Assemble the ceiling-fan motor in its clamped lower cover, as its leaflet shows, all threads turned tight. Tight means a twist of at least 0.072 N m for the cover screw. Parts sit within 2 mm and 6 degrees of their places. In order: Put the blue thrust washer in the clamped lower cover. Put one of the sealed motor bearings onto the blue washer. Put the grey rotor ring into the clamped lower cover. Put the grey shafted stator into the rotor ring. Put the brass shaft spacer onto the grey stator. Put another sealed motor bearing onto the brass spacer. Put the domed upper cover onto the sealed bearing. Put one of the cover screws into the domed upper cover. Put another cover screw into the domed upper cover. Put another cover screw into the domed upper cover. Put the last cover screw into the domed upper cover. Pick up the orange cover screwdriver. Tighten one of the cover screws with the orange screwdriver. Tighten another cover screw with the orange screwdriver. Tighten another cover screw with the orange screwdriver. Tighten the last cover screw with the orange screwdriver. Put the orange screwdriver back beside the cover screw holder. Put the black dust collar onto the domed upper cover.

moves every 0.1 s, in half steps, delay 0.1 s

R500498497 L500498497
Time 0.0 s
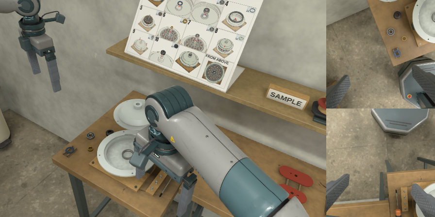C540 R510639344500600500428500570128e554586273 L413630443500600500572500430128e335556408

B504501506
B512503520
B524506538
B533508553
R499502506 B538510561
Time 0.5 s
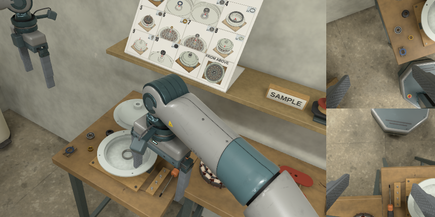C540 R508638357500600500423500564128e556586285 L403630449500600501577500436128e330556409

B537510560
B532509551
B522506536
B510503517
hold
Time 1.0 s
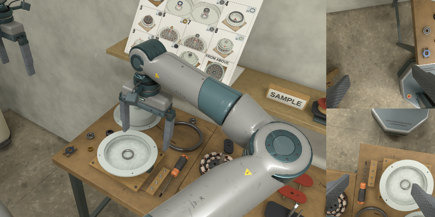C540 R499639391500600499413501550128e559585330 L380631463500600500587499450128e313556409

hold
hold
hold
hold
L499498498
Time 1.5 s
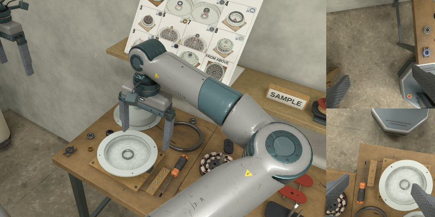C540 R499639390500600500413500550128e559586331 L380630462500600500587500450128e313556409

hold
hold
hold
hold
hold
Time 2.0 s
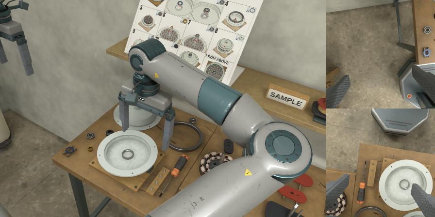C540 R499639390500600500413500550128e559586331 L380630462500600500587500450128e313556409

hold
L494496496500498500500
L490496496
L481498497502494499500
L473500498501492497500
L467500498501490497500
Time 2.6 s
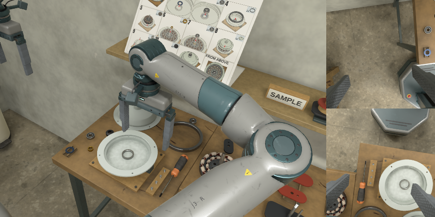C540 R499639390500600500413500550128e559586331 L379630462500600500587500451128e312556408

L460502497501488497500e472510485
L454502497501486497500e469510482
L448504495501484497500e466512480
L444506495500482496500e459520478
L439512493498482494500e454526478
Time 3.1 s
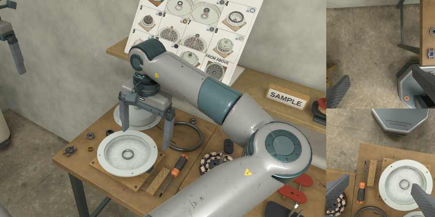C540 R499639390500600500413500550128e559586331 L371631462502600501591498458128e305559405

L436516492498480494500e449532476
L435520488497480493500e446536475
L436526485497478493500e445542473
L437530483497478493500e444548473
L440538481494478492500e444554475
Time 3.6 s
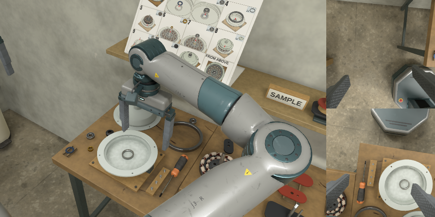C540 R499639390500600500413500550128e559586331 L359634461507600500595493471128e295565399

L446544479494478490500e445562477
L453550476491480489500
L461556475491480489500
L470562474491482489500
L482566471490484487500e459584491
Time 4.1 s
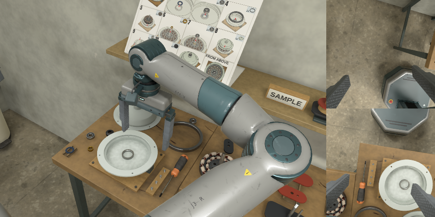C540 R499639390500600500413500550128e559586331 L349643457514599497598485485128e283578394

L494570470488486487500e467588498
L508572471488488487500e471596503
L520574470487490488500e482598514
L534574471486492486500e489602520
L546572470486496486500e495606526
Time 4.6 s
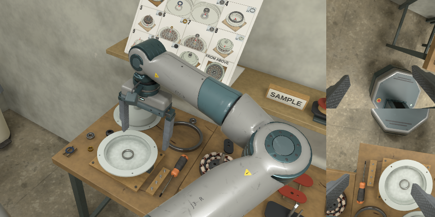C540 R499639390500600500413500550128e559586331 L347657452524597492597476496128e276595393

L559570469487500488500e506606534
L571564468489502489500e512606540
L583560470489504489500e524606548
Re499502503 L592554471490508491500e533600554
L600546470490510491500e545592562
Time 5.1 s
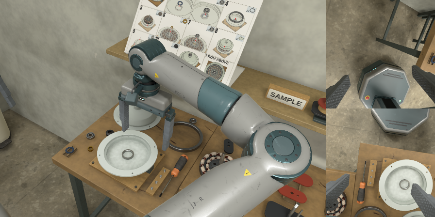C540 R499639390500600500413500550128e559586331 L358670447532594484595468499128e277613398

L606540469493514494500e550580564
L616534467494516496500e565574575
L614526468497518497500e569558573
L612518467497518499500e574544574
L609510466500518500500e577534572
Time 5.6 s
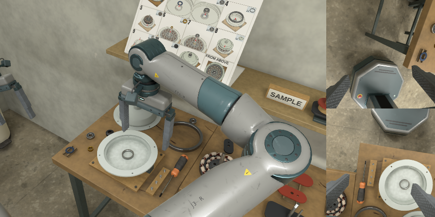C540 R499639390500600500413500550128e559586331 L378678442534591477593464494128e286628410

L605504466503520503500e582524572
L600500465504520505500e586510573
L597496467507520506500e587500570
L590492467508520508500e586490566
L583490470510520509500e586484562
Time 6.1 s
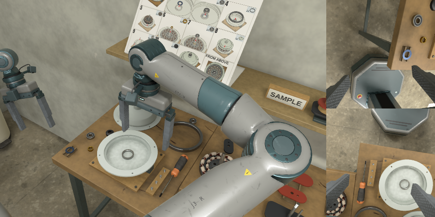C540 R499639390500600500413500550128e559586331 L398680436528592473592466481128e301632423

L575488471513520510500e586476557
L568486472513518510500e587470553
L561484475515518511500e583464548
L555484477515516511500e578456543
L548484480515514511500e576454538
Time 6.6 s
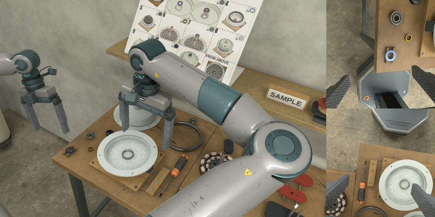C540 R499639390500600500413500550128e559586332 L412678431519596477591474467128e316628434

L543484482515514511500e572450533
L535482486517512510500e568452528
L530482488517512510500e561454522
L526484489517510510500e558456519
L522486491515508511500e553458517
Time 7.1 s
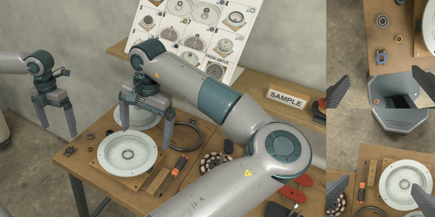C540 R499639390500600500413500550128e559586331 L420675429510599486589485457128e329618441

L518486492515508509500e548454513
L515486494512506508500e545460510
L512488497512506508500e534462508
L510488498509504507500e531472507
L506490498509504505500e528474504
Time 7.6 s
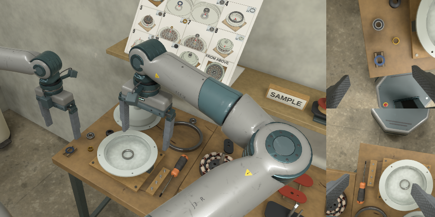C540 R499639390500600500413500550128e559586331 L424673427503600495587495452128e338610443

L506492498508504503500e519482503
Le516486502
hold
L501496497501500502500
hold
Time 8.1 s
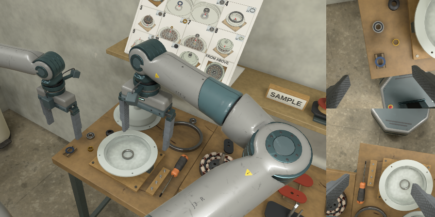C540 R499639390500600500413500550128e559586331 L425672428501600500586499450128e341606444

L499498498
hold
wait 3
L498496496
hold
hold
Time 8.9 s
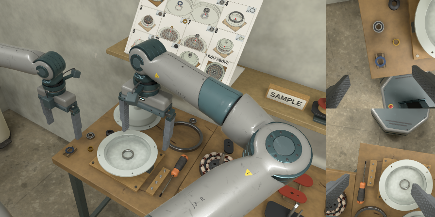C540 R499639390500600500413500550128e559586331 L425672427500600500586500450128e342606444

hold
hold
R527514491500500500486 L499506498502500499478
R557530485500500500469 L499522498502500499460
R584546478 L501562497500500500460
R600554476500500500483 L501598497500500500460
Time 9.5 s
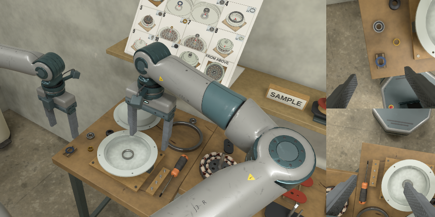C540 R504641389500600500413500550097e561587330 L425674427500600500586500450088e342606444

R608558473e546550427 L501614497500500500462
R610560474502502499483e542548424 L499604498
R610560474 L498570496
R608560473502502499487
R604558474 L498514496
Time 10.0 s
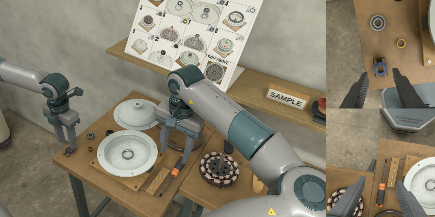C540 R524653385500600500413500550051e570597316 L425692427500600500586500450050e342617444

R594552476 L499504498
R566536482
R539520488
hold
hold
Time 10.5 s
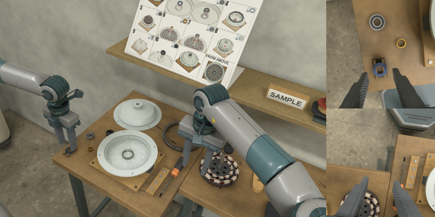C540 R538661381499600500414499550050e574604305 L425693427500600500586500450050e342618444

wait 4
R497496499
hold
R497496497
R497496497
hold
hold
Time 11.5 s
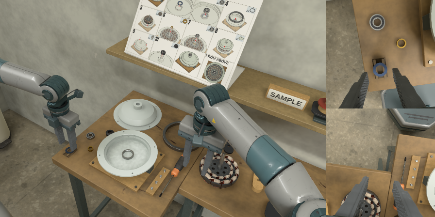C540 R539661381500600500414500550050e574604304 L425693427500600500586500450050e342618444

hold
L501514502
L499528503
L499540503
L501540502
L500532500
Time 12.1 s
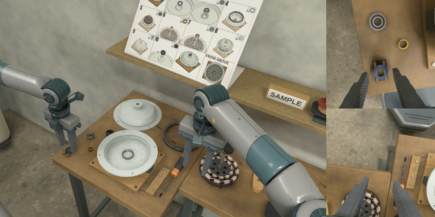C540 R539661381500600500414500550050e574604304 L425697428500600500586500450050e342620444

L499522498
hold
hold
hold
L499498498500500500474
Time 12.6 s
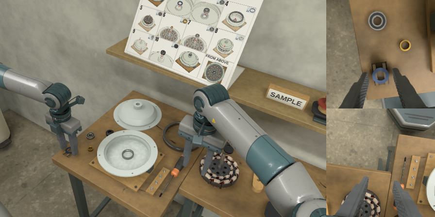C540 R539661381500600500414500550050e574604304 L425701428500600500586500450050e342623444

hold
hold
L500498500
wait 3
L499468498e503478501
L504436498e506460504
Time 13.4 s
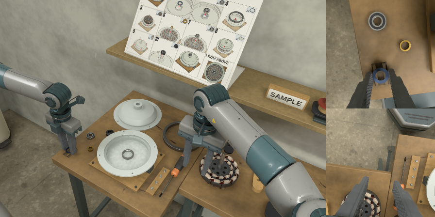C540 R539661381500600500414500550050e574604304 L425701428500600500586500450033e343623444

L530410494e531446507
L562408487
L602428484
L629454482
L647476478
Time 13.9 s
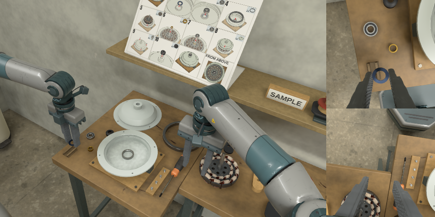C540 R538661381500600500414500550050e574604304 L432687427500600500586500450033e350614446

L654486475
L656490475e663496491
L656490475e659494482
L655490477e652492474
L649496478
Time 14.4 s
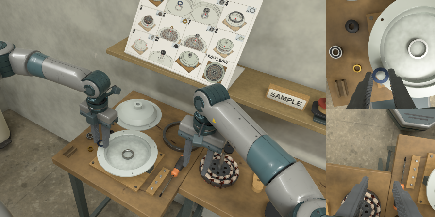C540 R539661381500600500414500550050e574604304 L461684423499600499586501450033e380612446

L616512483
L577530488
L538532493
hold
hold
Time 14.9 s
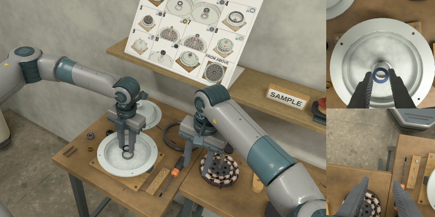C540 R539661381500600500414500550050e574604304 L482687420499600500586501450033e401614442

hold
hold
hold
hold
hold
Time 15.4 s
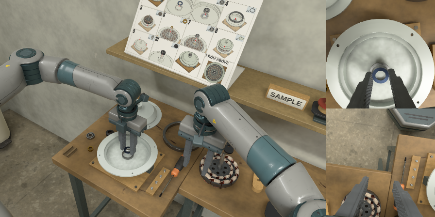C540 R539661381500600500414500550050e574604304 L483688420500600500586500450033e401615442

L496498502
L494498502
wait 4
L497506497
L498516494
L498524494
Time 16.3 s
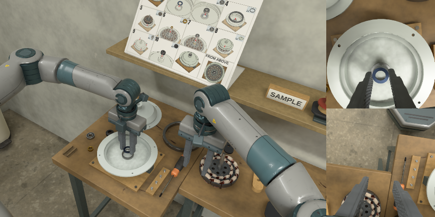C540 R539661381500600500414500550050e574604304 L483688420500600500586500450033e401615442

L498526496
L497520499
hold
hold
hold
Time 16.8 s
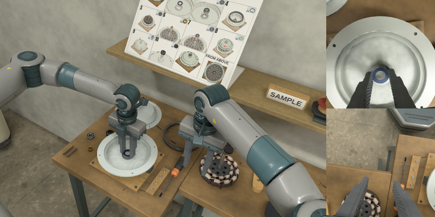C540 R539661381500600500414500550050e574604304 L483693420500600500586500450033e401618442

hold
L497498499500500500512
hold
hold
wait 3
L497472499
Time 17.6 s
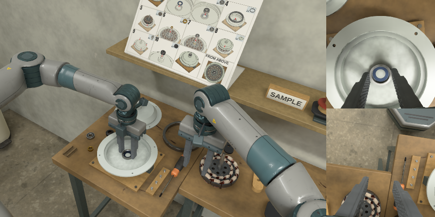C540 R539661381500600500414500550050e574604304 L483693420500600500586500450045e401618442

L491448504
L466438523
L436448544500500500503e434468518
L409470563
L392488575
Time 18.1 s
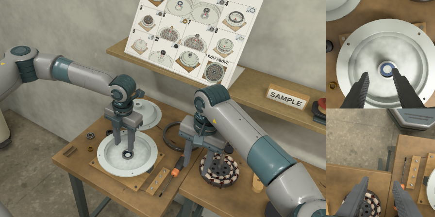C540 R539661381500600500414500550050e574604304 L478685424500600500586500450048e397614443

L386500580
L382506581
L382506581e377504512
L382508581500500500503
L388514579
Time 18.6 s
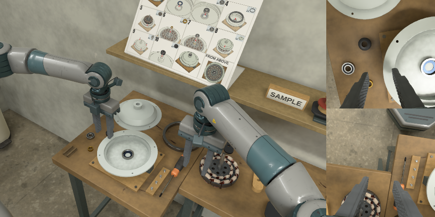C540 R539661381500600500414500550050e574604304 L456685439500600500586500450048e374613447

L397524571
L425540550
L456550529
L481542512
L493526503
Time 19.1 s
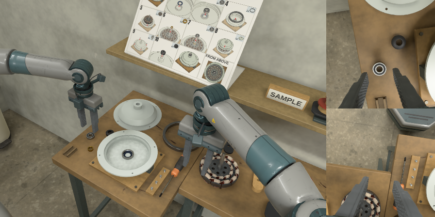C540 R538661381500600500414500550050e574604304 L441691450500600499586499450051e356617447

hold
hold
hold
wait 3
L501498497
hold
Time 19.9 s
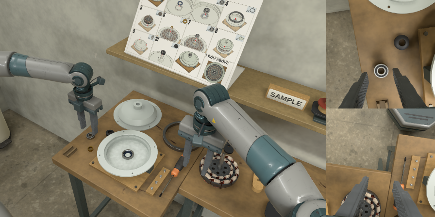C540 R539661381500600500414500550050e574604304 L440694450500600500586500450051e356619447

hold
hold
hold
L499514498
L499528498
L499540498
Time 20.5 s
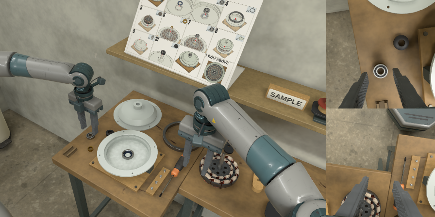C540 R539661381500600500414500550050e574604304 L441694450500600500586500450051e356619447

L499542498e509516501
Re498494505 L499532498e506512500
L499522498
L499510498502500499500
hold
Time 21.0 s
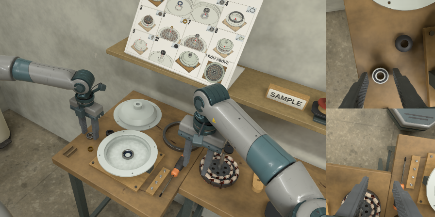C540 R539661381500600500414500550050e574604304 L441701450500600500586500450051e356622447

hold
L499498498500500500474
hold
hold
hold
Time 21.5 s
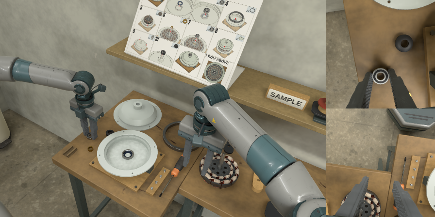C540 R539661381500600500414500550050e574603304 L441702450500600500586500450034e357622447

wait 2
L497468499
L503438497
L521408483
L546400466
L576416443
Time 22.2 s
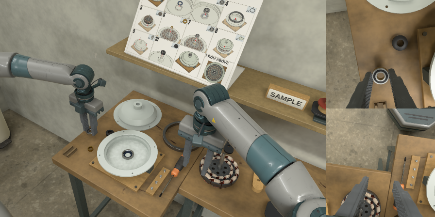C540 R539661381500600500414500550050e574603304 L442693449500600500586500450034e357619447

L598442429e606464500
L615462416e628474495
L620472414
L623474410
L621476409
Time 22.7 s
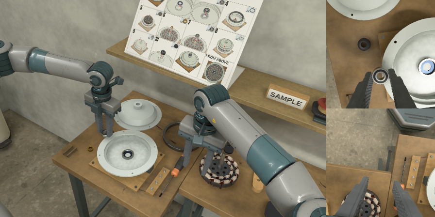C540 R539661381500600500414500550050e574604304 L462683435499600500586501450034e375612447

L616486413
L604498422
L574520444
L543538467e550524486
L515536485e519518494
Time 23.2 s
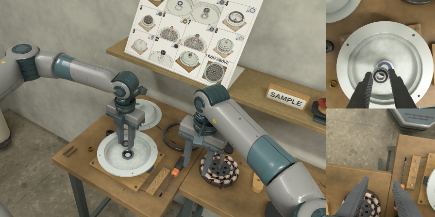C540 R539661381500600500414500550050e574603304 L482682421499600500586501450034e399612442

hold
hold
L497500499
hold
hold
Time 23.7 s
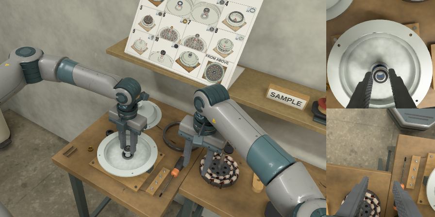C540 R539661381500600500414500550050e574604304 L483686420500600500586500450034e401613441

hold
hold
L496498502
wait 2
L496506500
L493514499
L493522499
L496526500
L497526499
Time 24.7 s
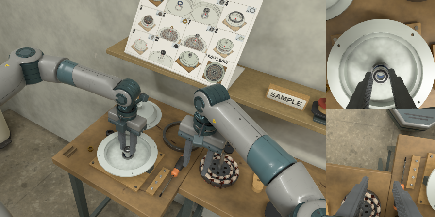C540 R539661381500600500414500550050e574604304 L483688420500600500586500450034e401615442

L497526499
L497518499
L497510499
hold
hold
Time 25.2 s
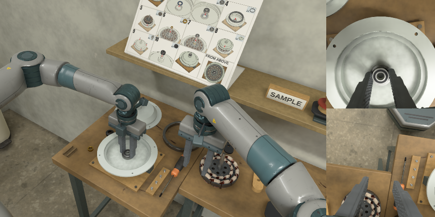C540 R539661381500600500414500550050e574604304 L483693420500600500586500450034e401617442

L497502499500500500512
R498498501
hold
hold
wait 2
R507514534507500497496 L502478506502500499500
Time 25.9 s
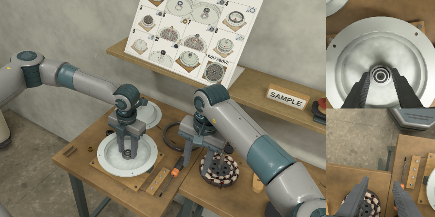C540 R539661381500600500414500550050e574604304 L483693420500600500586500450046e401617442

R517530569512500493493 L511456515506500498496
R525546602520500490500 L536448546511500491500
R529554618523500488496 L562454576520500485495
R532556625527500487500e487530557 L582468600527498480500e531482487
R534556629528500489496e485532558 L594474613531498476496e535482486
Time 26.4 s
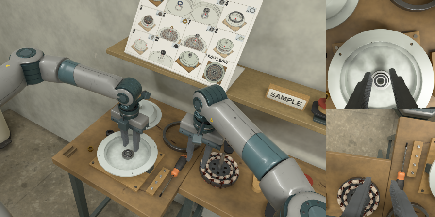C540 R542666393503600508414499551039e573607310 L487687425503600504586499450037e402614441

R534556631528500489500e482530557 L600476617533498476500
R534556629528502489497e481536558 L599476619533500476496
R534556629529502486500e478544563 L598478617533500476500
R534554631529502486496e477546559 L593484615531500476500
R534554631529500486500 L582506598527500480500
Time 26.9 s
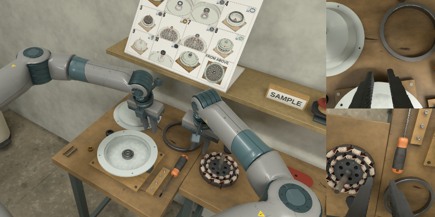C540 R549678418510597524414496551032e570613321 L506683447517596524587497450029e409612438

R532556625527500487500 L564532582520500485500
R527556603521500489500 L546550559
R520550576516500491500 L531556544
R512536545 L516544524
L507526512503500497500
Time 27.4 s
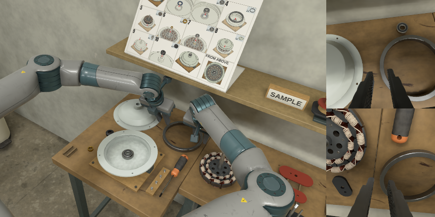C540 R555689440517591538414495550028e565621332 L518688463525590535586495450029e416617435

hold
hold
hold
hold
R500514506 L503514503
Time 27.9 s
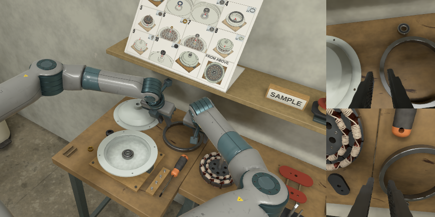C540 R556691443518590540414495550028e564623333 L519691465526590536586495450029e417620435

R503528514 L508528508
R506540519 L511540511
R507542521 L512542514
R504534516 L508534510
R502520510 L503520507
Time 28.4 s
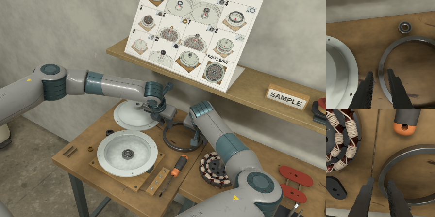C540 R557697446518590540414495550028e562626335 L521698466526590536586495450029e419623433

L500508504
hold
hold
R497498499500500500472 L497498499500500500471
R497498499 L497498499
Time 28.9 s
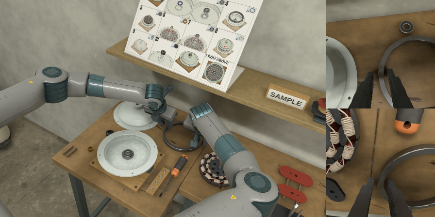C540 R557699447518590540414495550027e561627336 L522700467526590536586495450028e420625433

hold
hold
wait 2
R491472489 L489472489e497478503
R482444477 L480444478e485460511
R470408463 L468408464
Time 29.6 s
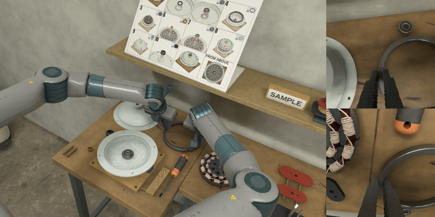C540 R557699447518590540413495549012e562627336 L522699467526590536586495449012e420625433

R458384450 L456386451
R436386440 L434386440
R419402434 L415404435
R398434432 L396434432e410452535
R385460431 L381460432
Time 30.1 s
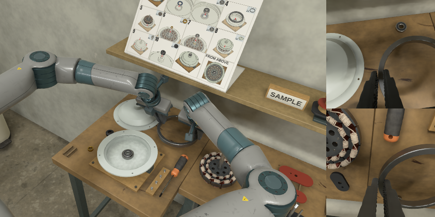C540 R549682438518590540413495550012e565618331 L514682458526590536586495449012e411613438

R373482429 L372480431
R370490430 L368490431
R367496429501500502500e489494520 L365496430e400490526
R367498429 L365500430e405496522
R369500429 L367500429e404492518
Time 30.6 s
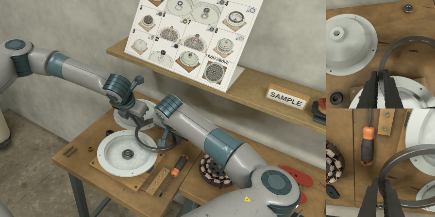C540 R526678425518590540414495550011e565616330 L491678445527589536586495449011e392608444

R372502431 L370502432
R394512442 L392512443
R422520457 L420520457
R453518474 L451518475
R477512486 L475512487
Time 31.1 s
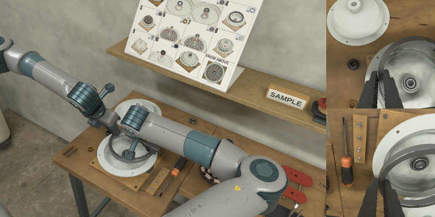C540 R504679413518590541413495550011e562616337 L469680434527589536586495450011e376608446

hold
hold
hold
R498496496
R498498496 L497498499
R498508496 L497508499
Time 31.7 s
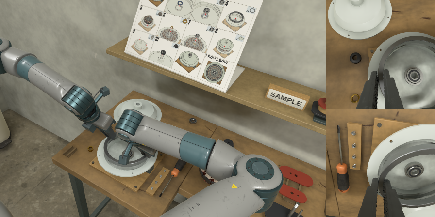C540 R501681412517590540413494550011e561617339 L466682432526590535586495450011e374610447

R498518496 L497518499
R499528498 L497528499
R499530498 L497530499
R499522498 L497522499
R499512498 L497514499
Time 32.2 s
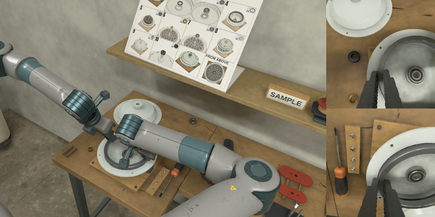C540 R501686412517590541413494550011e561620339 L466686432526590535586495449012e374612447

hold
hold
hold
R499502498500502500511 L497502499500500500511
hold
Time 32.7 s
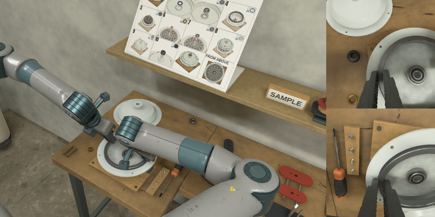C540 R501687412518590541413494550011e561621339 L466687432526590536586495449011e374614447

hold
R499500498500500500500
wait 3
R504476498 L490480491
R516454498498500501500 L478460489497500503506e485468500
R550442497494500502500 L451442501490500508500e454454499
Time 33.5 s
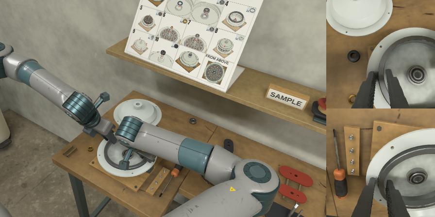C540 R502687412518590540414494550022e561621339 L466687432526590536586495450022e374614447

R586446493491500504503 L423436519484500513506e421448498
R614456492487500505500 L402436536477500518500e394452496
R629462492485500506500 L391438545473500520505
R634466490484500504500 L388440548472500520500
R637466491484500504500 L386442549472500520506
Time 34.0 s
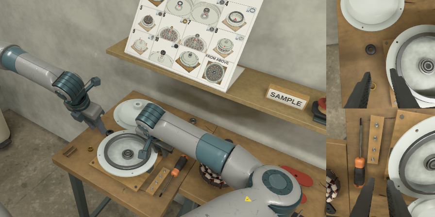C540 R517678411516592535414496550025e567614328 L452676436519595526587497450039e360605446

R638466489484500504500 L385440552472500520500
R638466489485500506504 L387440551472500520505
R638466489485500506500 L391442549472502520500e432482482
R639466490485500506504 L401446543475502519500e450478484
R639466490484500504500 L428462530482502514500e472486490
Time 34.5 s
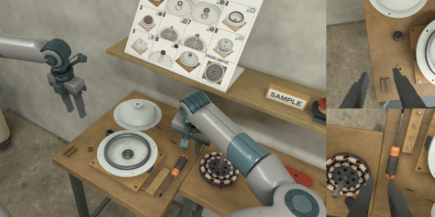C540 R543672410512596525414498551029e572611316 L431665446506599508587498450050e342601443

R634470490484500504500
R610488494488500503500
R581506497492500501500
R545514499
hold
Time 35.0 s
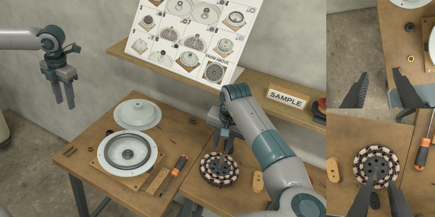C540 R567668409508598516414499550031e572609313 L422661450501600500586499449050e337599441

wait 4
R499498498
hold
L501498497
hold
hold
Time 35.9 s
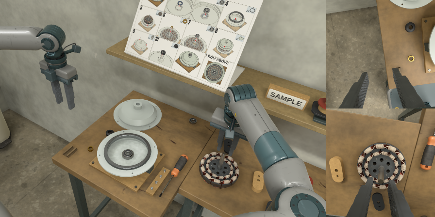C540 R569670409509598515414500551031e572610314 L422661450500600500586500450050e337599441

hold
hold
R501520502
R502542504
R503564507
R504572509e497532514
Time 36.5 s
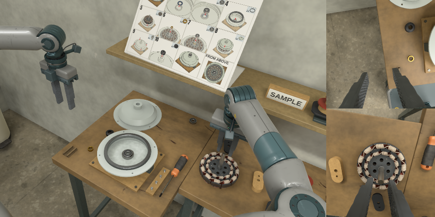C540 R570672409509598515414500551031e572611314 L422661450500600500586500450050e337599441

R506572508e496530517
R506566508
R502550506
R502530504
R501514502
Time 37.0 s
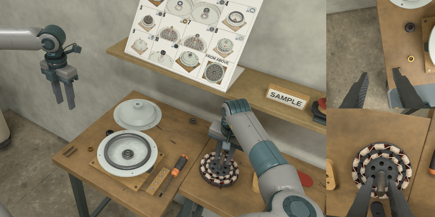C540 R571685411509598515414500551031e572617316 L422661450500600500586500449050e337599441

hold
hold
R499498498500500500476
hold
hold
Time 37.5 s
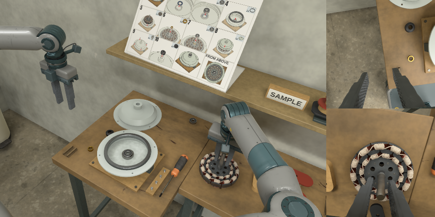C540 R571687411509598515414500551029e572618316 L422661450500600500586500450050e337599441

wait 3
R495470493
R489440489
R468408490500498500500
R439384495
R401384502502496499500
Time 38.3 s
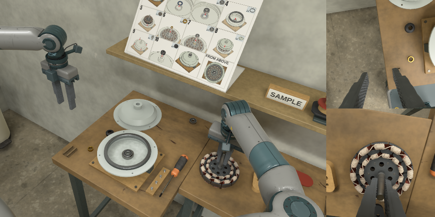C540 R570684410509599514414500551014e572616315 L423661450500600500586500449050e337599441

R373412511503494501500
R359438519503494501500
R351456522503494501500e473476561
R351464522502494499500e469478567
R349464521500492500500e463476574
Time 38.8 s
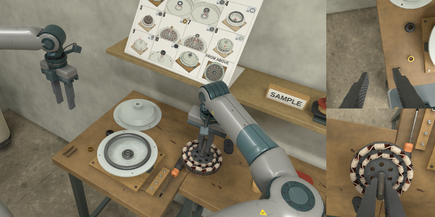C540 R549671412508599515412500548014e569609321 L422661450500600500586500450050e337599441

R348464519500492500500e460480577
R348466519e454478582
R348468519500494500500e447478587
R350470519500494500500e443476586
R350468519500492500500e438476586
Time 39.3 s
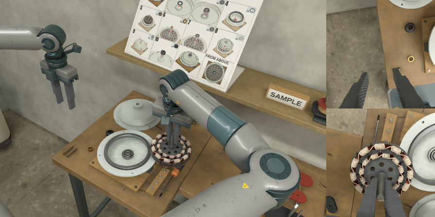C540 R520667417508599515410500544014e562605335 L422661450500600500586500450050e337599441

R352468518e434480586
R352468520502494499500e427480586
R360474517502494499500e424482583
R391494513e442494563
R429514506501496502500e461506542
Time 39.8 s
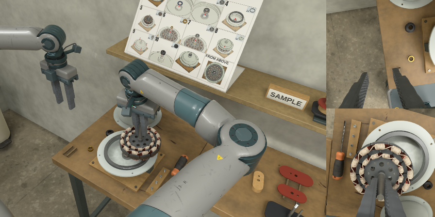C540 R492663421507598516409500541014e549602352 L422661450500600500586500449050e337599441

R466518501e479514524
Re493512509
hold
hold
hold
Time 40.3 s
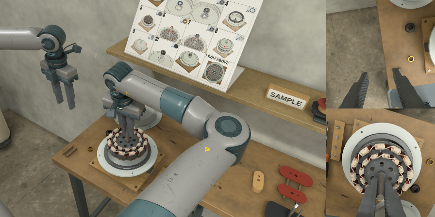C540 R484667422506598516408500539014e544603357 L422661450500600500586500449050e337599441

hold
hold
R501488493
hold
R501486493
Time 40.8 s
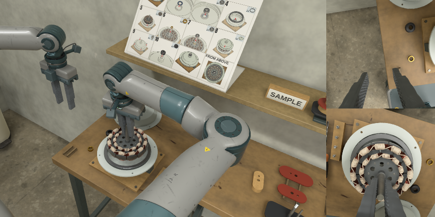C540 R483667422506598516408500539014e544603357 L422661450500600500586500450050e337599441

hold
hold
R500502494
R500518494
R501528493
R500524496
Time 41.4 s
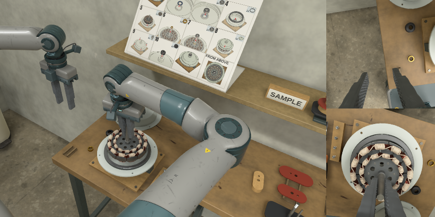C540 R484670422507598516408500539014e545604357 L422661450500600500586500450050e337599441

R500518496e501516502
R498516494e499510503
R500516494e499512503
R500518496e499512503
R500510496e499512503
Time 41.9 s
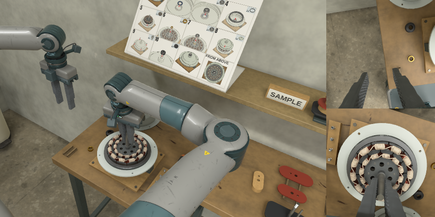C540 R484676422507598516408500539014e545608357 L422661450500600500586500449050e337599441

Re497506503
hold
hold
R500500496500500500512
hold
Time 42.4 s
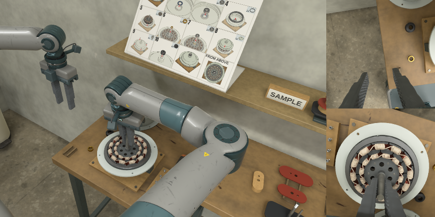C540 R484678422507598516408500539015e545610357 L422661450500600500586500450050e337599441

hold
hold
hold
R501500497
hold
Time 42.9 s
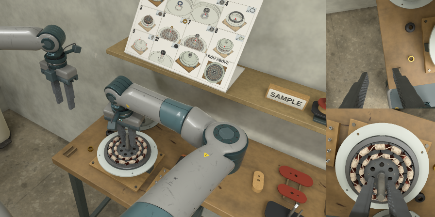C540 R484678421506598516408500539026e545610357 L422661450500600500586500450050e337599441

hold
R499464492 L517520482501500502497
R497428486 L535546470501500502494
R495386478 L555572454
R499366470500500500503e501418482 L566586445500500500497
R520366455498502501500 L571592441
R549384441494504502504 L572596438499500498497
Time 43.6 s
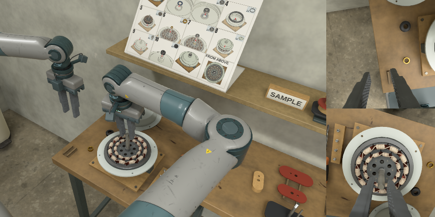C540 R483665419506598516408499539029e545602356 L428670445499600500586501450041e344602444

R582426427493506503500 L574596439e582544516
R609468418491506504504 L571594442
R625500414489506505500 L556586453502500499500
R631518414489508505505 L536574468
R631524414487508505500e576530384 L518548482
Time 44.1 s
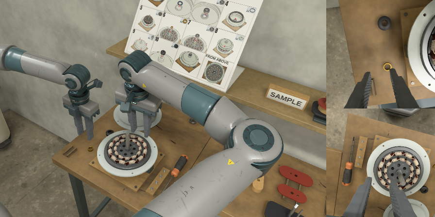C540 R498652407505599512409499542037e556596341 L442688434500600500586500450038e359610447

R631528414489508505504 L507526491
R632528415489508505500
R632528416489508505504
R626528418489510505500
R616526424489508505500
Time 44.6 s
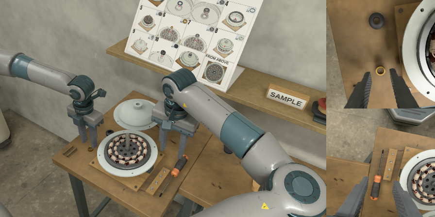C540 R523657391502600505412499547050e570602318 L444694432500600501586500450038e362614447

R583518444
hold
R518502486497502499500
hold
hold
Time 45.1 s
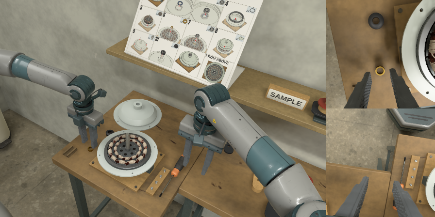C540 R539661381499600500413499550050e574606305 L444694432500600501586500450038e362614447

hold
hold
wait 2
R496498502e498494505
hold
hold
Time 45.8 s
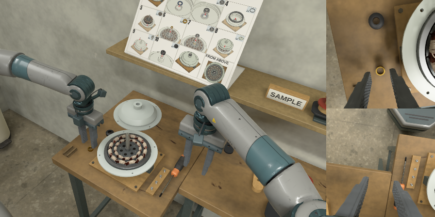C540 R539661382500600500414500550050e574606305 L444695432500600501586500450038e362614447

hold
hold
L497514499
L497528499
L497540499
L499542498
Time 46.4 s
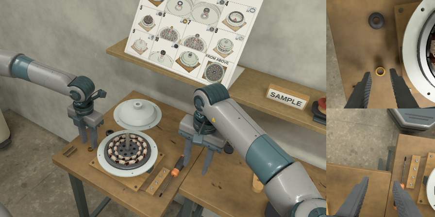C540 R539661382500600500414500550050e574605305 L444696432500600501586500450038e362615447

L499534498
L497522499
L498510501
hold
hold
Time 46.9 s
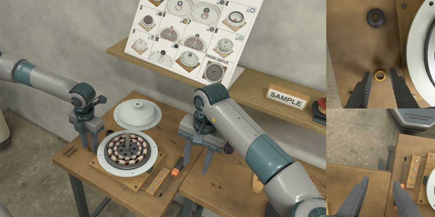C540 R539661382500600500414500550050e574605305 L444702432500600500586500450038e362619447

L499500498500500500474
hold
hold
hold
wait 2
L497470499
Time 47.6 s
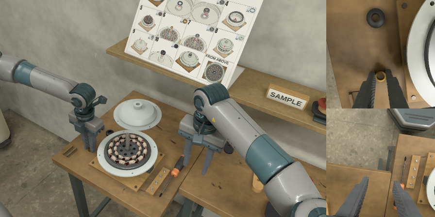C540 R539661382500600500414500550050e574605305 L444702432500600500586500450021e362619447

L499438498
L502400499e499442498
L507376495e503426497
L526370489
L549374482
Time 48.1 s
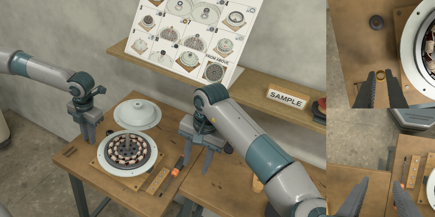C540 R539661382500600500414500550050e574605305 L445688432500600501586500450021e362612447

L575392473498500501500
L599408468
L612424462
L620432459e625456477
L621434459
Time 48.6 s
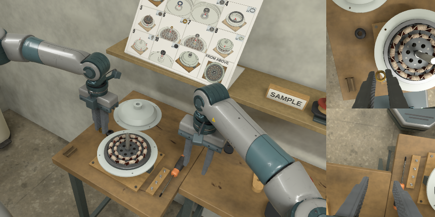C540 R539661382500600500414500550050e574605305 L461670427499600500586500450021e376601445

L620438459
L600456465
L576478473
L545494484
hold
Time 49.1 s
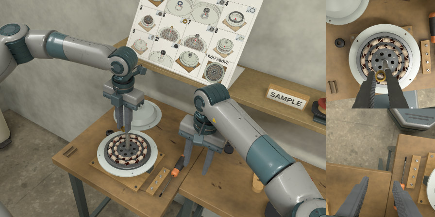C540 R539661382500600500414500550050e574605305 L481661421499600500586501450021e397594440

hold
hold
L499498498
hold
L497500499
L497510499
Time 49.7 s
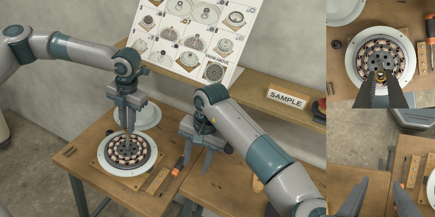C540 R539661382500600500414500550050e574605305 L483661420500600500586500450021e400594439

L497522497
L497532497
L497536499
L497546499
L497560499
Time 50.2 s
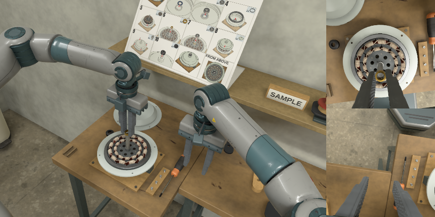C540 R539661382500600500414500550050e574605305 L483665420500600500586500450021e400597440

L497572499
L497578499e502542506
L497570499e504542505
L497560499e502532504
L497540499e505528502
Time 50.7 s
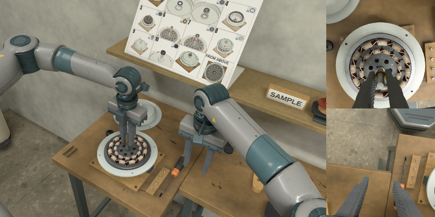C540 R539661382500600500414500550050e574605305 L483678420499600500586500450021e401604441

Le503516501
hold
hold
hold
L497500499500500500512
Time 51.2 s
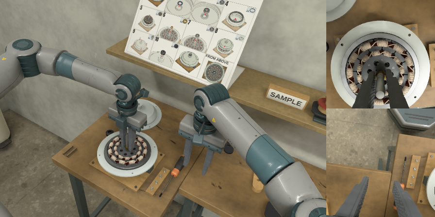C540 R539661382500600500414500550050e574605305 L483683420500600500586500450021e401607441

hold
hold
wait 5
L496498502
hold
hold
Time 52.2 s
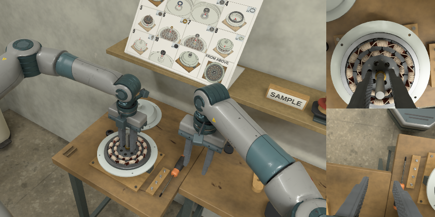C540 R539661382500600500414500550050e574605305 L483683420500600500586500450033e401607441

R499504544510500494500 L496464500
R502512588519500488500 L497428499
R501520629528500484500 L497388499
R503524648531500481500 L496368500
R502524657535500479500 L488356503e488420487
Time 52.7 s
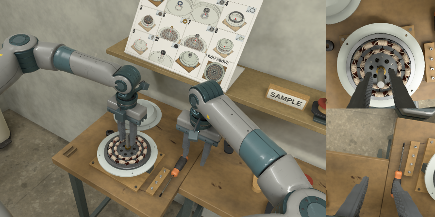C540 R539663394505599509414500550050e573606311 L483673420500600500586500450033e400603441

R503524661537500478500 L477358507500500500503
R502522663537500478500 L446382522
R502522663538500478500e463524584 L416416537500500500503
R502520663538500478500e461524583 L388460553
R502522663538500478500 L374494561500500500503
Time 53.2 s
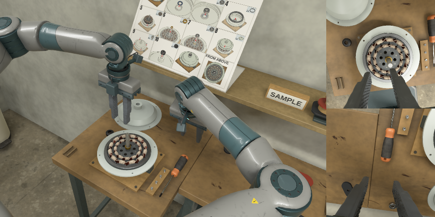C540 R540668425518594530414500551050e567609327 L475651424500600500586500450039e394589440

R503522661537500478500 L366516564
R506524656535500479500 L364528563500500500503
R509532643531498481500 L364530563e365532512
R514540628528498484500 L365530562e366532505
R521550608521500489500 L365530562e369530498
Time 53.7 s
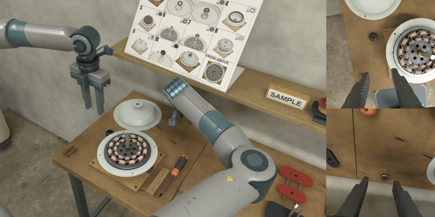C540 R541673455529582549414500550050e558615342 L450654436501600500586499450045e368592444

R524558590514500492500 L367530561499500503505
R528564573 L371530560
R530568561 L382526555
R530568552504500498500 L415518539
R530562546
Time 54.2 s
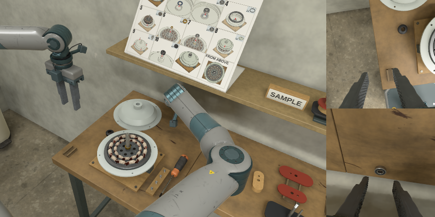C540 R546685471532577555414500550050e550624352 L426660448500600500586500450050e343599443

R522546532 L479502507
hold
hold
hold
hold
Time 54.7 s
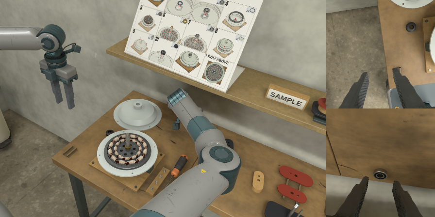C540 R549692476532577555414500550050e546629356 L421661450500600500586500450050e337600442

L501498497
hold
hold
R503498497 L503498497
L505498496
R502498495
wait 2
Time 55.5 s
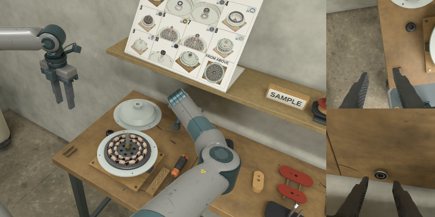C540 R549692476532577555414500550050e546629356 L422661450500600500586500450050e338600442

hold
R508514508
R515528520
R518542529
R519542531
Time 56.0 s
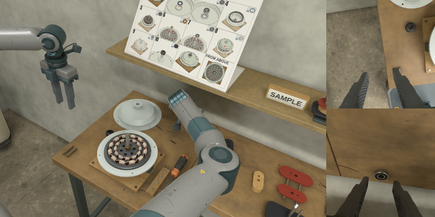C540 R550694477532577555414500550050e545630357 L422661450500600500586500450050e338600442

R514534523
R510520513
R504508505
hold
hold
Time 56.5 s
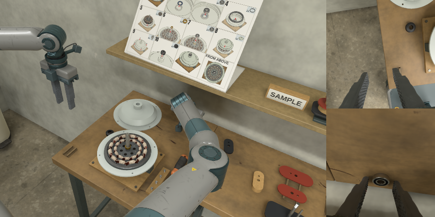C540 R553700482532577555414500550050e540634361 L422661450500600500586500450050e338600442

R501498497500500500475
hold
hold
hold
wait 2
R486482482
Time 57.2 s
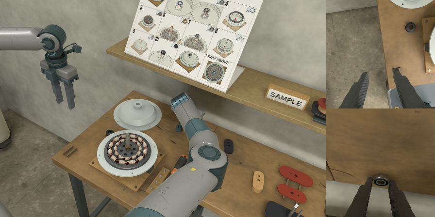C540 R553700482532577555414500550033e540634361 L422661450500600500586500450050e338600442

R470464463
R445448440
R424440425
R409438416
R401436411
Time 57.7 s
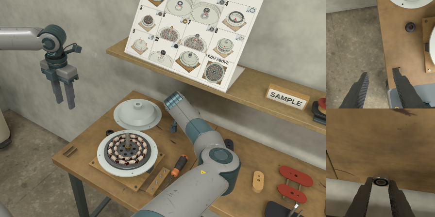C540 R545693474533576556414500550033e546630356 L422661450500600500586500450050e338600442

R398436410
R397438408
R398436410
R398438410
R396436411
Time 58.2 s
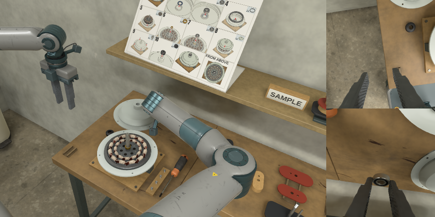C540 R526681457532576556414500550033e552623350 L422661450500600500586500450050e338600442

R397436408
R397436408
R397436408
R398438410
R396436411
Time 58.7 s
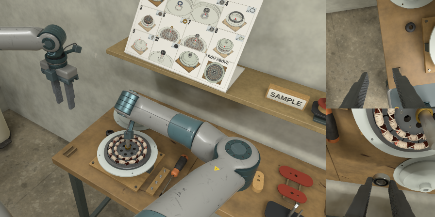C540 R506670441532576556414500550033e552616350 L422661450500600500586500450050e338600442

R396438411
R399438412500500500500
R414456423e462454533
R432474439e466452527
R457490459e476458516
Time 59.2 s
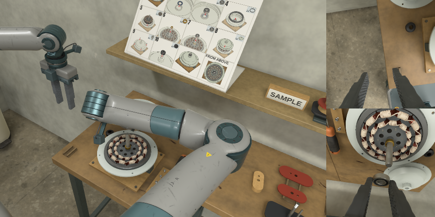C540 R488659425532576556413500550033e546608356 L422661450500600500586500450050e338600442

Re486474508
hold
hold
hold
hold
R498512496
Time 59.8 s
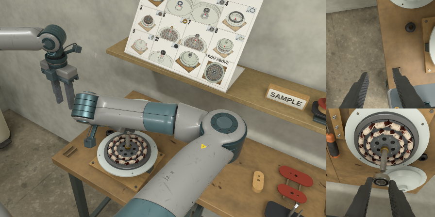C540 R484659421532576556414500550033e543602358 L422661450500600500586500450050e338600442

R496524495
R496532495
R498532496
R501540497
R500552496
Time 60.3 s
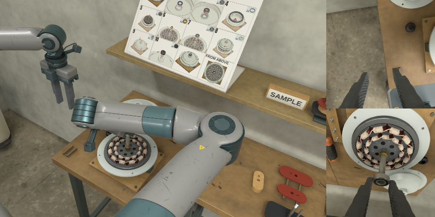C540 R483663421532576556414500550033e542605359 L422661450500600500586500450050e338600442

R500566496
R498570496
R498566496
R498556496
R500536496
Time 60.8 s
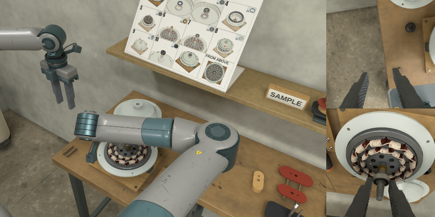C540 R484675421533576556414500550033e542613360 L422661450500600500586500450050e338600442

R500520496
hold
hold
hold
R498500496498500501512
hold
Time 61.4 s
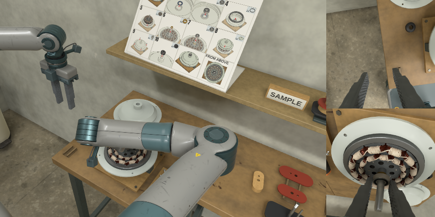C540 R484679421532576556414500550033e542616360 L422661450500600500586500450050e338600442

hold
R501498497
hold
hold
R492476482 L537508517509498496500
R483452464 L576520538518496491503e555502514
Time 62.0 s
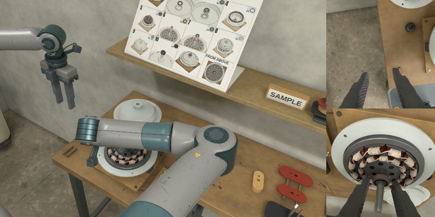C540 R483679421532577555413500550045e542616360 L422661450500600500586500450050e338600442

R480424441498500501500e495430498 L610530556525494487500
R490412424493500505500e507402480 L626534565529494486500
R527422418484500509500 L632536569528494484500
R566442419476500514503 L635536570530494483500
R603466425467500520500 L637536571532494483500
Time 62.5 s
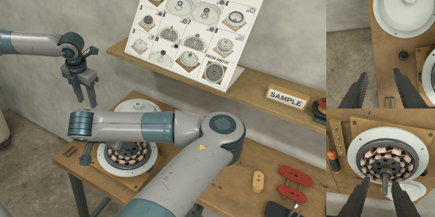C540 R483666410530580553413500550045e543604358 L442667461507599515588501453053e351602445

R623482430463500522500 L639536570532494483500e605526509
R630488433462500522500 L639534570533494484500e607522503
R630492433463502522500 L636534572532492483503
R629492436463502522500 L634534573532492483500
R629492436463502522500 L629534572532494483500
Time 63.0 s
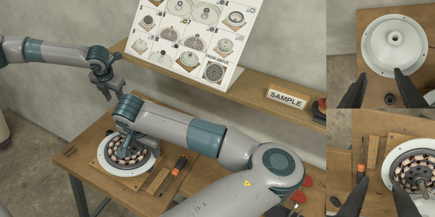C540 R506663397519593532413500550048e563601332 L468674475515593534590501457056e371606446

R629490436464500523500 L608540564525496487500
R629490436463500522500 L580540552520496490500
R626488437463500522500e529512417 L547532535
R613488443466500518500e518504439
R580490458476500514500
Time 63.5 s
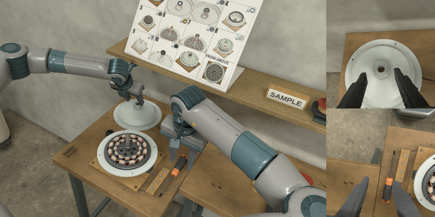C540 R531662386504600508413500550048e573604310 L486681486520586546592500460056e387613445

hold
hold
hold
hold
hold
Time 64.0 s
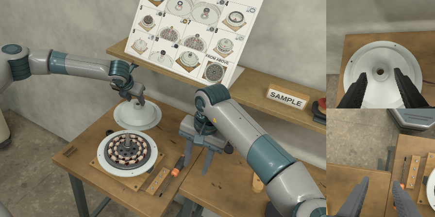C540 R539661382499600500413499550048e574604304 L486681487520586547592500460056e388614445

hold
hold
R496498500 L496498500
R494498500 L494498500
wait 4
L503514507e512504497
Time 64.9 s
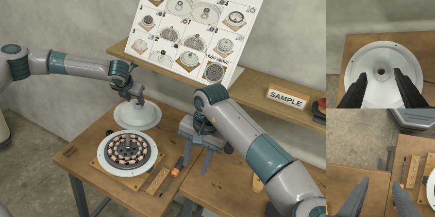C540 R539661382500600500414500550048e574604305 L486681487521586547592500460056e388614445

L506530515
L509542522500502500500
L510546524
L508536518
L505524511
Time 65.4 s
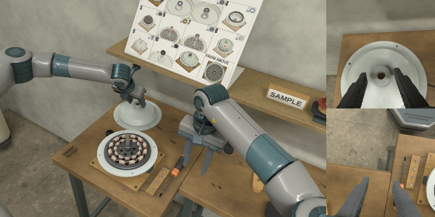C540 R539661382500600500414500550048e574604305 L488688490521586547592500460056e390616445

hold
hold
hold
L498500501500500500474
hold
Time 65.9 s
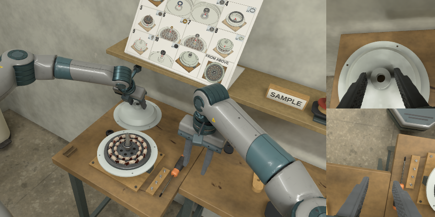C540 R539661382500600500413500550048e574604305 L488690491521586547591500460056e391618444

L497498499
L497498499
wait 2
L491468482
L481436465
L476400447
L469376435e467426503
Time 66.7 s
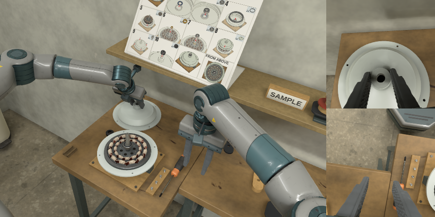C540 R539661382500600500414500550048e574604305 L487688490521586547592500460039e390617445

L468368429
L468364427
L471370419500502500500
R498498501 L473378409500506500500
L482392393502512499500e481432491
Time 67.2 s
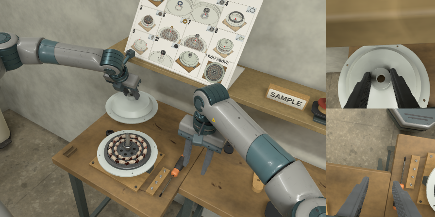C540 R539661382500600500414500550048e574604305 L482665477521586547591500460039e383603445

L489408379502516499500
L498430364500522500500
L504446358500526500500
L510456351500530500500
L512462350500530500500e525468487
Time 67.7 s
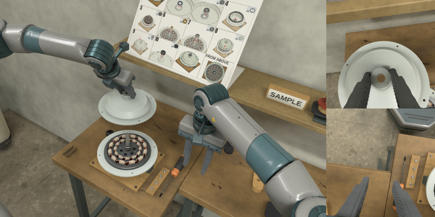C540 R539661382500600500414500550048e574604305 L481649454526586545587500450039e380592443

L512468350500530500500e533466484
L510480357500528500500e537472485
L508506384500524500500
L505534413500518500500
L501556450
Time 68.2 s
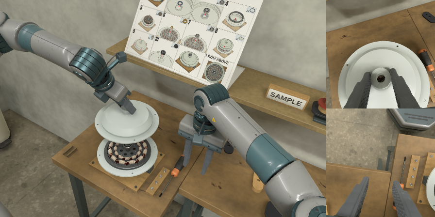C540 R539661382500600500414500550048e574604305 L483644428534585540576500435039e386587441

L500566474
L497568488
L497562493
L496544495
L497524497
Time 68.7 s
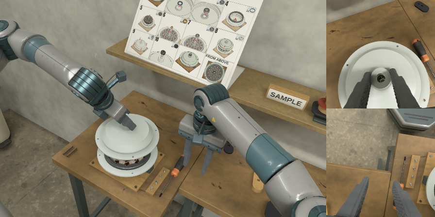C540 R539661382500600500413500550048e574604305 L484657422535586538573500432039e389594442

hold
hold
hold
hold
L497506497500502500500
L497518497
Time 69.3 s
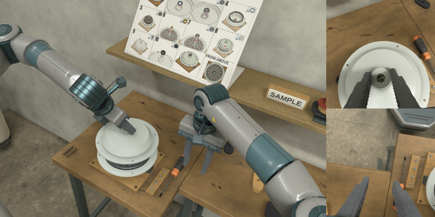C540 R539661382500600500414500550048e574604305 L484660421535586538573500431039e390596442

L497530497e502520504
L497540497e504526505
L497546497e504530505
L497550497e506532504
L497546497
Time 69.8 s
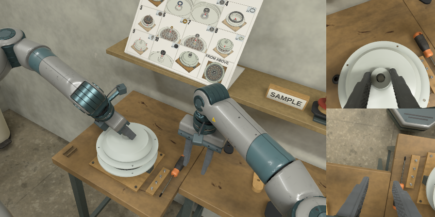C540 R539661382500600500414500550048e574603305 L484667421535586537572500431039e390600443

L497538499
L497530497
L496526500
L496518500
hold
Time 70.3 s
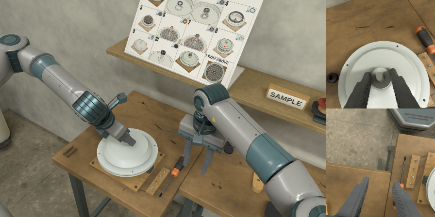C540 R539661382500600500413500550048e574604305 L484675421535586538572501431039e391605444

hold
hold
hold
L497500499500500500512
hold
L497500499
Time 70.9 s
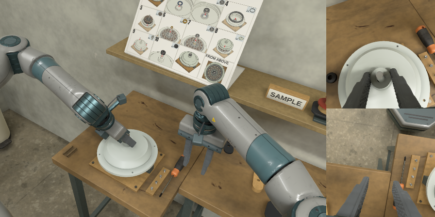C540 R539661382500600500414500550048e574604305 L484676421536586537572500431051e391606444

hold
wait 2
R482518518500500500495 L487474488
R465540540500500500487 L476450478
R448564563 L457420470498500501500
R440574575499500498492 L439408473497498503500
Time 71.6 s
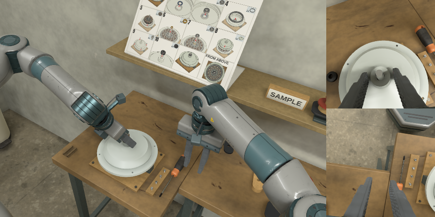C540 R537663384499600500414500550035e573605308 L483673420536586537572500431051e390604444

R436580580 L416418496490494508500e430442503
R434582581502500499492 L397440523484490513500e401456506
R432584582 L384468550477488518500e376478510
R434584581 L380486567473486520500
R449578564 L379496574472486520500
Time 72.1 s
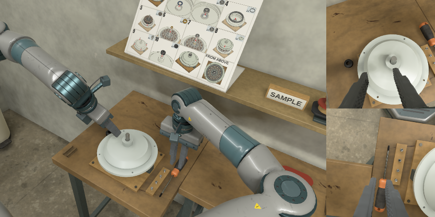C540 R526678399500600499414500550019e568611325 L468660420530590533575500434051e377595444

R466568542 L379500578472486520500
R481546521 L378502576472486520500
R492526508 L380502576474486521500
L380502576474484521500e405514489
L382502577474484521500
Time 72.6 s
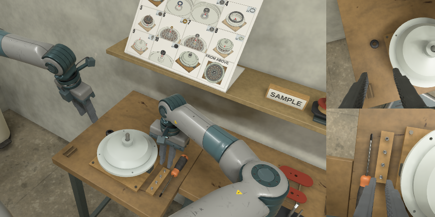C540 R519690408500600500414500550019e563618335 L445660435515597517581498441051e353598444

L385500573474486521500
R499498498 L396500567475486519500
L424500546
L455498527490494508500
L480498510
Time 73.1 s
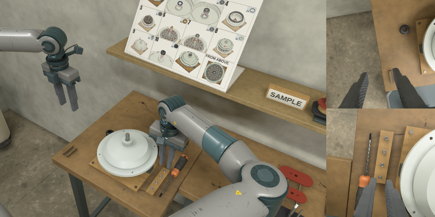C540 R519691408500600500414500550019e563618335 L424661449502600501586499449051e338600442

hold
hold
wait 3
R501498497 L501498497
L503498497
hold
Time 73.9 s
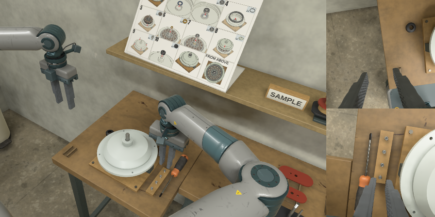C540 R519691408500600500414500550019e563618335 L422661450500600500586500450051e337600442

R501498497
hold
hold
R498514496
R498528496
R500540496
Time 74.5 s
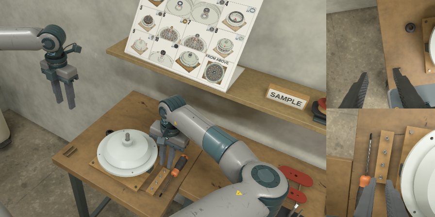C540 R519691408500600500414500550019e563619335 L422661450500600500586500450051e338600442

R500542496
R501532497
R499522498
R499512498
hold
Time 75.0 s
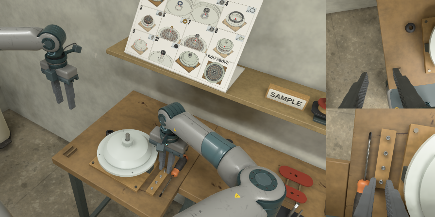C540 R519698407500600500414500550019e563623335 L422661450500600500586500450051e338600442

hold
R499498498500500500480
hold
hold
hold
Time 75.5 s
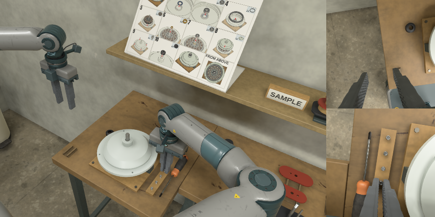C540 R519699407500600500414500550008e563623335 L422661450500600500586500450051e338600442

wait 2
R501468497e498478505
R499436498
R496396502500498500500
R488378507500494500500
R468380526500484500500
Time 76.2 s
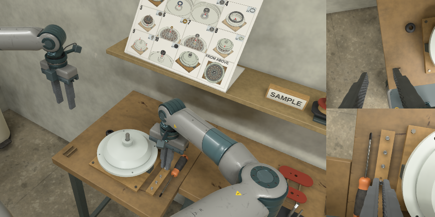C540 R519692407500600500413500550008e563618335 L422661450500600500586500450051e338600442

R444400549500472500500
R424434568498460501500
R413464579500454500500
R407484584500450500500
R405494585502450499500
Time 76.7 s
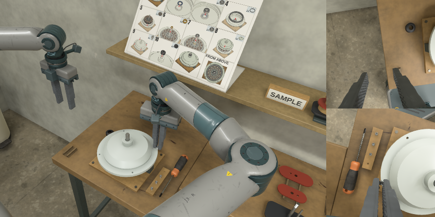C540 R509675417499600499406500534008e555610345 L422661450500600500586500450051e338600442

R403498585502448499500
R403500585502448499500e405498589
R404500587502448499500
R406500586502450499500
R410508580503454501500
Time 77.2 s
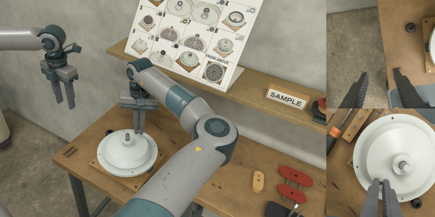C540 R491674433500600499400500500008e538609363 L422661450500600500586500450051e338601442

R420520570503458501500
R444536549503470501500
R469546526
R489538509
R496524502
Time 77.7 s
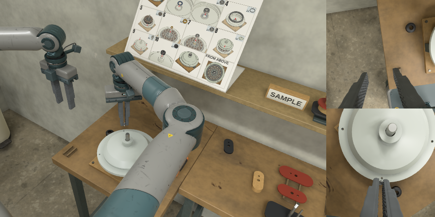C540 R477679446500600499403500475008e523612374 L422661450500600500586500450051e338601442

hold
hold
hold
hold
hold
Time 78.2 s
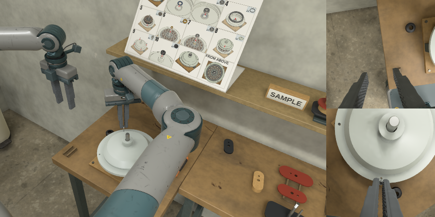C540 R476682446500600500403500475008e522614374 L422661450500600500586500450051e338601442

hold
hold
R502498495
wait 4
R499504498
R497510497
R497516497
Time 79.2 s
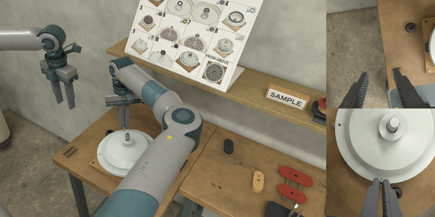C540 R476682446500600500403500475008e522614374 L422661450500600500586500450051e338601442

R498514496
R499510498
hold
hold
hold
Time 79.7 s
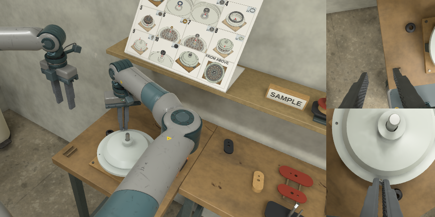C540 R476685446500600500403500475008e522615374 L422661450500600500586500450051e338601442

hold
R501502497
R501504497
R501508497
R501510497
R500510496
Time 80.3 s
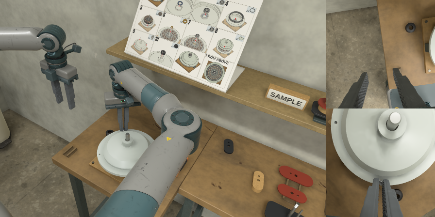C540 R476686446500600500403500475008e522616374 L422661450500600500586500450051e338601442

hold
hold
R501498497
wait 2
R501498497500500500511
hold
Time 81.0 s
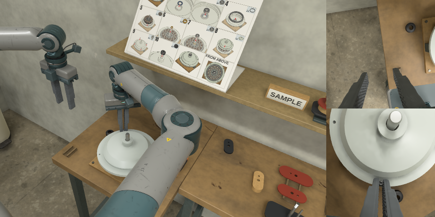C540 R476687446500600500403500475008e522617374 L422661450500600500586500450051e338601442

hold
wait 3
R501468497
R502438495
R508402488502504499500
R517388473500510500500
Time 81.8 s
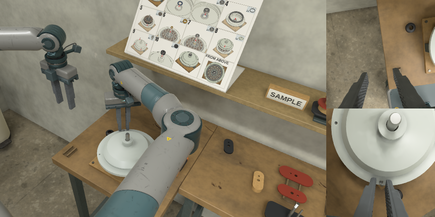C540 R476684446500600500403500475019e522615374 L422661450500600500586500450051e338601442

R540406449500522500500
R559438424500534500500
R576472406500544500500
R582492395500548500500
R583502392498550501500
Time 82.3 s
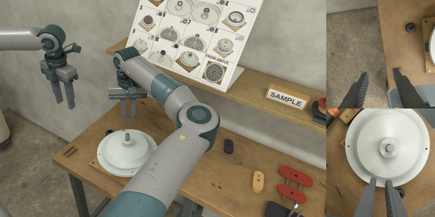C540 R483669437500600501401500489019e533606367 L422661450500600500586500450051e338601442

R585508391498550501500
R585510391498550501500
R584512390498550501500e587502401
R584512390498550501500
R583516392498550501500
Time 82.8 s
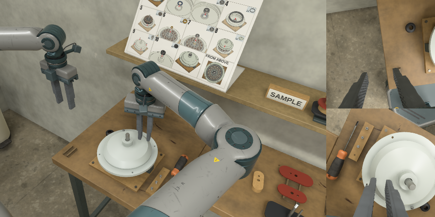C540 R500670417500600501402500522019e552607350 L422661450500600500586500450051e338601442

R573532405498544501500
R560554421498536501500
R541572446498524501500
R522582469
R509582485
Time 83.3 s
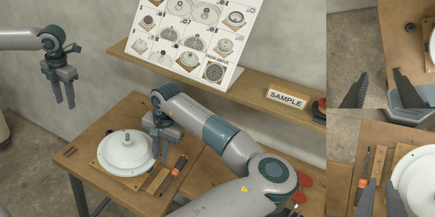C540 R513677401500600501412500548019e564610332 L422661450500600500586500450051e338601442

R503576492
R500554496
hold
R499512498
hold
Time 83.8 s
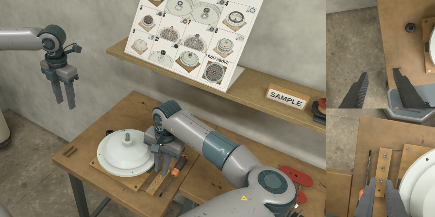C540 R514690399500600500413500550019e565618331 L422661450500600500586500450051e338601442

R499500498
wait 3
R499498498
hold
R497498499500502500500
hold
hold
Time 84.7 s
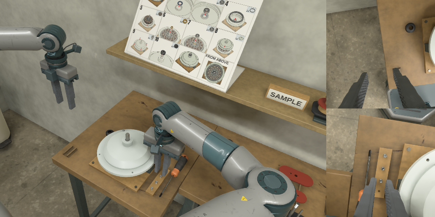C540 R514691399500600500413500550019e565618331 L422661450500600500586500450051e338601442

hold
R499514498
R499528498
R499540498
R499542498
R499534498
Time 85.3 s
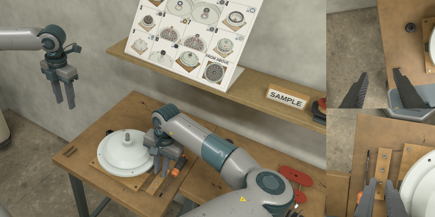C540 R514694399500600500414500550019e565620331 L422661450500600500586500450051e338601442

R499524498
hold
hold
hold
R499498498500500500481
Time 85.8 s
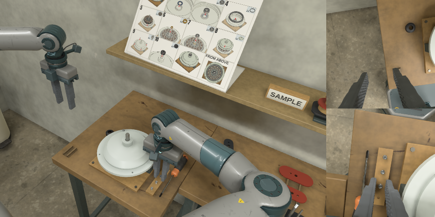C540 R514699399500600500414500550019e565623331 L422661450500600500586500450051e338601442

hold
hold
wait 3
R499468498e499478503 Le505502502
R499434498
R496396500502502499500
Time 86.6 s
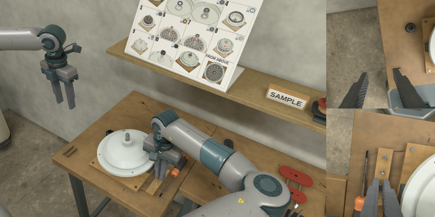C540 R514698399500600500414500550008e565622331 L422661450500600500586500450051e338601442

R485378500500506500500
R457382507500516500500
R426400515500528500500
R399434522500538500500e451458574
R381464527500546500500e437466589
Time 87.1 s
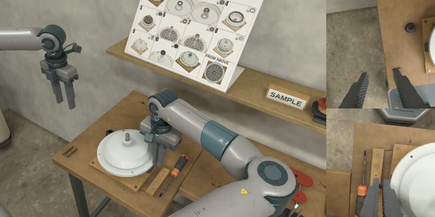C540 R509678400500600501417500556008e563611334 L422661450500600500586500450051e338601442

R374484530500548500500
R371496529498550501500
R371498529500550500500
R371500529501552502500
R371500529503552501500
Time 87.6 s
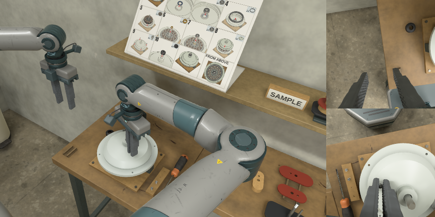C540 R486674406501600499438501579008e550606351 L422661450500600500586500450051e338601442

R373502528501550502500
R379508526501548502500
R393520523501542502500
R424536516503530501500
R457546507
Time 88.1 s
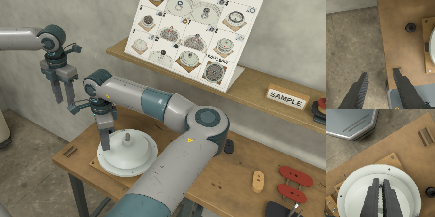C540 R462675412500600499467501594008e534605366 L422661450500600500586500450051e338601442

R484538502502508499500
R495524498
hold
hold
hold
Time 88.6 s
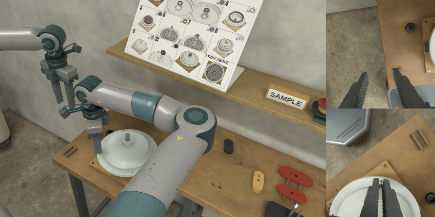C540 R457682413501600500474500597008e530609369 L422661450500600500586500450051e338601442

hold
hold
hold
hold
R503498497
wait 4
R497506499
R496512500
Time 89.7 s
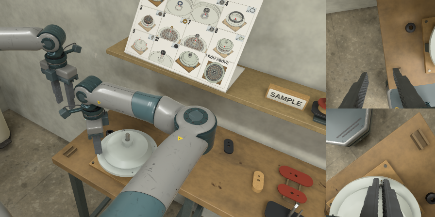C540 R457682413501600500474500597008e530609369 L422661450500600500586500450051e338601442

R496516500
R498514501
hold
R501504497
hold
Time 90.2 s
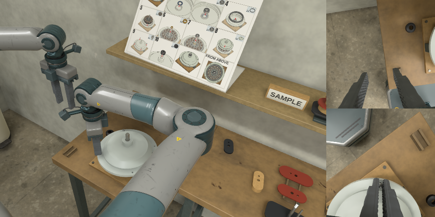C540 R457685413501600500474500597008e529611370 L422661450500600500586500450051e338601442

hold
hold
R501502497
R499506498
R499510498
R499512498
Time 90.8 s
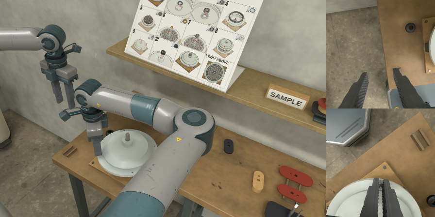C540 R457685413501600500474500597008e529611370 L422661450500600500586500450051e338601442

hold
R500504496
hold
hold
R498500496501500502510
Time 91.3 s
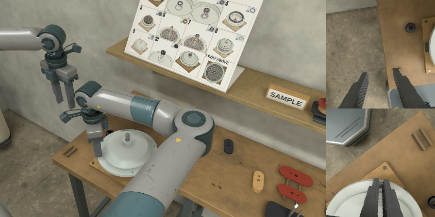C540 R457687413501600500474500597008e529612370 L422661450500600500586500450051e338601442

hold
hold
hold
hold
hold
R501470497
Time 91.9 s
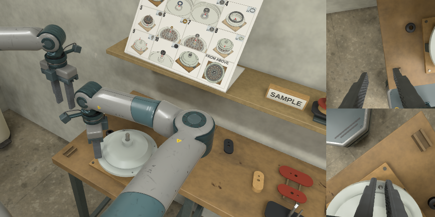C540 R456687413500600500474500597018e529613370 L422661450500600500586500450051e338601442

R505442496500498500500e502458495
R524418490500490500500e518444482
R548414480500480500500e536448468
R576438469500470500500
R598468460500460500500
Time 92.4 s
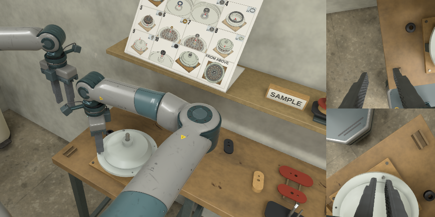C540 R460676412500600500469500595018e532606368 L422661450500600500586500450051e338601442

R611494454500454500500
R617506452500452500500
R618510451499450498500
R618512451499450498500
R618512451497450499500
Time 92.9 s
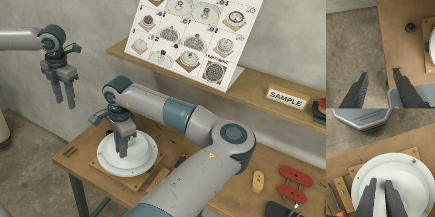C540 R481675404500600501442499581018e548606354 L422661450500600500586500450051e338601442

R618514451498450501500
R618516451500452500500e568516403
R615522453500452500500
R594538459499460498500
R570556469499470498500
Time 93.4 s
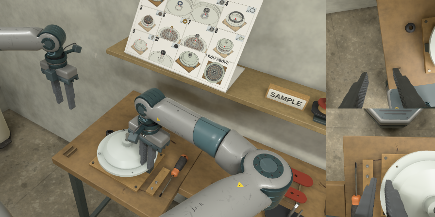C540 R504678396499600500419499559018e562610336 L422661450500600500586500450051e338601442

R540570481
R520572490
R508552494
hold
R499510498
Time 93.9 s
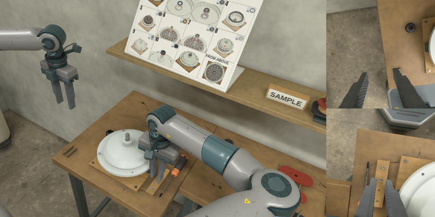C540 R511690393500600500414500550018e566617329 L422661450500600500586500450051e338601442

hold
hold
hold
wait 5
R497514499
R497528499
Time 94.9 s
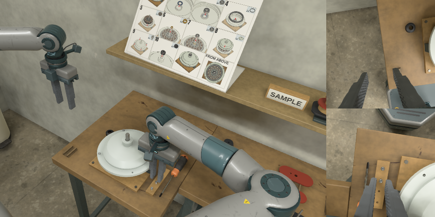C540 R510691393500600500414500550018e566618329 L422661450500600500586500450051e338601442

R497540499
R497540499
R499532498
R499522498
hold
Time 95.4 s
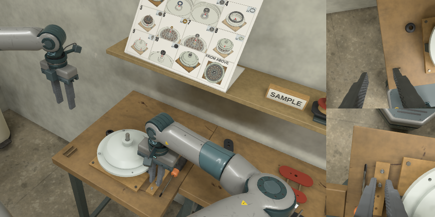C540 R510698393500600500414500550018e566622329 L422661450500600500586500450051e338601442

hold
hold
R499498498500500500482
hold
hold
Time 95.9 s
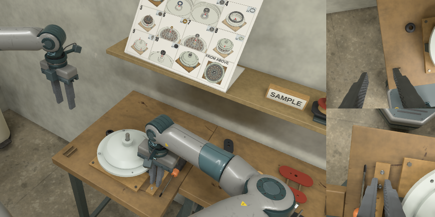C540 R510699393500600500414500550007e566623329 L422661450500600500586500450051e338601442

hold
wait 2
R499470498
R499442498500498500500
R491416499500488500500e498450505 Le503502501
R480410498500478500500e494444511
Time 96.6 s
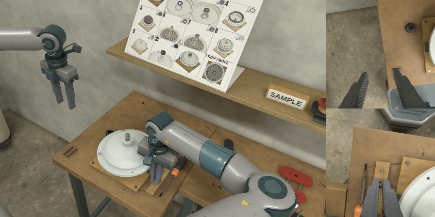C540 R510694393500600500413500550008e566621329 L422661450500600500586500450051e338601442

R470424500500466500500 Le504494500
R461442501500458500500
R458460502500454500500
R455472501500452500500
R455480501500450500500
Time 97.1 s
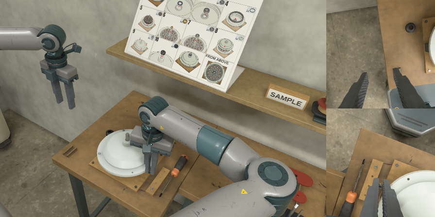C540 R504682393500600500404500528008e564612332 L422661450500600500586500450051e338600442

R455482501500450500500
R455484501501450502500
R455484501501450502500
R455484501501450502500
R455490501500452500500
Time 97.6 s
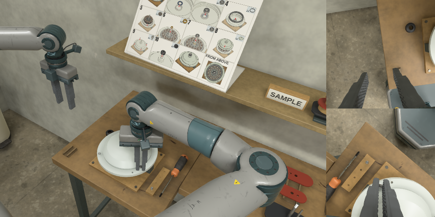C540 R495679394500600500400500496008e561611338 L422661450500600500586500450051e338600442

R463506500500462500500
R474524500500474500500
R487526499500486500500
R495518498
hold
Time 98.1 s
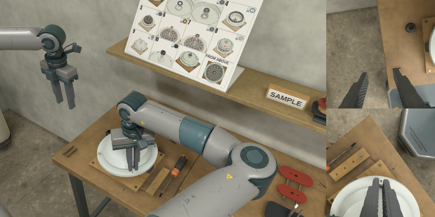C540 R490681394500600500403500475008e558612343 L422661450500600500586500450051e338600442

R499502498
hold
hold
R499506498
R498512496
R498516496
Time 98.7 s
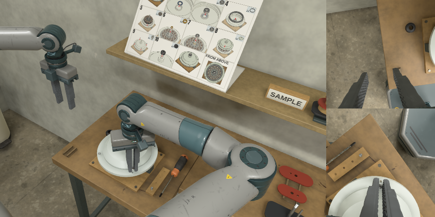C540 R490682394500600500403500474008e557613343 L422661450500600500586500450051e338600442

R498516496
hold
hold
hold
hold
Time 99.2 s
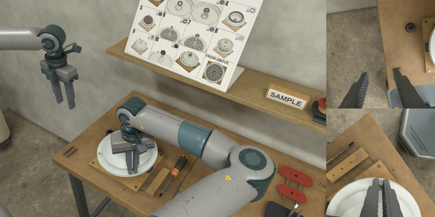C540 R489685394500600500403500474008e557615343 L422661450500600500586500450051e338600442

R501502497
R503504497
R503510497
R501512497
hold
hold
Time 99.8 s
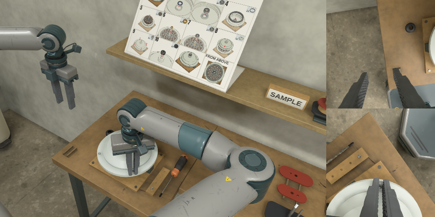C540 R490687394500600500403500474008e558616343 L422661450500600500586500450051e338600442

hold
hold
R501500497500500500510
hold
hold
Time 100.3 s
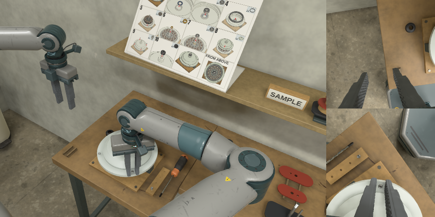C540 R490687394500600500403500474018e558616343 L422661450500600500586500450051e338600442

R499498498
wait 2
R503478497500504500500
R508460494500510500500
R520462492500522500500
R530476488500536500500
R537496485500546500500
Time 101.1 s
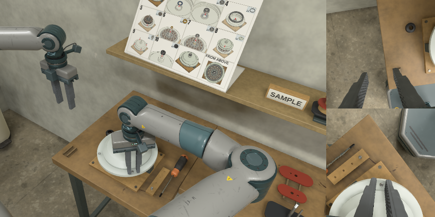C540 R491683394500600500402500479018e558614342 L422661450500600500586500450051e338600442

R541506483500550500500e522498465
R541510483500550500500
R541512483500552500500
R541512483500552500500
R543514482500552500500
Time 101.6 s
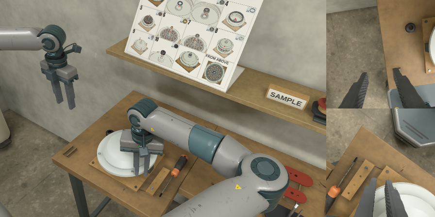C540 R498684391500600500400500510018e562614336 L422661450500600500586500450051e338600442

R543514482500552500500
R541514483500550500500
R533524486500544500500
R526534489500534500500
R517530493
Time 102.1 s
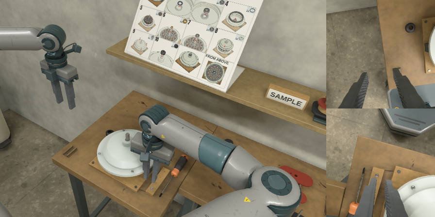C540 R506687388499600500409499542018e566616329 L422661450500600500586500450051e338600442

hold
hold
R501502497
R499500498
hold
R499502498
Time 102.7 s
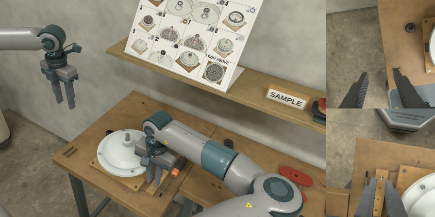C540 R508691388499600500413500550018e567618327 L422661450500600500586500450051e338600442

R497514499501500497500
R497528497
R497538497
R498540496
R499532498
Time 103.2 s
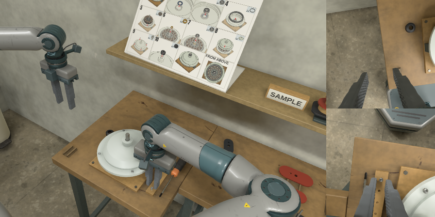C540 R507695388500600500413500550018e567620328 L422661450500600500586500450051e338600442

R499522498
hold
hold
hold
R499498498500500500482
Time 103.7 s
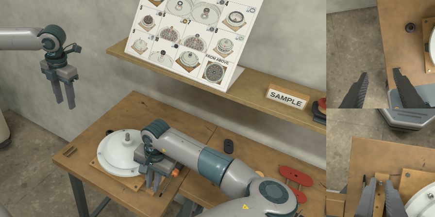C540 R507699388500600500413500550018e567623328 L422661450500600500586500450051e338600442

hold
R499498498
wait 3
R499470498
R500442500500502500500e501462502
R500414515500510500500
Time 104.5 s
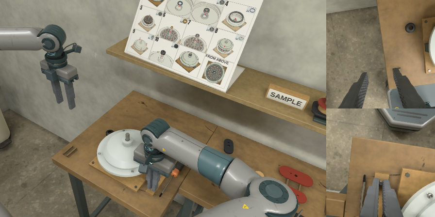C540 R507697388500600500413500550008e567623328 L422661450500600500586500450051e338600442

R501404534500522500500
R501420556500534500500
R503442570500542500500
R502464579500546500500
R504476583500548500500
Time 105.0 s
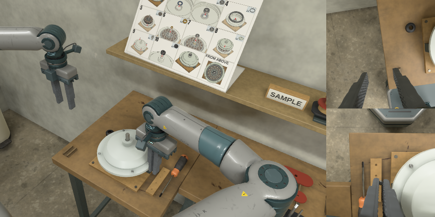C540 R508683396500600500423500564008e565614332 L422661450500600500586500450051e338600442

R505480585502550499500
R505482585502550499500
R504482583502550499500
R502484584502550499500
R504484583502550499500
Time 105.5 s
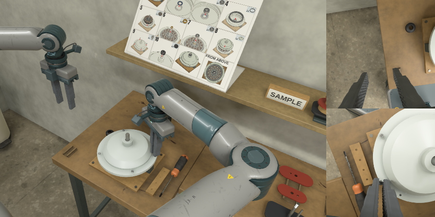C540 R508679413500600499448501586008e558612342 L422661450500600500586500450051e338600442

R503488581502548499500
R503506564502538499500
R500524543502528499500
R502528521
R501520508
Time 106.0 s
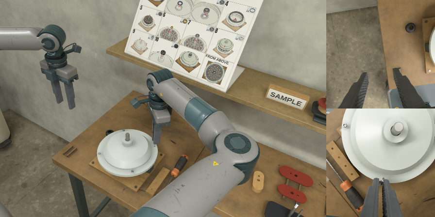C540 R509680426500600499473501596008e551612351 L422661450500600500586500450051e338600442

hold
hold
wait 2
R500504500
R500510500
R500516500e498504501
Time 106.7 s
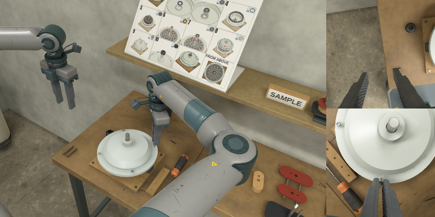C540 R509682427500600500475500597008e550613352 L422661450500600500586500450051e338600442

R499516498
hold
hold
hold
hold
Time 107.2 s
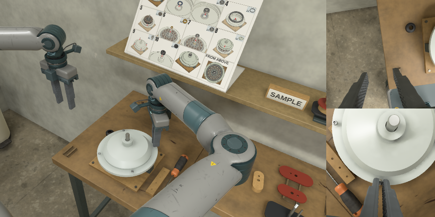C540 R509685427500600500475500597008e550614352 L422661450500600500586500450051e338600442

R501502497
R500504496
R500510496
R500512496
hold
hold
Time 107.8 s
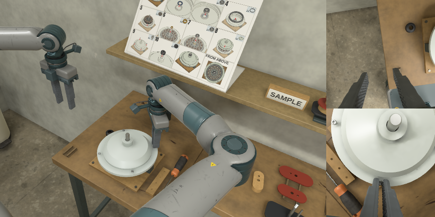C540 R509686427500600500475500597008e550614352 L422661450500600500586500450051e338600442

hold
hold
R500498496500500500510
hold
hold
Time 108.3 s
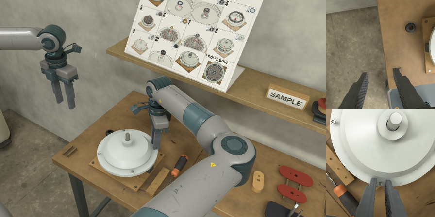C540 R509687427500600500475500597018e550615352 L422661450500600500586500450051e338600442

hold
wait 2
R501476497500506500500
R504458494502514499503
R513456488502538499500
R520472481500560500503
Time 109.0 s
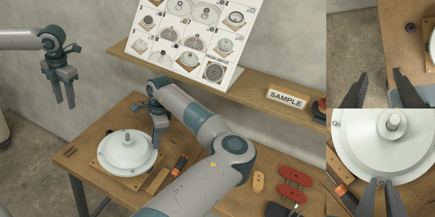C540 R509685427500600500477500597021e550614352 L422661450500600500586500450051e338600442

R525490477501578502500
R528500473501586502500
R528504473501590502500
R530504473500592500505
R528504473500592500500
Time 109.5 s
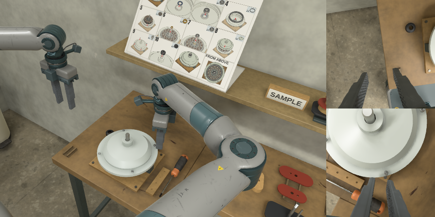C540 R513682423500600500523500597024e554612348 L422661450500600500586500450051e338600442

R530506473500592500500
R530506473500592500500
R530506473500592500505
R530506473500592500500e519498473
R528506473500592500500
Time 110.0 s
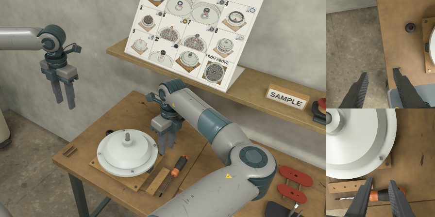C540 R519683418500600500575500566034e558613342 L422661450500600500586500450051e338600442

R530506473500594500500
R528506473500594500505
R529504475500592500500
R529504475500592500500
R528504473500592500500
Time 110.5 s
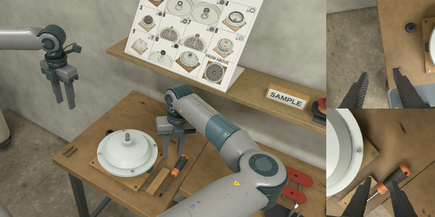C540 R525685414500600500599500511039e562612337 L422661450500600500586500450051e338599442

R528508473500590500503
R525518477500576500500
R518528482500558500500
R513526488500536500500
R506518493
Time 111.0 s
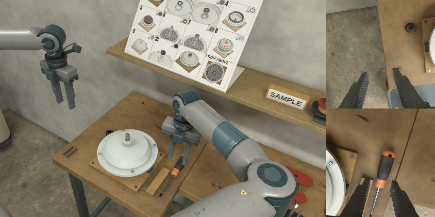C540 R530687409500600500591500458042e565614332 L422661450500600500586500450051e337599442

hold
hold
hold
R499498498
R499502498
R496522500e498508505 Le504502500
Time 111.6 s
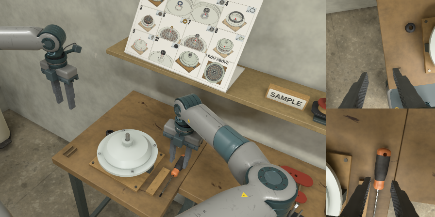C540 R530690409500600500587500450042e565615331 L422661450500600500586500450051e338599442

R494544500e497520508
R494562500e494530511
R496566500500502500500
R497552499
R498534496
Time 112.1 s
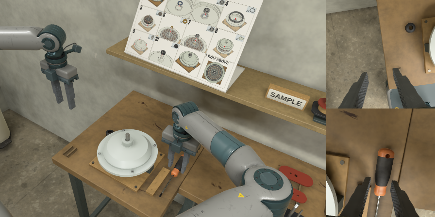C540 R530699409500600500587500450042e564619332 L422661450500600500586500450051e338599442

R501516497502500499500
hold
hold
R499498498500500500472
hold
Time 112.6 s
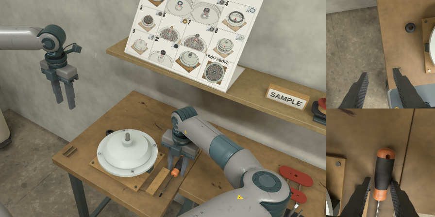C540 R530702409500600500587500450037e564621332 L422661450500600500586500450051e338599442

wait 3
R499498498
hold
hold
R499470498503500501500 L534482471
R497442497505496502500 L567466447
R489418494519486505500 L598452423
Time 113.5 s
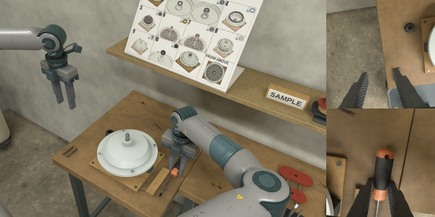C540 R529701409500600501587500450030e564621332 L424660449500600500586500450051e338599442

R481414491534474508500 L609446412
R471424488546464511500 L612444409
R465432484554458515500 L612444409500500500503
R461436484559456517500 L612444409e629452492
R458440483561454516500 L612446410e630452485
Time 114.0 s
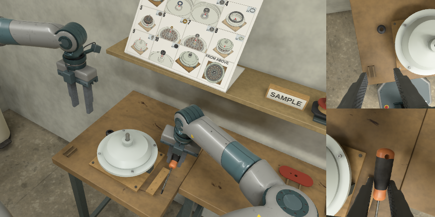C540 R525687408492597524594515469030e571617319 L445650433500600500586500450054e358592444

R458440483561454516500 L612444410e629450477
R456438481561452516500 L612446410e629452471
R456438481561452518500 L612444411
R455436480561452518500 L611446411
R456436477561452518500 L611446411
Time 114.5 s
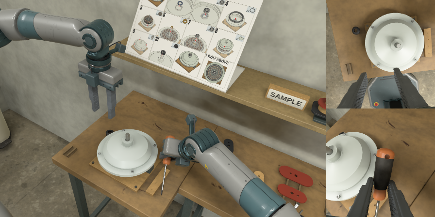C540 R517675404470579553595531508030e577622295 L467640416499600500587500450054e383582440

R455434475563454515500 L610446409499500498503
R455434475561454516500 L609446412
R457436474561456516500 L607446413
R460436476561456516500 L605446414e614464425
R459436474561456516500 L602450417
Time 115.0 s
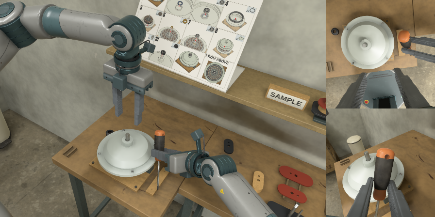C540 R509664400443550565582529549030e577629277 L488630400500600500587500450057e407575429

R458436472561456516500 L579460435
R457434468561456516500
R456432466563454515500 L518488482
R458432466563454515500e476592516
R467446472549464514500e481572521
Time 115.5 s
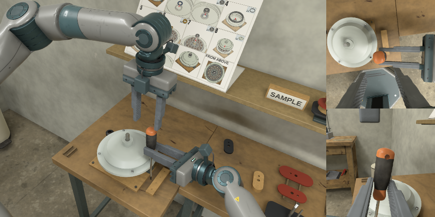C540 R502652394421519559561512578030e575643272 L500624390500600500587500450057e421570419

R481464480532478510500
hold
hold
hold
hold
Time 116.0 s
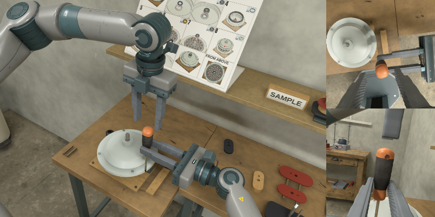C540 R499647391414504550550500586030e572652274 L501624390500600500587500450057e421570419

hold
hold
R496498500 L496498500
R494498500 L494498500
hold
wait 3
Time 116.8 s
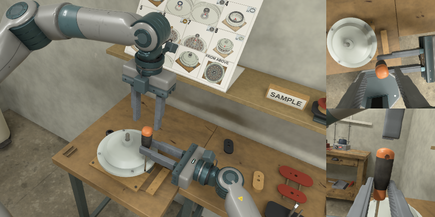C540 R498647391414504550550500586030e572652274 L500624390500600500587500450057e421570419

L497524499
L497550499
L497576497
L497584497
L497580497
L497568497
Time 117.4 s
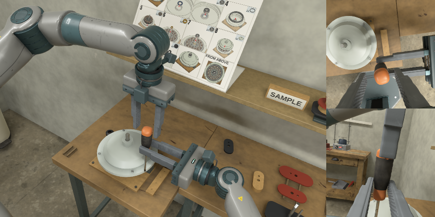C540 R498647391414504550550500586030e572652274 L500633390500600500587500450057e421575421

L497544499
L496524500
hold
L497502499502500499462
Le503496497
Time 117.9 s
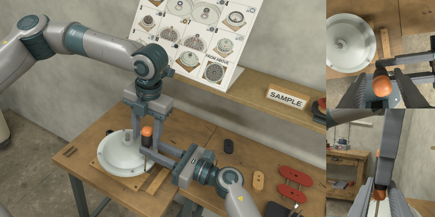C540 R498647391414504550550500586030e572652274 L500642390500600500587500450057e422580424

hold
hold
hold
hold
R498496501500500500516
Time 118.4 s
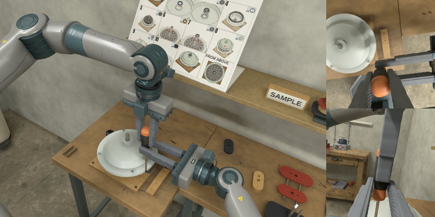C540 R498647391414504550550500586030e572652274 L500642390500600500587500450029e422579423

hold
hold
hold
R511498489
R539496473
R570494456 L486494503500484500500
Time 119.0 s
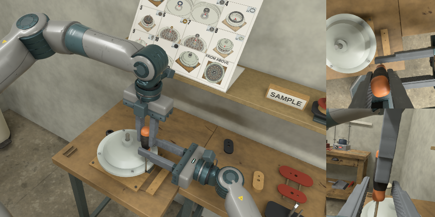C540 R499647391414504550550500587046e572652274 L500643390500600500587500450029e422579423

R597494441 L470492510500456500500
R605492435 L450490521500428500500
R601492437 L434492529500408500500e437470521
R580492448 L438502528500400500500e440470518
R549494467 L454516519500398500500e459476510
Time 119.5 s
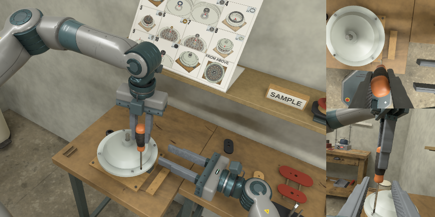C540 R516646381414504550550500586046e572647262 L495642392500600501597500477029e416576425

L475524508500414500500e482488503
L488518503500442500500e494494500
hold
hold
R497498499 L496500500
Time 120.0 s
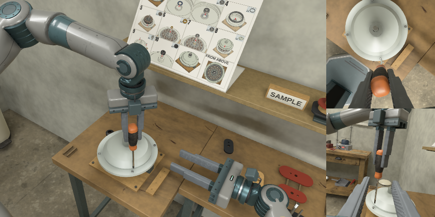C540 R522645377414504550550500586046e572645259 L490645395500600501596500527029e411572427

hold
hold
L496510500
L493520499500502500500
L493528499
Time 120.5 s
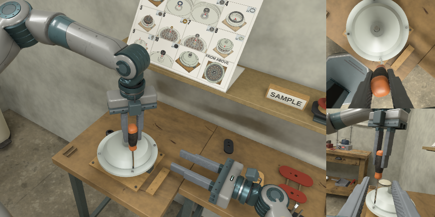C540 R522645377414504550550500586046e572645259 L489646395500600501596500529029e411573427

L493528499498510501500
L496520500498548501500
L496510502500596500500
L497508503500634500500e509546516
L499506503500654500500e509548516
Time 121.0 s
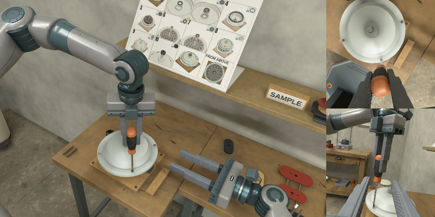C540 R522645377414504550550500586046e572645259 L489649395500600500600500501029e411577429

L499506503500662500500
L501506502500664500500
L501506502500666500500e513550512
L501506502500666500500
L502506499500666500500
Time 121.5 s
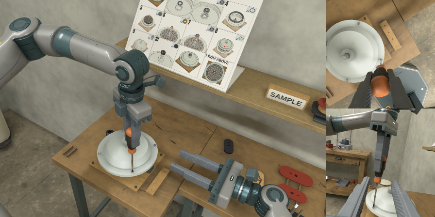C540 R522645377414504550550500586046e572645259 L489649396500600500551500414029e412585431

L502506499500666500500e512546508
L501506497500666500500
L501506497500666500500
L500506496500666500500e512538504
L498506496500666500500
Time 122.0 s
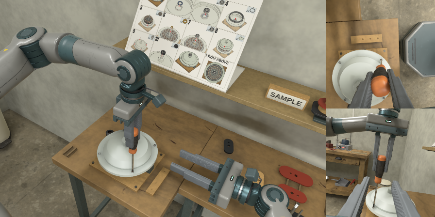C540 R522645377414504550550500586046e572645259 L490649395500600500447500415029e414593433

L498506496500666500500
L498506496499666498500e510534503
L496506495497666499500
L496506495498666501500
L496506495500666500500
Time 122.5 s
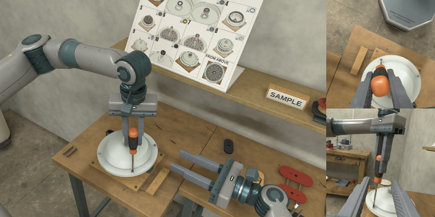C540 R522645377414504550550500586046e572645259 L490649395500600500400500507029e416598433

L496506495500668500500e507530501
L494506496497668499500
L493506499497658499500
L495506498497618499500
hold
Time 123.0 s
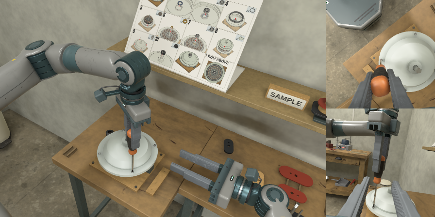C540 R522645377414504550550500586046e572645259 L490649394500600501458499591029e418603433

L497506497500532500500
hold
hold
L497506499
hold
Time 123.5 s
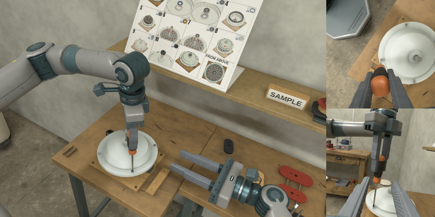C540 R522645377414504550550500586046e572645259 L489649394500600501478499598029e418604433

L497504499
L496498500e494492502
L496490500498492501500e491468499
L496488500498454501500e483436496
L497488499500408500500e486432493
L499490498500370500500e487444495
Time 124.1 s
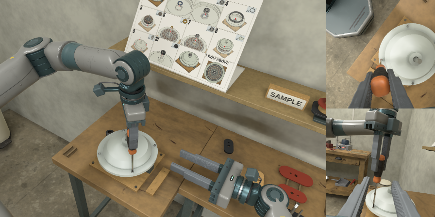C540 R522646377414504550550500586046e572645259 L489649394500600500468500595029e417601433

L500494500499350498500e493458494
L501496502499342498500
L501498502500338500500
L500498500500334500500e496464491
L498498501500334500500
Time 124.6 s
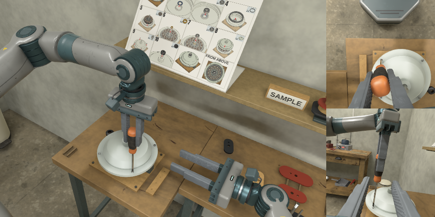C540 R522645377414504550550500586046e572645259 L490648394500600500403500526029e414591432

L499496503502332499500
L497496503500332500500e493458488
L497498503500332500500
L497498503500332500500
L496498502500332500500e496456484
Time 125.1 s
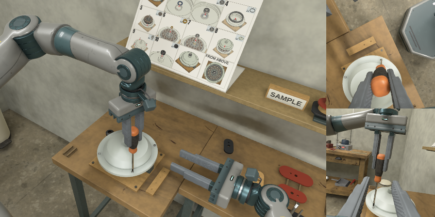C540 R522645377414504550550500586046e572645259 L490648395500600500433500426029e413583430

L494498502500332500500
L494496500500332500500e494450481
L494498500500332500500
L494496500500332500500e496446474
L493498499500332500500
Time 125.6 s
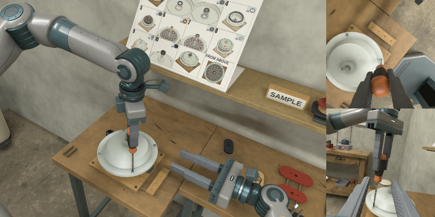C540 R522645377414504550550500586046e572645259 L490648395500600500537500407029e411574427

L495496498500332500500
L495496498500332500500e498442464
L495496498500332500500
L495498498502334499500
L495502498502372499500
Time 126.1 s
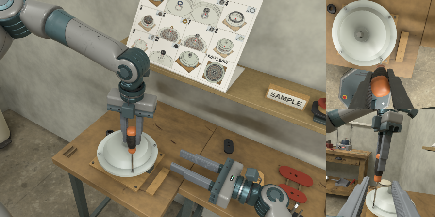C540 R522645377414504550550500586046e572645259 L489648395499600500600501491029e410563421

L495510498
L496510500499502498500e503506503
L496508502499574498500e503532523
L497504503500626500500e504552535
L499502503500652500500
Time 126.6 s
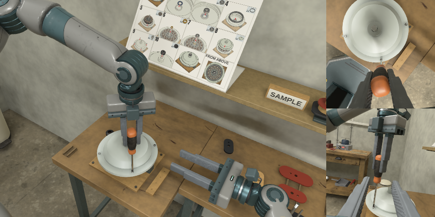C540 R522645377414504550550500586046e572645259 L489649395500600500599500513029e410559418

L499502503500664500500e508568540
L501502502498668501500
L501502502498670501500e508562531
L500502500500670500500
L500502500500670500500
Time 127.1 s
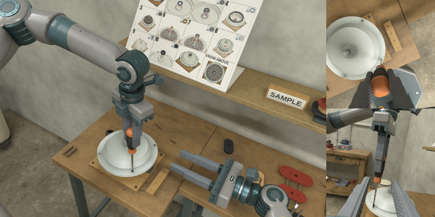C540 R522645377414504550550500586046e572645259 L489649395500600500560500420029e410570425

L499502498500670500500e511556521
L499502498498670501500
L499502498498668501500
L499502498500664500500e510542513
L498502496500658500500e508530508
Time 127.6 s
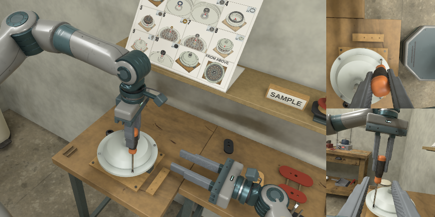C540 R522645377414504550550500586046e572645259 L490649395500600500455500411029e412580429

L498502496500656500500
L497502497500660500500e509534507
L497502497500664500500
L497502497498668501500
L497502497498670501500e510544509
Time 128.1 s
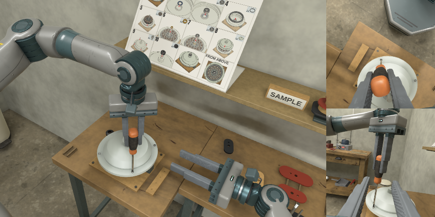C540 R522645377414504550550500586046e572645259 L490650395500600500400500494029e413586431

L495502498498670501500
L494502496499668498500
L494502496499666498500e508540508
L495502498499642498500
L496502500498598501500
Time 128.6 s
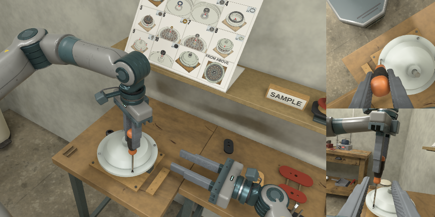C540 R522645377414504550550500586046e572645259 L490650394500600501449499586029e415593433

hold
L497502499
hold
hold
hold
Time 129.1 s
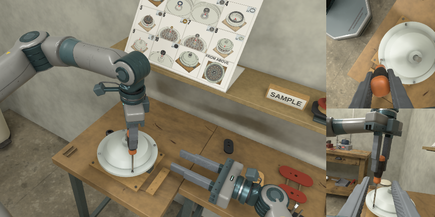C540 R522645377414504550550500586046e572645259 L490650394500600501478499598029e415596433

L496496500
L496490500500494500500e498484496
L497488499500454500500e490452491
L497488497500408500500e489442489
L499492498500368500500e490442487
L499496498500346500500e493452488
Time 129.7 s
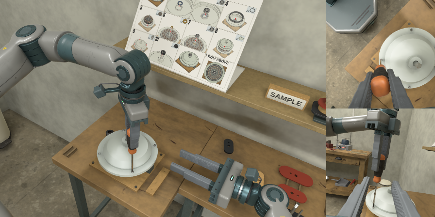C540 R522645377414504550550500586046e572645259 L489649394499600500454500589029e414591432

L500498500500342500500
L499496503500346500500
L498496501502346499500
L498496501502342499500
L498498501502338499500
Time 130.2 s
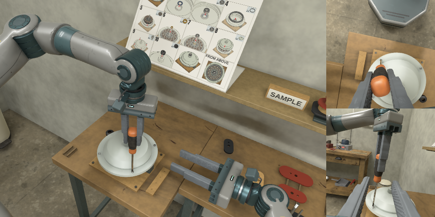C540 R522645377414504550550500586046e572645259 L490648394500600500400500507029e413583430

L498498501500334500500
L499498503500334500500e498462484
L497496503500332500500
L496498502500332500500e497450477
L496496502500332500500
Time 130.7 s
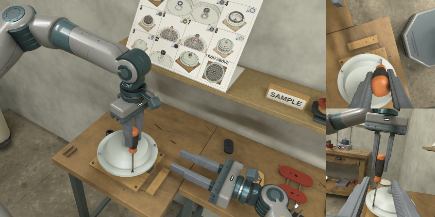C540 R522645377414504550550500586046e572645259 L490648395500600500447500415029e412576428

L494498502500332500500e497444471
L494498500500332500500
L494498500502332499500
L494496500502332499500e500442459
L495496498500332500500
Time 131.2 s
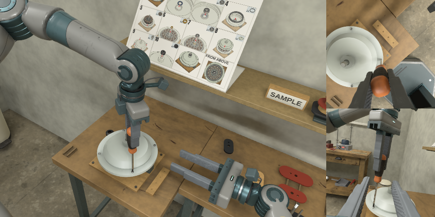C540 R522645377414504550550500586046e572645259 L490649395500600500552500415029e410565422

L495496498500332500500e503438449
L495496498500332500500
L496496500500332500500e508436440
L496502500502362499500
L496508500502410499500
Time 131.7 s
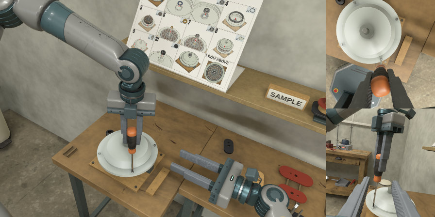C540 R522645377414504550550500587046e572645259 L489648395499600500600501508029e411553413

L496510500502486499500
L498508501499560498500
L496504502500618500500e496552549
L499502503498648501500
L498502501498662501500e499568556
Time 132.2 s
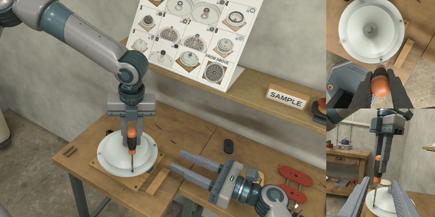C540 R522645377414504550550500586046e572645259 L489650395500600501600500498029e411552412

L499502503498668501500
L498502501498670501500e503568549
L498502501498670501500
L498502501498670501500e505566539
L499502498498670501500
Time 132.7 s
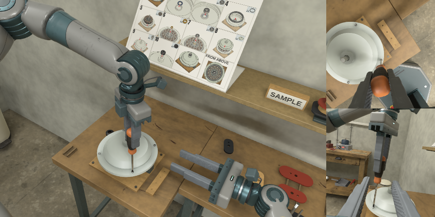C540 R522645377414504550550500586046e572645259 L490650395500600501545501411029e411564422

L499502498498670501500e508564531
L499502498498670501500
L497502499498670501500e508558525
L497502497497670499500
L497502497497670499500e508556520
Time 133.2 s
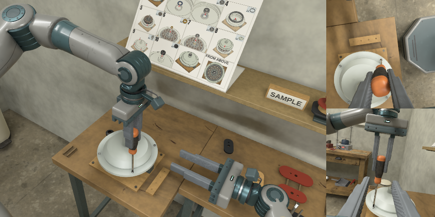C540 R522645377414504550550500586046e572645259 L490650395500600500440500420029e412575427

L497502497500670500500
L497502497500666500500e509540511
L497502497500660500500e508532508
L497502497498656501500
L495502498498658501500e506538510
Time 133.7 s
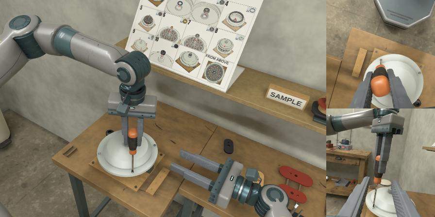C540 R522645377414504550550500586046e572645259 L490650395500600501401500515029e413583430

L495502498498662501500
L495502498498668501500e506542510
L495502498498650501500
L495502498500606500500
hold
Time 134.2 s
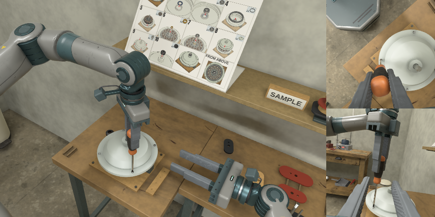C540 R522645377414504550550500586046e572645259 L490650394500600501462499592029e414589432

hold
L497502499498510501500
hold
hold
hold
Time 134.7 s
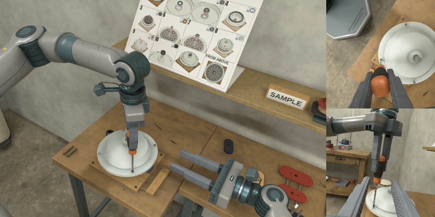C540 R522645377414504550550500586046e572645259 L490650394500600501478499598029e414591432

L496496500
L496490500499494498500
L496488500499454498500
L497488497500408500500e496476495
L499492498500368500500e498464490
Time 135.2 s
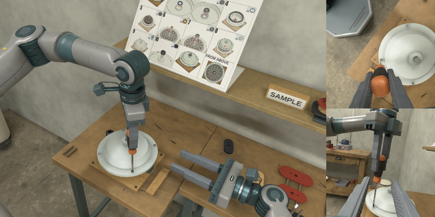C540 R522645377414504550550500586046e572645259 L489649394500600500468500595029e414591432

L499496498500346500500e497458488
L500498500500338500500
L498498501500334500500e497458486
L498496501500332500500
L498496501502332499500e497454482
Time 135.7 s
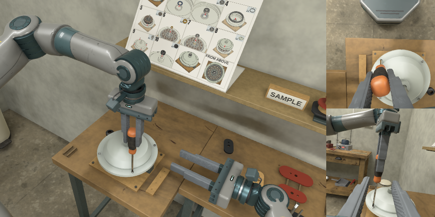C540 R522645377414504550550500586046e572645259 L490649394500600500403500524029e413584431

L498496501502332499500
L499498503500332500500e497450477
L499498503500332500500
L497498503500332500500
L496498502500332500500e497448473
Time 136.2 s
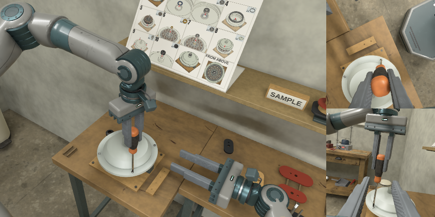C540 R522645377414504550550500586046e572645259 L490649395500600500435500424029e411574427

L496496502500332500500
L494496502500332500500e498440464
L494496500500332500500
L494498500500332500500e501438456
L495498498502332499500
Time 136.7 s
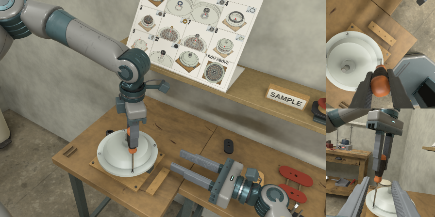C540 R522645377414504550550500586046e572645259 L490649395500600500539500408029e410563421

L495498498502332499500
L495496498502332499500e507440443
L495496498500332500500
L496496500499336498500e512440435
L496502500499376498500
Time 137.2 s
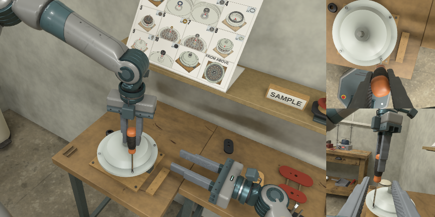C540 R522645377414504550550500586046e572645259 L489649395499600500600501493029e411551411

L497508499502430499500e508490484
L496510500500510500500e503530529
L498508501500580500500e498556557
L498504501498630501500e495568567
L499502503498654501500
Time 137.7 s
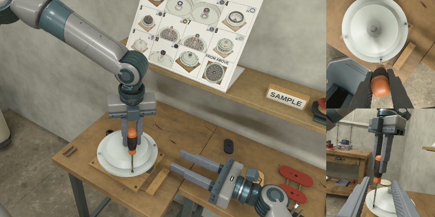C540 R522645377414504550550500586046e572645259 L489650395500600501599500511029e412549409

L498502501498664501500e497574562
L498502501498668501500
L498502501497668499500e502572551
L498502501497670499500
L498502501498670501500e504568542
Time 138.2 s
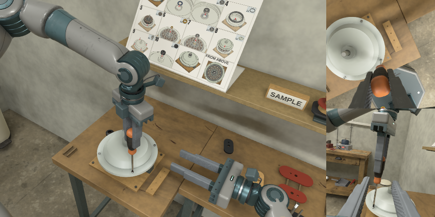C540 R522645377414504550550500586046e572645259 L490650395500600501558501419029e411562420

L499502498498670501500
L499502498498670501500e508562531
L499502498498670501500
L497502499497670499500e508558525
L497502497497670499500
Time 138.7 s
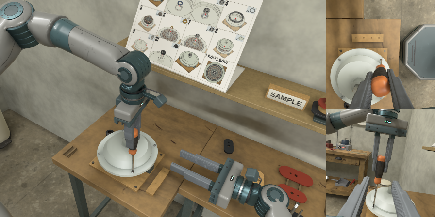C540 R522645377414504550550500586046e572645259 L490650395499600501453500412029e412573426

L497502497497670499500
L497502497500670500500e509554518
L497502497500664500500e507538512
L497502497498658501500e506530508
L497502497498656501500
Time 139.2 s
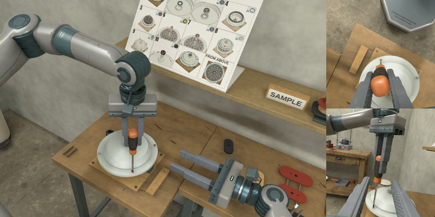C540 R522645377414504550550500586046e572645259 L490650395500600501400500501029e413582430

L495502498498660501500e506538510
L495502498498664501500
L495502498497664499500e506542510
L495502498497638499500
L496502500497592499500
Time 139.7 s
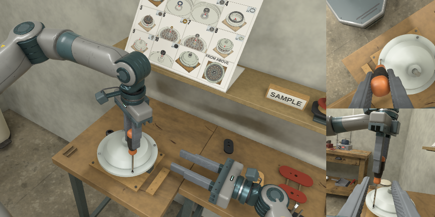C540 R522645377414504550550500586046e572645259 L490650394500600501451499587029e414588432

hold
hold
L497502499500508500500
hold
hold
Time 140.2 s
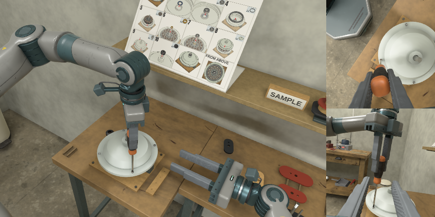C540 R522645377414504550550500586046e572645259 L490650395500600500478500598029e414591432

L495496498
L495490498499494498500
L495488498499454498500
L497488499500408500500e497472493
L499492498500368500500e498464490
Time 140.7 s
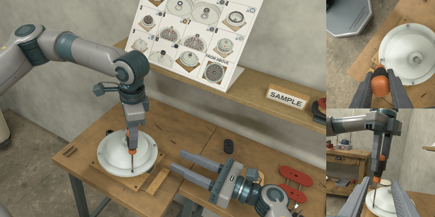C540 R522645377414504550550500586046e572645259 L489649394500600500468500595029e414590432

L500496500500346500500e499460487
L499496498500338500500
L500498500500334500500e497460486
L498498501500332500500
L500498500500332500500e497454482
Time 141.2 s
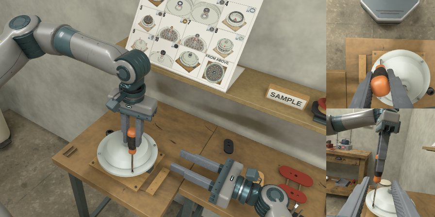C540 R522645377414504550550500586046e572645259 L490649394500600500403500524029e413583430

L498498501500332500500
L499496503502332499500e497450477
L497496503500332500500e496448476
L497496503502332499500
L496498502500332500500e499446470
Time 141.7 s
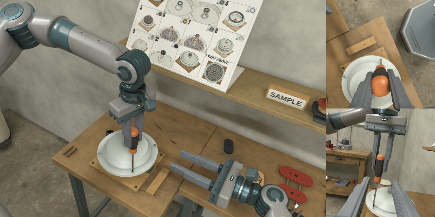C540 R522645377414504550550500586046e572645259 L490649395500600500435500424029e411574427

L496498502500332500500
L496498502500332500500e501444465
L494496500500332500500
L494496500500332500500e501440456
L493496499500332500500
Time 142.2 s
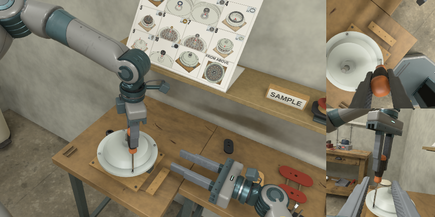C540 R522645377414504550550500586046e572645259 L490649395500600500539500408029e411563421

L496496500500332500500e506438446
L496498500502332499500
L495498498502332499500e511436433
L495498498502336499500
L496502500500376500500
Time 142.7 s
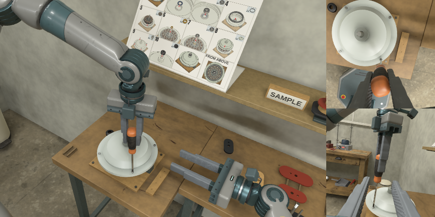C540 R522645377414504550550500587046e572645259 L489649395499600500600501493029e411551410

L496508500500430500500e509494485
L496510502500510500500e501530530
L496506502499580498500e495552556
L496504502500630500500
L498502501500654500500e496572569
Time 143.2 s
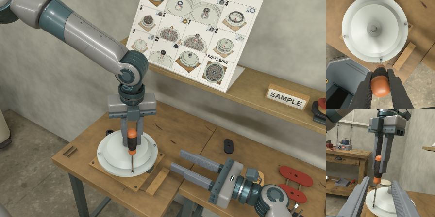C540 R522645377414504550550500586046e572645259 L489650395500600501599500511029e412549408

L498502501498664501500e498574564
L498502501498668501500
L498502501498670501500e502574553
L498502501498670501500
L498502501498670501500e504568542
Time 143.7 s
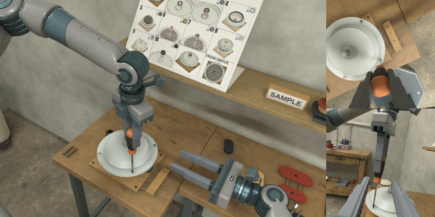C540 R522645377414504550550500586046e572645259 L490650395500600501558501418029e411561419

L498502501498670501500
L499502498498670501500e508562531
L499502498500670500500
L497502499500670500500e510558524
L497502497500670500500
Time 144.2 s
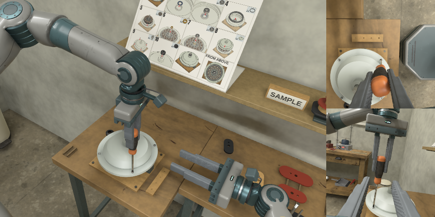C540 R522645377414504550550500586046e572645259 L490650395500600501453500412029e411572426

L497502499498670501500e508556520
L497502497498668501500
L497502497498664501500e509550516
L497502497500658500500e506534510
L495502498500656500500e506528508
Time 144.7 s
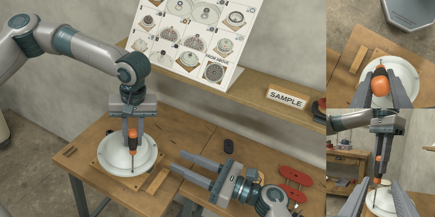C540 R522645377414504550550500586046e572645259 L490650395500600500400500501029e413582430

L495502498500660500500
L496502500498664501500e508538510
L496502500498668501500
L496502500498638501500
L496502500499592498500
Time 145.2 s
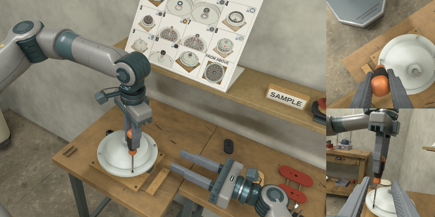C540 R522645377414504550550500586046e572645259 L490650394500600500451499587029e413587431

hold
hold
hold
hold
L497500499500502500500
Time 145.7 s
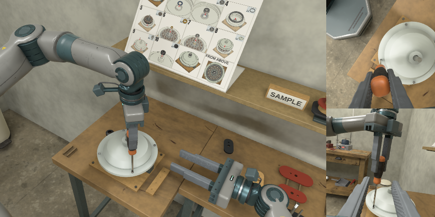C540 R522645377414504550550500586046e572645259 L489650395500600500478500598029e414591432

L497496499
L497490497500494500500
L497488497500454500500e497484497
L497488497500408500500e497470493
L497492499500368500500e496464491
L499496498500346500500e495460489
L500498500500336500500
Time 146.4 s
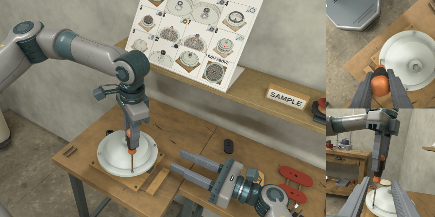C540 R522645377414504550550500586046e572645259 L489649394500600500446500584029e413587432

L500498500500334500500e496458484
L500498500500332500500
L500496500502332499500e496452480
L500496500502332499500
L499496503502332499500e497448477
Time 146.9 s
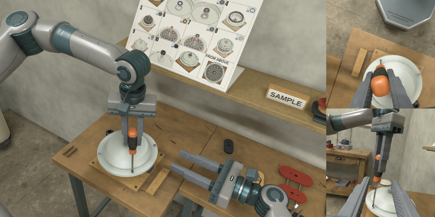C540 R522645377414504550550500586046e572645259 L490649394500600500400500491029e412579429

L497498503500332500500
L497498503500332500500e497446473
L496498502500332500500
L496496502500332500500e499442466
L496496502500332500500
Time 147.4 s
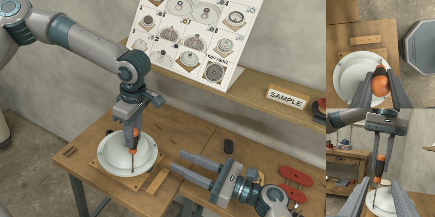C540 R522645377414504550550500586046e572645259 L490649395500600500463500407029e411569424

L494496502500332500500e500440459
L494498502502332499500
L494498500502332499500e503438449
L494496500502332499500
L495496498500332500500e507438439
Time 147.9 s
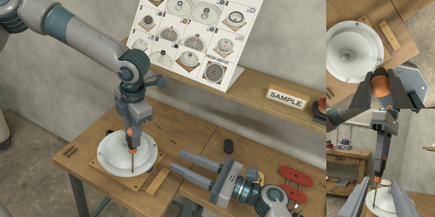C540 R522645377414504550550500586046e572645259 L490649395500600500567500425029e411557416

L496496500500332500500
L496498500500336500500
L496502500502376499500
L496508500502430499500e508490484
L496510500501510497500e502526525
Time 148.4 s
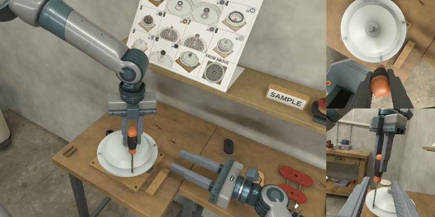C540 R522645377414504550550500587046e572645259 L489649395499600500597501522029e412546405

L498506501499580498500e495552556
L496504502500630500500
L498502501498654501500e496572569
L498502501498664501500
L498502501498668501500e500572558
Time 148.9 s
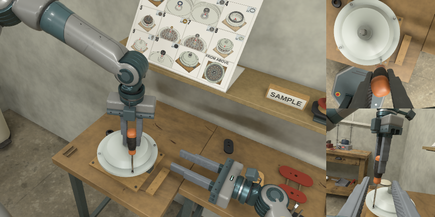C540 R522645377414504550550500586046e572645259 L489650395500600501598500482029e411553412

L498502501498670501500
L498502501498670501500e505570548
L497502499498670501500
L497502499498670501500e507566538
L499502498500670500500
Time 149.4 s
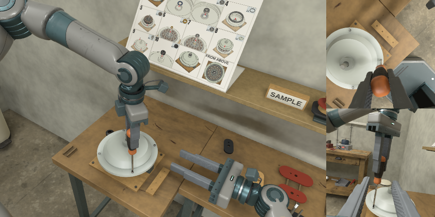C540 R522645377414504550550500586046e572645259 L490650395500600500528500404029e411565422

L497502499498670501500e510562529
L497502499498670501500
L497502499498670501500e510558524
L497502497500670500500
L497502497500670500500
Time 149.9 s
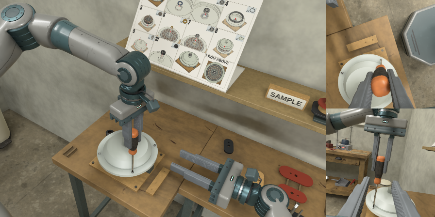C540 R522645377414504550550500586046e572645259 L490650395500600500427500432029e412576428

L497502497500664500500e511550515
L497502497498658501500e506536510
L496502500498656501500e504530509
L495502498498660501500
L495502498500664500500e506538510
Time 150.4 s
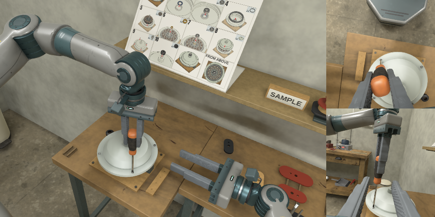C540 R522645377414504550550500586046e572645259 L490650395500600500405500531029e413583430

L496502500500668500500
L496502500498640501500
L496502500498592501500
hold
hold
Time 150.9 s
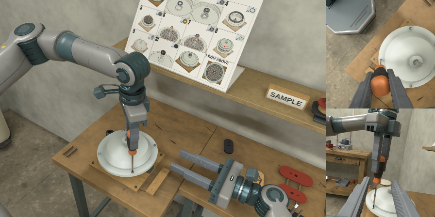C540 R522645377414504550550500586046e572645259 L490650394500600500471499596029e414590432

hold
L497502499
hold
hold
L497498499
L495492498
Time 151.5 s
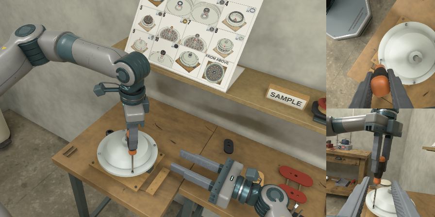C540 R522645377414504550550500586046e572645259 L489650395500600500478500598029e414590432

L495488498500472500500e497484497
L495488498500426500500e497472493
L497490497500382500500e496466491
L499494498500354500500e495462489
L500498500502340499500
L502498499502334499500e497460486
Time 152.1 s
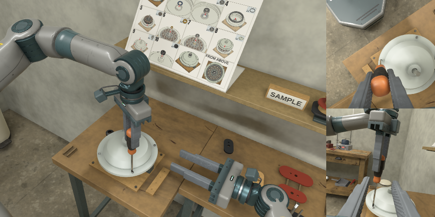C540 R522645377414504550550500586046e572645259 L489649394499600500436500577029e413586431

L500498500502332499500e498456484
L500496500502332499500
L500496500500332500500e496452480
L498496501499332498500
L498498501500332500500e496448476
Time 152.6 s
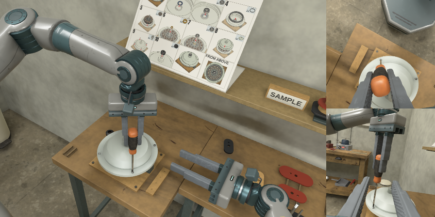C540 R522645377414504550550500586046e572645259 L490649394500600500402500478029e412577428

L497498503500332500500
L497498503500332500500e500444468
L497498503500332500500
L496496502502332499500e499442461
L496496502502332499500
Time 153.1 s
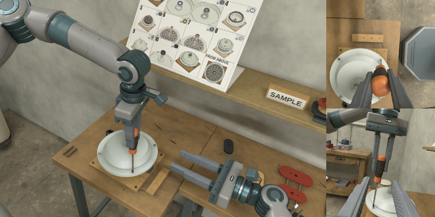C540 R522645377414504550550500586046e572645259 L490649395500600500476500403029e411567423

L494496500502332499500e503438454
L494498500500332500500
L494498500500332500500e506438446
L494498500500332500500
L496496500500332500500e511436433
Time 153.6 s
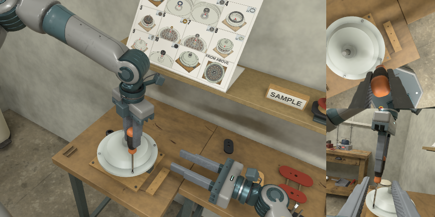C540 R522645377414504550550500586046e572645259 L490649395500600500576500435029e411555415

L496496500502332499500
L495500498502358499500
L496506500502406499500
L496510500499476498500e503514514
L496508502499552498500e495544550
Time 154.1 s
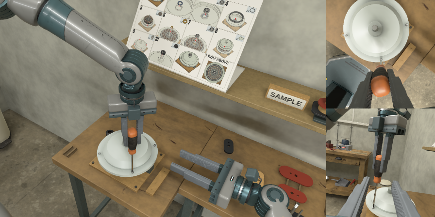C540 R522645377414504550550500587046e572645259 L489649395499600500596500529029e413544403

L498504501498610501500e492562570
L498502501498642501500
L498502501498656501500e496572569
L498502501498662501500
L498502501498664501500e498572557
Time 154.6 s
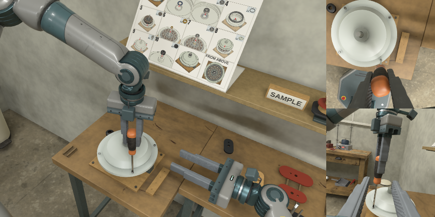C540 R522645377414504550550500586046e572645259 L489650395500600501596500471029e411553413

L498502501498664501500
L497502499498664501500e504568546
L497502499498664501500
L497502499498666501500e504564537
L497502499498666501500
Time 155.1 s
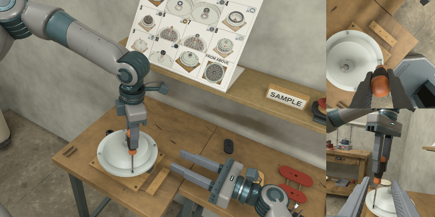C540 R522645377414504550550500586046e572645259 L490650395500600501521501402029e411565422

L497502499498666501500e508560529
L497502497498664501500
L497502497498664501500e508558525
L497502497500664500500
L497502497498664501500e508552518
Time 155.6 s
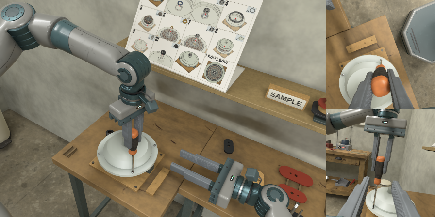C540 R522645377414504550550500586046e572645259 L490650395500600500424500435029e412575427

L495502498498664501500
L495502498498666501500
L495502498498666501500e510548513
L496502500498640501500
L496502500498594501500
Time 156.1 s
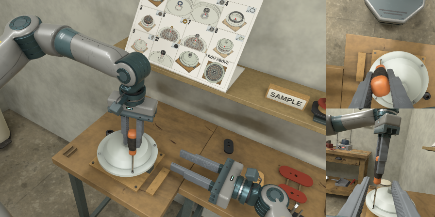C540 R522645377414504550550500586046e572645259 L490650394500600501407500535029e413584431

hold
hold
L497502499500510500500
hold
hold
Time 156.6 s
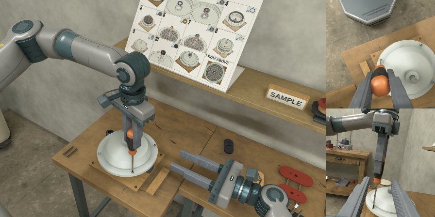C540 R522645377414504550550500586046e572645259 L490650395500600500427500569029e413587431

L497494499500492500500
L497486499500476500500
L494474500500436500500
L489464500500398500500e487454490
L486460502502368499500e479442487
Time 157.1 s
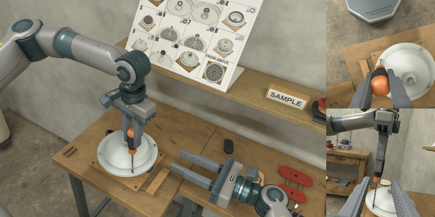C540 R522645377414504550550500586046e572645259 L490648395499600500417500556029e413586431

L480460504502352499500e475436487
L466466507500346500500e461438490
L450472514500344500500e446440496
L436480518500344500500e435442499
L429482521500346500500e428442499
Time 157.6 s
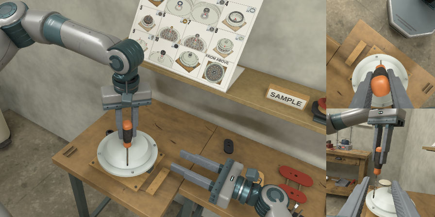C540 R522645377414504550550500586046e572645259 L484642396500600500407500463029e407574429

L429486527500344500500e428444497
L431488533500344500500e426446494
L431490537500344500500e427448491
L432492541500344500500e427448487
L437492546500344500500e431450485
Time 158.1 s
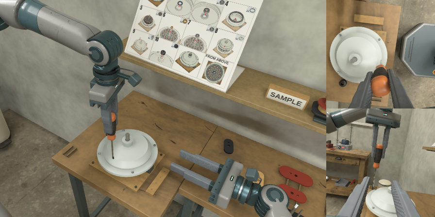C540 R522645377414504550550500586046e572645259 L472640402500600500483500401029e393563428

L440496549500344500500e438452480
L443496551500344500500e443454478
L445500551500344500500e449456476
L458506539500346500500e466456471
L469516526500346500500e486454465
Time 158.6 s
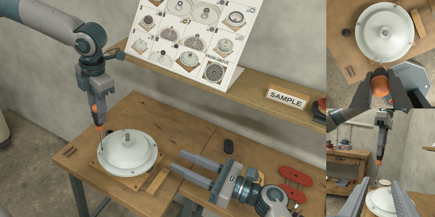C540 R522645377414504550550500586046e572645259 L461640411500600500576500435029e380553425

L480522515500344500500e505454459
L486526508500352500500e515454457
L491518504500390500500e514466466
L493510503500434500500e511482480
Le506494493
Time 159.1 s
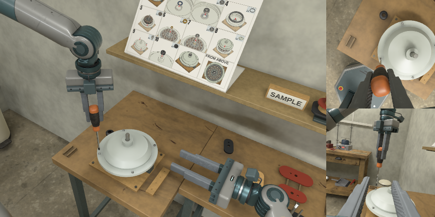C540 R522645377414504550550500586046e572645259 L458644414500600500598500521029e379544417

hold
hold
hold
L498510496502506499500e505514511
L498520494502512499500e505524522
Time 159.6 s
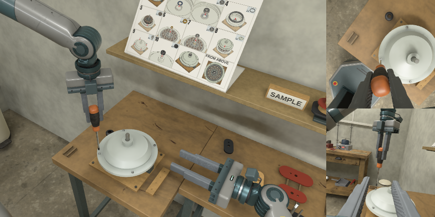C540 R522645377414504550550500586046e572645259 L457645414500600500596500529029e379543416

L497526497e505532528
L497526499500516500500e503536533
L497520499500550500500e499544539
L497510499500594500500e495554545
L497504499500630500500e490560549
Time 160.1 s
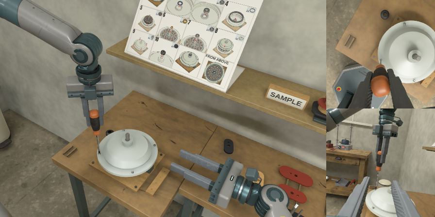C540 R522645377414504550550500586046e572645259 L458649414500600500599500513029e379548421

L498502501500650500500
L498502501498658501500e491566547
L498502501498660501500
L498502501498660501500e496560538
L497502499499660498500
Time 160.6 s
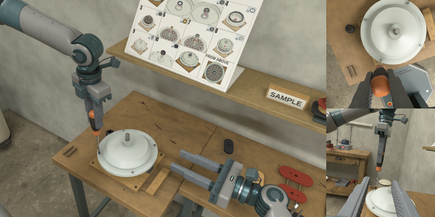C540 R522645377414504550550500586046e572645259 L458649414500600501566501425029e377559429

L497502499500662500500e501558534
L499502498500662500500
L499502498500662500500e505554528
L498502496498660501500
L497502497498660501500e503550523
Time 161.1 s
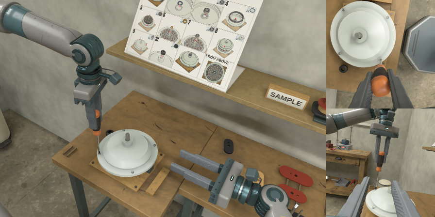C540 R522645377414504550550500586046e572645259 L458649414500600501467501406029e377570435

L497502497500662500500
L497502497499662498500e504550520
L497502497500662500500
L497502497498662501500e505546517
L495502498498660501500
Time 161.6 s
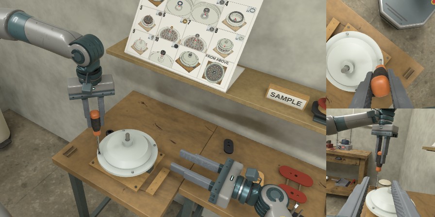C540 R522645377414504550550500586046e572645259 L458649413500600501402500482029e377578439

L495502498498656501500e503536512
L495502498497652499500e504530509
L495502498497654499500
L495502498498654501500e502530510
L497502497500622500500
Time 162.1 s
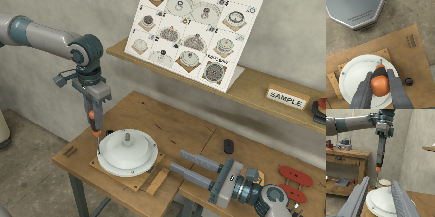C540 R522645377414504550550500586046e572645259 L458649413500600501433499575029e378585441

hold
L497502499500536500500
hold
hold
hold
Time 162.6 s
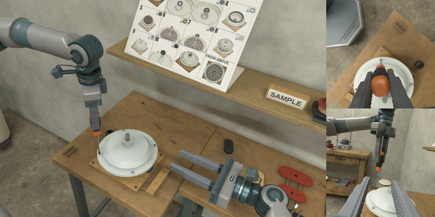C540 R522645377414504550550500586046e572645259 L458649413500600501471499596029e378588442

hold
L497496497
L495490498499492498500
L497488497499450498500
L497488497497402499500
L498492496498362501500e500466489
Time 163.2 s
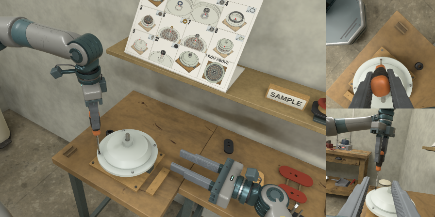C540 R522645377414504550550500586046e572645259 L458648413500600501461500592029e378587442

L499496498500344500500e498458486
L500498500502336499500
L500498500502334499500e499454483
L500498500500334500500
L500496500500332500500e501452480
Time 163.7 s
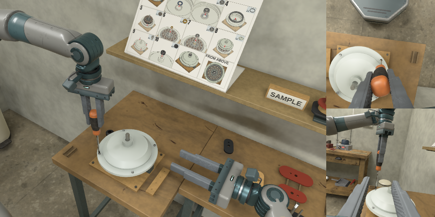C540 R522645377414504550550500586046e572645258 L458648413500600500401500514029e377580440

L498498501500332500500
L498498501500332500500e501448476
L498498501502332499500
L498498501502332499500e501444471
L496496502502332499500
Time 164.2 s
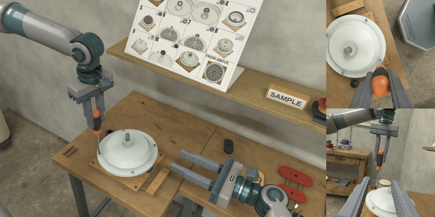C540 R522645377414504550550500586046e572645259 L458648413500600500443500418029e377570436

L496496502500332500500e502446469
L495496504499332498500
L494498502499332498500e506442463
L494498502500332500500
L496498500500332500500e513438453
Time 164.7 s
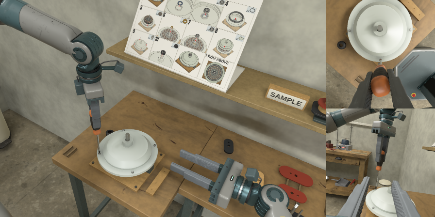C540 R522645377414504550550500586046e572645259 L458648414500600500547500412029e377560430

L496498500500332500500
L496496500502332499500e516436444
L496496500502332499500
L495498498502340499500e522438439
L495504498501380497500
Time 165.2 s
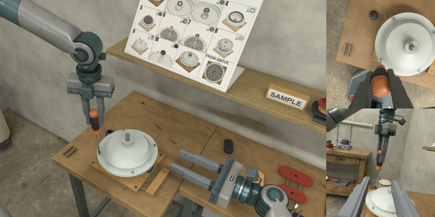C540 R522645377414504550550500587046e572645259 L458648414500600500600500503029e379548420

L496510500500436500500e510494494
L496510502500518500500e495534535
L496506502500586500500e487560557
L498504501498634501500
L498502501498656501500e484570561
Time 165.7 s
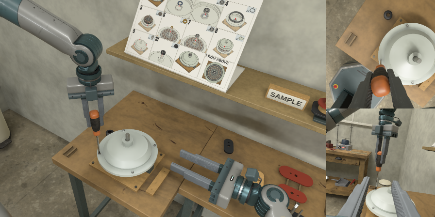C540 R522645377414504550550500586046e572645259 L458649413500600501599500517029e380546418

L498502501498664501500
L497502499498668501500e489568552
L497502499498670501500
L497502499498670501500e494566544
L497502499498670501500
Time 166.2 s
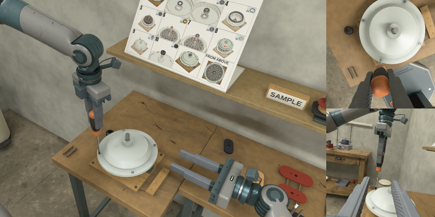C540 R522645377414504550550500586046e572645259 L458649414500600501562501422029e378558429

L497502499498670501500e497562536
L497502497498670501500
L497502497498670501500e501558530
L497502497498670501500
L497502497498670501500e504556526
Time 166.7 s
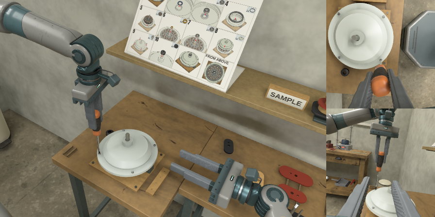C540 R522645377414504550550500586046e572645258 L458649413500600501458501409029e377570435

L497502497498670501500
L497502497498670501500e505550522
L497502497498670501500
L495502498498668501500e505548517
L495502498498662501500
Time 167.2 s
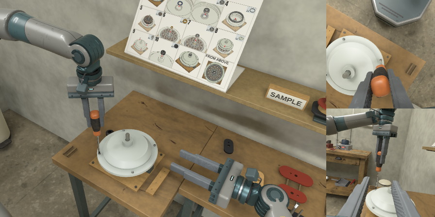C540 R522645377414504550550500586046e572645259 L458649413500600501400500497029e378579439

L495502498498656501500e500530511
L495502498498656501500
L496502500498660501500e502530510
L496502500498630501500
L496502500498586501500
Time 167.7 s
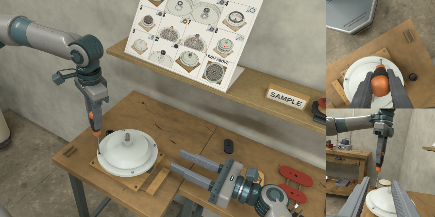C540 R522645377414504550550500586046e572645259 L458649413500600501447499585029e378585441

hold
hold
hold
hold
L497494497
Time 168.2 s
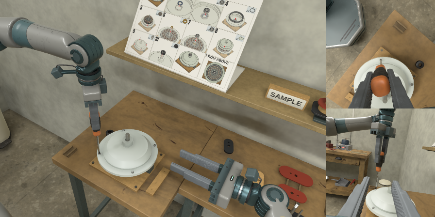C540 R522645377414504550550500586046e572645259 L458650413500600501471499596029e378587442

L495490498500492500500
L497488497499452498500
L497488497499404498500e496470491
L498492496500364500500e497462488
L499496498500344500500e498456486
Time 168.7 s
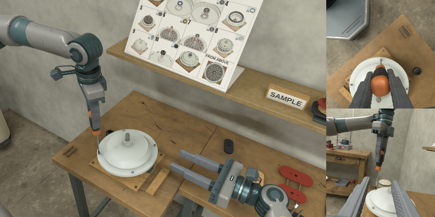C540 R522645377414504550550500586046e572645258 L458648413500600500446500584029e378586442

L500498500500336500500
L500498500500332500500e499456483
L500498500502332499500
L498496501502332499500e500450478
L500498500502332499500
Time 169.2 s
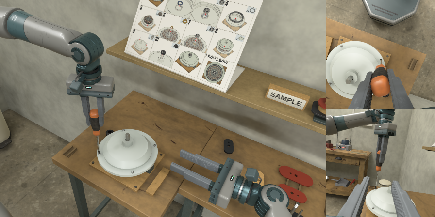C540 R522645377414504550550500586046e572645258 L458648413500600500400500493029e377577439

L498498501499332498500e499450477
L498498501499332498500
L496496502500332500500e501446471
L496496502500332500500
L496496502500332500500e507444465
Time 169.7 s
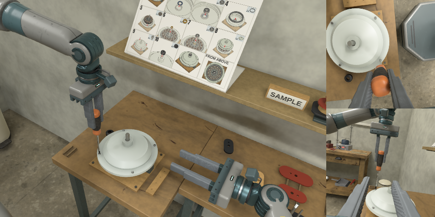C540 R522645377414504550550500586046e572645259 L458648413500600500462500408029e377568434

L496498502502332499500
L496498502502332499500e509440459
L496498502500332500500
L496496502500332500500e513438453
L494498502499332498500
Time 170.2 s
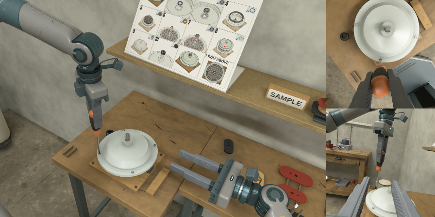C540 R522645377414504550550500586046e572645259 L458648413499600500566501424029e378556427

L494498500502332499500e518434443
L493498499502332499500
L495498498502340499500e527436435
L495502498500380500500
L497508499499436498500e510494492
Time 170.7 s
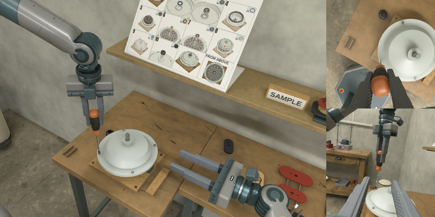C540 R522645377414504550550500586046e572645259 L458648413500600500597500523029e381544417

L497510499500518500500e486552551
L496508502500586500500e476582579
L496504502498634501500e476590583
L496502502498656501500
L498502501498664501500e488576559
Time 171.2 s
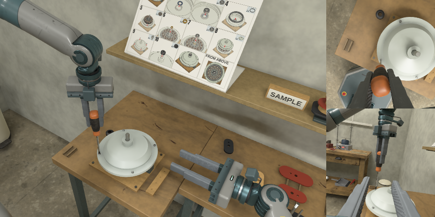C540 R522645377414504550550500586046e572645259 L458650414500600501600500497029e379550422

L497502499498668501500
R497498499 L497502499498668501500e495568545
L497502499498670501500
L497502499498670501500e498564538
L497502499498670501500
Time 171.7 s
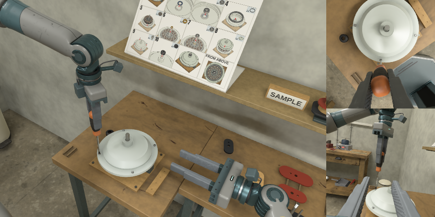C540 R522645377414504550550500586046e572645259 L458650414500600501543501410029e377562431

L497502499498670501500e501558530
L497502499498670501500
L497502497498670501500e505552524
L497502497500670500500
L497502497500670500500
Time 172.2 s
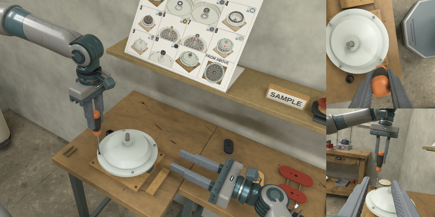C540 R522645377414504550550500586046e572645259 L458650413500600501439500421029e377573437

L497502497500670500500e507554521
L497502497498670501500
L497502499498668501500e507546517
L496502500498662501500e505534511
L496502500498656501500e501524508
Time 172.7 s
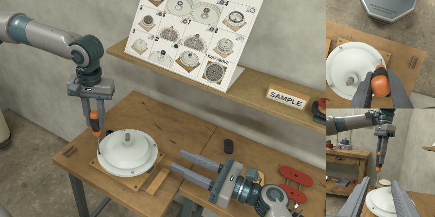C540 R522645377414504550550500586046e572645259 L458650413500600501402500519029e378582440

L495502498498656501500
L495502498500660500500
L497502499500630500500e506534510
L497502499498586501500
hold
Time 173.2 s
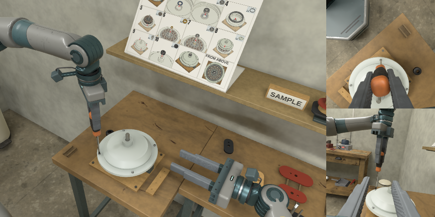C540 R522645377414504550550500586046e572645259 L458650413500600501460499592029e378587442

hold
hold
hold
L495494498
L495490498499492498500
L495488498499452498500
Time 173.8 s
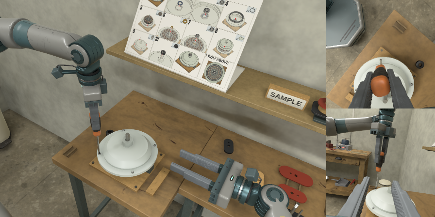C540 R522645377414504550550500586046e572645259 L458650413500600501471499596029e379588442

L497488497499402498500e496472491
L498492496500364500500e497462488
L499496498500344500500e498456486
L499498498500336500500
L500498500500334500500e498456484
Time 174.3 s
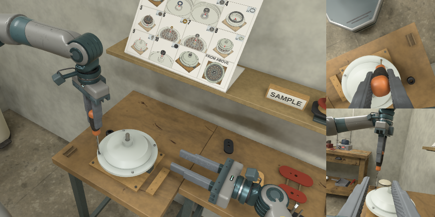C540 R522645377414504550550500586046e572645259 L458648413500600500423500564029e378583441

L500498500500332500500
L500498500502332499500e501452480
L500498500502332499500
L498496501502332499500e499450477
L498498501500332500500
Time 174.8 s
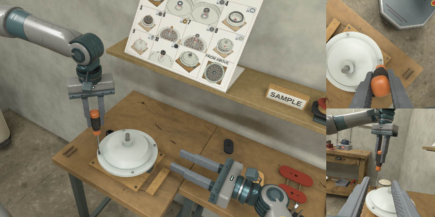C540 R522645377414504550550500586046e572645259 L458648413500600500408500461029e377575437

L498498501499332498500e500448474
L497498503500332500500
L497496503500332500500e502444469
L494496502500332500500
L496496502502332499500e506440461
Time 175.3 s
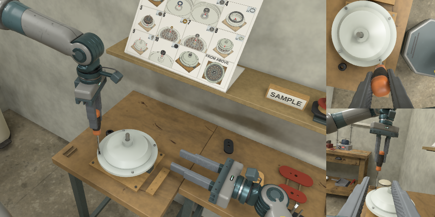C540 R522645377414504550550500586046e572645259 L458649413500600500494500400029e377565433

L496498502502332499500
L496498500502332499500e511438454
L494498500499332498500
L494496500499332498500e515436446
L494496500499332498500
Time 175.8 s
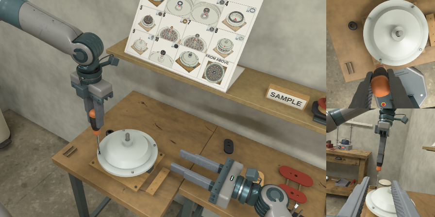C540 R522645377414504550550500586046e572645259 L458649414500600500587501450029e378553425

L496498500500338500500
L496504500502380499500
L497510499502436499500e512494493
L497510499502518499500e497532529
L497506499500586500500e487558553
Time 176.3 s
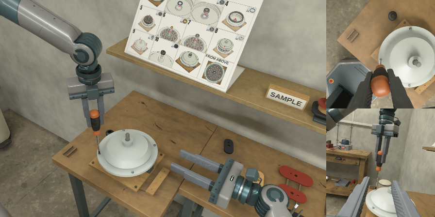C540 R522645377414504550550500586046e572645259 L458649413500600500592500539029e381544416

L498502501498634501500
L498502501498656501500e486572560
L498502501498664501500
L497502499497668499500e490568549
L497502499497668499500
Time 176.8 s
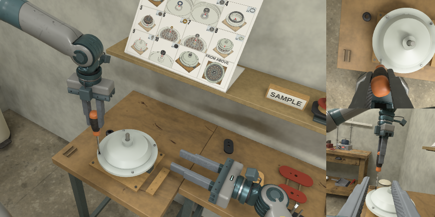C540 R522645377414504550550500586046e572645259 L458650414499600501594501466029e378554425

L497502499498670501500e496564543
L497502499498670501500
L497502497500670500500e500562537
L497502497498670501500
L497502497498670501500e503558529
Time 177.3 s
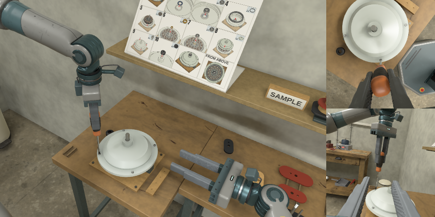C540 R522645377414504550550500586046e572645259 L458650414500600501512501401029e377566433

L497502497498670501500
L497502497498670501500e503552523
L497502497498670501500
L497502497498670501500e504550520
L497502497498668501500
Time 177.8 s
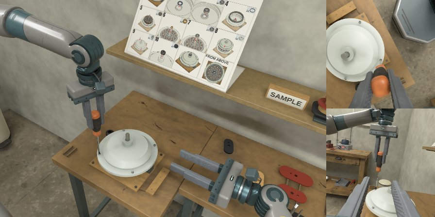C540 R522645377414504550550500586046e572645259 L458650413500600501416500445029e377576438

L495502498498668501500e506552519
L495502498498662501500e505548517
L495502498497658499500e502530510
L496502500498656501500
L496502500498658501500e504532509
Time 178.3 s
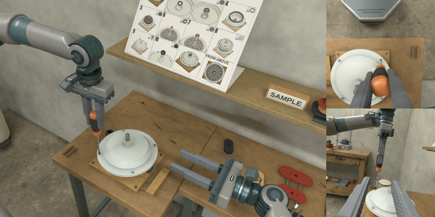C540 R522645377414504550550500586046e572645259 L458650413500600501412499548029e378584441

L497502499498630501500
L497502499498586501500
hold
hold
L497502497499506498500
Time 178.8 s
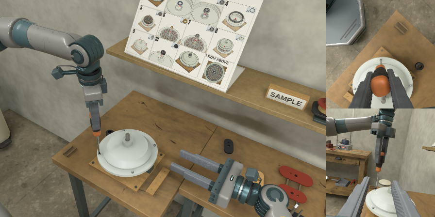C540 R522645377414504550550500586046e572645259 L458650413500600501469499595029e378588442

hold
hold
L497494497
L497488497498492501500
L497488497498450501500
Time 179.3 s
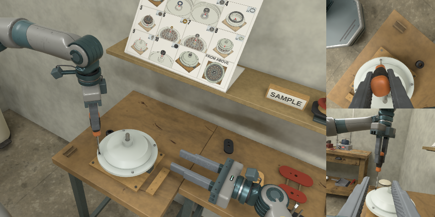C540 R522645377414504550550500586046e572645259 L458650413500600501471499596029e378588442

L497488497499402498500e496468491
L497494497500364500500e495460489
L499496498502344499500
L499498498500336500500e498458486
L500498500500334500500
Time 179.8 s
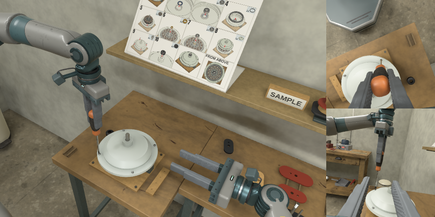C540 R522645377414504550550500586046e572645259 L458648413500600500423500564029e377583441

L500498500500332500500e499454481
L498496501502332499500
L498498501502332499500e499448477
L498498501502332499500
L499498503500332500500e503450475
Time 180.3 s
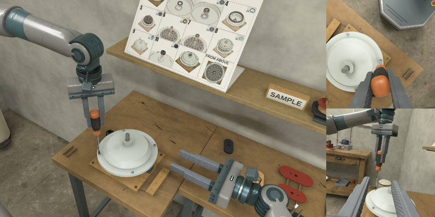C540 R522645377414504550550500586046e572645259 L458649413500600500408500460029e377574437

L499498503500332500500
L499496503500332500500e503446471
L498496501502332499500
L496496502502332499500e504442464
L496498500502332499500
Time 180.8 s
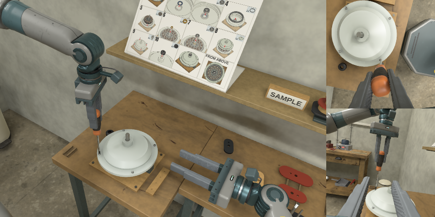C540 R522645377414504550550500586046e572645259 L458649413500600500494500400029e377564432

L494498500499332498500e507442458
L494498500499332498500
L494496500499332498500e512436450
L494496500500332500500
L496496500500332500500e524434438
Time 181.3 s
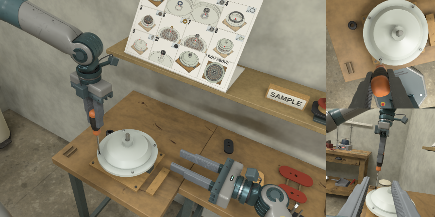C540 R522645377414504550550500586046e572645259 L458649413500600500587500450029e378552424

L496498500502340499500
L496504500502380499500
L496510500502436499500e509498496
L496510500500518500500e487554553
L496508502500586500500e478584578
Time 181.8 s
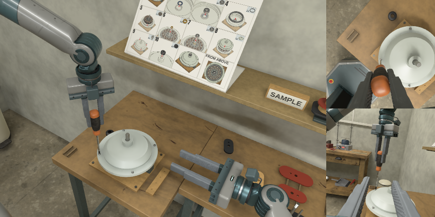C540 R522645377414504550550500586046e572645259 L458649413500600501592500539029e382542414

L498504501498634501500e477590581
L498502501498656501500
L498502501498664501500e489574557
L497502499498668501500
L497502499498668501500e494566544
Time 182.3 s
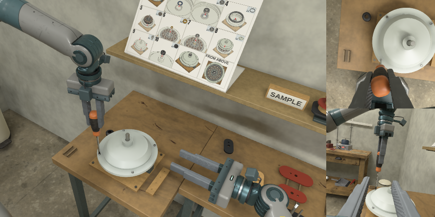C540 R522645377414504550550500586046e572645259 L458650414500600501594501465029e378556427

L497502499498668501500
L497502499498668501500e500562537
L497502499498670501500
L497502497498670501500e501558530
L497502497498670501500
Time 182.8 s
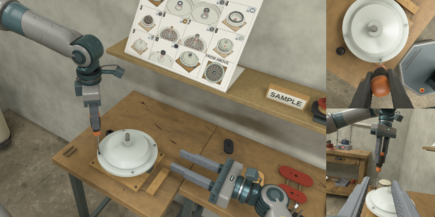C540 R522645377414504550550500586046e572645259 L458650414500600501512501401029e377567434

L497502497500670500500e505552524
L497502497500670500500
L497502497500670500500
L497502497498670501500e506550519
L497502497498668501500
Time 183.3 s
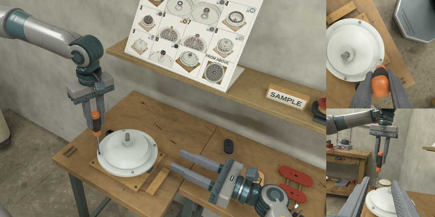C540 R522645377414504550550500586046e572645259 L458650413500600501416501445029e377577439

L497502499498668501500e506544515
L497502497500662500500e505534511
L495502498500658500500e504528509
L495502498500656500500
L496502500498658501500e505536511
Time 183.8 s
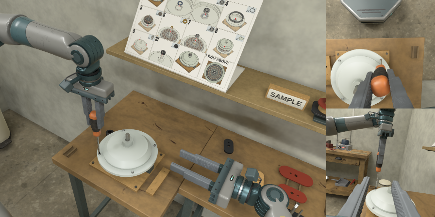C540 R522645377414504550550500586046e572645259 L458650413500600501412500548029e378584441

L497502499498630501500
L497502499498584501500
hold
hold
hold
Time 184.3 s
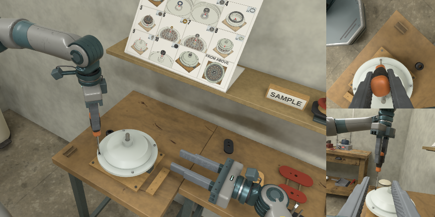C540 R522645377414504550550500586046e572645259 L458650413500600501469499595029e378589442

hold
L497494499
L495490498500494500500
L497488497499452498500
L497488497499404498500e496472491
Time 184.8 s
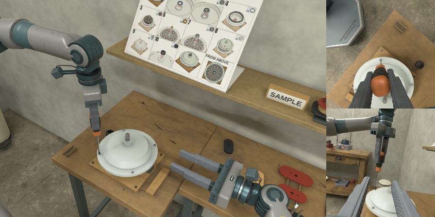C540 R522646377414504550550500586046e572645259 L458650413500600501469499595029e378589443

L498492496500364500500e497462488
L499496498500344500500e498456486
L501498497500336500500
L500498500500332500500e498460486
L500498500500332500500
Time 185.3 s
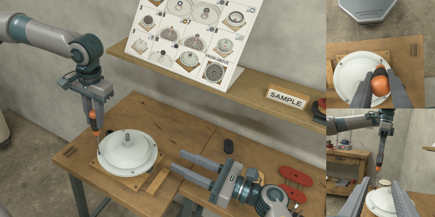C540 R522645377414504550550500586046e572645259 L458649413500600500407500536029e378582440

L498498501502332499500e499452481
L498496501502332499500
L498496501502332499500e499448477
L498498501500332500500
L499498503499332498500e502448473
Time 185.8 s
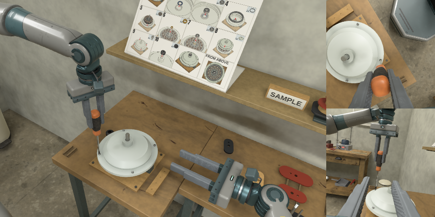C540 R522645377414504550550500586046e572645259 L458649413500600501426500433029e377573437

L498498501499332498500
L496496502502332499500e502444469
L496496502500332500500e506444467
L496496502500332500500
L496498502500332500500e507442460
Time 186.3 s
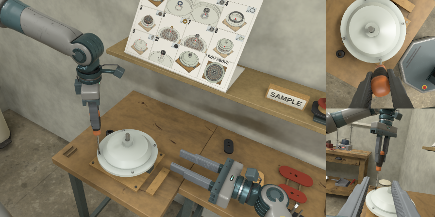C540 R522645377414504550550500586046e572645259 L458649413500600500527500404029e377563431

L494498500500332500500
L494498500502332499500e511438452
L494496500502332499500
L496498500502332499500e519434442
L496498500501340497500
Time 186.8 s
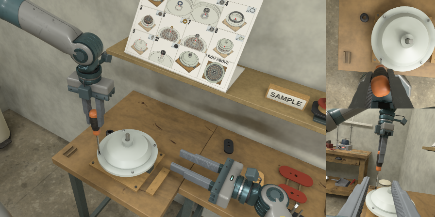C540 R522645377414504550550500587046e572645259 L458649414499600500598501481029e379551423

L496504500499380498500
L496508500499436498500e507496495
L496510500500518500500e496534532
L496506502500586500500e488558555
L497504499500634500500
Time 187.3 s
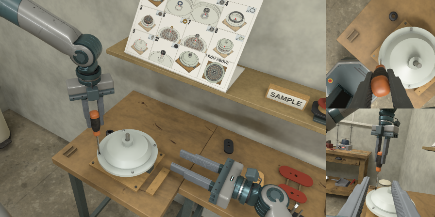C540 R522645377414504550550500586046e572645259 L458650414500600501595500532029e381545418

L498502501500656500500e488572559
L497502499498664501500
L498502501498668501500e492570549
L497502499498668501500
L497502499498668501500e497564540
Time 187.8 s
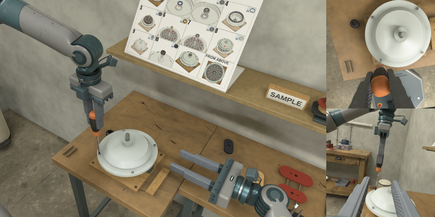C540 R522645377414504550550500586046e572645259 L458650414500600501578501437029e378558428

L497502499498668501500
L498502496500670500500e503560533
L497502497500670500500
L497502497498670501500e503554527
L497502497498670501500
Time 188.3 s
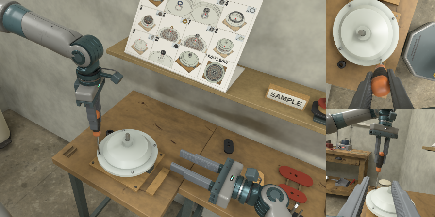C540 R522645377414504550550500586046e572645259 L458650413500600501478501402029e377569435

L497502497498670501500
L497502497500670500500e507556523
L497502497498668501500
L497502497498668501500e508550518
L497502497498668501500
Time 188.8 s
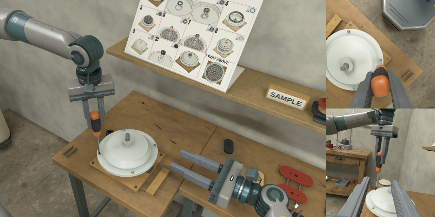C540 R522645377414504550550500586046e572645259 L458650413500600501403500476029e377578439

L495502498498664501500e503534512
L496502500498658501500e502528510
L496502500498656501500
L496502500500658500500e506536510
L497502499500628500500
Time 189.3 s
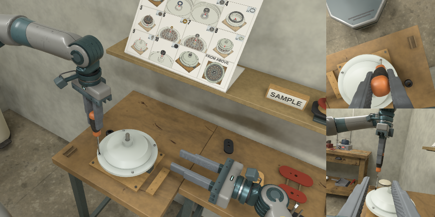C540 R522645377414504550550500586046e572645259 L458650413500600501431499572029e378585441

L497502499500584500500
hold
hold
hold
hold
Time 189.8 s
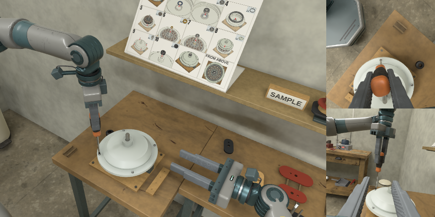C540 R522645377414504550550500586046e572645259 L458650413500600501471499596029e378588442

L496494500
L495490498499492498500
L495488498499452498500e496484495
L497488497499404498500e496470491
L498492496500364500500e499460487
L501496497500344500500e498456486
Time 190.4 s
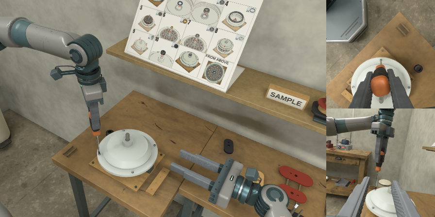C540 R522645377414504550550500586046e572645259 L457649413500600501454500589029e378586442

L501498497500336500500
L500498500500332500500e499456483
L500498500500332500500
L498496501500332500500e499452481
L500498500502332499500
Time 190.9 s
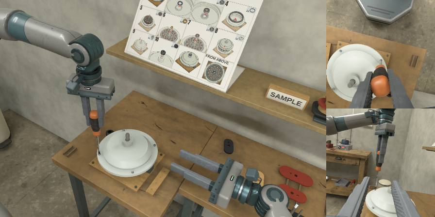C540 R522645377414504550550500586046e572645259 L458649413500600500400500504029e377578439

L498496501502332499500e501448476
L498498501502332499500
L498498501499332498500e502450473
L499498503499332498500
L497498503499332498500e504446468
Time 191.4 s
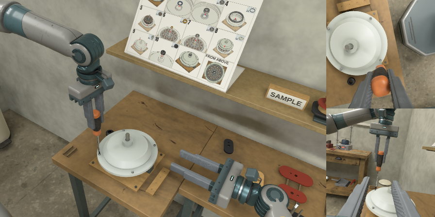C540 R522645377414504550550500586046e572645259 L458649413500600501452500412029e377568435

L494498502500332500500
L494496502500332500500e508442462
L494496500500332500500
L496496500500332500500e511438454
L494498500500332500500
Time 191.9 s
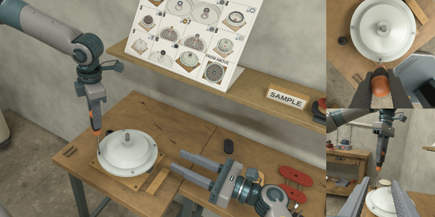C540 R522645377414504550550500586046e572645259 L458649414500600500557500418029e378558428

L494498500502332499500e518436445
L496498500502332499500
L496498500502340499500e525438440
L496504500500380500500
L496508500500436500500e510494492
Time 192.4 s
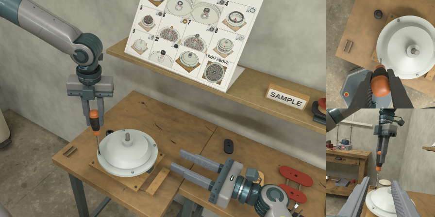C540 R522645377414504550550500586046e572645259 L458649413500600500599500513029e380546418

L496508500500518500500e494534533
L496506502499586498500e484558556
L498502501498632501500
L498502501498654501500
L497502499500664500500e489572557
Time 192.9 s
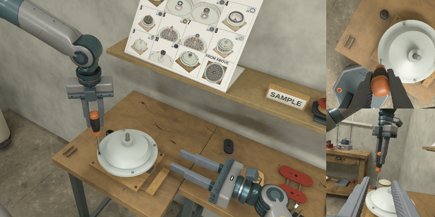C540 R522645377414504550550500586046e572645259 L458650414500600501600500507029e380549421

L497502499498668501500
L497502499498668501500e492566544
L497502499498668501500
L497502499498668501500e498562538
L497502499498668501500
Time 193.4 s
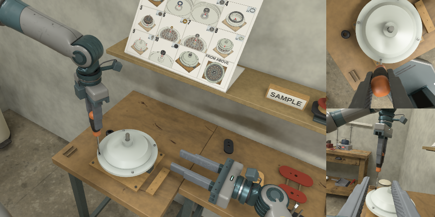C540 R522645377414504550550500586046e572645259 L458650414500600501553501415029e377561430

L497502499498668501500e502558532
L497502497498668501500
L497502497500668500500e504556526
L497502497500668500500
L497502497500668500500e505552522
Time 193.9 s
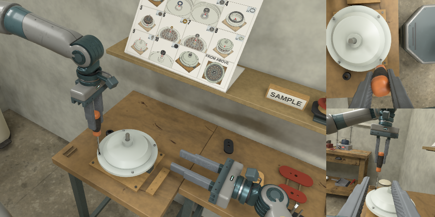C540 R522645377414504550550500586046e572645259 L458650413500600501448500414029e377572436

L497502497498668501500
L497502497498668501500e506548519
L497502497498668501500
L495502498498670501500e505548517
L495502498500662500500
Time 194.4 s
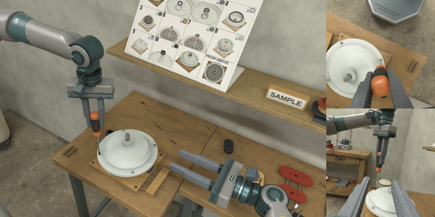C540 R522645377414504550550500586046e572645259 L458650413500600501400500507029e378581440

L496502500498620501500
L497502499498572501500
hold
hold
hold
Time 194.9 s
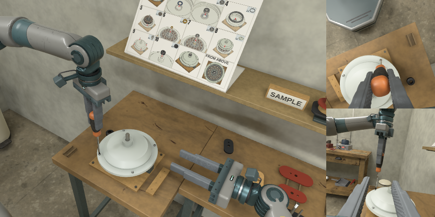C540 R522645377414504550550500586046e572645259 L458650413500600501430499572029e378586442

L497502497499504498500
hold
hold
L497494499500490500500
L497486499500474500500
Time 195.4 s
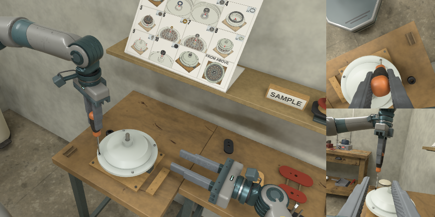C540 R522645377414504550550500586046e572645259 L458650413500600501432499573029e378587442

L499474503500434500500e498468490
L500464506499394498500e496454484
L502458510499364498500e494444481
L504460516499350498500e495444478
L508466531500346500500e498448479
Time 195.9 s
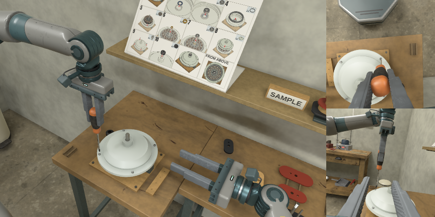C540 R522645377414504550550500586046e572645259 L458646414500600500407500536029e377581440

L512474549500344500500e501456480
L515480563502344499500e503462481
L518484570502342499500e508466484
L523486571502342499500e517468482
L530488568502342499500e527468480
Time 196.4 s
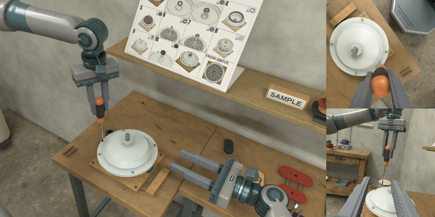C540 R522645377414504550550500586046e572645259 L461641423500600500420500439029e377572436

L534490566502342499500e535470479
L536490565502344499500e541472479
L540492561502344499500e547474478
L543496558502342499500e553476476
L546496555502342499500e558478474
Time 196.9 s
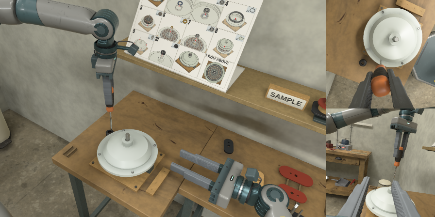C540 R522645377414504550550500586046e572645259 L467640435499600500512500401029e382566432

L545500551501342497500e560482473
L533506538502342499500e550482475
L521516524502344499500e539480475
L510522513502342499500e531476474
L503526507502350499500e527478476
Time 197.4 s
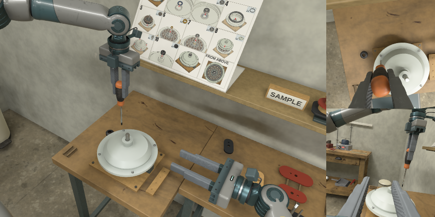C540 R522645377414504550550500586046e572645259 L475641444499600500592501460029e392562428

L500518504502388499500e521484483
L499510503e513492490
Le507500497
L497500499499490498500
L497498499
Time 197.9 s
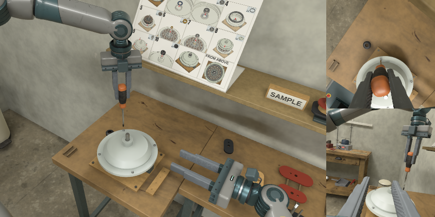C540 R522645377414504550550500586046e572645259 L476645446500600500596500527029e395558424

hold
L497500499
L497508499500502500500
L497518499500506500500e505522513
L497526499e503530518
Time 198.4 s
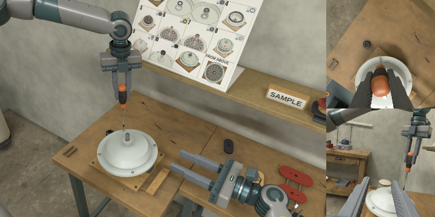C540 R522645377414504550550500586046e572645259 L476645446500600500596500529029e395558425

L497526499500512500500e501536523
L497520499500550500500e498540527
L497508499500594500500e494542528
L497504499500632500500e492546529
L497502499499650498500
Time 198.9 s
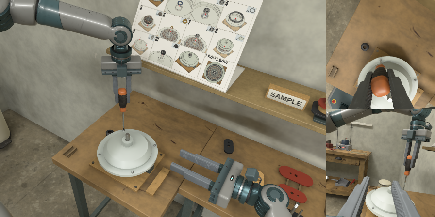C540 R522645377414504550550500586046e572645259 L476649445500600500600500508029e394564428

L497502499500658500500e494548528
L497502499497660499500
L499502498498662501500e498544522
L499502498498662501500
L499502498500662500500e501542519
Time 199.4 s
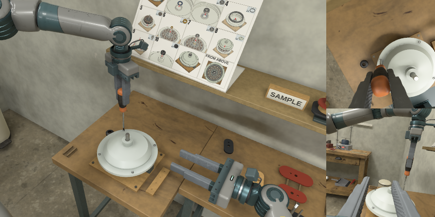C540 R522645377414504550550500586046e572645259 L476649445500600501559500420029e392572434

L497500497499662498500
L497502497497662499500e501542517
L497502497499662498500
L497502497500662500500e505536513
L497500497500664500500
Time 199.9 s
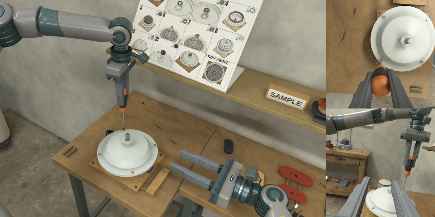C540 R522645377414504550550500586046e572645259 L477649445500600500458500409029e391579437

L497502497500664500500e505532511
L495502498498662501500
L495502498498662501500e504530509
L495502498498662501500
L495502498500662500500e501528508
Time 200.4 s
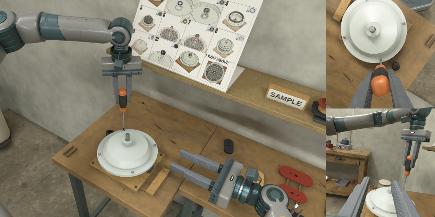C540 R522645377414504550550500586046e572645259 L477649445500600501400500493029e391585439

L496502500500656500500
L496500500500616500500
L497500499
L497500499498530501500
hold
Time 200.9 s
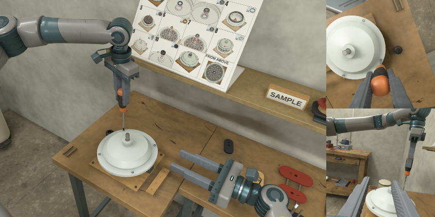C540 R522645377414504550550500586046e572645259 L476649445500600500432500573029e391589440

hold
hold
hold
L497494497
L497488497499492498500
L497486497499454498500e500486496
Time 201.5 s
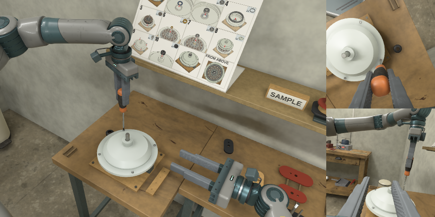C540 R522645377414504550550500586046e572645259 L476649445500600500435500576029e391589440

L497488497500408500500e503480492
L497492497500370500500e505476491
L499496498500350500500e507476491
L500496500500342500500
L500498500500338500500e506474489
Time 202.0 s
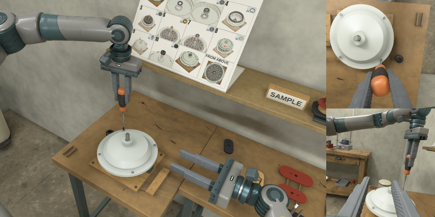C540 R522645377414504550550500586046e572645258 L476648444500600500402500520029e391586439

L500498500500336500500
L498496501500334500500e507468486
L498498501500332500500
L497496503500332500500e507466486
L498498501500332500500
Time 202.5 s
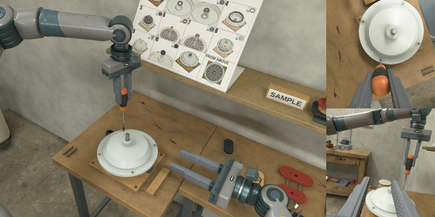C540 R522645377414504550550500586046e572645258 L477648445500600500436500423029e391580437

L496496502500332500500e508466484
L498498501500332500500
L496498502500332500500e511464480
L496498502500332500500
L494496502500332500500e510460477
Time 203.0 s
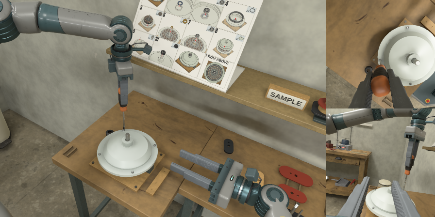C540 R522645377414504550550500586046e572645259 L477648445500600500540500408029e392574434

L494498500500332500500
L494496500500332500500e513458473
L495498498500332500500
L493496499500332500500e517456467
L495496498500332500500
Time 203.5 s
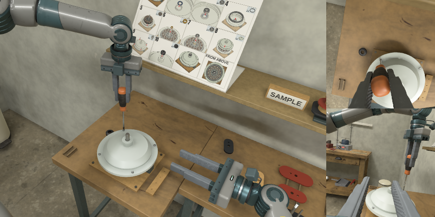C540 R522645377414504550550500586046e572645259 L476648445500600500600500495029e394565430

L495498498500334500500e522456463
L495502498502370499500
L496508500502422499500e510494494
L497510499500502500500e491544532
L496506502500574500500e482568551
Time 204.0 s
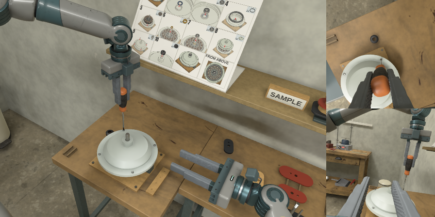C540 R522645377414504550550500586046e572645259 L476649445500600500569500573029e396558424

L496504502497626499500
L496502502497652499500e485566543
L497500499497662499500
L497500499500668500500e496552528
L499500498500670500500
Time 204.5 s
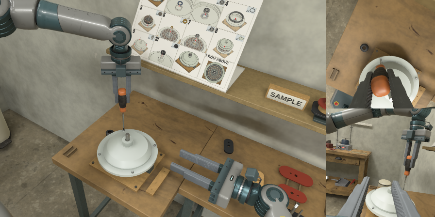C540 R522645377414504550550500586046e572645259 L476649445500600500600500500029e392569432

L499500498500670500500e500544522
L497500499498668501500
L497500499498668501500e502540516
L497500497498668501500
L497500497500668500500e503538514
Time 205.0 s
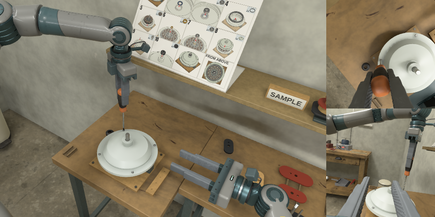C540 R522645377414504550550500586046e572645258 L477649445500600500544500410029e392577436

L497500497500668500500
L497500497498668501500e505534511
L497500497498666501500
L497500497498664501500e506528508
L497500497500658500500e505520507
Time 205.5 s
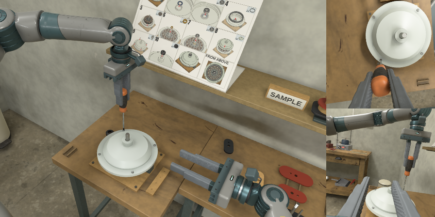C540 R522645377414504550550500586046e572645258 L477649445500600500440500420029e391583438

L497500497500654500500
L497500497500652500500e504518505
L497500497498654501500
L496500500498656501500e504524505
L496500500498658501500
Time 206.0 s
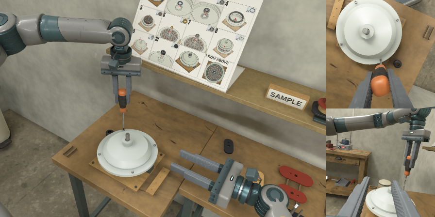C540 R522645377414504550550500586046e572645258 L477649445500600501400500510029e391587440

L495500498500646500500
L495500498500604500500e504518505
hold
L497500499
hold
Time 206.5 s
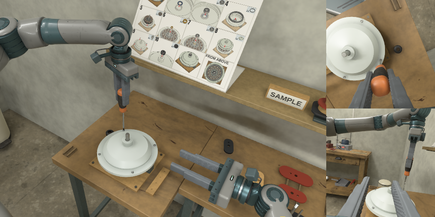C540 R522645377414504550550500586046e572645258 L476649445500600501434500575029e391590441

L497500499498504501500
hold
hold
hold
L497494497
L497488497500492500500
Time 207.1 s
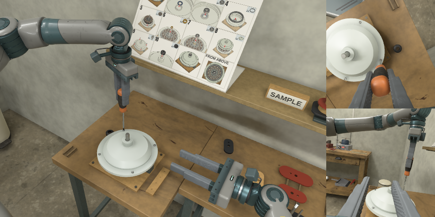C540 R522645377414504550550500586046e572645259 L476649445500600500436500577029e391590441

L497486497500452500500
L497488497500406500500e506482493
L498492496500368500500e505478491
L499496498500350500500e503474490
L500496500500344500500
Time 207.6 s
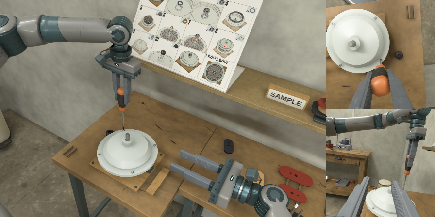C540 R522645377414504550550500586046e572645258 L476648445500600500408500540029e391588440

L500496500500342500500e507476491
L500498500500340500500
L500498500502336499500e504470488
L498498501502334499500
L498498501500332500500e505468487
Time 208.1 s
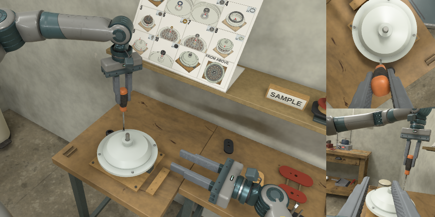C540 R522645377414504550550500586046e572645258 L477648445500600500420500440029e392583438

L496496502500332500500
L497496503500332500500e509470485
L496498502500332500500
L496498502500332500500e508466482
L496498500500332500500
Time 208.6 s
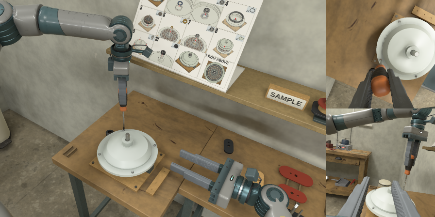C540 R522645377414504550550500586046e572645259 L477648445500600500517500402029e392577436

L496496500500332500500e509462479
L494496500500332500500
L494496500500332500500e510460477
L496498500500332500500
L496498500502332499500e514456471
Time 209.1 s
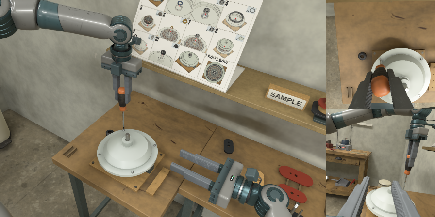C540 R522645377414504550550500586046e572645259 L476648445500600500596500471029e393570432

L495496498502332499500
L495496498502334499500e517456467
L495502498500366500500
L496508500e510492492
L496510500500494500500e498526516
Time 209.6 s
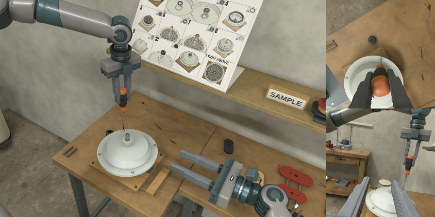C540 R522645377414504550550500586046e572645259 L476648445500600500574500568029e395561426

L496508502500568500500e491544530
L497504499499622498500e488554535
L497500499500650500500
L497500499500662500500e493552531
L497500499500666500500
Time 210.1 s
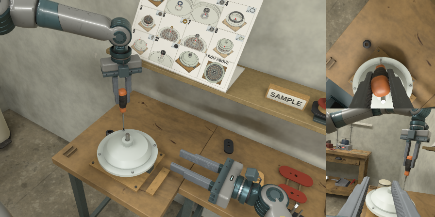C540 R522645377414504550550500586046e572645259 L476649445500600501597500523029e393566430

L498500501498668501500e497548525
L497500499498668501500
L497500499498668501500e501542519
L497500499500668500500
L498500496500668500500
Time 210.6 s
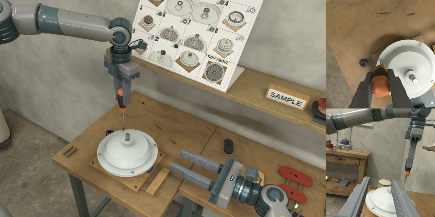C540 R522645377414504550550500586046e572645258 L476649445500600501564500423029e392575435

L498500496500668500500e504540516
L497500497498668501500
L497500497498668501500e505534511
L497500497498666501500
L497500497498664501500e504532509
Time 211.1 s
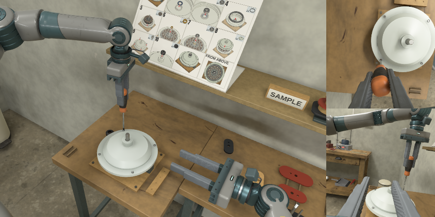C540 R522645377414504550550500586046e572645258 L477650445500600501460501408029e391582438

L497500497500660500500e505522507
L497500497500656500500e504516505
L497500497500652500500
L497500497500654500500e507522506
L497500499498656501500
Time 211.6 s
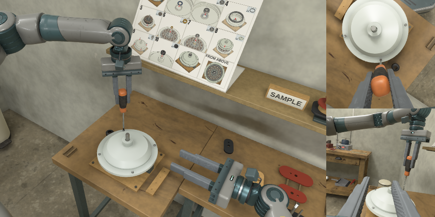C540 R522645377414504550550500586046e572645258 L476650445500600501401500488029e391586439

L496500500498658501500e505526507
L496500500498648501500
L496500500499608498500
L497500499500564500500
hold
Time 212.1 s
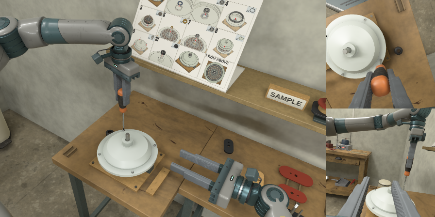C540 R522645377414504550550500586046e572645258 L476650445500600500430500572029e391590441

L497500499500510500500
hold
hold
L497494497
L497488497500492500500
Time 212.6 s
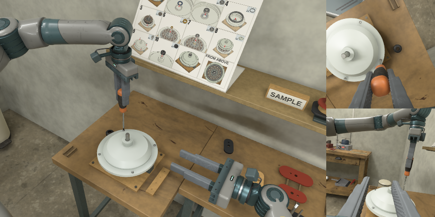C540 R522645377414504550550500586046e572645259 L476650445500600500436500577029e391591441

L497486497500452500500e504484494
L497488497500408500500e503478492
L498492496500370500500e501476491
L498496496500350500500e505478491
L500496500500344500500
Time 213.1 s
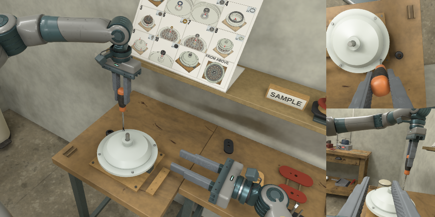C540 R522645377414504550550500586046e572645258 L476648445500600500408500540029e391588440

L500496500500340500500e503476490
L500498500500338500500
L500498500502336499500e504470488
L498496501500334500500
L499498503500334500500e503468486
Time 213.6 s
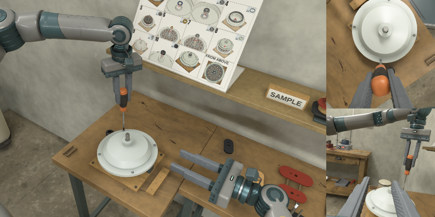C540 R522645377414504550550500586046e572645258 L477648445500600500420500440029e392583438

L496496502500332500500
L496498502500332500500
L496496502500332500500e507468484
L496498502500332500500
L496498502500332500500e509462479
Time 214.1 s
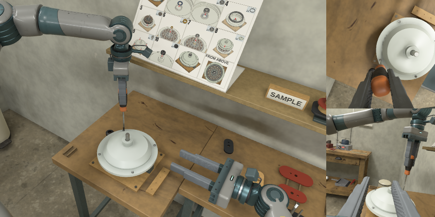C540 R522645377414504550550500586046e572645259 L477648445500600500517500402029e392577436

L496498500500332500500
L494496500500332500500e510460477
L494496500500332500500
L496496500500332500500e513458473
L496498500500332500500
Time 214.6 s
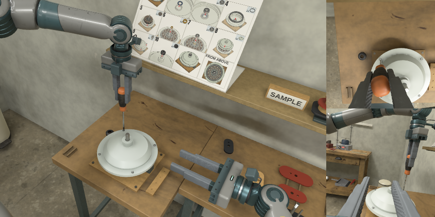C540 R522645377414504550550500586046e572645259 L476648445500600500596500471029e393569432

L495496498502332499500e518456469
L495498498502334499500
L495502498502366499500
L496508500
L496510500500494500500e500524515
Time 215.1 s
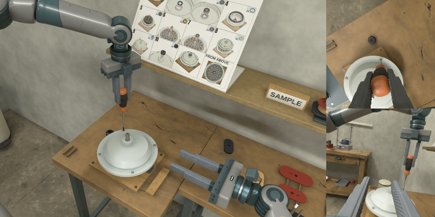C540 R522645377414504550550500586046e572645259 L476648445500600500574500568029e395561426

L496506502500568500500e493544531
L498502501500622500500
L497500499500650500500e490554534
L497500499500662500500
L497500499498666501500e495548526
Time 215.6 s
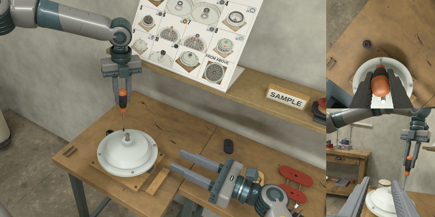C540 R522645377414504550550500586046e572645259 L476650445500600501597500522029e393567430

L497500499498668501500
L497500499498668501500e500544522
L497500499498668501500
L497500499498668501500e501544519
L497500497498668501500
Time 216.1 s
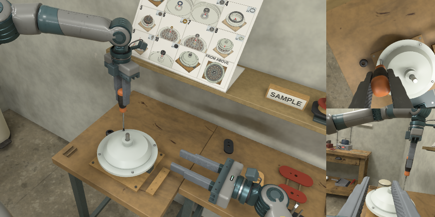C540 R522645377414504550550500586046e572645258 L476650445500600501564500423029e392575435

L497500497500668500500e503536514
L497500497500668500500
L497500497500668500500e503534512
L497500497500666500500
L497500497498664501500e506532510
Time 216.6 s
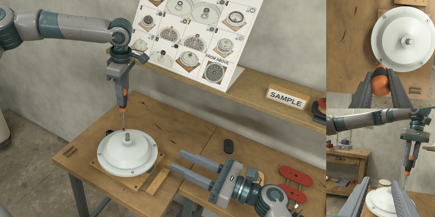C540 R522645377414504550550500586046e572645258 L477650445500600501460501408029e391582438

L497500497498660501500e508526508
L497500497500654500500e506516504
L497500497500652500500
L497500497500652500500e506518504
L497500499500656500500
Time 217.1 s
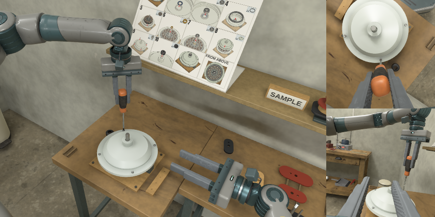C540 R522645377414504550550500586046e572645259 L476650445500600501401500488029e391586439

L496500500498658501500
L496500500500650500500e505526507
L496500500500608500500
L497500499500564500500
hold
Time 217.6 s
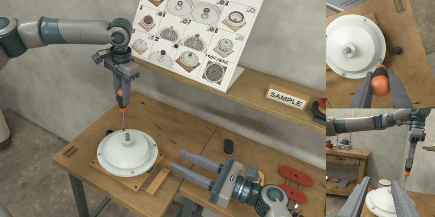C540 R522645377414504550550500586046e572645259 L476650445500600500430500572029e391590440

hold
hold
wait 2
L497494497
L495488498500490500500
L497486497499452498500
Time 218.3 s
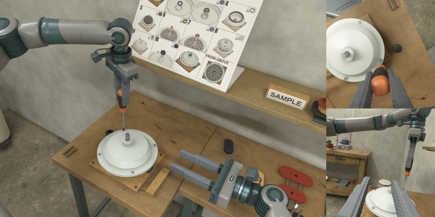C540 R522645377414504550550500586046e572645259 L476650445500600500436500577029e391590441

L497486497499406498500e504482494
L498492496500370500500e505478491
L499496498500350500500e507474491
L499498498500344500500
L500498500500342500500e507476491
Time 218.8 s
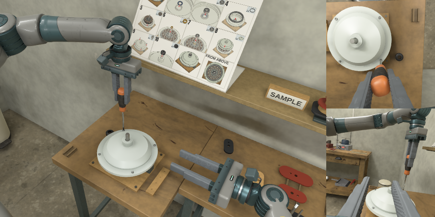C540 R522645377414504550550500586046e572645258 L476648445500600500405500531029e391587440

L498498501500340500500
L498496501500336500500e508470488
L498496501500334500500
L498498501500332500500e507468486
L498498501500332500500
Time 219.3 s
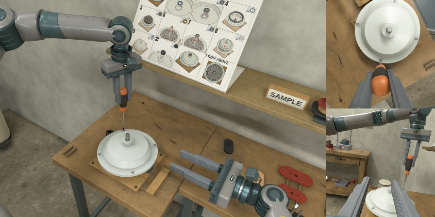C540 R522645377414504550550500586046e572645258 L477648445500600500427500432029e391582438

L499498503500332500500e508468484
L496496502500332500500
L496496502500332500500e508464482
L496496502500332500500
L496498500500332500500e511462478
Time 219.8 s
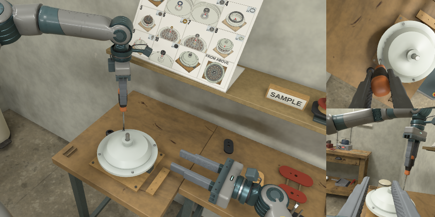C540 R522645377414504550550500586046e572645259 L477648445500600500528500404029e392575435

L494498502500332500500
L494498500500332500500e512460476
L494496500500332500500
L495496498500332500500e516456470
L495496498500332500500
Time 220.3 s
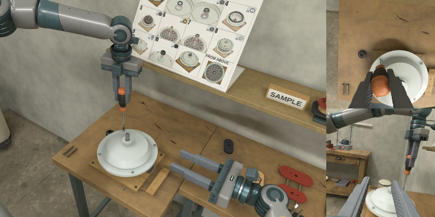C540 R522645377414504550550500586046e572645259 L476648446500600500598500482029e393567431

L495498498502332499500
L495502498502366499500
L496508500
L496510500500494500500e500522515
L497508499500568500500e492542529
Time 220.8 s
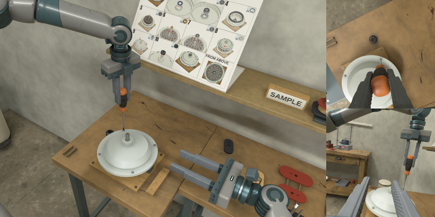C540 R522645377414504550550500586046e572645259 L476649445500600500570500571029e395560426

L497504499500622500500e489554537
L498502501500650500500
L498500501498662501500e493552531
L498500501498666501500
L497500499498668501500e497548525
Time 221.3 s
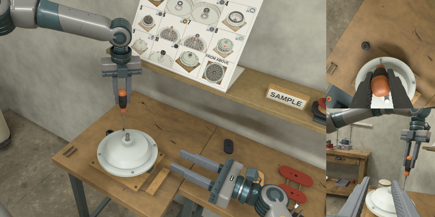C540 R522645377414504550550500586046e572645259 L476650445500600501599500512029e393568431

L497500499500668500500
L497500499500668500500e498544520
L497500499498668501500
L497500499498668501500e502540516
L497500497500668500500
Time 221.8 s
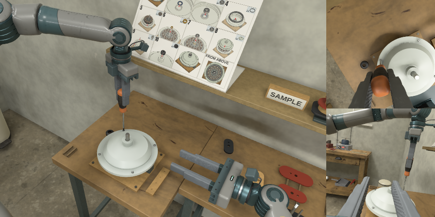C540 R522645377414504550550500586046e572645258 L476650445500600501555500417029e391576435

L497500497500668500500e503536514
L497500497500668500500
L497500497498666501500e505534511
L497500497498664501500
L497500497500660500500e506530508
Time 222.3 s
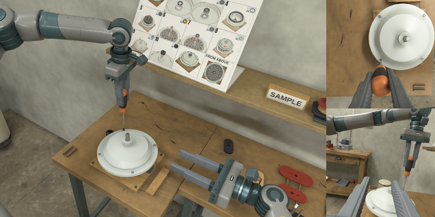C540 R522645377414504550550500586046e572645258 L477650445500600501451501413029e391583438

L497500497500656500500e504518505
L497500497500652500500
L497500497500654500500e504518505
L496500500500656500500
L496500500498658501500e507524506
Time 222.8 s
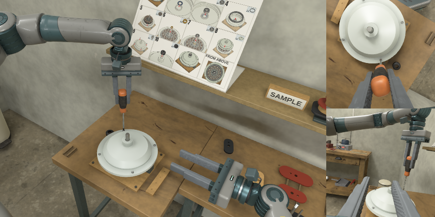C540 R522645377414504550550500586046e572645259 L476650445500600501400500498029e391586439

L496500500498648501500
L497500499500608500500
L497500499500564500500
hold
hold
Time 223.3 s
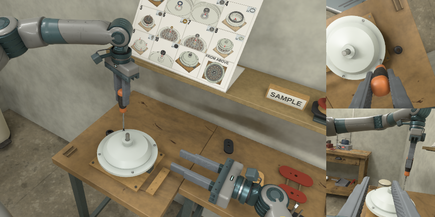C540 R522645377414504550550500586046e572645259 L476650445500600500432500574029e391590441

hold
hold
L497494497
L497488497500490500500
L497486497500452500500e502486495
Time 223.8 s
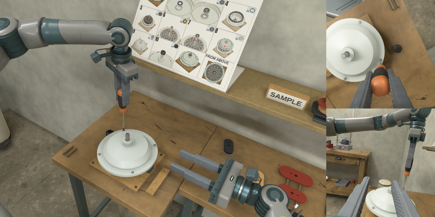C540 R522645377414504550550500586046e572645259 L476650445500600500436500577029e391590441

L497486497500406500500e503480492
L498492496500370500500e505476491
L499496498500350500500e503474490
L499498498500344500500
L500498500500342500500
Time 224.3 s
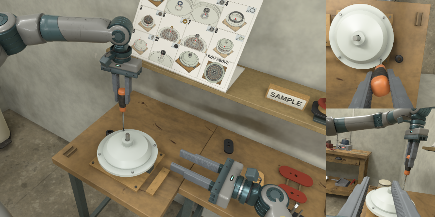C540 R522645377414504550550500586046e572645258 L476648445500600500402500521029e391587440

L500498500500340500500e504476490
L498496501502336499500
L498496501502334499500e505468487
L498496501500332500500
L498498501500332500500e505468485
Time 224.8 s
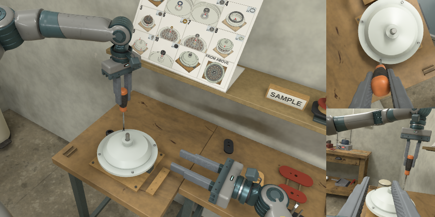C540 R522645377414504550550500586046e572645259 L477648445500600500435500424029e392581438

L496498502500332500500
L496498502500332500500e508464482
L496496502500332500500
L496496502500332500500e509464481
L496496502500332500500
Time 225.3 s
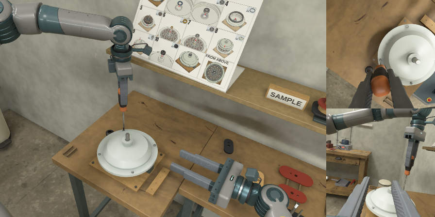C540 R522645377414504550550500586046e572645259 L477648445500600500538500408029e392575435

L496498500500332500500e511462478
L494498500500332500500
L494498500502332499500e512458471
L495498498502332499500
L495496498502332499500e517456467
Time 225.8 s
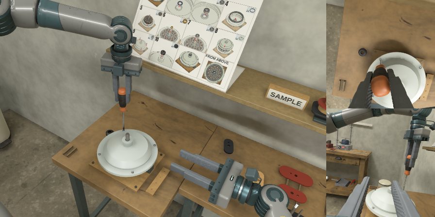C540 R522646377414504550550500586046e572645259 L476649445500600500600500493029e393567431

L495496498500332500500
L496502500499366498500
L496508500
L496510500500494500500e500522515
L497506499500568500500e494540528
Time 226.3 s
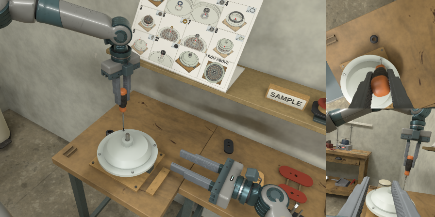C540 R522645377414504550550500586046e572645259 L476649445500600500569500573029e395560426

L497502499500622500500
L497502499500650500500e490554534
L497500499500662500500
L497500499500666500500e494550528
L497500499498668501500
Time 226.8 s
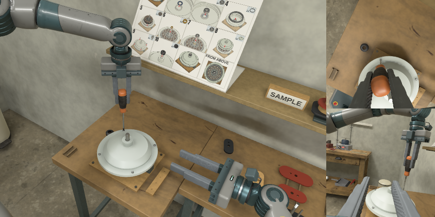C540 R522646377414504550550500586046e572645259 L476650445500600501600500501029e393568431

L497500499498668501500e498546522
L497500499498668501500
L497500499498668501500e501542519
L497500497498668501500
L497500497500668500500e504538516
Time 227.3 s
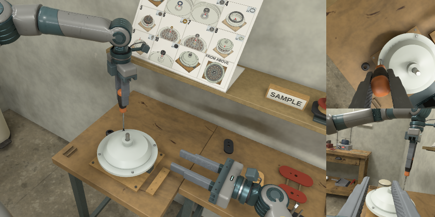C540 R522645377414504550550500586046e572645258 L476650445500600501546500411029e391576435

L497500497500668500500
L497500497500668500500e503534512
L497500497498666501500
L497500497498664501500
L497500497498660501500e504532509
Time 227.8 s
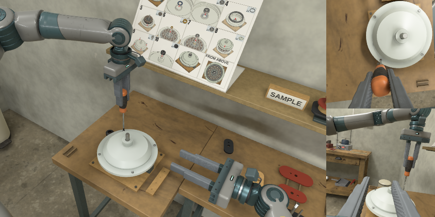C540 R522645377414504550550500586046e572645258 L477650445500600501441501419029e391582438

L497500497500654500500e507520506
L497500497500652500500e503512503
L497500497500652500500
L497500499500656500500e507522506
L496500500498658501500
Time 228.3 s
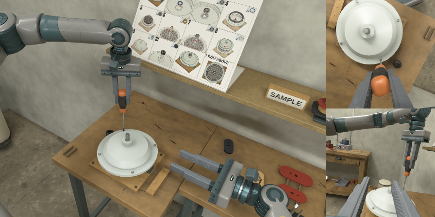C540 R522645377414504550550500586046e572645259 L476650445500600501400500508029e391586439

L496500500498650501500
L496500500500608500500e506518504
L497500499500564500500
hold
hold
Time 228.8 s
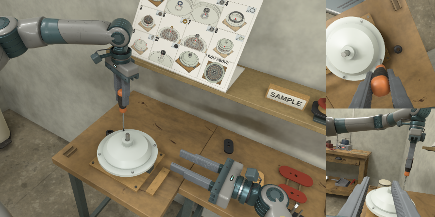C540 R522645377414504550550500586046e572645259 L476650445500600500434500575029e391590441

L497500499
hold
L497498499
L495492498
L495488498499488498500
L497486497499448498500
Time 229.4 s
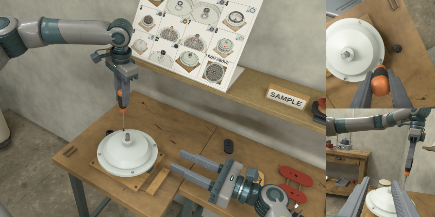C540 R522645377414504550550500586046e572645259 L476650445500600501436499577029e391590440

L497488497500402500500e506482493
L498494496500368500500e510478492
L499496498500350500500
L499496498500344500500e507474491
L500496500500340500500
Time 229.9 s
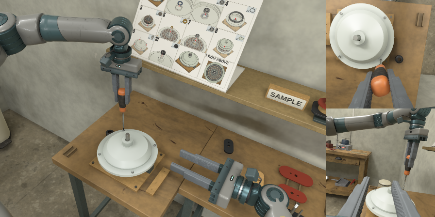C540 R522645377414504550550500586046e572645258 L476649445500600500402500519029e391587440

L500498500500338500500e508472488
L500498500500336500500
L498498501500334500500e505470487
L498496501500332500500
L497496503500332500500e507466484
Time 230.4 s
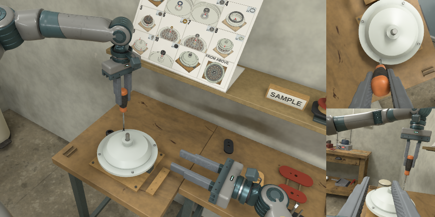C540 R522645377414504550550500586046e572645259 L477649445500600500436500423029e392581438

L496498502500332500500
L497498503500332500500e508466482
L496498502500332500500
L496496502500332500500e509462479
L496496500500332500500
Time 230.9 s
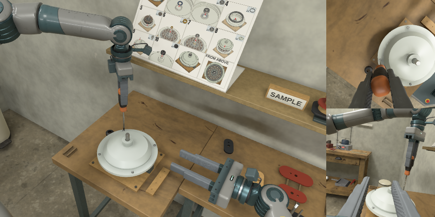C540 R522645377414504550550500586046e572645259 L477649445500600500541500409029e392575435

L496496500500332500500e512460476
L496498500500332500500
L494498500500332500500e515458472
L494496500502332499500
L493496499502332499500
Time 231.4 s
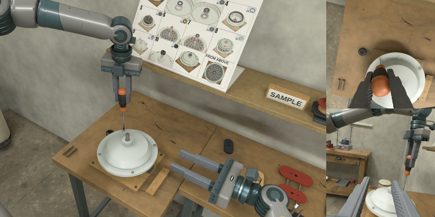C540 R522645377414504550550500586046e572645258 L477649445500600500600500495029e394567430

L495496498500336500500e520458466
L495502498500372500500
L497510499e510496494
L497510499502500499500e497528519
L497508499500572500500e490548534
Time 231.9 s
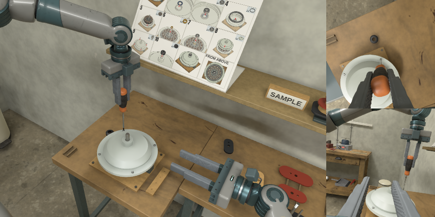C540 R522645377414504550550500586046e572645259 L476649445500600500569500573029e396559425

L496504500500624500500e487554538
L498500501498650501500
L497500499498660501500e491552532
L497500499498664501500
L497500499497666499500e495546526
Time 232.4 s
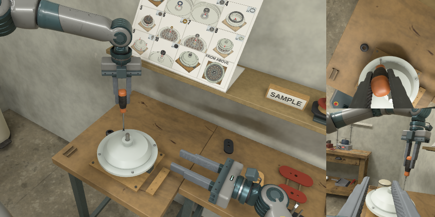C540 R522645377414504550550500586046e572645259 L476650445500600501600500501029e393568431

L497500499497666499500
L497500499497666499500
L497500497500666500500e499544520
L497500497500666500500
L497500497500666500500e503536514
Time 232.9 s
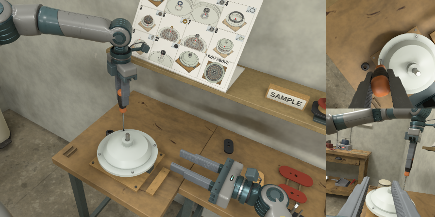C540 R522645377414504550550500586046e572645258 L476650445500600500547500411029e392576435

L497500497498666501500
L497500497498666501500e505534513
L497500497498664501500
L497500497498664501500
L497500497500660500500e505534511
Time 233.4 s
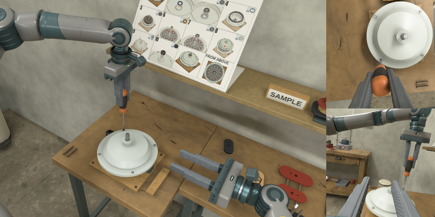C540 R522645377414504550550500586046e572645258 L477650445500600501443500418029e391582438

L497500497500654500500e505526507
L497500497498652501500e503516503
L497500497498656501500
L497500499498660501500e506520504
L495500498498664501500
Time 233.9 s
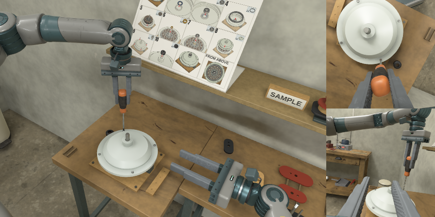C540 R522645377414504550550500586046e572645259 L477650445500600501400500506029e391586439

L496500500497640499500
L495500498499594498500
hold
L497500497500520500500
hold
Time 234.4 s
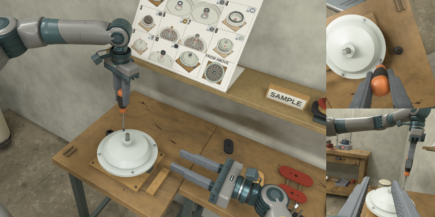C540 R522645377414504550550500586046e572645259 L476650445500600500428500570029e391590441

hold
hold
L497492499498490501500e505492496
L499484498498474501500e506484493
L503472497498434501500e511474489
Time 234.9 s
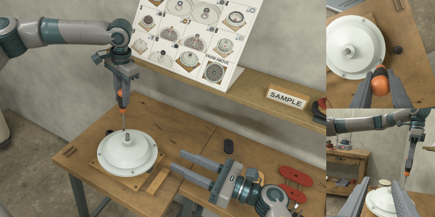C540 R522645377414504550550500586046e572645258 L476650445500600500428500570029e391590441

L507462495500396500500e515466485
L510460494502366499500e517462482
L515460494502352499500e522458480
L529468492500346500500e538462476
L547474487500344500500e556464468
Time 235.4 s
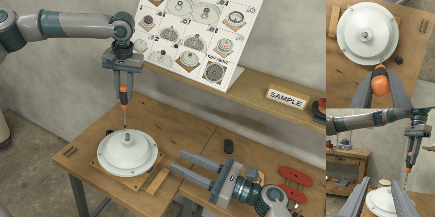C540 R522645377414504550550500586046e572645258 L478644444500600500400500505029e393583438

L560480484500344500500e570470465
L570482480502344499500e576472460
L568486476502344499500e576474458
L566488471502344499500e572474455
L562490466502342499500e570476454
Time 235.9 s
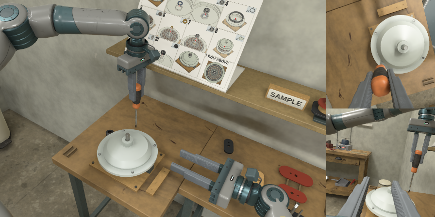C540 R522645377414504550550500586046e572645259 L490641441500600500444500417029e404577432

L560492462501342497500e570476454
L556492457502342499500e565476452
L552496453499344498500e560476451
L547496451499344498500e557476450
L543500452499344498500e553476450
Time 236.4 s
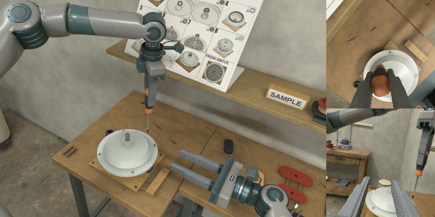C540 R522645377414504550550500586046e572645259 L502640433500600500543500410029e416571423

L532506463499344498500e543480458
L520516475500342500500e533482465
L509524485500342500500e523484471
L503526490499350498500e520484475
L500520494501390497500e515490483
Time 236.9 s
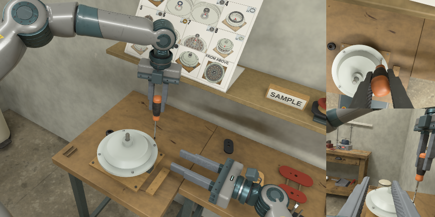C540 R522645377414504550550500586046e572645259 L508642428500600500600500491029e423566415

L496510495502434499500e511496489
L497502497e508502494
Le508506499
hold
hold
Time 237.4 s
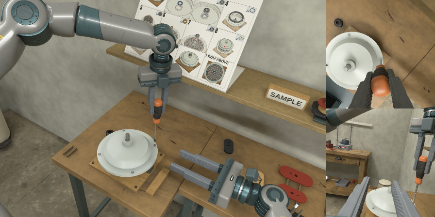C540 R522645377414504550550500586046e572645259 L508645427500600501596500529029e424564413

hold
L497508497497502499500
L497518497497506499500
L497526497e503530518
L497526499500512500500e504534520
L497518499500550500500e501538523
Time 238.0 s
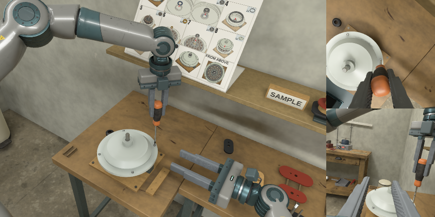C540 R522645377414504550550500586046e572645259 L508647427500600500596500527029e424566414

L497510499500596500500e501540523
L497502499499634498500e500542526
L497502499499652498500
L497502499499660498500e499542524
L497502499499664498500
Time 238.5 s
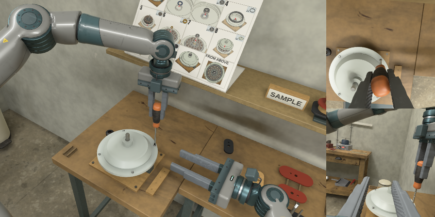C540 R522645377414504550550500586046e572645259 L508649427500600500592500460029e423572419

L497502499499664498500e504540520
L497502497500666500500
L497502497500664500500e504538516
L497502497500666500500
L497502497499664498500e505534513
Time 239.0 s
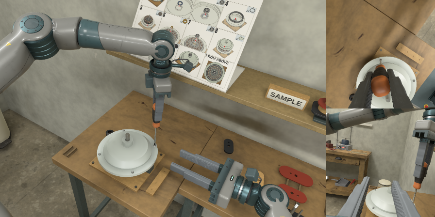C540 R522645377414504550550500586046e572645259 L508649427500600500508500400029e423579423

L497502497500666500500
L497502497500664500500e506530508
L497502497500664500500
L497502497498660501500e505528507
L496502500497656499500e502518506
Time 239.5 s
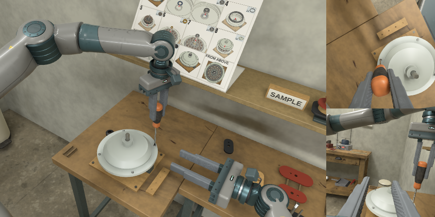C540 R522645377414504550550500586046e572645259 L508649426500600501416500446029e423584425

L496502500497656499500
L495502498499660498500e502516506
L497502497500662500500
L497502497500662500500
L497502499500626500500
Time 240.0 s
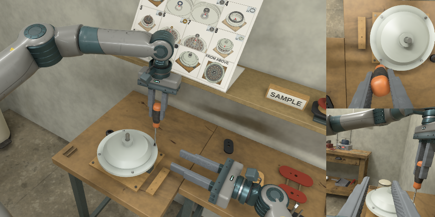C540 R522645377414504550550500586046e572645259 L508649426500600500411500545029e422587426

L496502500497580499500
hold
hold
L497502497500504500500
hold
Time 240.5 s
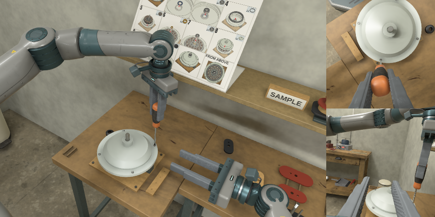C540 R522645377414504550550500586046e572645259 L508649427500600500439500579029e423590427

L498500496
L497496497
L497488497500496500500e504490494
L497488497499462498500e502486495
L497486497497416499500e503480492
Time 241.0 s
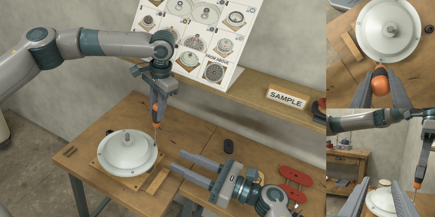C540 R522645377414504550550500586046e572645259 L508649426500600500439500579029e423590427

L497492497500376500500e504482490
L499494498500354500500e506482489
L499498498501344502500
L499496498500338500500e508480488
L497498499500334500500
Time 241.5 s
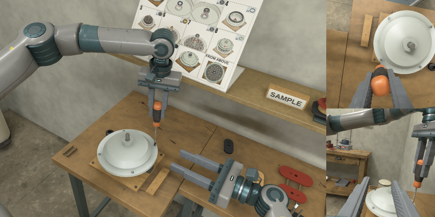C540 R522645377414504550550500586046e572645259 L508648426500600500400500509029e423585426

L498498501500332500500e505476485
L498498501500332500500
L499496503500332500500e508472482
L498496501500332500500
L498496501500332500500e508472482
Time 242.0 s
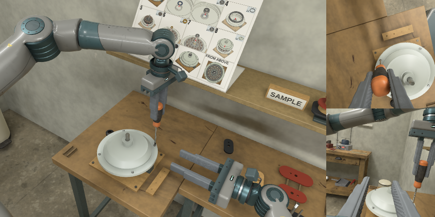C540 R522645377414504550550500586046e572645259 L509648426500600500447500415029e423581423

L496498500500332500500
L496498502500332500500e509472479
L494498502500332500500
L496496502500332500500e510470477
L494496500500332500500
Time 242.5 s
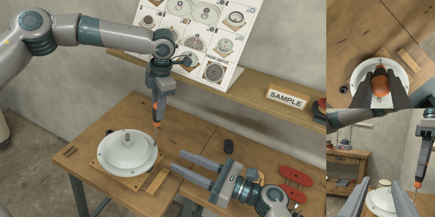C540 R522645377414504550550500586046e572645259 L508648427500600500552500415029e423575420

L496496500500332500500e510466472
L493496499500332500500
L495498498500332500500e512466467
L495496498500332500500
L495496498500332500500e515468463
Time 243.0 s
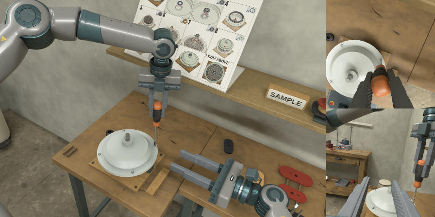C540 R522645377414504550550500586046e572645259 L508648427500600500600500508029e424568415

L496500500500362500500
L496508500500410500500
L496510500499486498500e499530524
L496508500501562497500e490552545
L497504499499618498500e490562549
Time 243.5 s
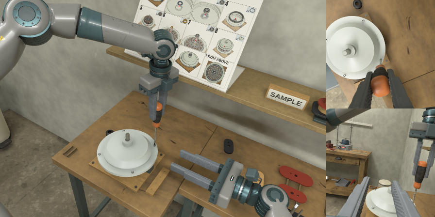C540 R522645377414504550550500586046e572645259 L508649427500600500574500567029e425564411

L496502502500650500500
L498500501498662501500
L498500501500666500500e501550530
L497500499500668500500
L497500499497668499500e504540520
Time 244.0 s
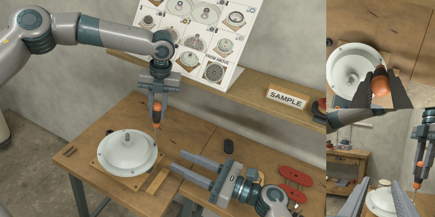C540 R522645377414504550550500586046e572645259 L508649427500600500597500477029e423573419

L497500499500670500500
L497500499500670500500e506538515
L497500499500668500500
L497500499500668500500e507536512
L497500499500668500500
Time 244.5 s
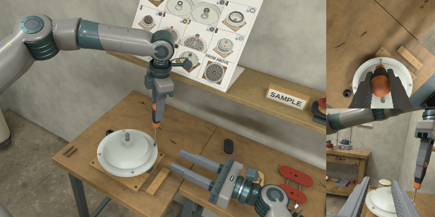C540 R522645377414504550550500586046e572645259 L508649427500600500522500403029e422579423

L497500497500668500500e510532509
L497500497500666500500
L497500497500664500500e507526506
L497500497498660501500e503520503
L497500499498656501500e504514500
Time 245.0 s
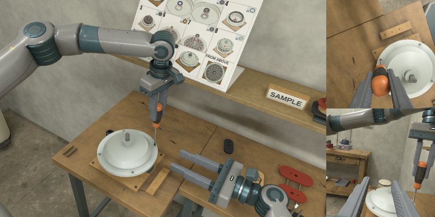C540 R522645377414504550550500586046e572645259 L508649426500600501424500435029e423585425

L497500497497652499500
L495500498499652498500e507520506
L495500498499656498500
L495500498500658500500e506524504
L497500499500652500500
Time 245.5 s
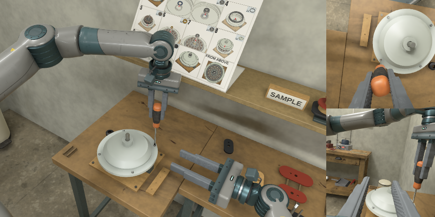C540 R522645377414504550550500586046e572645259 L508649426500600500405500531029e422588426

L497500499500614500500
hold
hold
hold
hold
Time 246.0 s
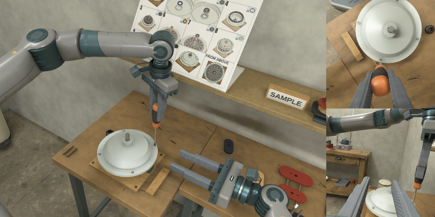C540 R522645377414504550550500586046e572645259 L508649426500600500439500579029e423591427

hold
L497494497
L497488497500492500500
L497486497500454500500e503484492
L497488497498408501500e503480490
L497492497498370501500e504480490
L499496498500350500500e504482490
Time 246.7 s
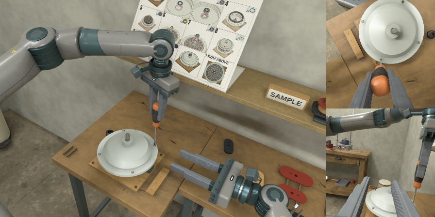C540 R522645377414504550550500586046e572645259 L508648426500600500426500568029e423589427

L499496498500344500500
L500498500500342500500e504480490
L498496501500340500500
L498496501500336500500
L498496501500334500500e507478486
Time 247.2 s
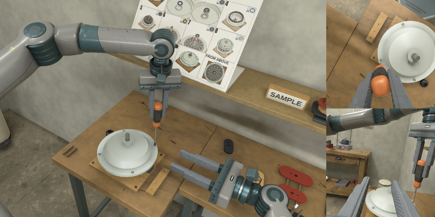C540 R522645377414504550550500586046e572645259 L508648426500600500403500474029e423585425

L498498501500332500500
L498496501500332500500e508472484
L496498502500332500500
L496496502500332500500e508472482
L496498502500332500500
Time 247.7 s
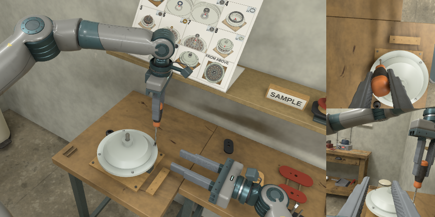C540 R522645377414504550550500586046e572645259 L509648427500600500479500402029e423580423

L496498500498332501500e509472479
L496496500498332501500
L496496500500332500500e508468477
L494496500500332500500
L494498500500332500500e509468475
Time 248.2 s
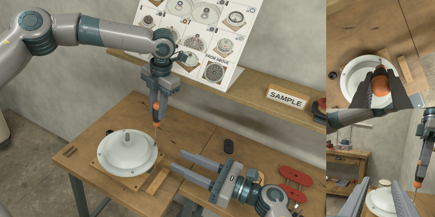C540 R522645377414504550550500586046e572645259 L508648427500600500578500438029e423574420

L493498499500332500500
L495498498500332500500e512466467
L497496497500332500500
L495500498500366500500
L496506500
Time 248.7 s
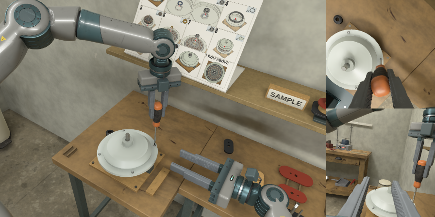C540 R522645377414504550550500586046e572645259 L508648427500600500591500542029e424567415

L496510500500494500500e502522514
L497508499500568500500e498538527
L497504499500622500500e497548534
L497500499500650500500
L496500502498662501500e499548529
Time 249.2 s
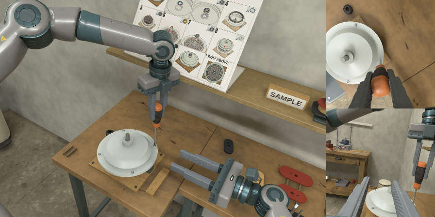C540 R522645377414504550550500586046e572645259 L508649427500600500588500547029e424568416

L498500501498666501500
L498500501498668501500e502544521
L497500499500668500500
L497500499499668498500e501540519
L497500499499670498500
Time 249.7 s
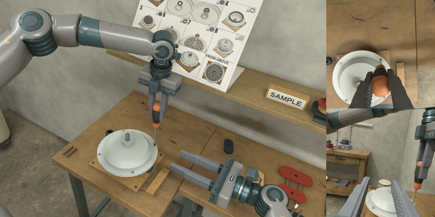C540 R522645377414504550550500586046e572645259 L508649427500600500583500445029e423576421

L497500499497668499500e502536514
L497500497500668500500
L497500497500668500500
L497500497500668500500e506534510
L497500497498666501500
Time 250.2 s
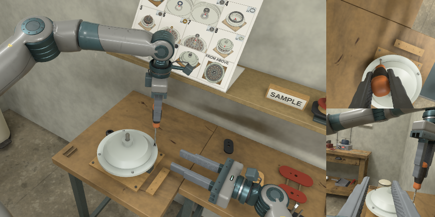C540 R522645377414504550550500586046e572645259 L508649427500600500488500401029e423582424

L497500499498664501500e507530506
L497500497497660499500e506520504
L497500497497656499500
L497500497499652498500e503516503
L497500497499654498500
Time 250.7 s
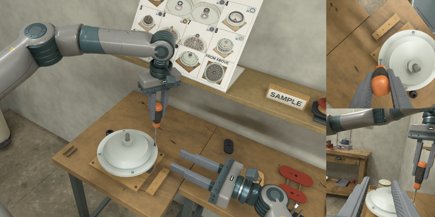C540 R522645377414504550550500586046e572645259 L508649427500600500407500464029e423586426

L497500497500656500500e503520503
L497500497498658501500
L495500498498648501500e505518502
L495500498497608499500
L496500500497564499500
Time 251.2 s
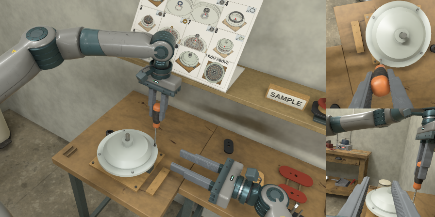C540 R522645377414504550550500586046e572645259 L508650426500600501420499560029e423589427

hold
hold
hold
hold
L497500497
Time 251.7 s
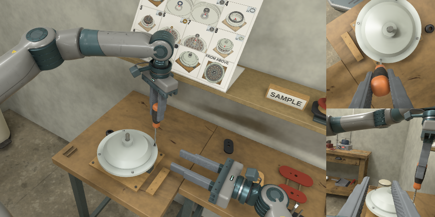C540 R522645377414504550550500586046e572645259 L508650427500600500440500580029e423590427

L497498497
L497492497
L497488497500488500500
L496486495500448500500
L496488495500402500500e506488493
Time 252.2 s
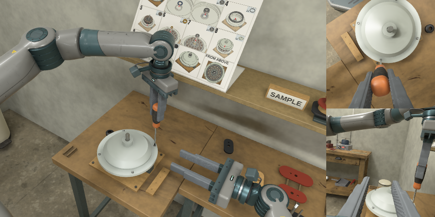C540 R522646377414504550550500586046e572645259 L508649427500600500439500579029e423590427

L497492497500366500500e505484491
L498496501500350500500e504480490
L500498500500344500500
L500498500500342500500
L500496500500338500500e505478487
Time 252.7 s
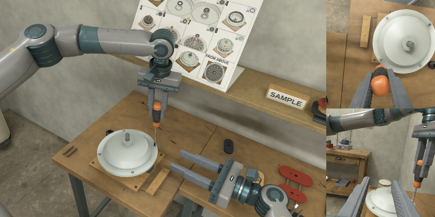C540 R522645377414504550550500586046e572645259 L508648426500600500401500513029e423586426

L498496501500336500500
L498496501500334500500
L498498501500332500500e507478486
L498498501500332500500
L496498502500332500500e506470482
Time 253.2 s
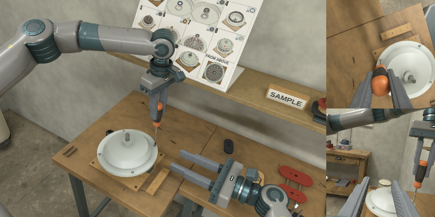C540 R522645377414504550550500586046e572645259 L509648426500600500441500419029e423582424

L496496502500332500500
L494496500500332500500
L496496500500332500500e509474481
L496498500498332501500
L496498500498332501500e509468475
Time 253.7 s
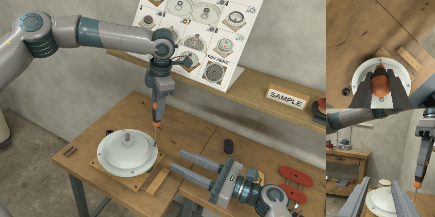C540 R522645377414504550550500586046e572645259 L508648427500600500546500411029e423576421

L494496500500332500500
L494496500500332500500
L496496500500332500500e510466472
L495498498500332500500
L495498498500334500500e516466465
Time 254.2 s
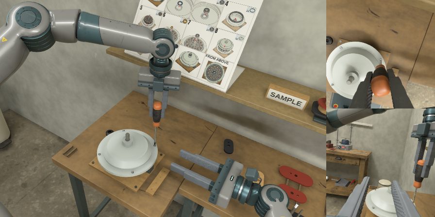C540 R522645377414504550550500586046e572645259 L508648427500600500600500501029e423570417

L495502498500372500500
L496508500e508500492
L497508499500502500500e502526516
L497506499500574500500e500542530
L497502499500626500500
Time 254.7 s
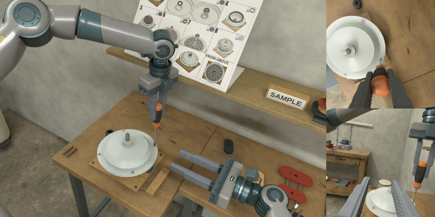C540 R522645377414504550550500586046e572645259 L508649427500600500573500568029e424566414

L497502499500654500500e498548531
L496502502497664499500
L498502501497668499500e502546525
L497502499498668501500
L497502499500668500500e506542519
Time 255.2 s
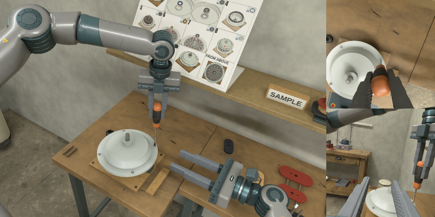C540 R522645377414504550550500586046e572645259 L508649427500600500599500483029e423573420

L497502499499670498500
L497502499499670498500e503540518
L497502499497670499500
L497500497500668500500e506532510
L497500497500668500500
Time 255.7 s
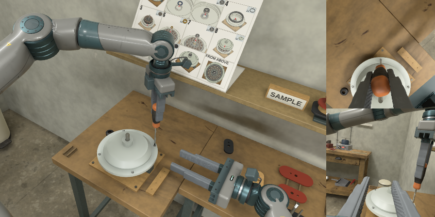C540 R522645377414504550550500586046e572645259 L508650427500600500529500404029e422580423

L497500497500668500500e506532508
L497500497500668500500
L497500499497664499500e506530508
L497500499497660499500e506520504
L497500499497654499500
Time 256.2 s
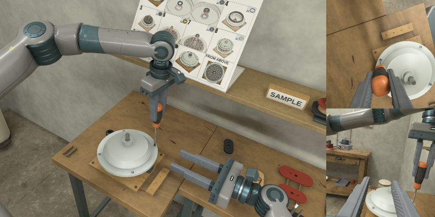C540 R522645377414504550550500586046e572645259 L508650426500600501428500431029e423585425

L497500497499652498500e503514503
L497500497499652498500
L497500497499656498500
L497500497499658498500e509524505
L497500497499646498500
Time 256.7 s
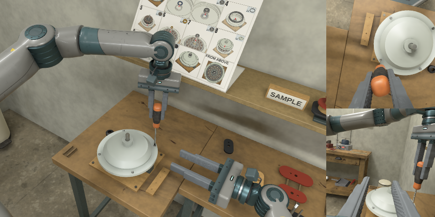C540 R522645377414504550550500586046e572645259 L508650426500600500403500525029e423588426

L497500497499604498500
hold
L497500499
L497500499498508501500
hold
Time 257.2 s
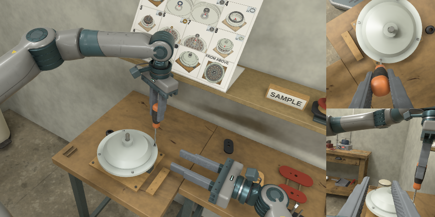C540 R522645377414504550550500586046e572645259 L508650426500600501439500579029e423590427

hold
hold
L495494498
L495488498499492498500
L497486497499454498500
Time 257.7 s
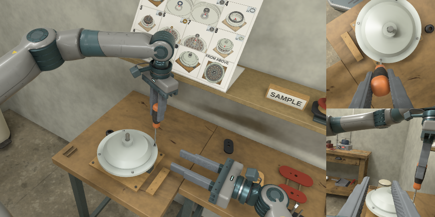C540 R522645377414504550550500586046e572645259 L508650426500600500439500580029e423590427

L497486497498408501500e507486491
L498492496498370501500e506480489
L499496498500350500500e506478489
L499498498500344500500
L497498499500342500500e504478490
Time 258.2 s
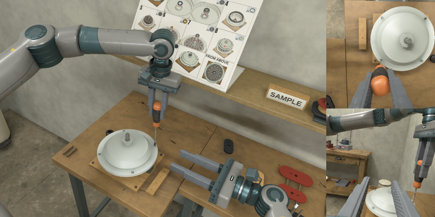C540 R522645377414504550550500586046e572645259 L508648426500600500403500526029e423587426

L498496501500338500500
L498496501501336502500
L498496501501334502500e511480485
L498498501500334500500
L498496501500332500500e507472484
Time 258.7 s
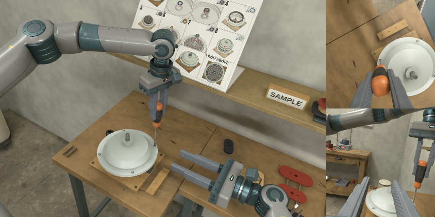C540 R522645377414504550550500586046e572645259 L508648426500600500431500428029e423583425

L496498502500332500500
L496496502500332500500e508472482
L496498502500332500500
L496498500500332500500e507472480
L496496500500332500500
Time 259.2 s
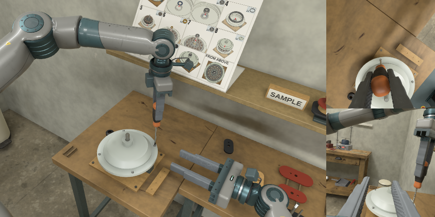C540 R522645377414504550550500586046e572645259 L509648427500600500534500406029e423578422

L496496500500332500500e508468477
L494496500500332500500
L494498500500332500500e509468475
L494498500500332500500
L495498498500332500500e512466467
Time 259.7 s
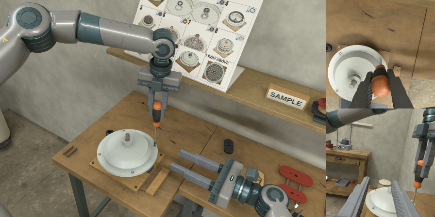C540 R522645377414504550550500586046e572645259 L508648427500600500599500488029e423571418

L497496497500332500500
L495500498500366500500
L496506500
L496510500500494500500e502522514
L497508499499568498500e498536527
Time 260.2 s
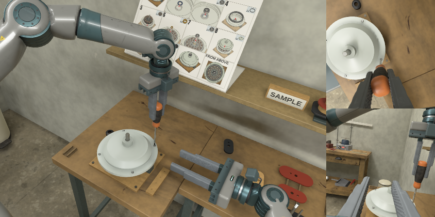C540 R522645377414504550550500586046e572645259 L508649427500600500572500569029e425565413

L497504499500622500500
L497500499500650500500
L497500499500662500500e499548529
L498500501498666501500
L498500501498668501500e502544521
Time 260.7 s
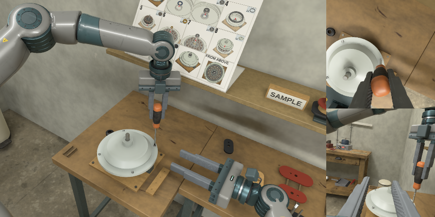C540 R522645377414504550550500586046e572645259 L508650427500600501600500496029e423571418

L497500499497668499500
L497500499497668499500e501538519
L497500499499668498500
L497500497499670498500
L497500497500668500500e505536513
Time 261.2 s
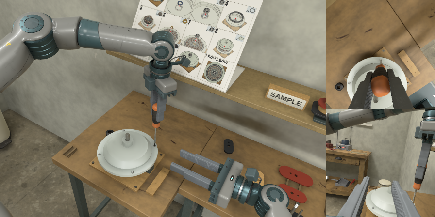C540 R522645377414504550550500586046e572645259 L508650427500600500542500409029e423578422

L497500497500666500500
L497500499498664501500e507530506
L497500499498662501500
L497500499497662499500
L497500497499658498500e507522506
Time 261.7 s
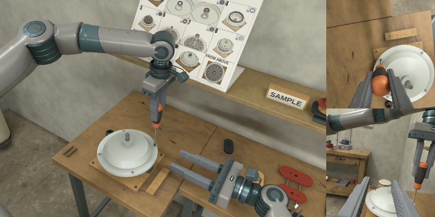C540 R522646377414504550550500586046e572645259 L508650427500600500439500421029e423584425

L497500497499654498500e503512503
L497500497499652498500
L497500497500652500500
L497500497498656501500e506524504
L496500500498658501500
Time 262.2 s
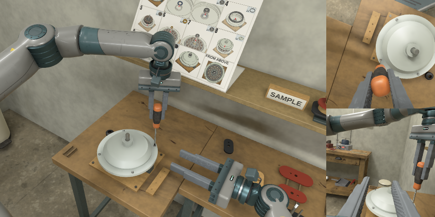C540 R522645377414504550550500586046e572645259 L508650426500600501401500511029e423587426

L496500500497652499500
L495500498497614499500e503518503
hold
hold
hold
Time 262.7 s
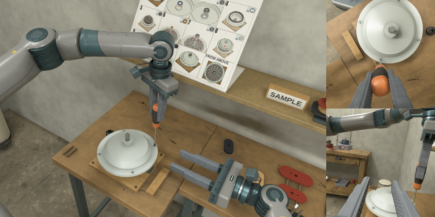C540 R522645377414504550550500586046e572645259 L508650427500600500438500578029e423590427

hold
hold
L497494497
L497488497498492501500
L497486497498454501500
L497486497500408500500
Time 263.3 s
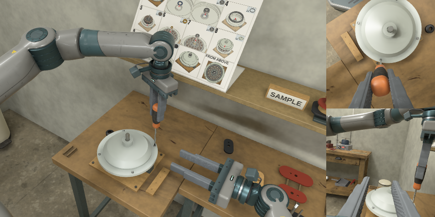C540 R522645377414504550550500586046e572645259 L508650427500600500439500579029e423590427

L497492497500370500500e503484492
L497496499500350500500e505480491
L497498499500344500500
L500498500500342500500e506480489
L500496500500338500500
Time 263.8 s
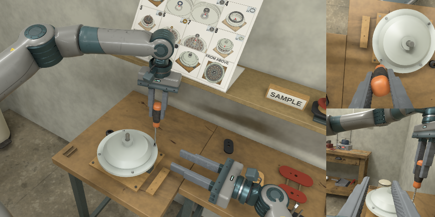C540 R522645377414504550550500586046e572645259 L508648426500600499401500515029e423587426

L500496500500336500500e507476486
L498496501500334500500
L496498502501332502500e507476484
L496496502501332502500
L496498502500332500500e508474484
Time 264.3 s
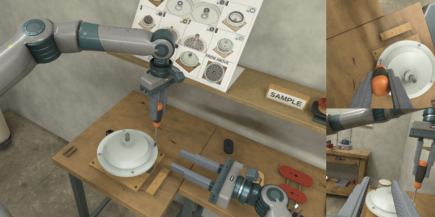C540 R522645377414504550550500586046e572645259 L508648426500600500439500420029e423582424

L497498499500332500500
L496498502500332500500e506474482
L496498500500332500500
L496496500500332500500e508468477
L496496500500332500500
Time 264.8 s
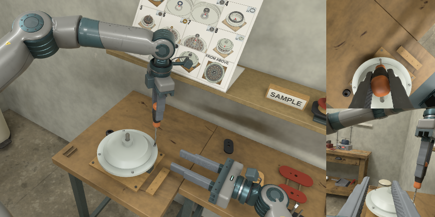C540 R522645377414504550550500586046e572645259 L508649427500600500544500410029e423577421

L494496500500332500500e509466475
L496496500500332500500
L496496500500332500500e509466470
L495498498500332500500
L495496498500334500500e512466467
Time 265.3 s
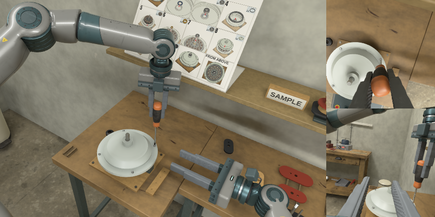C540 R522645377414504550550500586046e572645259 L508648427500600500600500499029e424570417

L495502498500366500500
L496508500e507496491
L497510499502494499500e502524514
L497506499499568498500e497540529
L497502499500622500500
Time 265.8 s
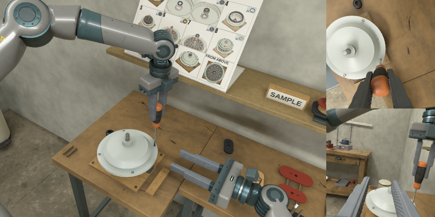C540 R522645377414504550550500586046e572645259 L508649427500600500573500569029e425566413

L496500500498650501500
L496500500497662499500e500546530
L496500500497666499500
L497500499497668499500
L497500499500668500500e504542520
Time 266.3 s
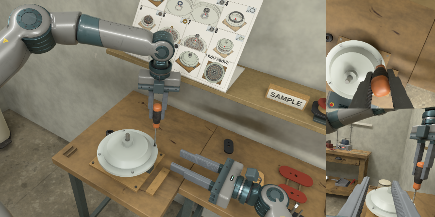C540 R522645377414504550550500586046e572645259 L508650427500600500599500485029e423573419

L497500499500668500500
L497500499500668500500e506538515
L497500499500668500500
L497500499498668501500e508536510
L497500499498668501500
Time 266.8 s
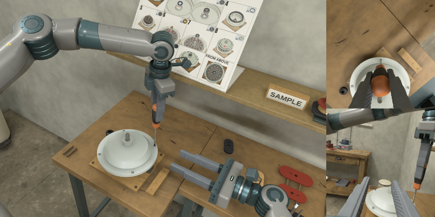C540 R522645377414504550550500586046e572645259 L508650427500600500531500405029e422580423

L497500497500668500500e506530508
L497500497499666498500
L497500497499664498500e506528508
L497500497497660499500e507526506
L497500497498654501500e509518501
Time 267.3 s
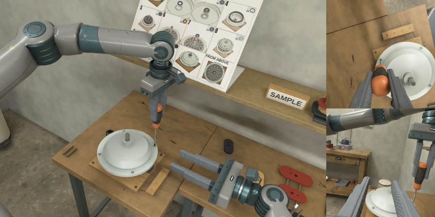C540 R522645377414504550550500586046e572645259 L508650427500600500429500429029e422585426

L497500497500652500500e505516502
L497500497500654500500
L497500497499656498500e506520504
L495500498497658499500
L495500498497648499500
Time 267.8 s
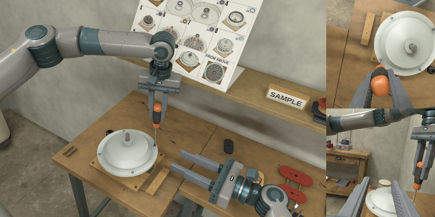C540 R522645377414504550550500586046e572645259 L508650426500600501403500523029e423588426

L497500497497608499500
L497500497498564501500
hold
hold
hold
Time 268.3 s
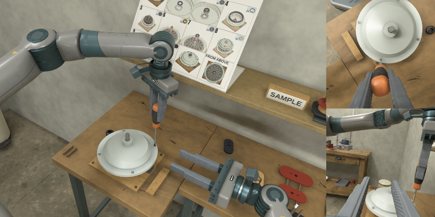C540 R522645377414504550550500586046e572645259 L508650427500600500439500579029e423591427

hold
L497494497
L495488498497492499500e505490496
L497486497497454499500e504486494
L497486497497408499500e503482492
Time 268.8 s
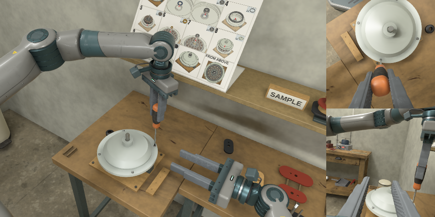C540 R522646377414504550550500586046e572645259 L508650426500600500438500579029e423591427

L497492497500370500500e505482491
L497496499501350502500e506482489
L499496498501344502500
L498498501501340502500e506484489
L498496501500338500500
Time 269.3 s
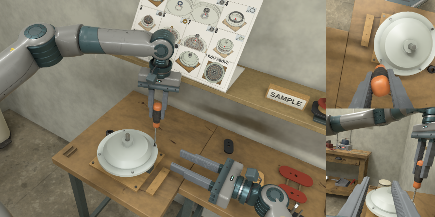C540 R522645377414504550550500586046e572645259 L508649426500600499400500505029e423587426

L498496501500336500500e505476487
L498498501500334500500
L498498501500334500500e507474484
L498496501501332502500
L496496502501332502500e508472482
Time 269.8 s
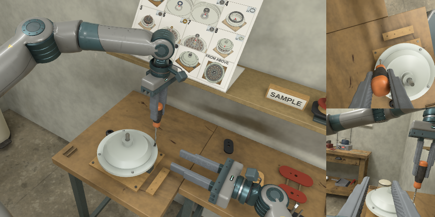C540 R522645377414504550550500586046e572645259 L508649426500600500449500414029e423582424

L496496500500332500500
L496498500500332500500e506470482
L496498500500332500500
L496496500500332500500e509470479
L496496500500332500500
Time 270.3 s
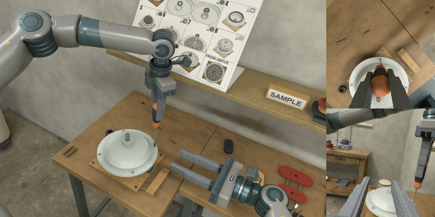C540 R522645377414504550550500586046e572645259 L508649427500600500554500416029e423576421

L496496500500332500500e509468475
L496498500500332500500
L496498500500332500500e511466469
L495498498500332500500
L495496498500332500500
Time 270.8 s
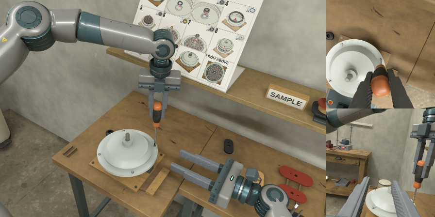C540 R522645377414504550550500586046e572645259 L508649427500600500599500510029e424570417

L495500498500366500500
L496508500
L497510499500494500500e502520510
L498508501502566499500
L497502499500618500500
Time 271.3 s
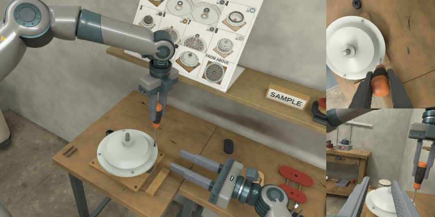C540 R522645377414504550550500586046e572645259 L508650427500600500575500566029e425566414

L496500500500646500500e498546531
L496500502497658499500
L496500502497662499500e500544526
L497500499498664501500
L497500499500664500500e503540518
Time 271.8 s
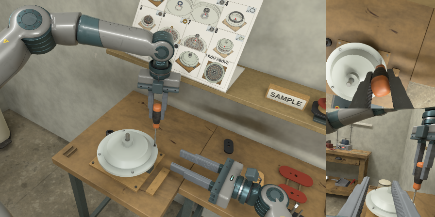C540 R522645377414504550550500586046e572645259 L508650427500600500597500477029e423573420

L497500499500664500500
L497500499499664498500e505538517
L497500499499664498500
L497500497500664500500e507534512
L498500496500664500500
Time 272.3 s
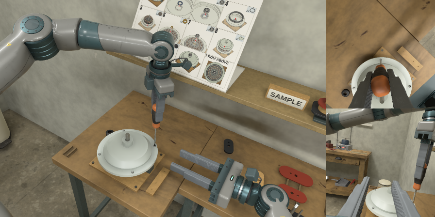C540 R522645377414504550550500586046e572645259 L508650427500600500525500403029e422579423

L498500496500664500500e508532508
L497500497498664501500
L497500497497664499500e506528508
L497500497497660499500
L497500497497656499500e504520505
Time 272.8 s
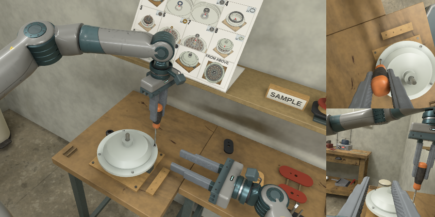C540 R522645377414504550550500586046e572645259 L508650427500600500427500432029e423585425

L497500497499654498500e506518504
L497500497499656498500
L497500497499660498500e504520505
L497500497498662501500
L497500499498638501500
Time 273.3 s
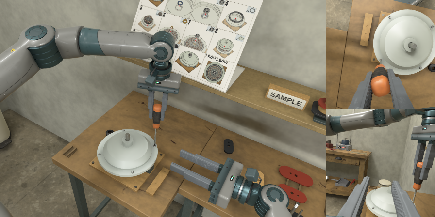C540 R522645377414504550550500586046e572645259 L508650426500600501404500528029e423588426

L497500497498592501500
L495500498497548499500
hold
hold
hold
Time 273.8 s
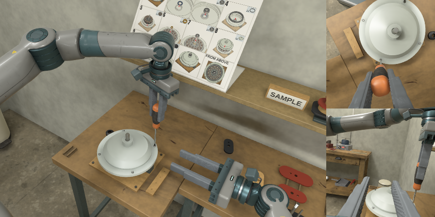C540 R522645377414504550550500586046e572645259 L508650426500600500430500571029e423590427

hold
L497494497
L497488497498492501500
L497486497498452501500e507486491
L498486496498406501500e506480489
L498492496500366500500e506478489
L499496498500346500500e506478489
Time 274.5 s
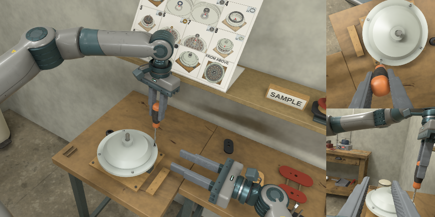C540 R522645377414504550550500586046e572645259 L508649426500600499418500558029e423589427

L497498499500340500500
L498496501500338500500
L498496501501336502500e507478486
L498498501501344502500
L498504501501384502500
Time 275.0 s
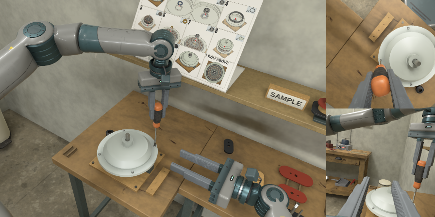C540 R522645377414504550550500586046e572645259 L508649426500600500409500460029e422585425

L498508501500438500500
L497510499500512500500
L495506498499574498500e502518506
L497502497499616498500
L497500497497636499500e502524506
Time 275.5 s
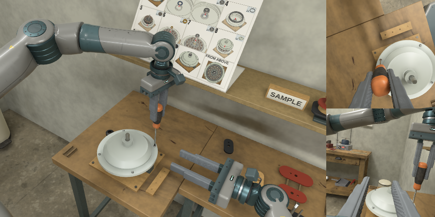C540 R522645377414504550550500586046e572645259 L508650426500600501428500431029e423584425

L497500497497644499500
L497500497497646499500e505526507
L495500498497648499500
L495500498497640499500
L495500498497604499500e504518505
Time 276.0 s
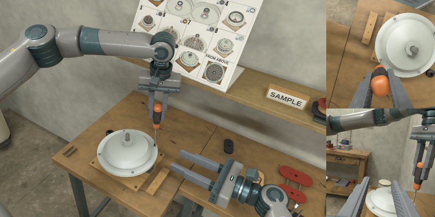C540 R522645377414504550550500586046e572645259 L508650426500600501401500516029e423587426

L495500498497564499500
hold
L497500497
hold
L497500497498502501500
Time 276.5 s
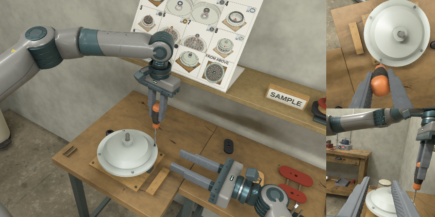C540 R522645377414504550550500586046e572645259 L508650426500600500418500558029e422589427

L497498497498500501500
L497492497498490501500
L497484497498474501500
L496474491498436501500
L495466483498400501500e503472486
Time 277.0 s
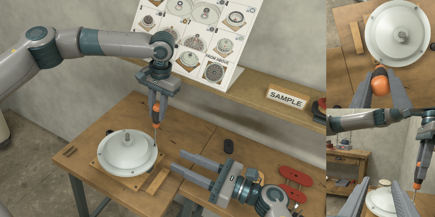C540 R522646377414504550550500586046e572645259 L508649426500600500415500552029e422589427

L495464478500372500500e502464484
L494466474500360500500e501454480
L491472463500356500500e498448479
L486480450500356500500e496448480
L483488438500356500500e493446479
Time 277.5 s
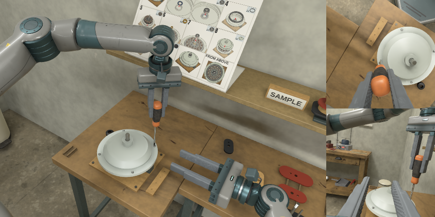C540 R522645377414504550550500586046e572645259 L508644422500600500404500472029e422581424

L483490431500358500500e495450478
L481492428498358501500e496450476
L481494428498358501500e499450472
L480494426498356501500e499444466
L478494427498354501500e499440461
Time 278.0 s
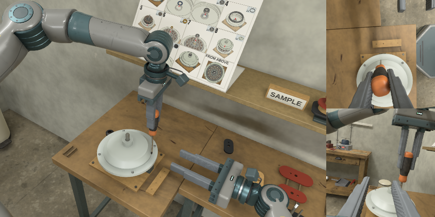C540 R522645377414504550550500586046e572645259 L505642409500600500465500406029e420571420

L479494429498352501500e501436454
L480494430498352501500
L482494434500352500500
L481494439500352500500e505436439
L485494452500382500500e504446446
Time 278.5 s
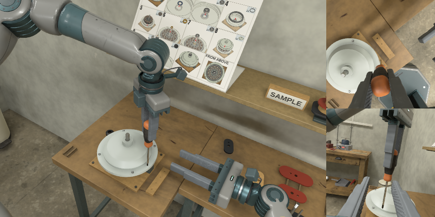C540 R522645377414504550550500587046e572645259 L502642395500600500558500418029e419558412

L489496468498424501500
hold
hold
hold
hold
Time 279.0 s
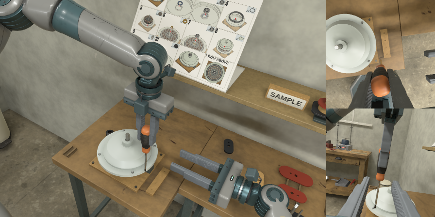C540 R522645377414504550550500586046e572645259 L501642391500600499586500450029e419551405

R475502513
R450508527
R423514545e501528545
R405518554499500498500 L496498502
R402516556
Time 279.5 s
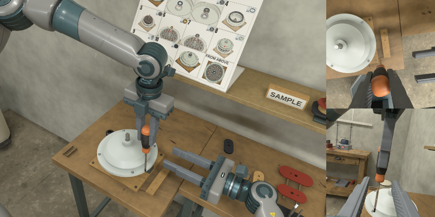C540 R515647382414504550550500587046e572647262 L501642390500600499586500450029e419551405

R407514551
R424508542
R439504531
R463500520
hold
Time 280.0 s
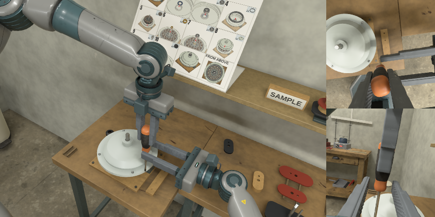C540 R500650390413505550550500587046e572653272 L500642391500600499586500450029e419551405

R491498504
R494498500500500500468
hold
hold
hold
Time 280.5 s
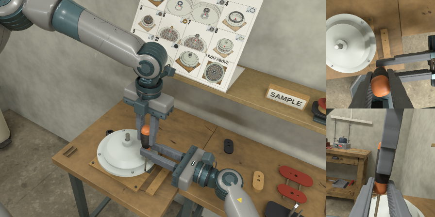C540 R499650391414505550550500587026e572654274 L500642390500600499586500450029e419551405

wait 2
L497498499502498499521
hold
R497498499
hold
L497480499
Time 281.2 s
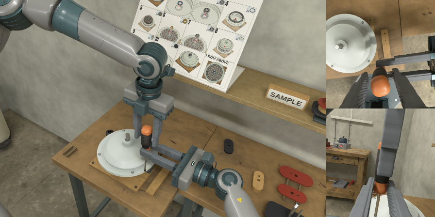C540 R499650391414505550550500587026e572654274 L501642390500600500587500450050e419551404

L497448499
L493410505e484476487
L487382512500496500500e474466485
R504508505490508497500 L475402534500488500500e465470495
R517526515471522492500 L458460561502478499500e457486518
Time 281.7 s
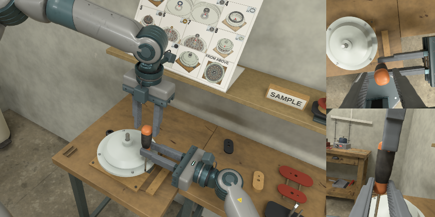C540 R499650391414505550550500587026e572654274 L500629392500600500587500451050e417547403

R529544523453536487500 L444528584502472499500e455504538
R537554528442544485500 L437574595504468498500
R542558528439548484500 L436596598504466500500
R543556526439548484500 L437600593504466500500
R544554523441548483500 L440602590504468500500
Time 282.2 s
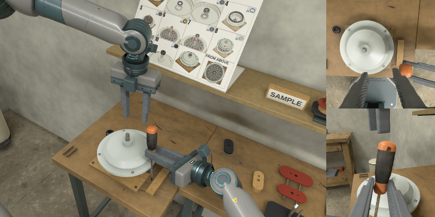C540 R504659396428529563569520570026e575641271 L490636407500600502595500468050e408547409

R543552521441546483500 L441600587504470500500e468548559
R545554520441546483500 L441600587504470500500e468556563
R547556520439548484500 L440604590504468498500e466562566
R549556519439550482500 L439606592504468498500e462574572
R551556518439552482500 L436608596504466498500e460580571
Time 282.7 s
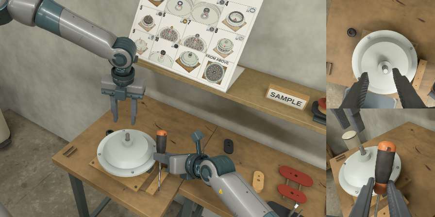C540 R513670400452561563588532536026e577626278 L479655424500600504599501489050e401555420

R550556516436552481500 L436610596504466500500e455594575
R547556513436552481500 L436610596504466500500e452606574
R546554511436552481500 L436610596506466500500e453608569
R545554510436552481500 L436610596506466500500e449612564
R544552508436550481500 L439608592506468500500e453606554
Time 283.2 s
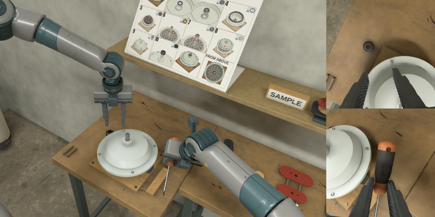C540 R522682403479588543596527492026e577619297 L468677443499600506599501511050e392572434

R541552505434550482500 L451600574504474498500
R538552504437548483500 L464586554504482498500
R530564500446540485500 L478556531
R522572500461530488500 L488530513
R512572497475518493500
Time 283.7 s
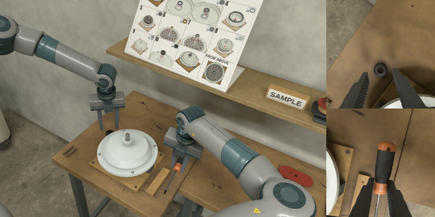C540 R530693405497600508589506456026e570615321 L460693455498600508597500525050e385588441

R506558498 L497502499500498500500
R501538497
hold
hold
hold
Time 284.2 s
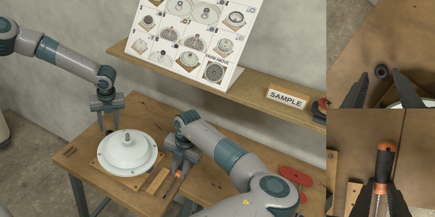C540 R532702404500600500587500450026e567619328 L460694455498600508597500526050e385589442

hold
L500498500
R497500499500500500510
hold
hold
hold
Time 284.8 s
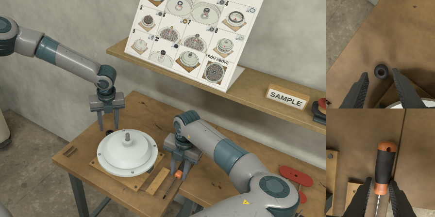C540 R532702405500600501587500450036e567619328 L460694455498600508597500526050e385589442

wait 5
R499498498
hold
hold
L498512501e502522506
L498528501e498542512
L497540503e499552513
L497542503
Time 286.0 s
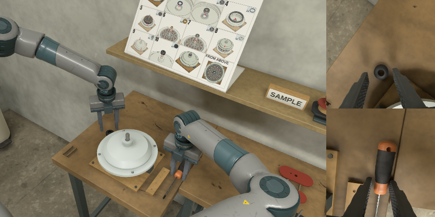C540 R532702404500600501587500450036e567619328 L460696455498600508597500526050e385591442

L497532503502502499500
L498522501
L499510498
L498504496500500500500
hold
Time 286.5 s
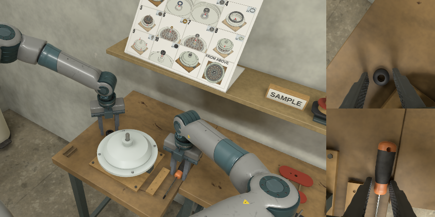C540 R532702404500600501587500450036e567619328 L460702456498600508597500525050e385596443

L499500498500500500474
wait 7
L499498498
hold
hold
R499470498 L499468498
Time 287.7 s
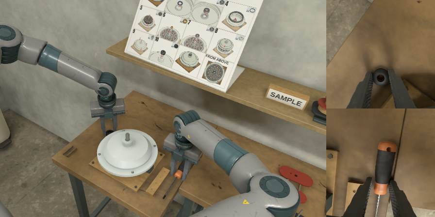C540 R532702404500600501587500450036e567619328 L460702456498600508597500525033e385597444

R500442496500500500503 L499436498
R505408481e508452482 L500398496
R511388459500500500504e513438464 L504374490
R516380439 L516368472e504428479
R521380424498500501504 L529374449
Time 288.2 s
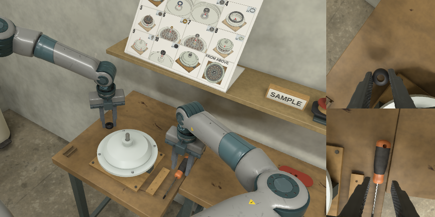C540 R533689401500600501587500450043e568613325 L460688456498600509597499525033e383590442

R523382419 L545392425
R524384417498500501503 L556410405
R523388419 L565424395e567450464
R520400427 L568434388e575454461
R513428447 L570436387e578456457
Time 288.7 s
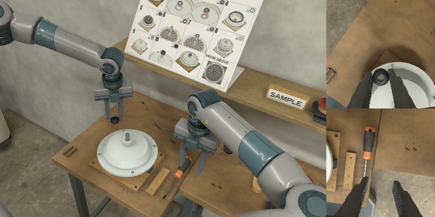C540 R537668387500600501587500450050e572602310 L470669441498600509597500525033e388578437

L566442388e575460456
L556458405
L542480429
L525492455
hold
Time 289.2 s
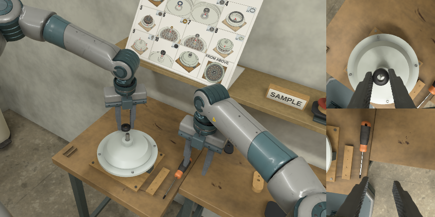C540 R539661382500600500587500450050e573599304 L482661422498600509597500525033e401570429

hold
hold
hold
hold
L497512499
L497522499
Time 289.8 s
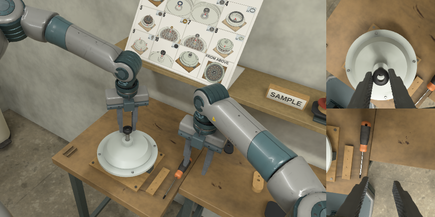C540 R539661382500600500587500450050e573599304 L483661421498600508597500525033e403569428

L497528499
L498528501
L498532501
L496540500
L497542499
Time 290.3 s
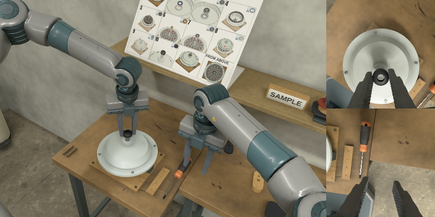C540 R539661382500600500587500450050e573599304 L483666421498600508597500526033e404572429

L497540499
L497526499
hold
hold
hold
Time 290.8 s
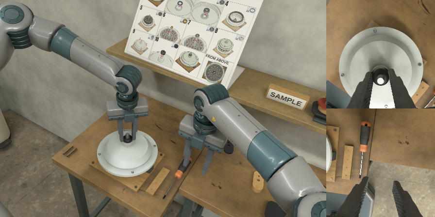C540 R539661382500600500587500450050e573599304 L483672421498600508597500525033e406576431

L497502499500500500512
hold
L497500499
hold
hold
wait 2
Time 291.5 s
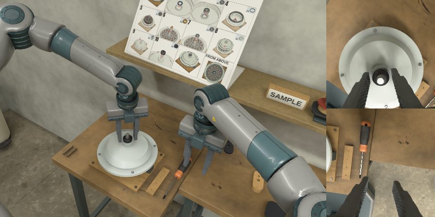C540 R539661382500600500587500450050e573599304 L483673421498600508597500525045e406576431

hold
hold
L496498502
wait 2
L496468500e497482493
L493436499500502500503
L472408505500510500500
L444402512498520501505
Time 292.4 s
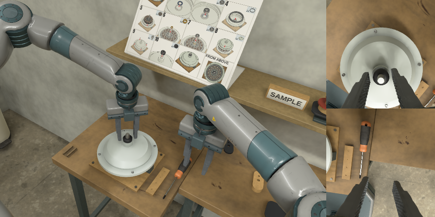C540 R539661382500600500587500450050e573599304 L483670421498600509597500525048e405574430

L413420521496534500500
L390444528494542500504
L377464531494550500500e370502532
L371474534494552502505e367508529
R499498498 L370476532494552502500e365514523
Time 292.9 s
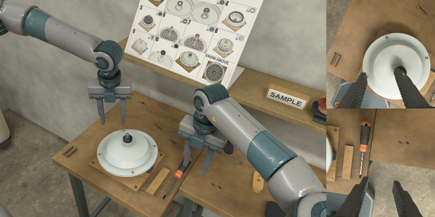C540 R539661382500600500587500450050e573599304 L468656425500600507600500505057e386569433

L370478530493552503504e368522520
L368480531493552503500e365526514
L368480533493552503504
L370480532494552502500
L380482528494548502500
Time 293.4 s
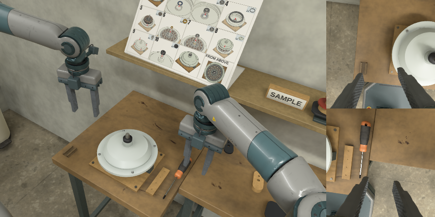C540 R539661382500600500587500450050e573599304 L443652431500600503596500470070e359572436

L413486519496536502500
L448492511
hold
hold
hold
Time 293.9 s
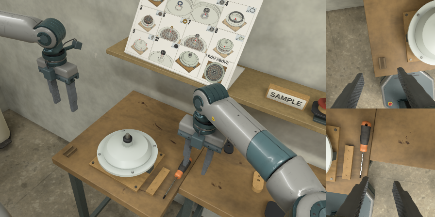C540 R539661382500600500587500450050e573599304 L428649435500600500586500450070e343576436

hold
hold
hold
hold
hold
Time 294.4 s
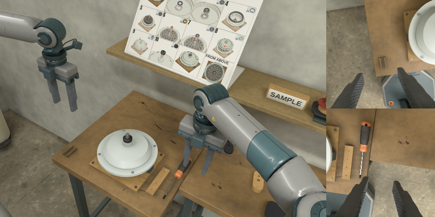C540 R539661382500600500587500450050e573599304 L428649435500600500586500450070e343576436

hold
hold
hold
hold
hold
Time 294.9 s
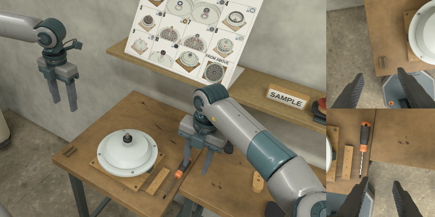C540 R539661382500600500587500450050e573599304 L428649435500600500586500450070e343576436

done
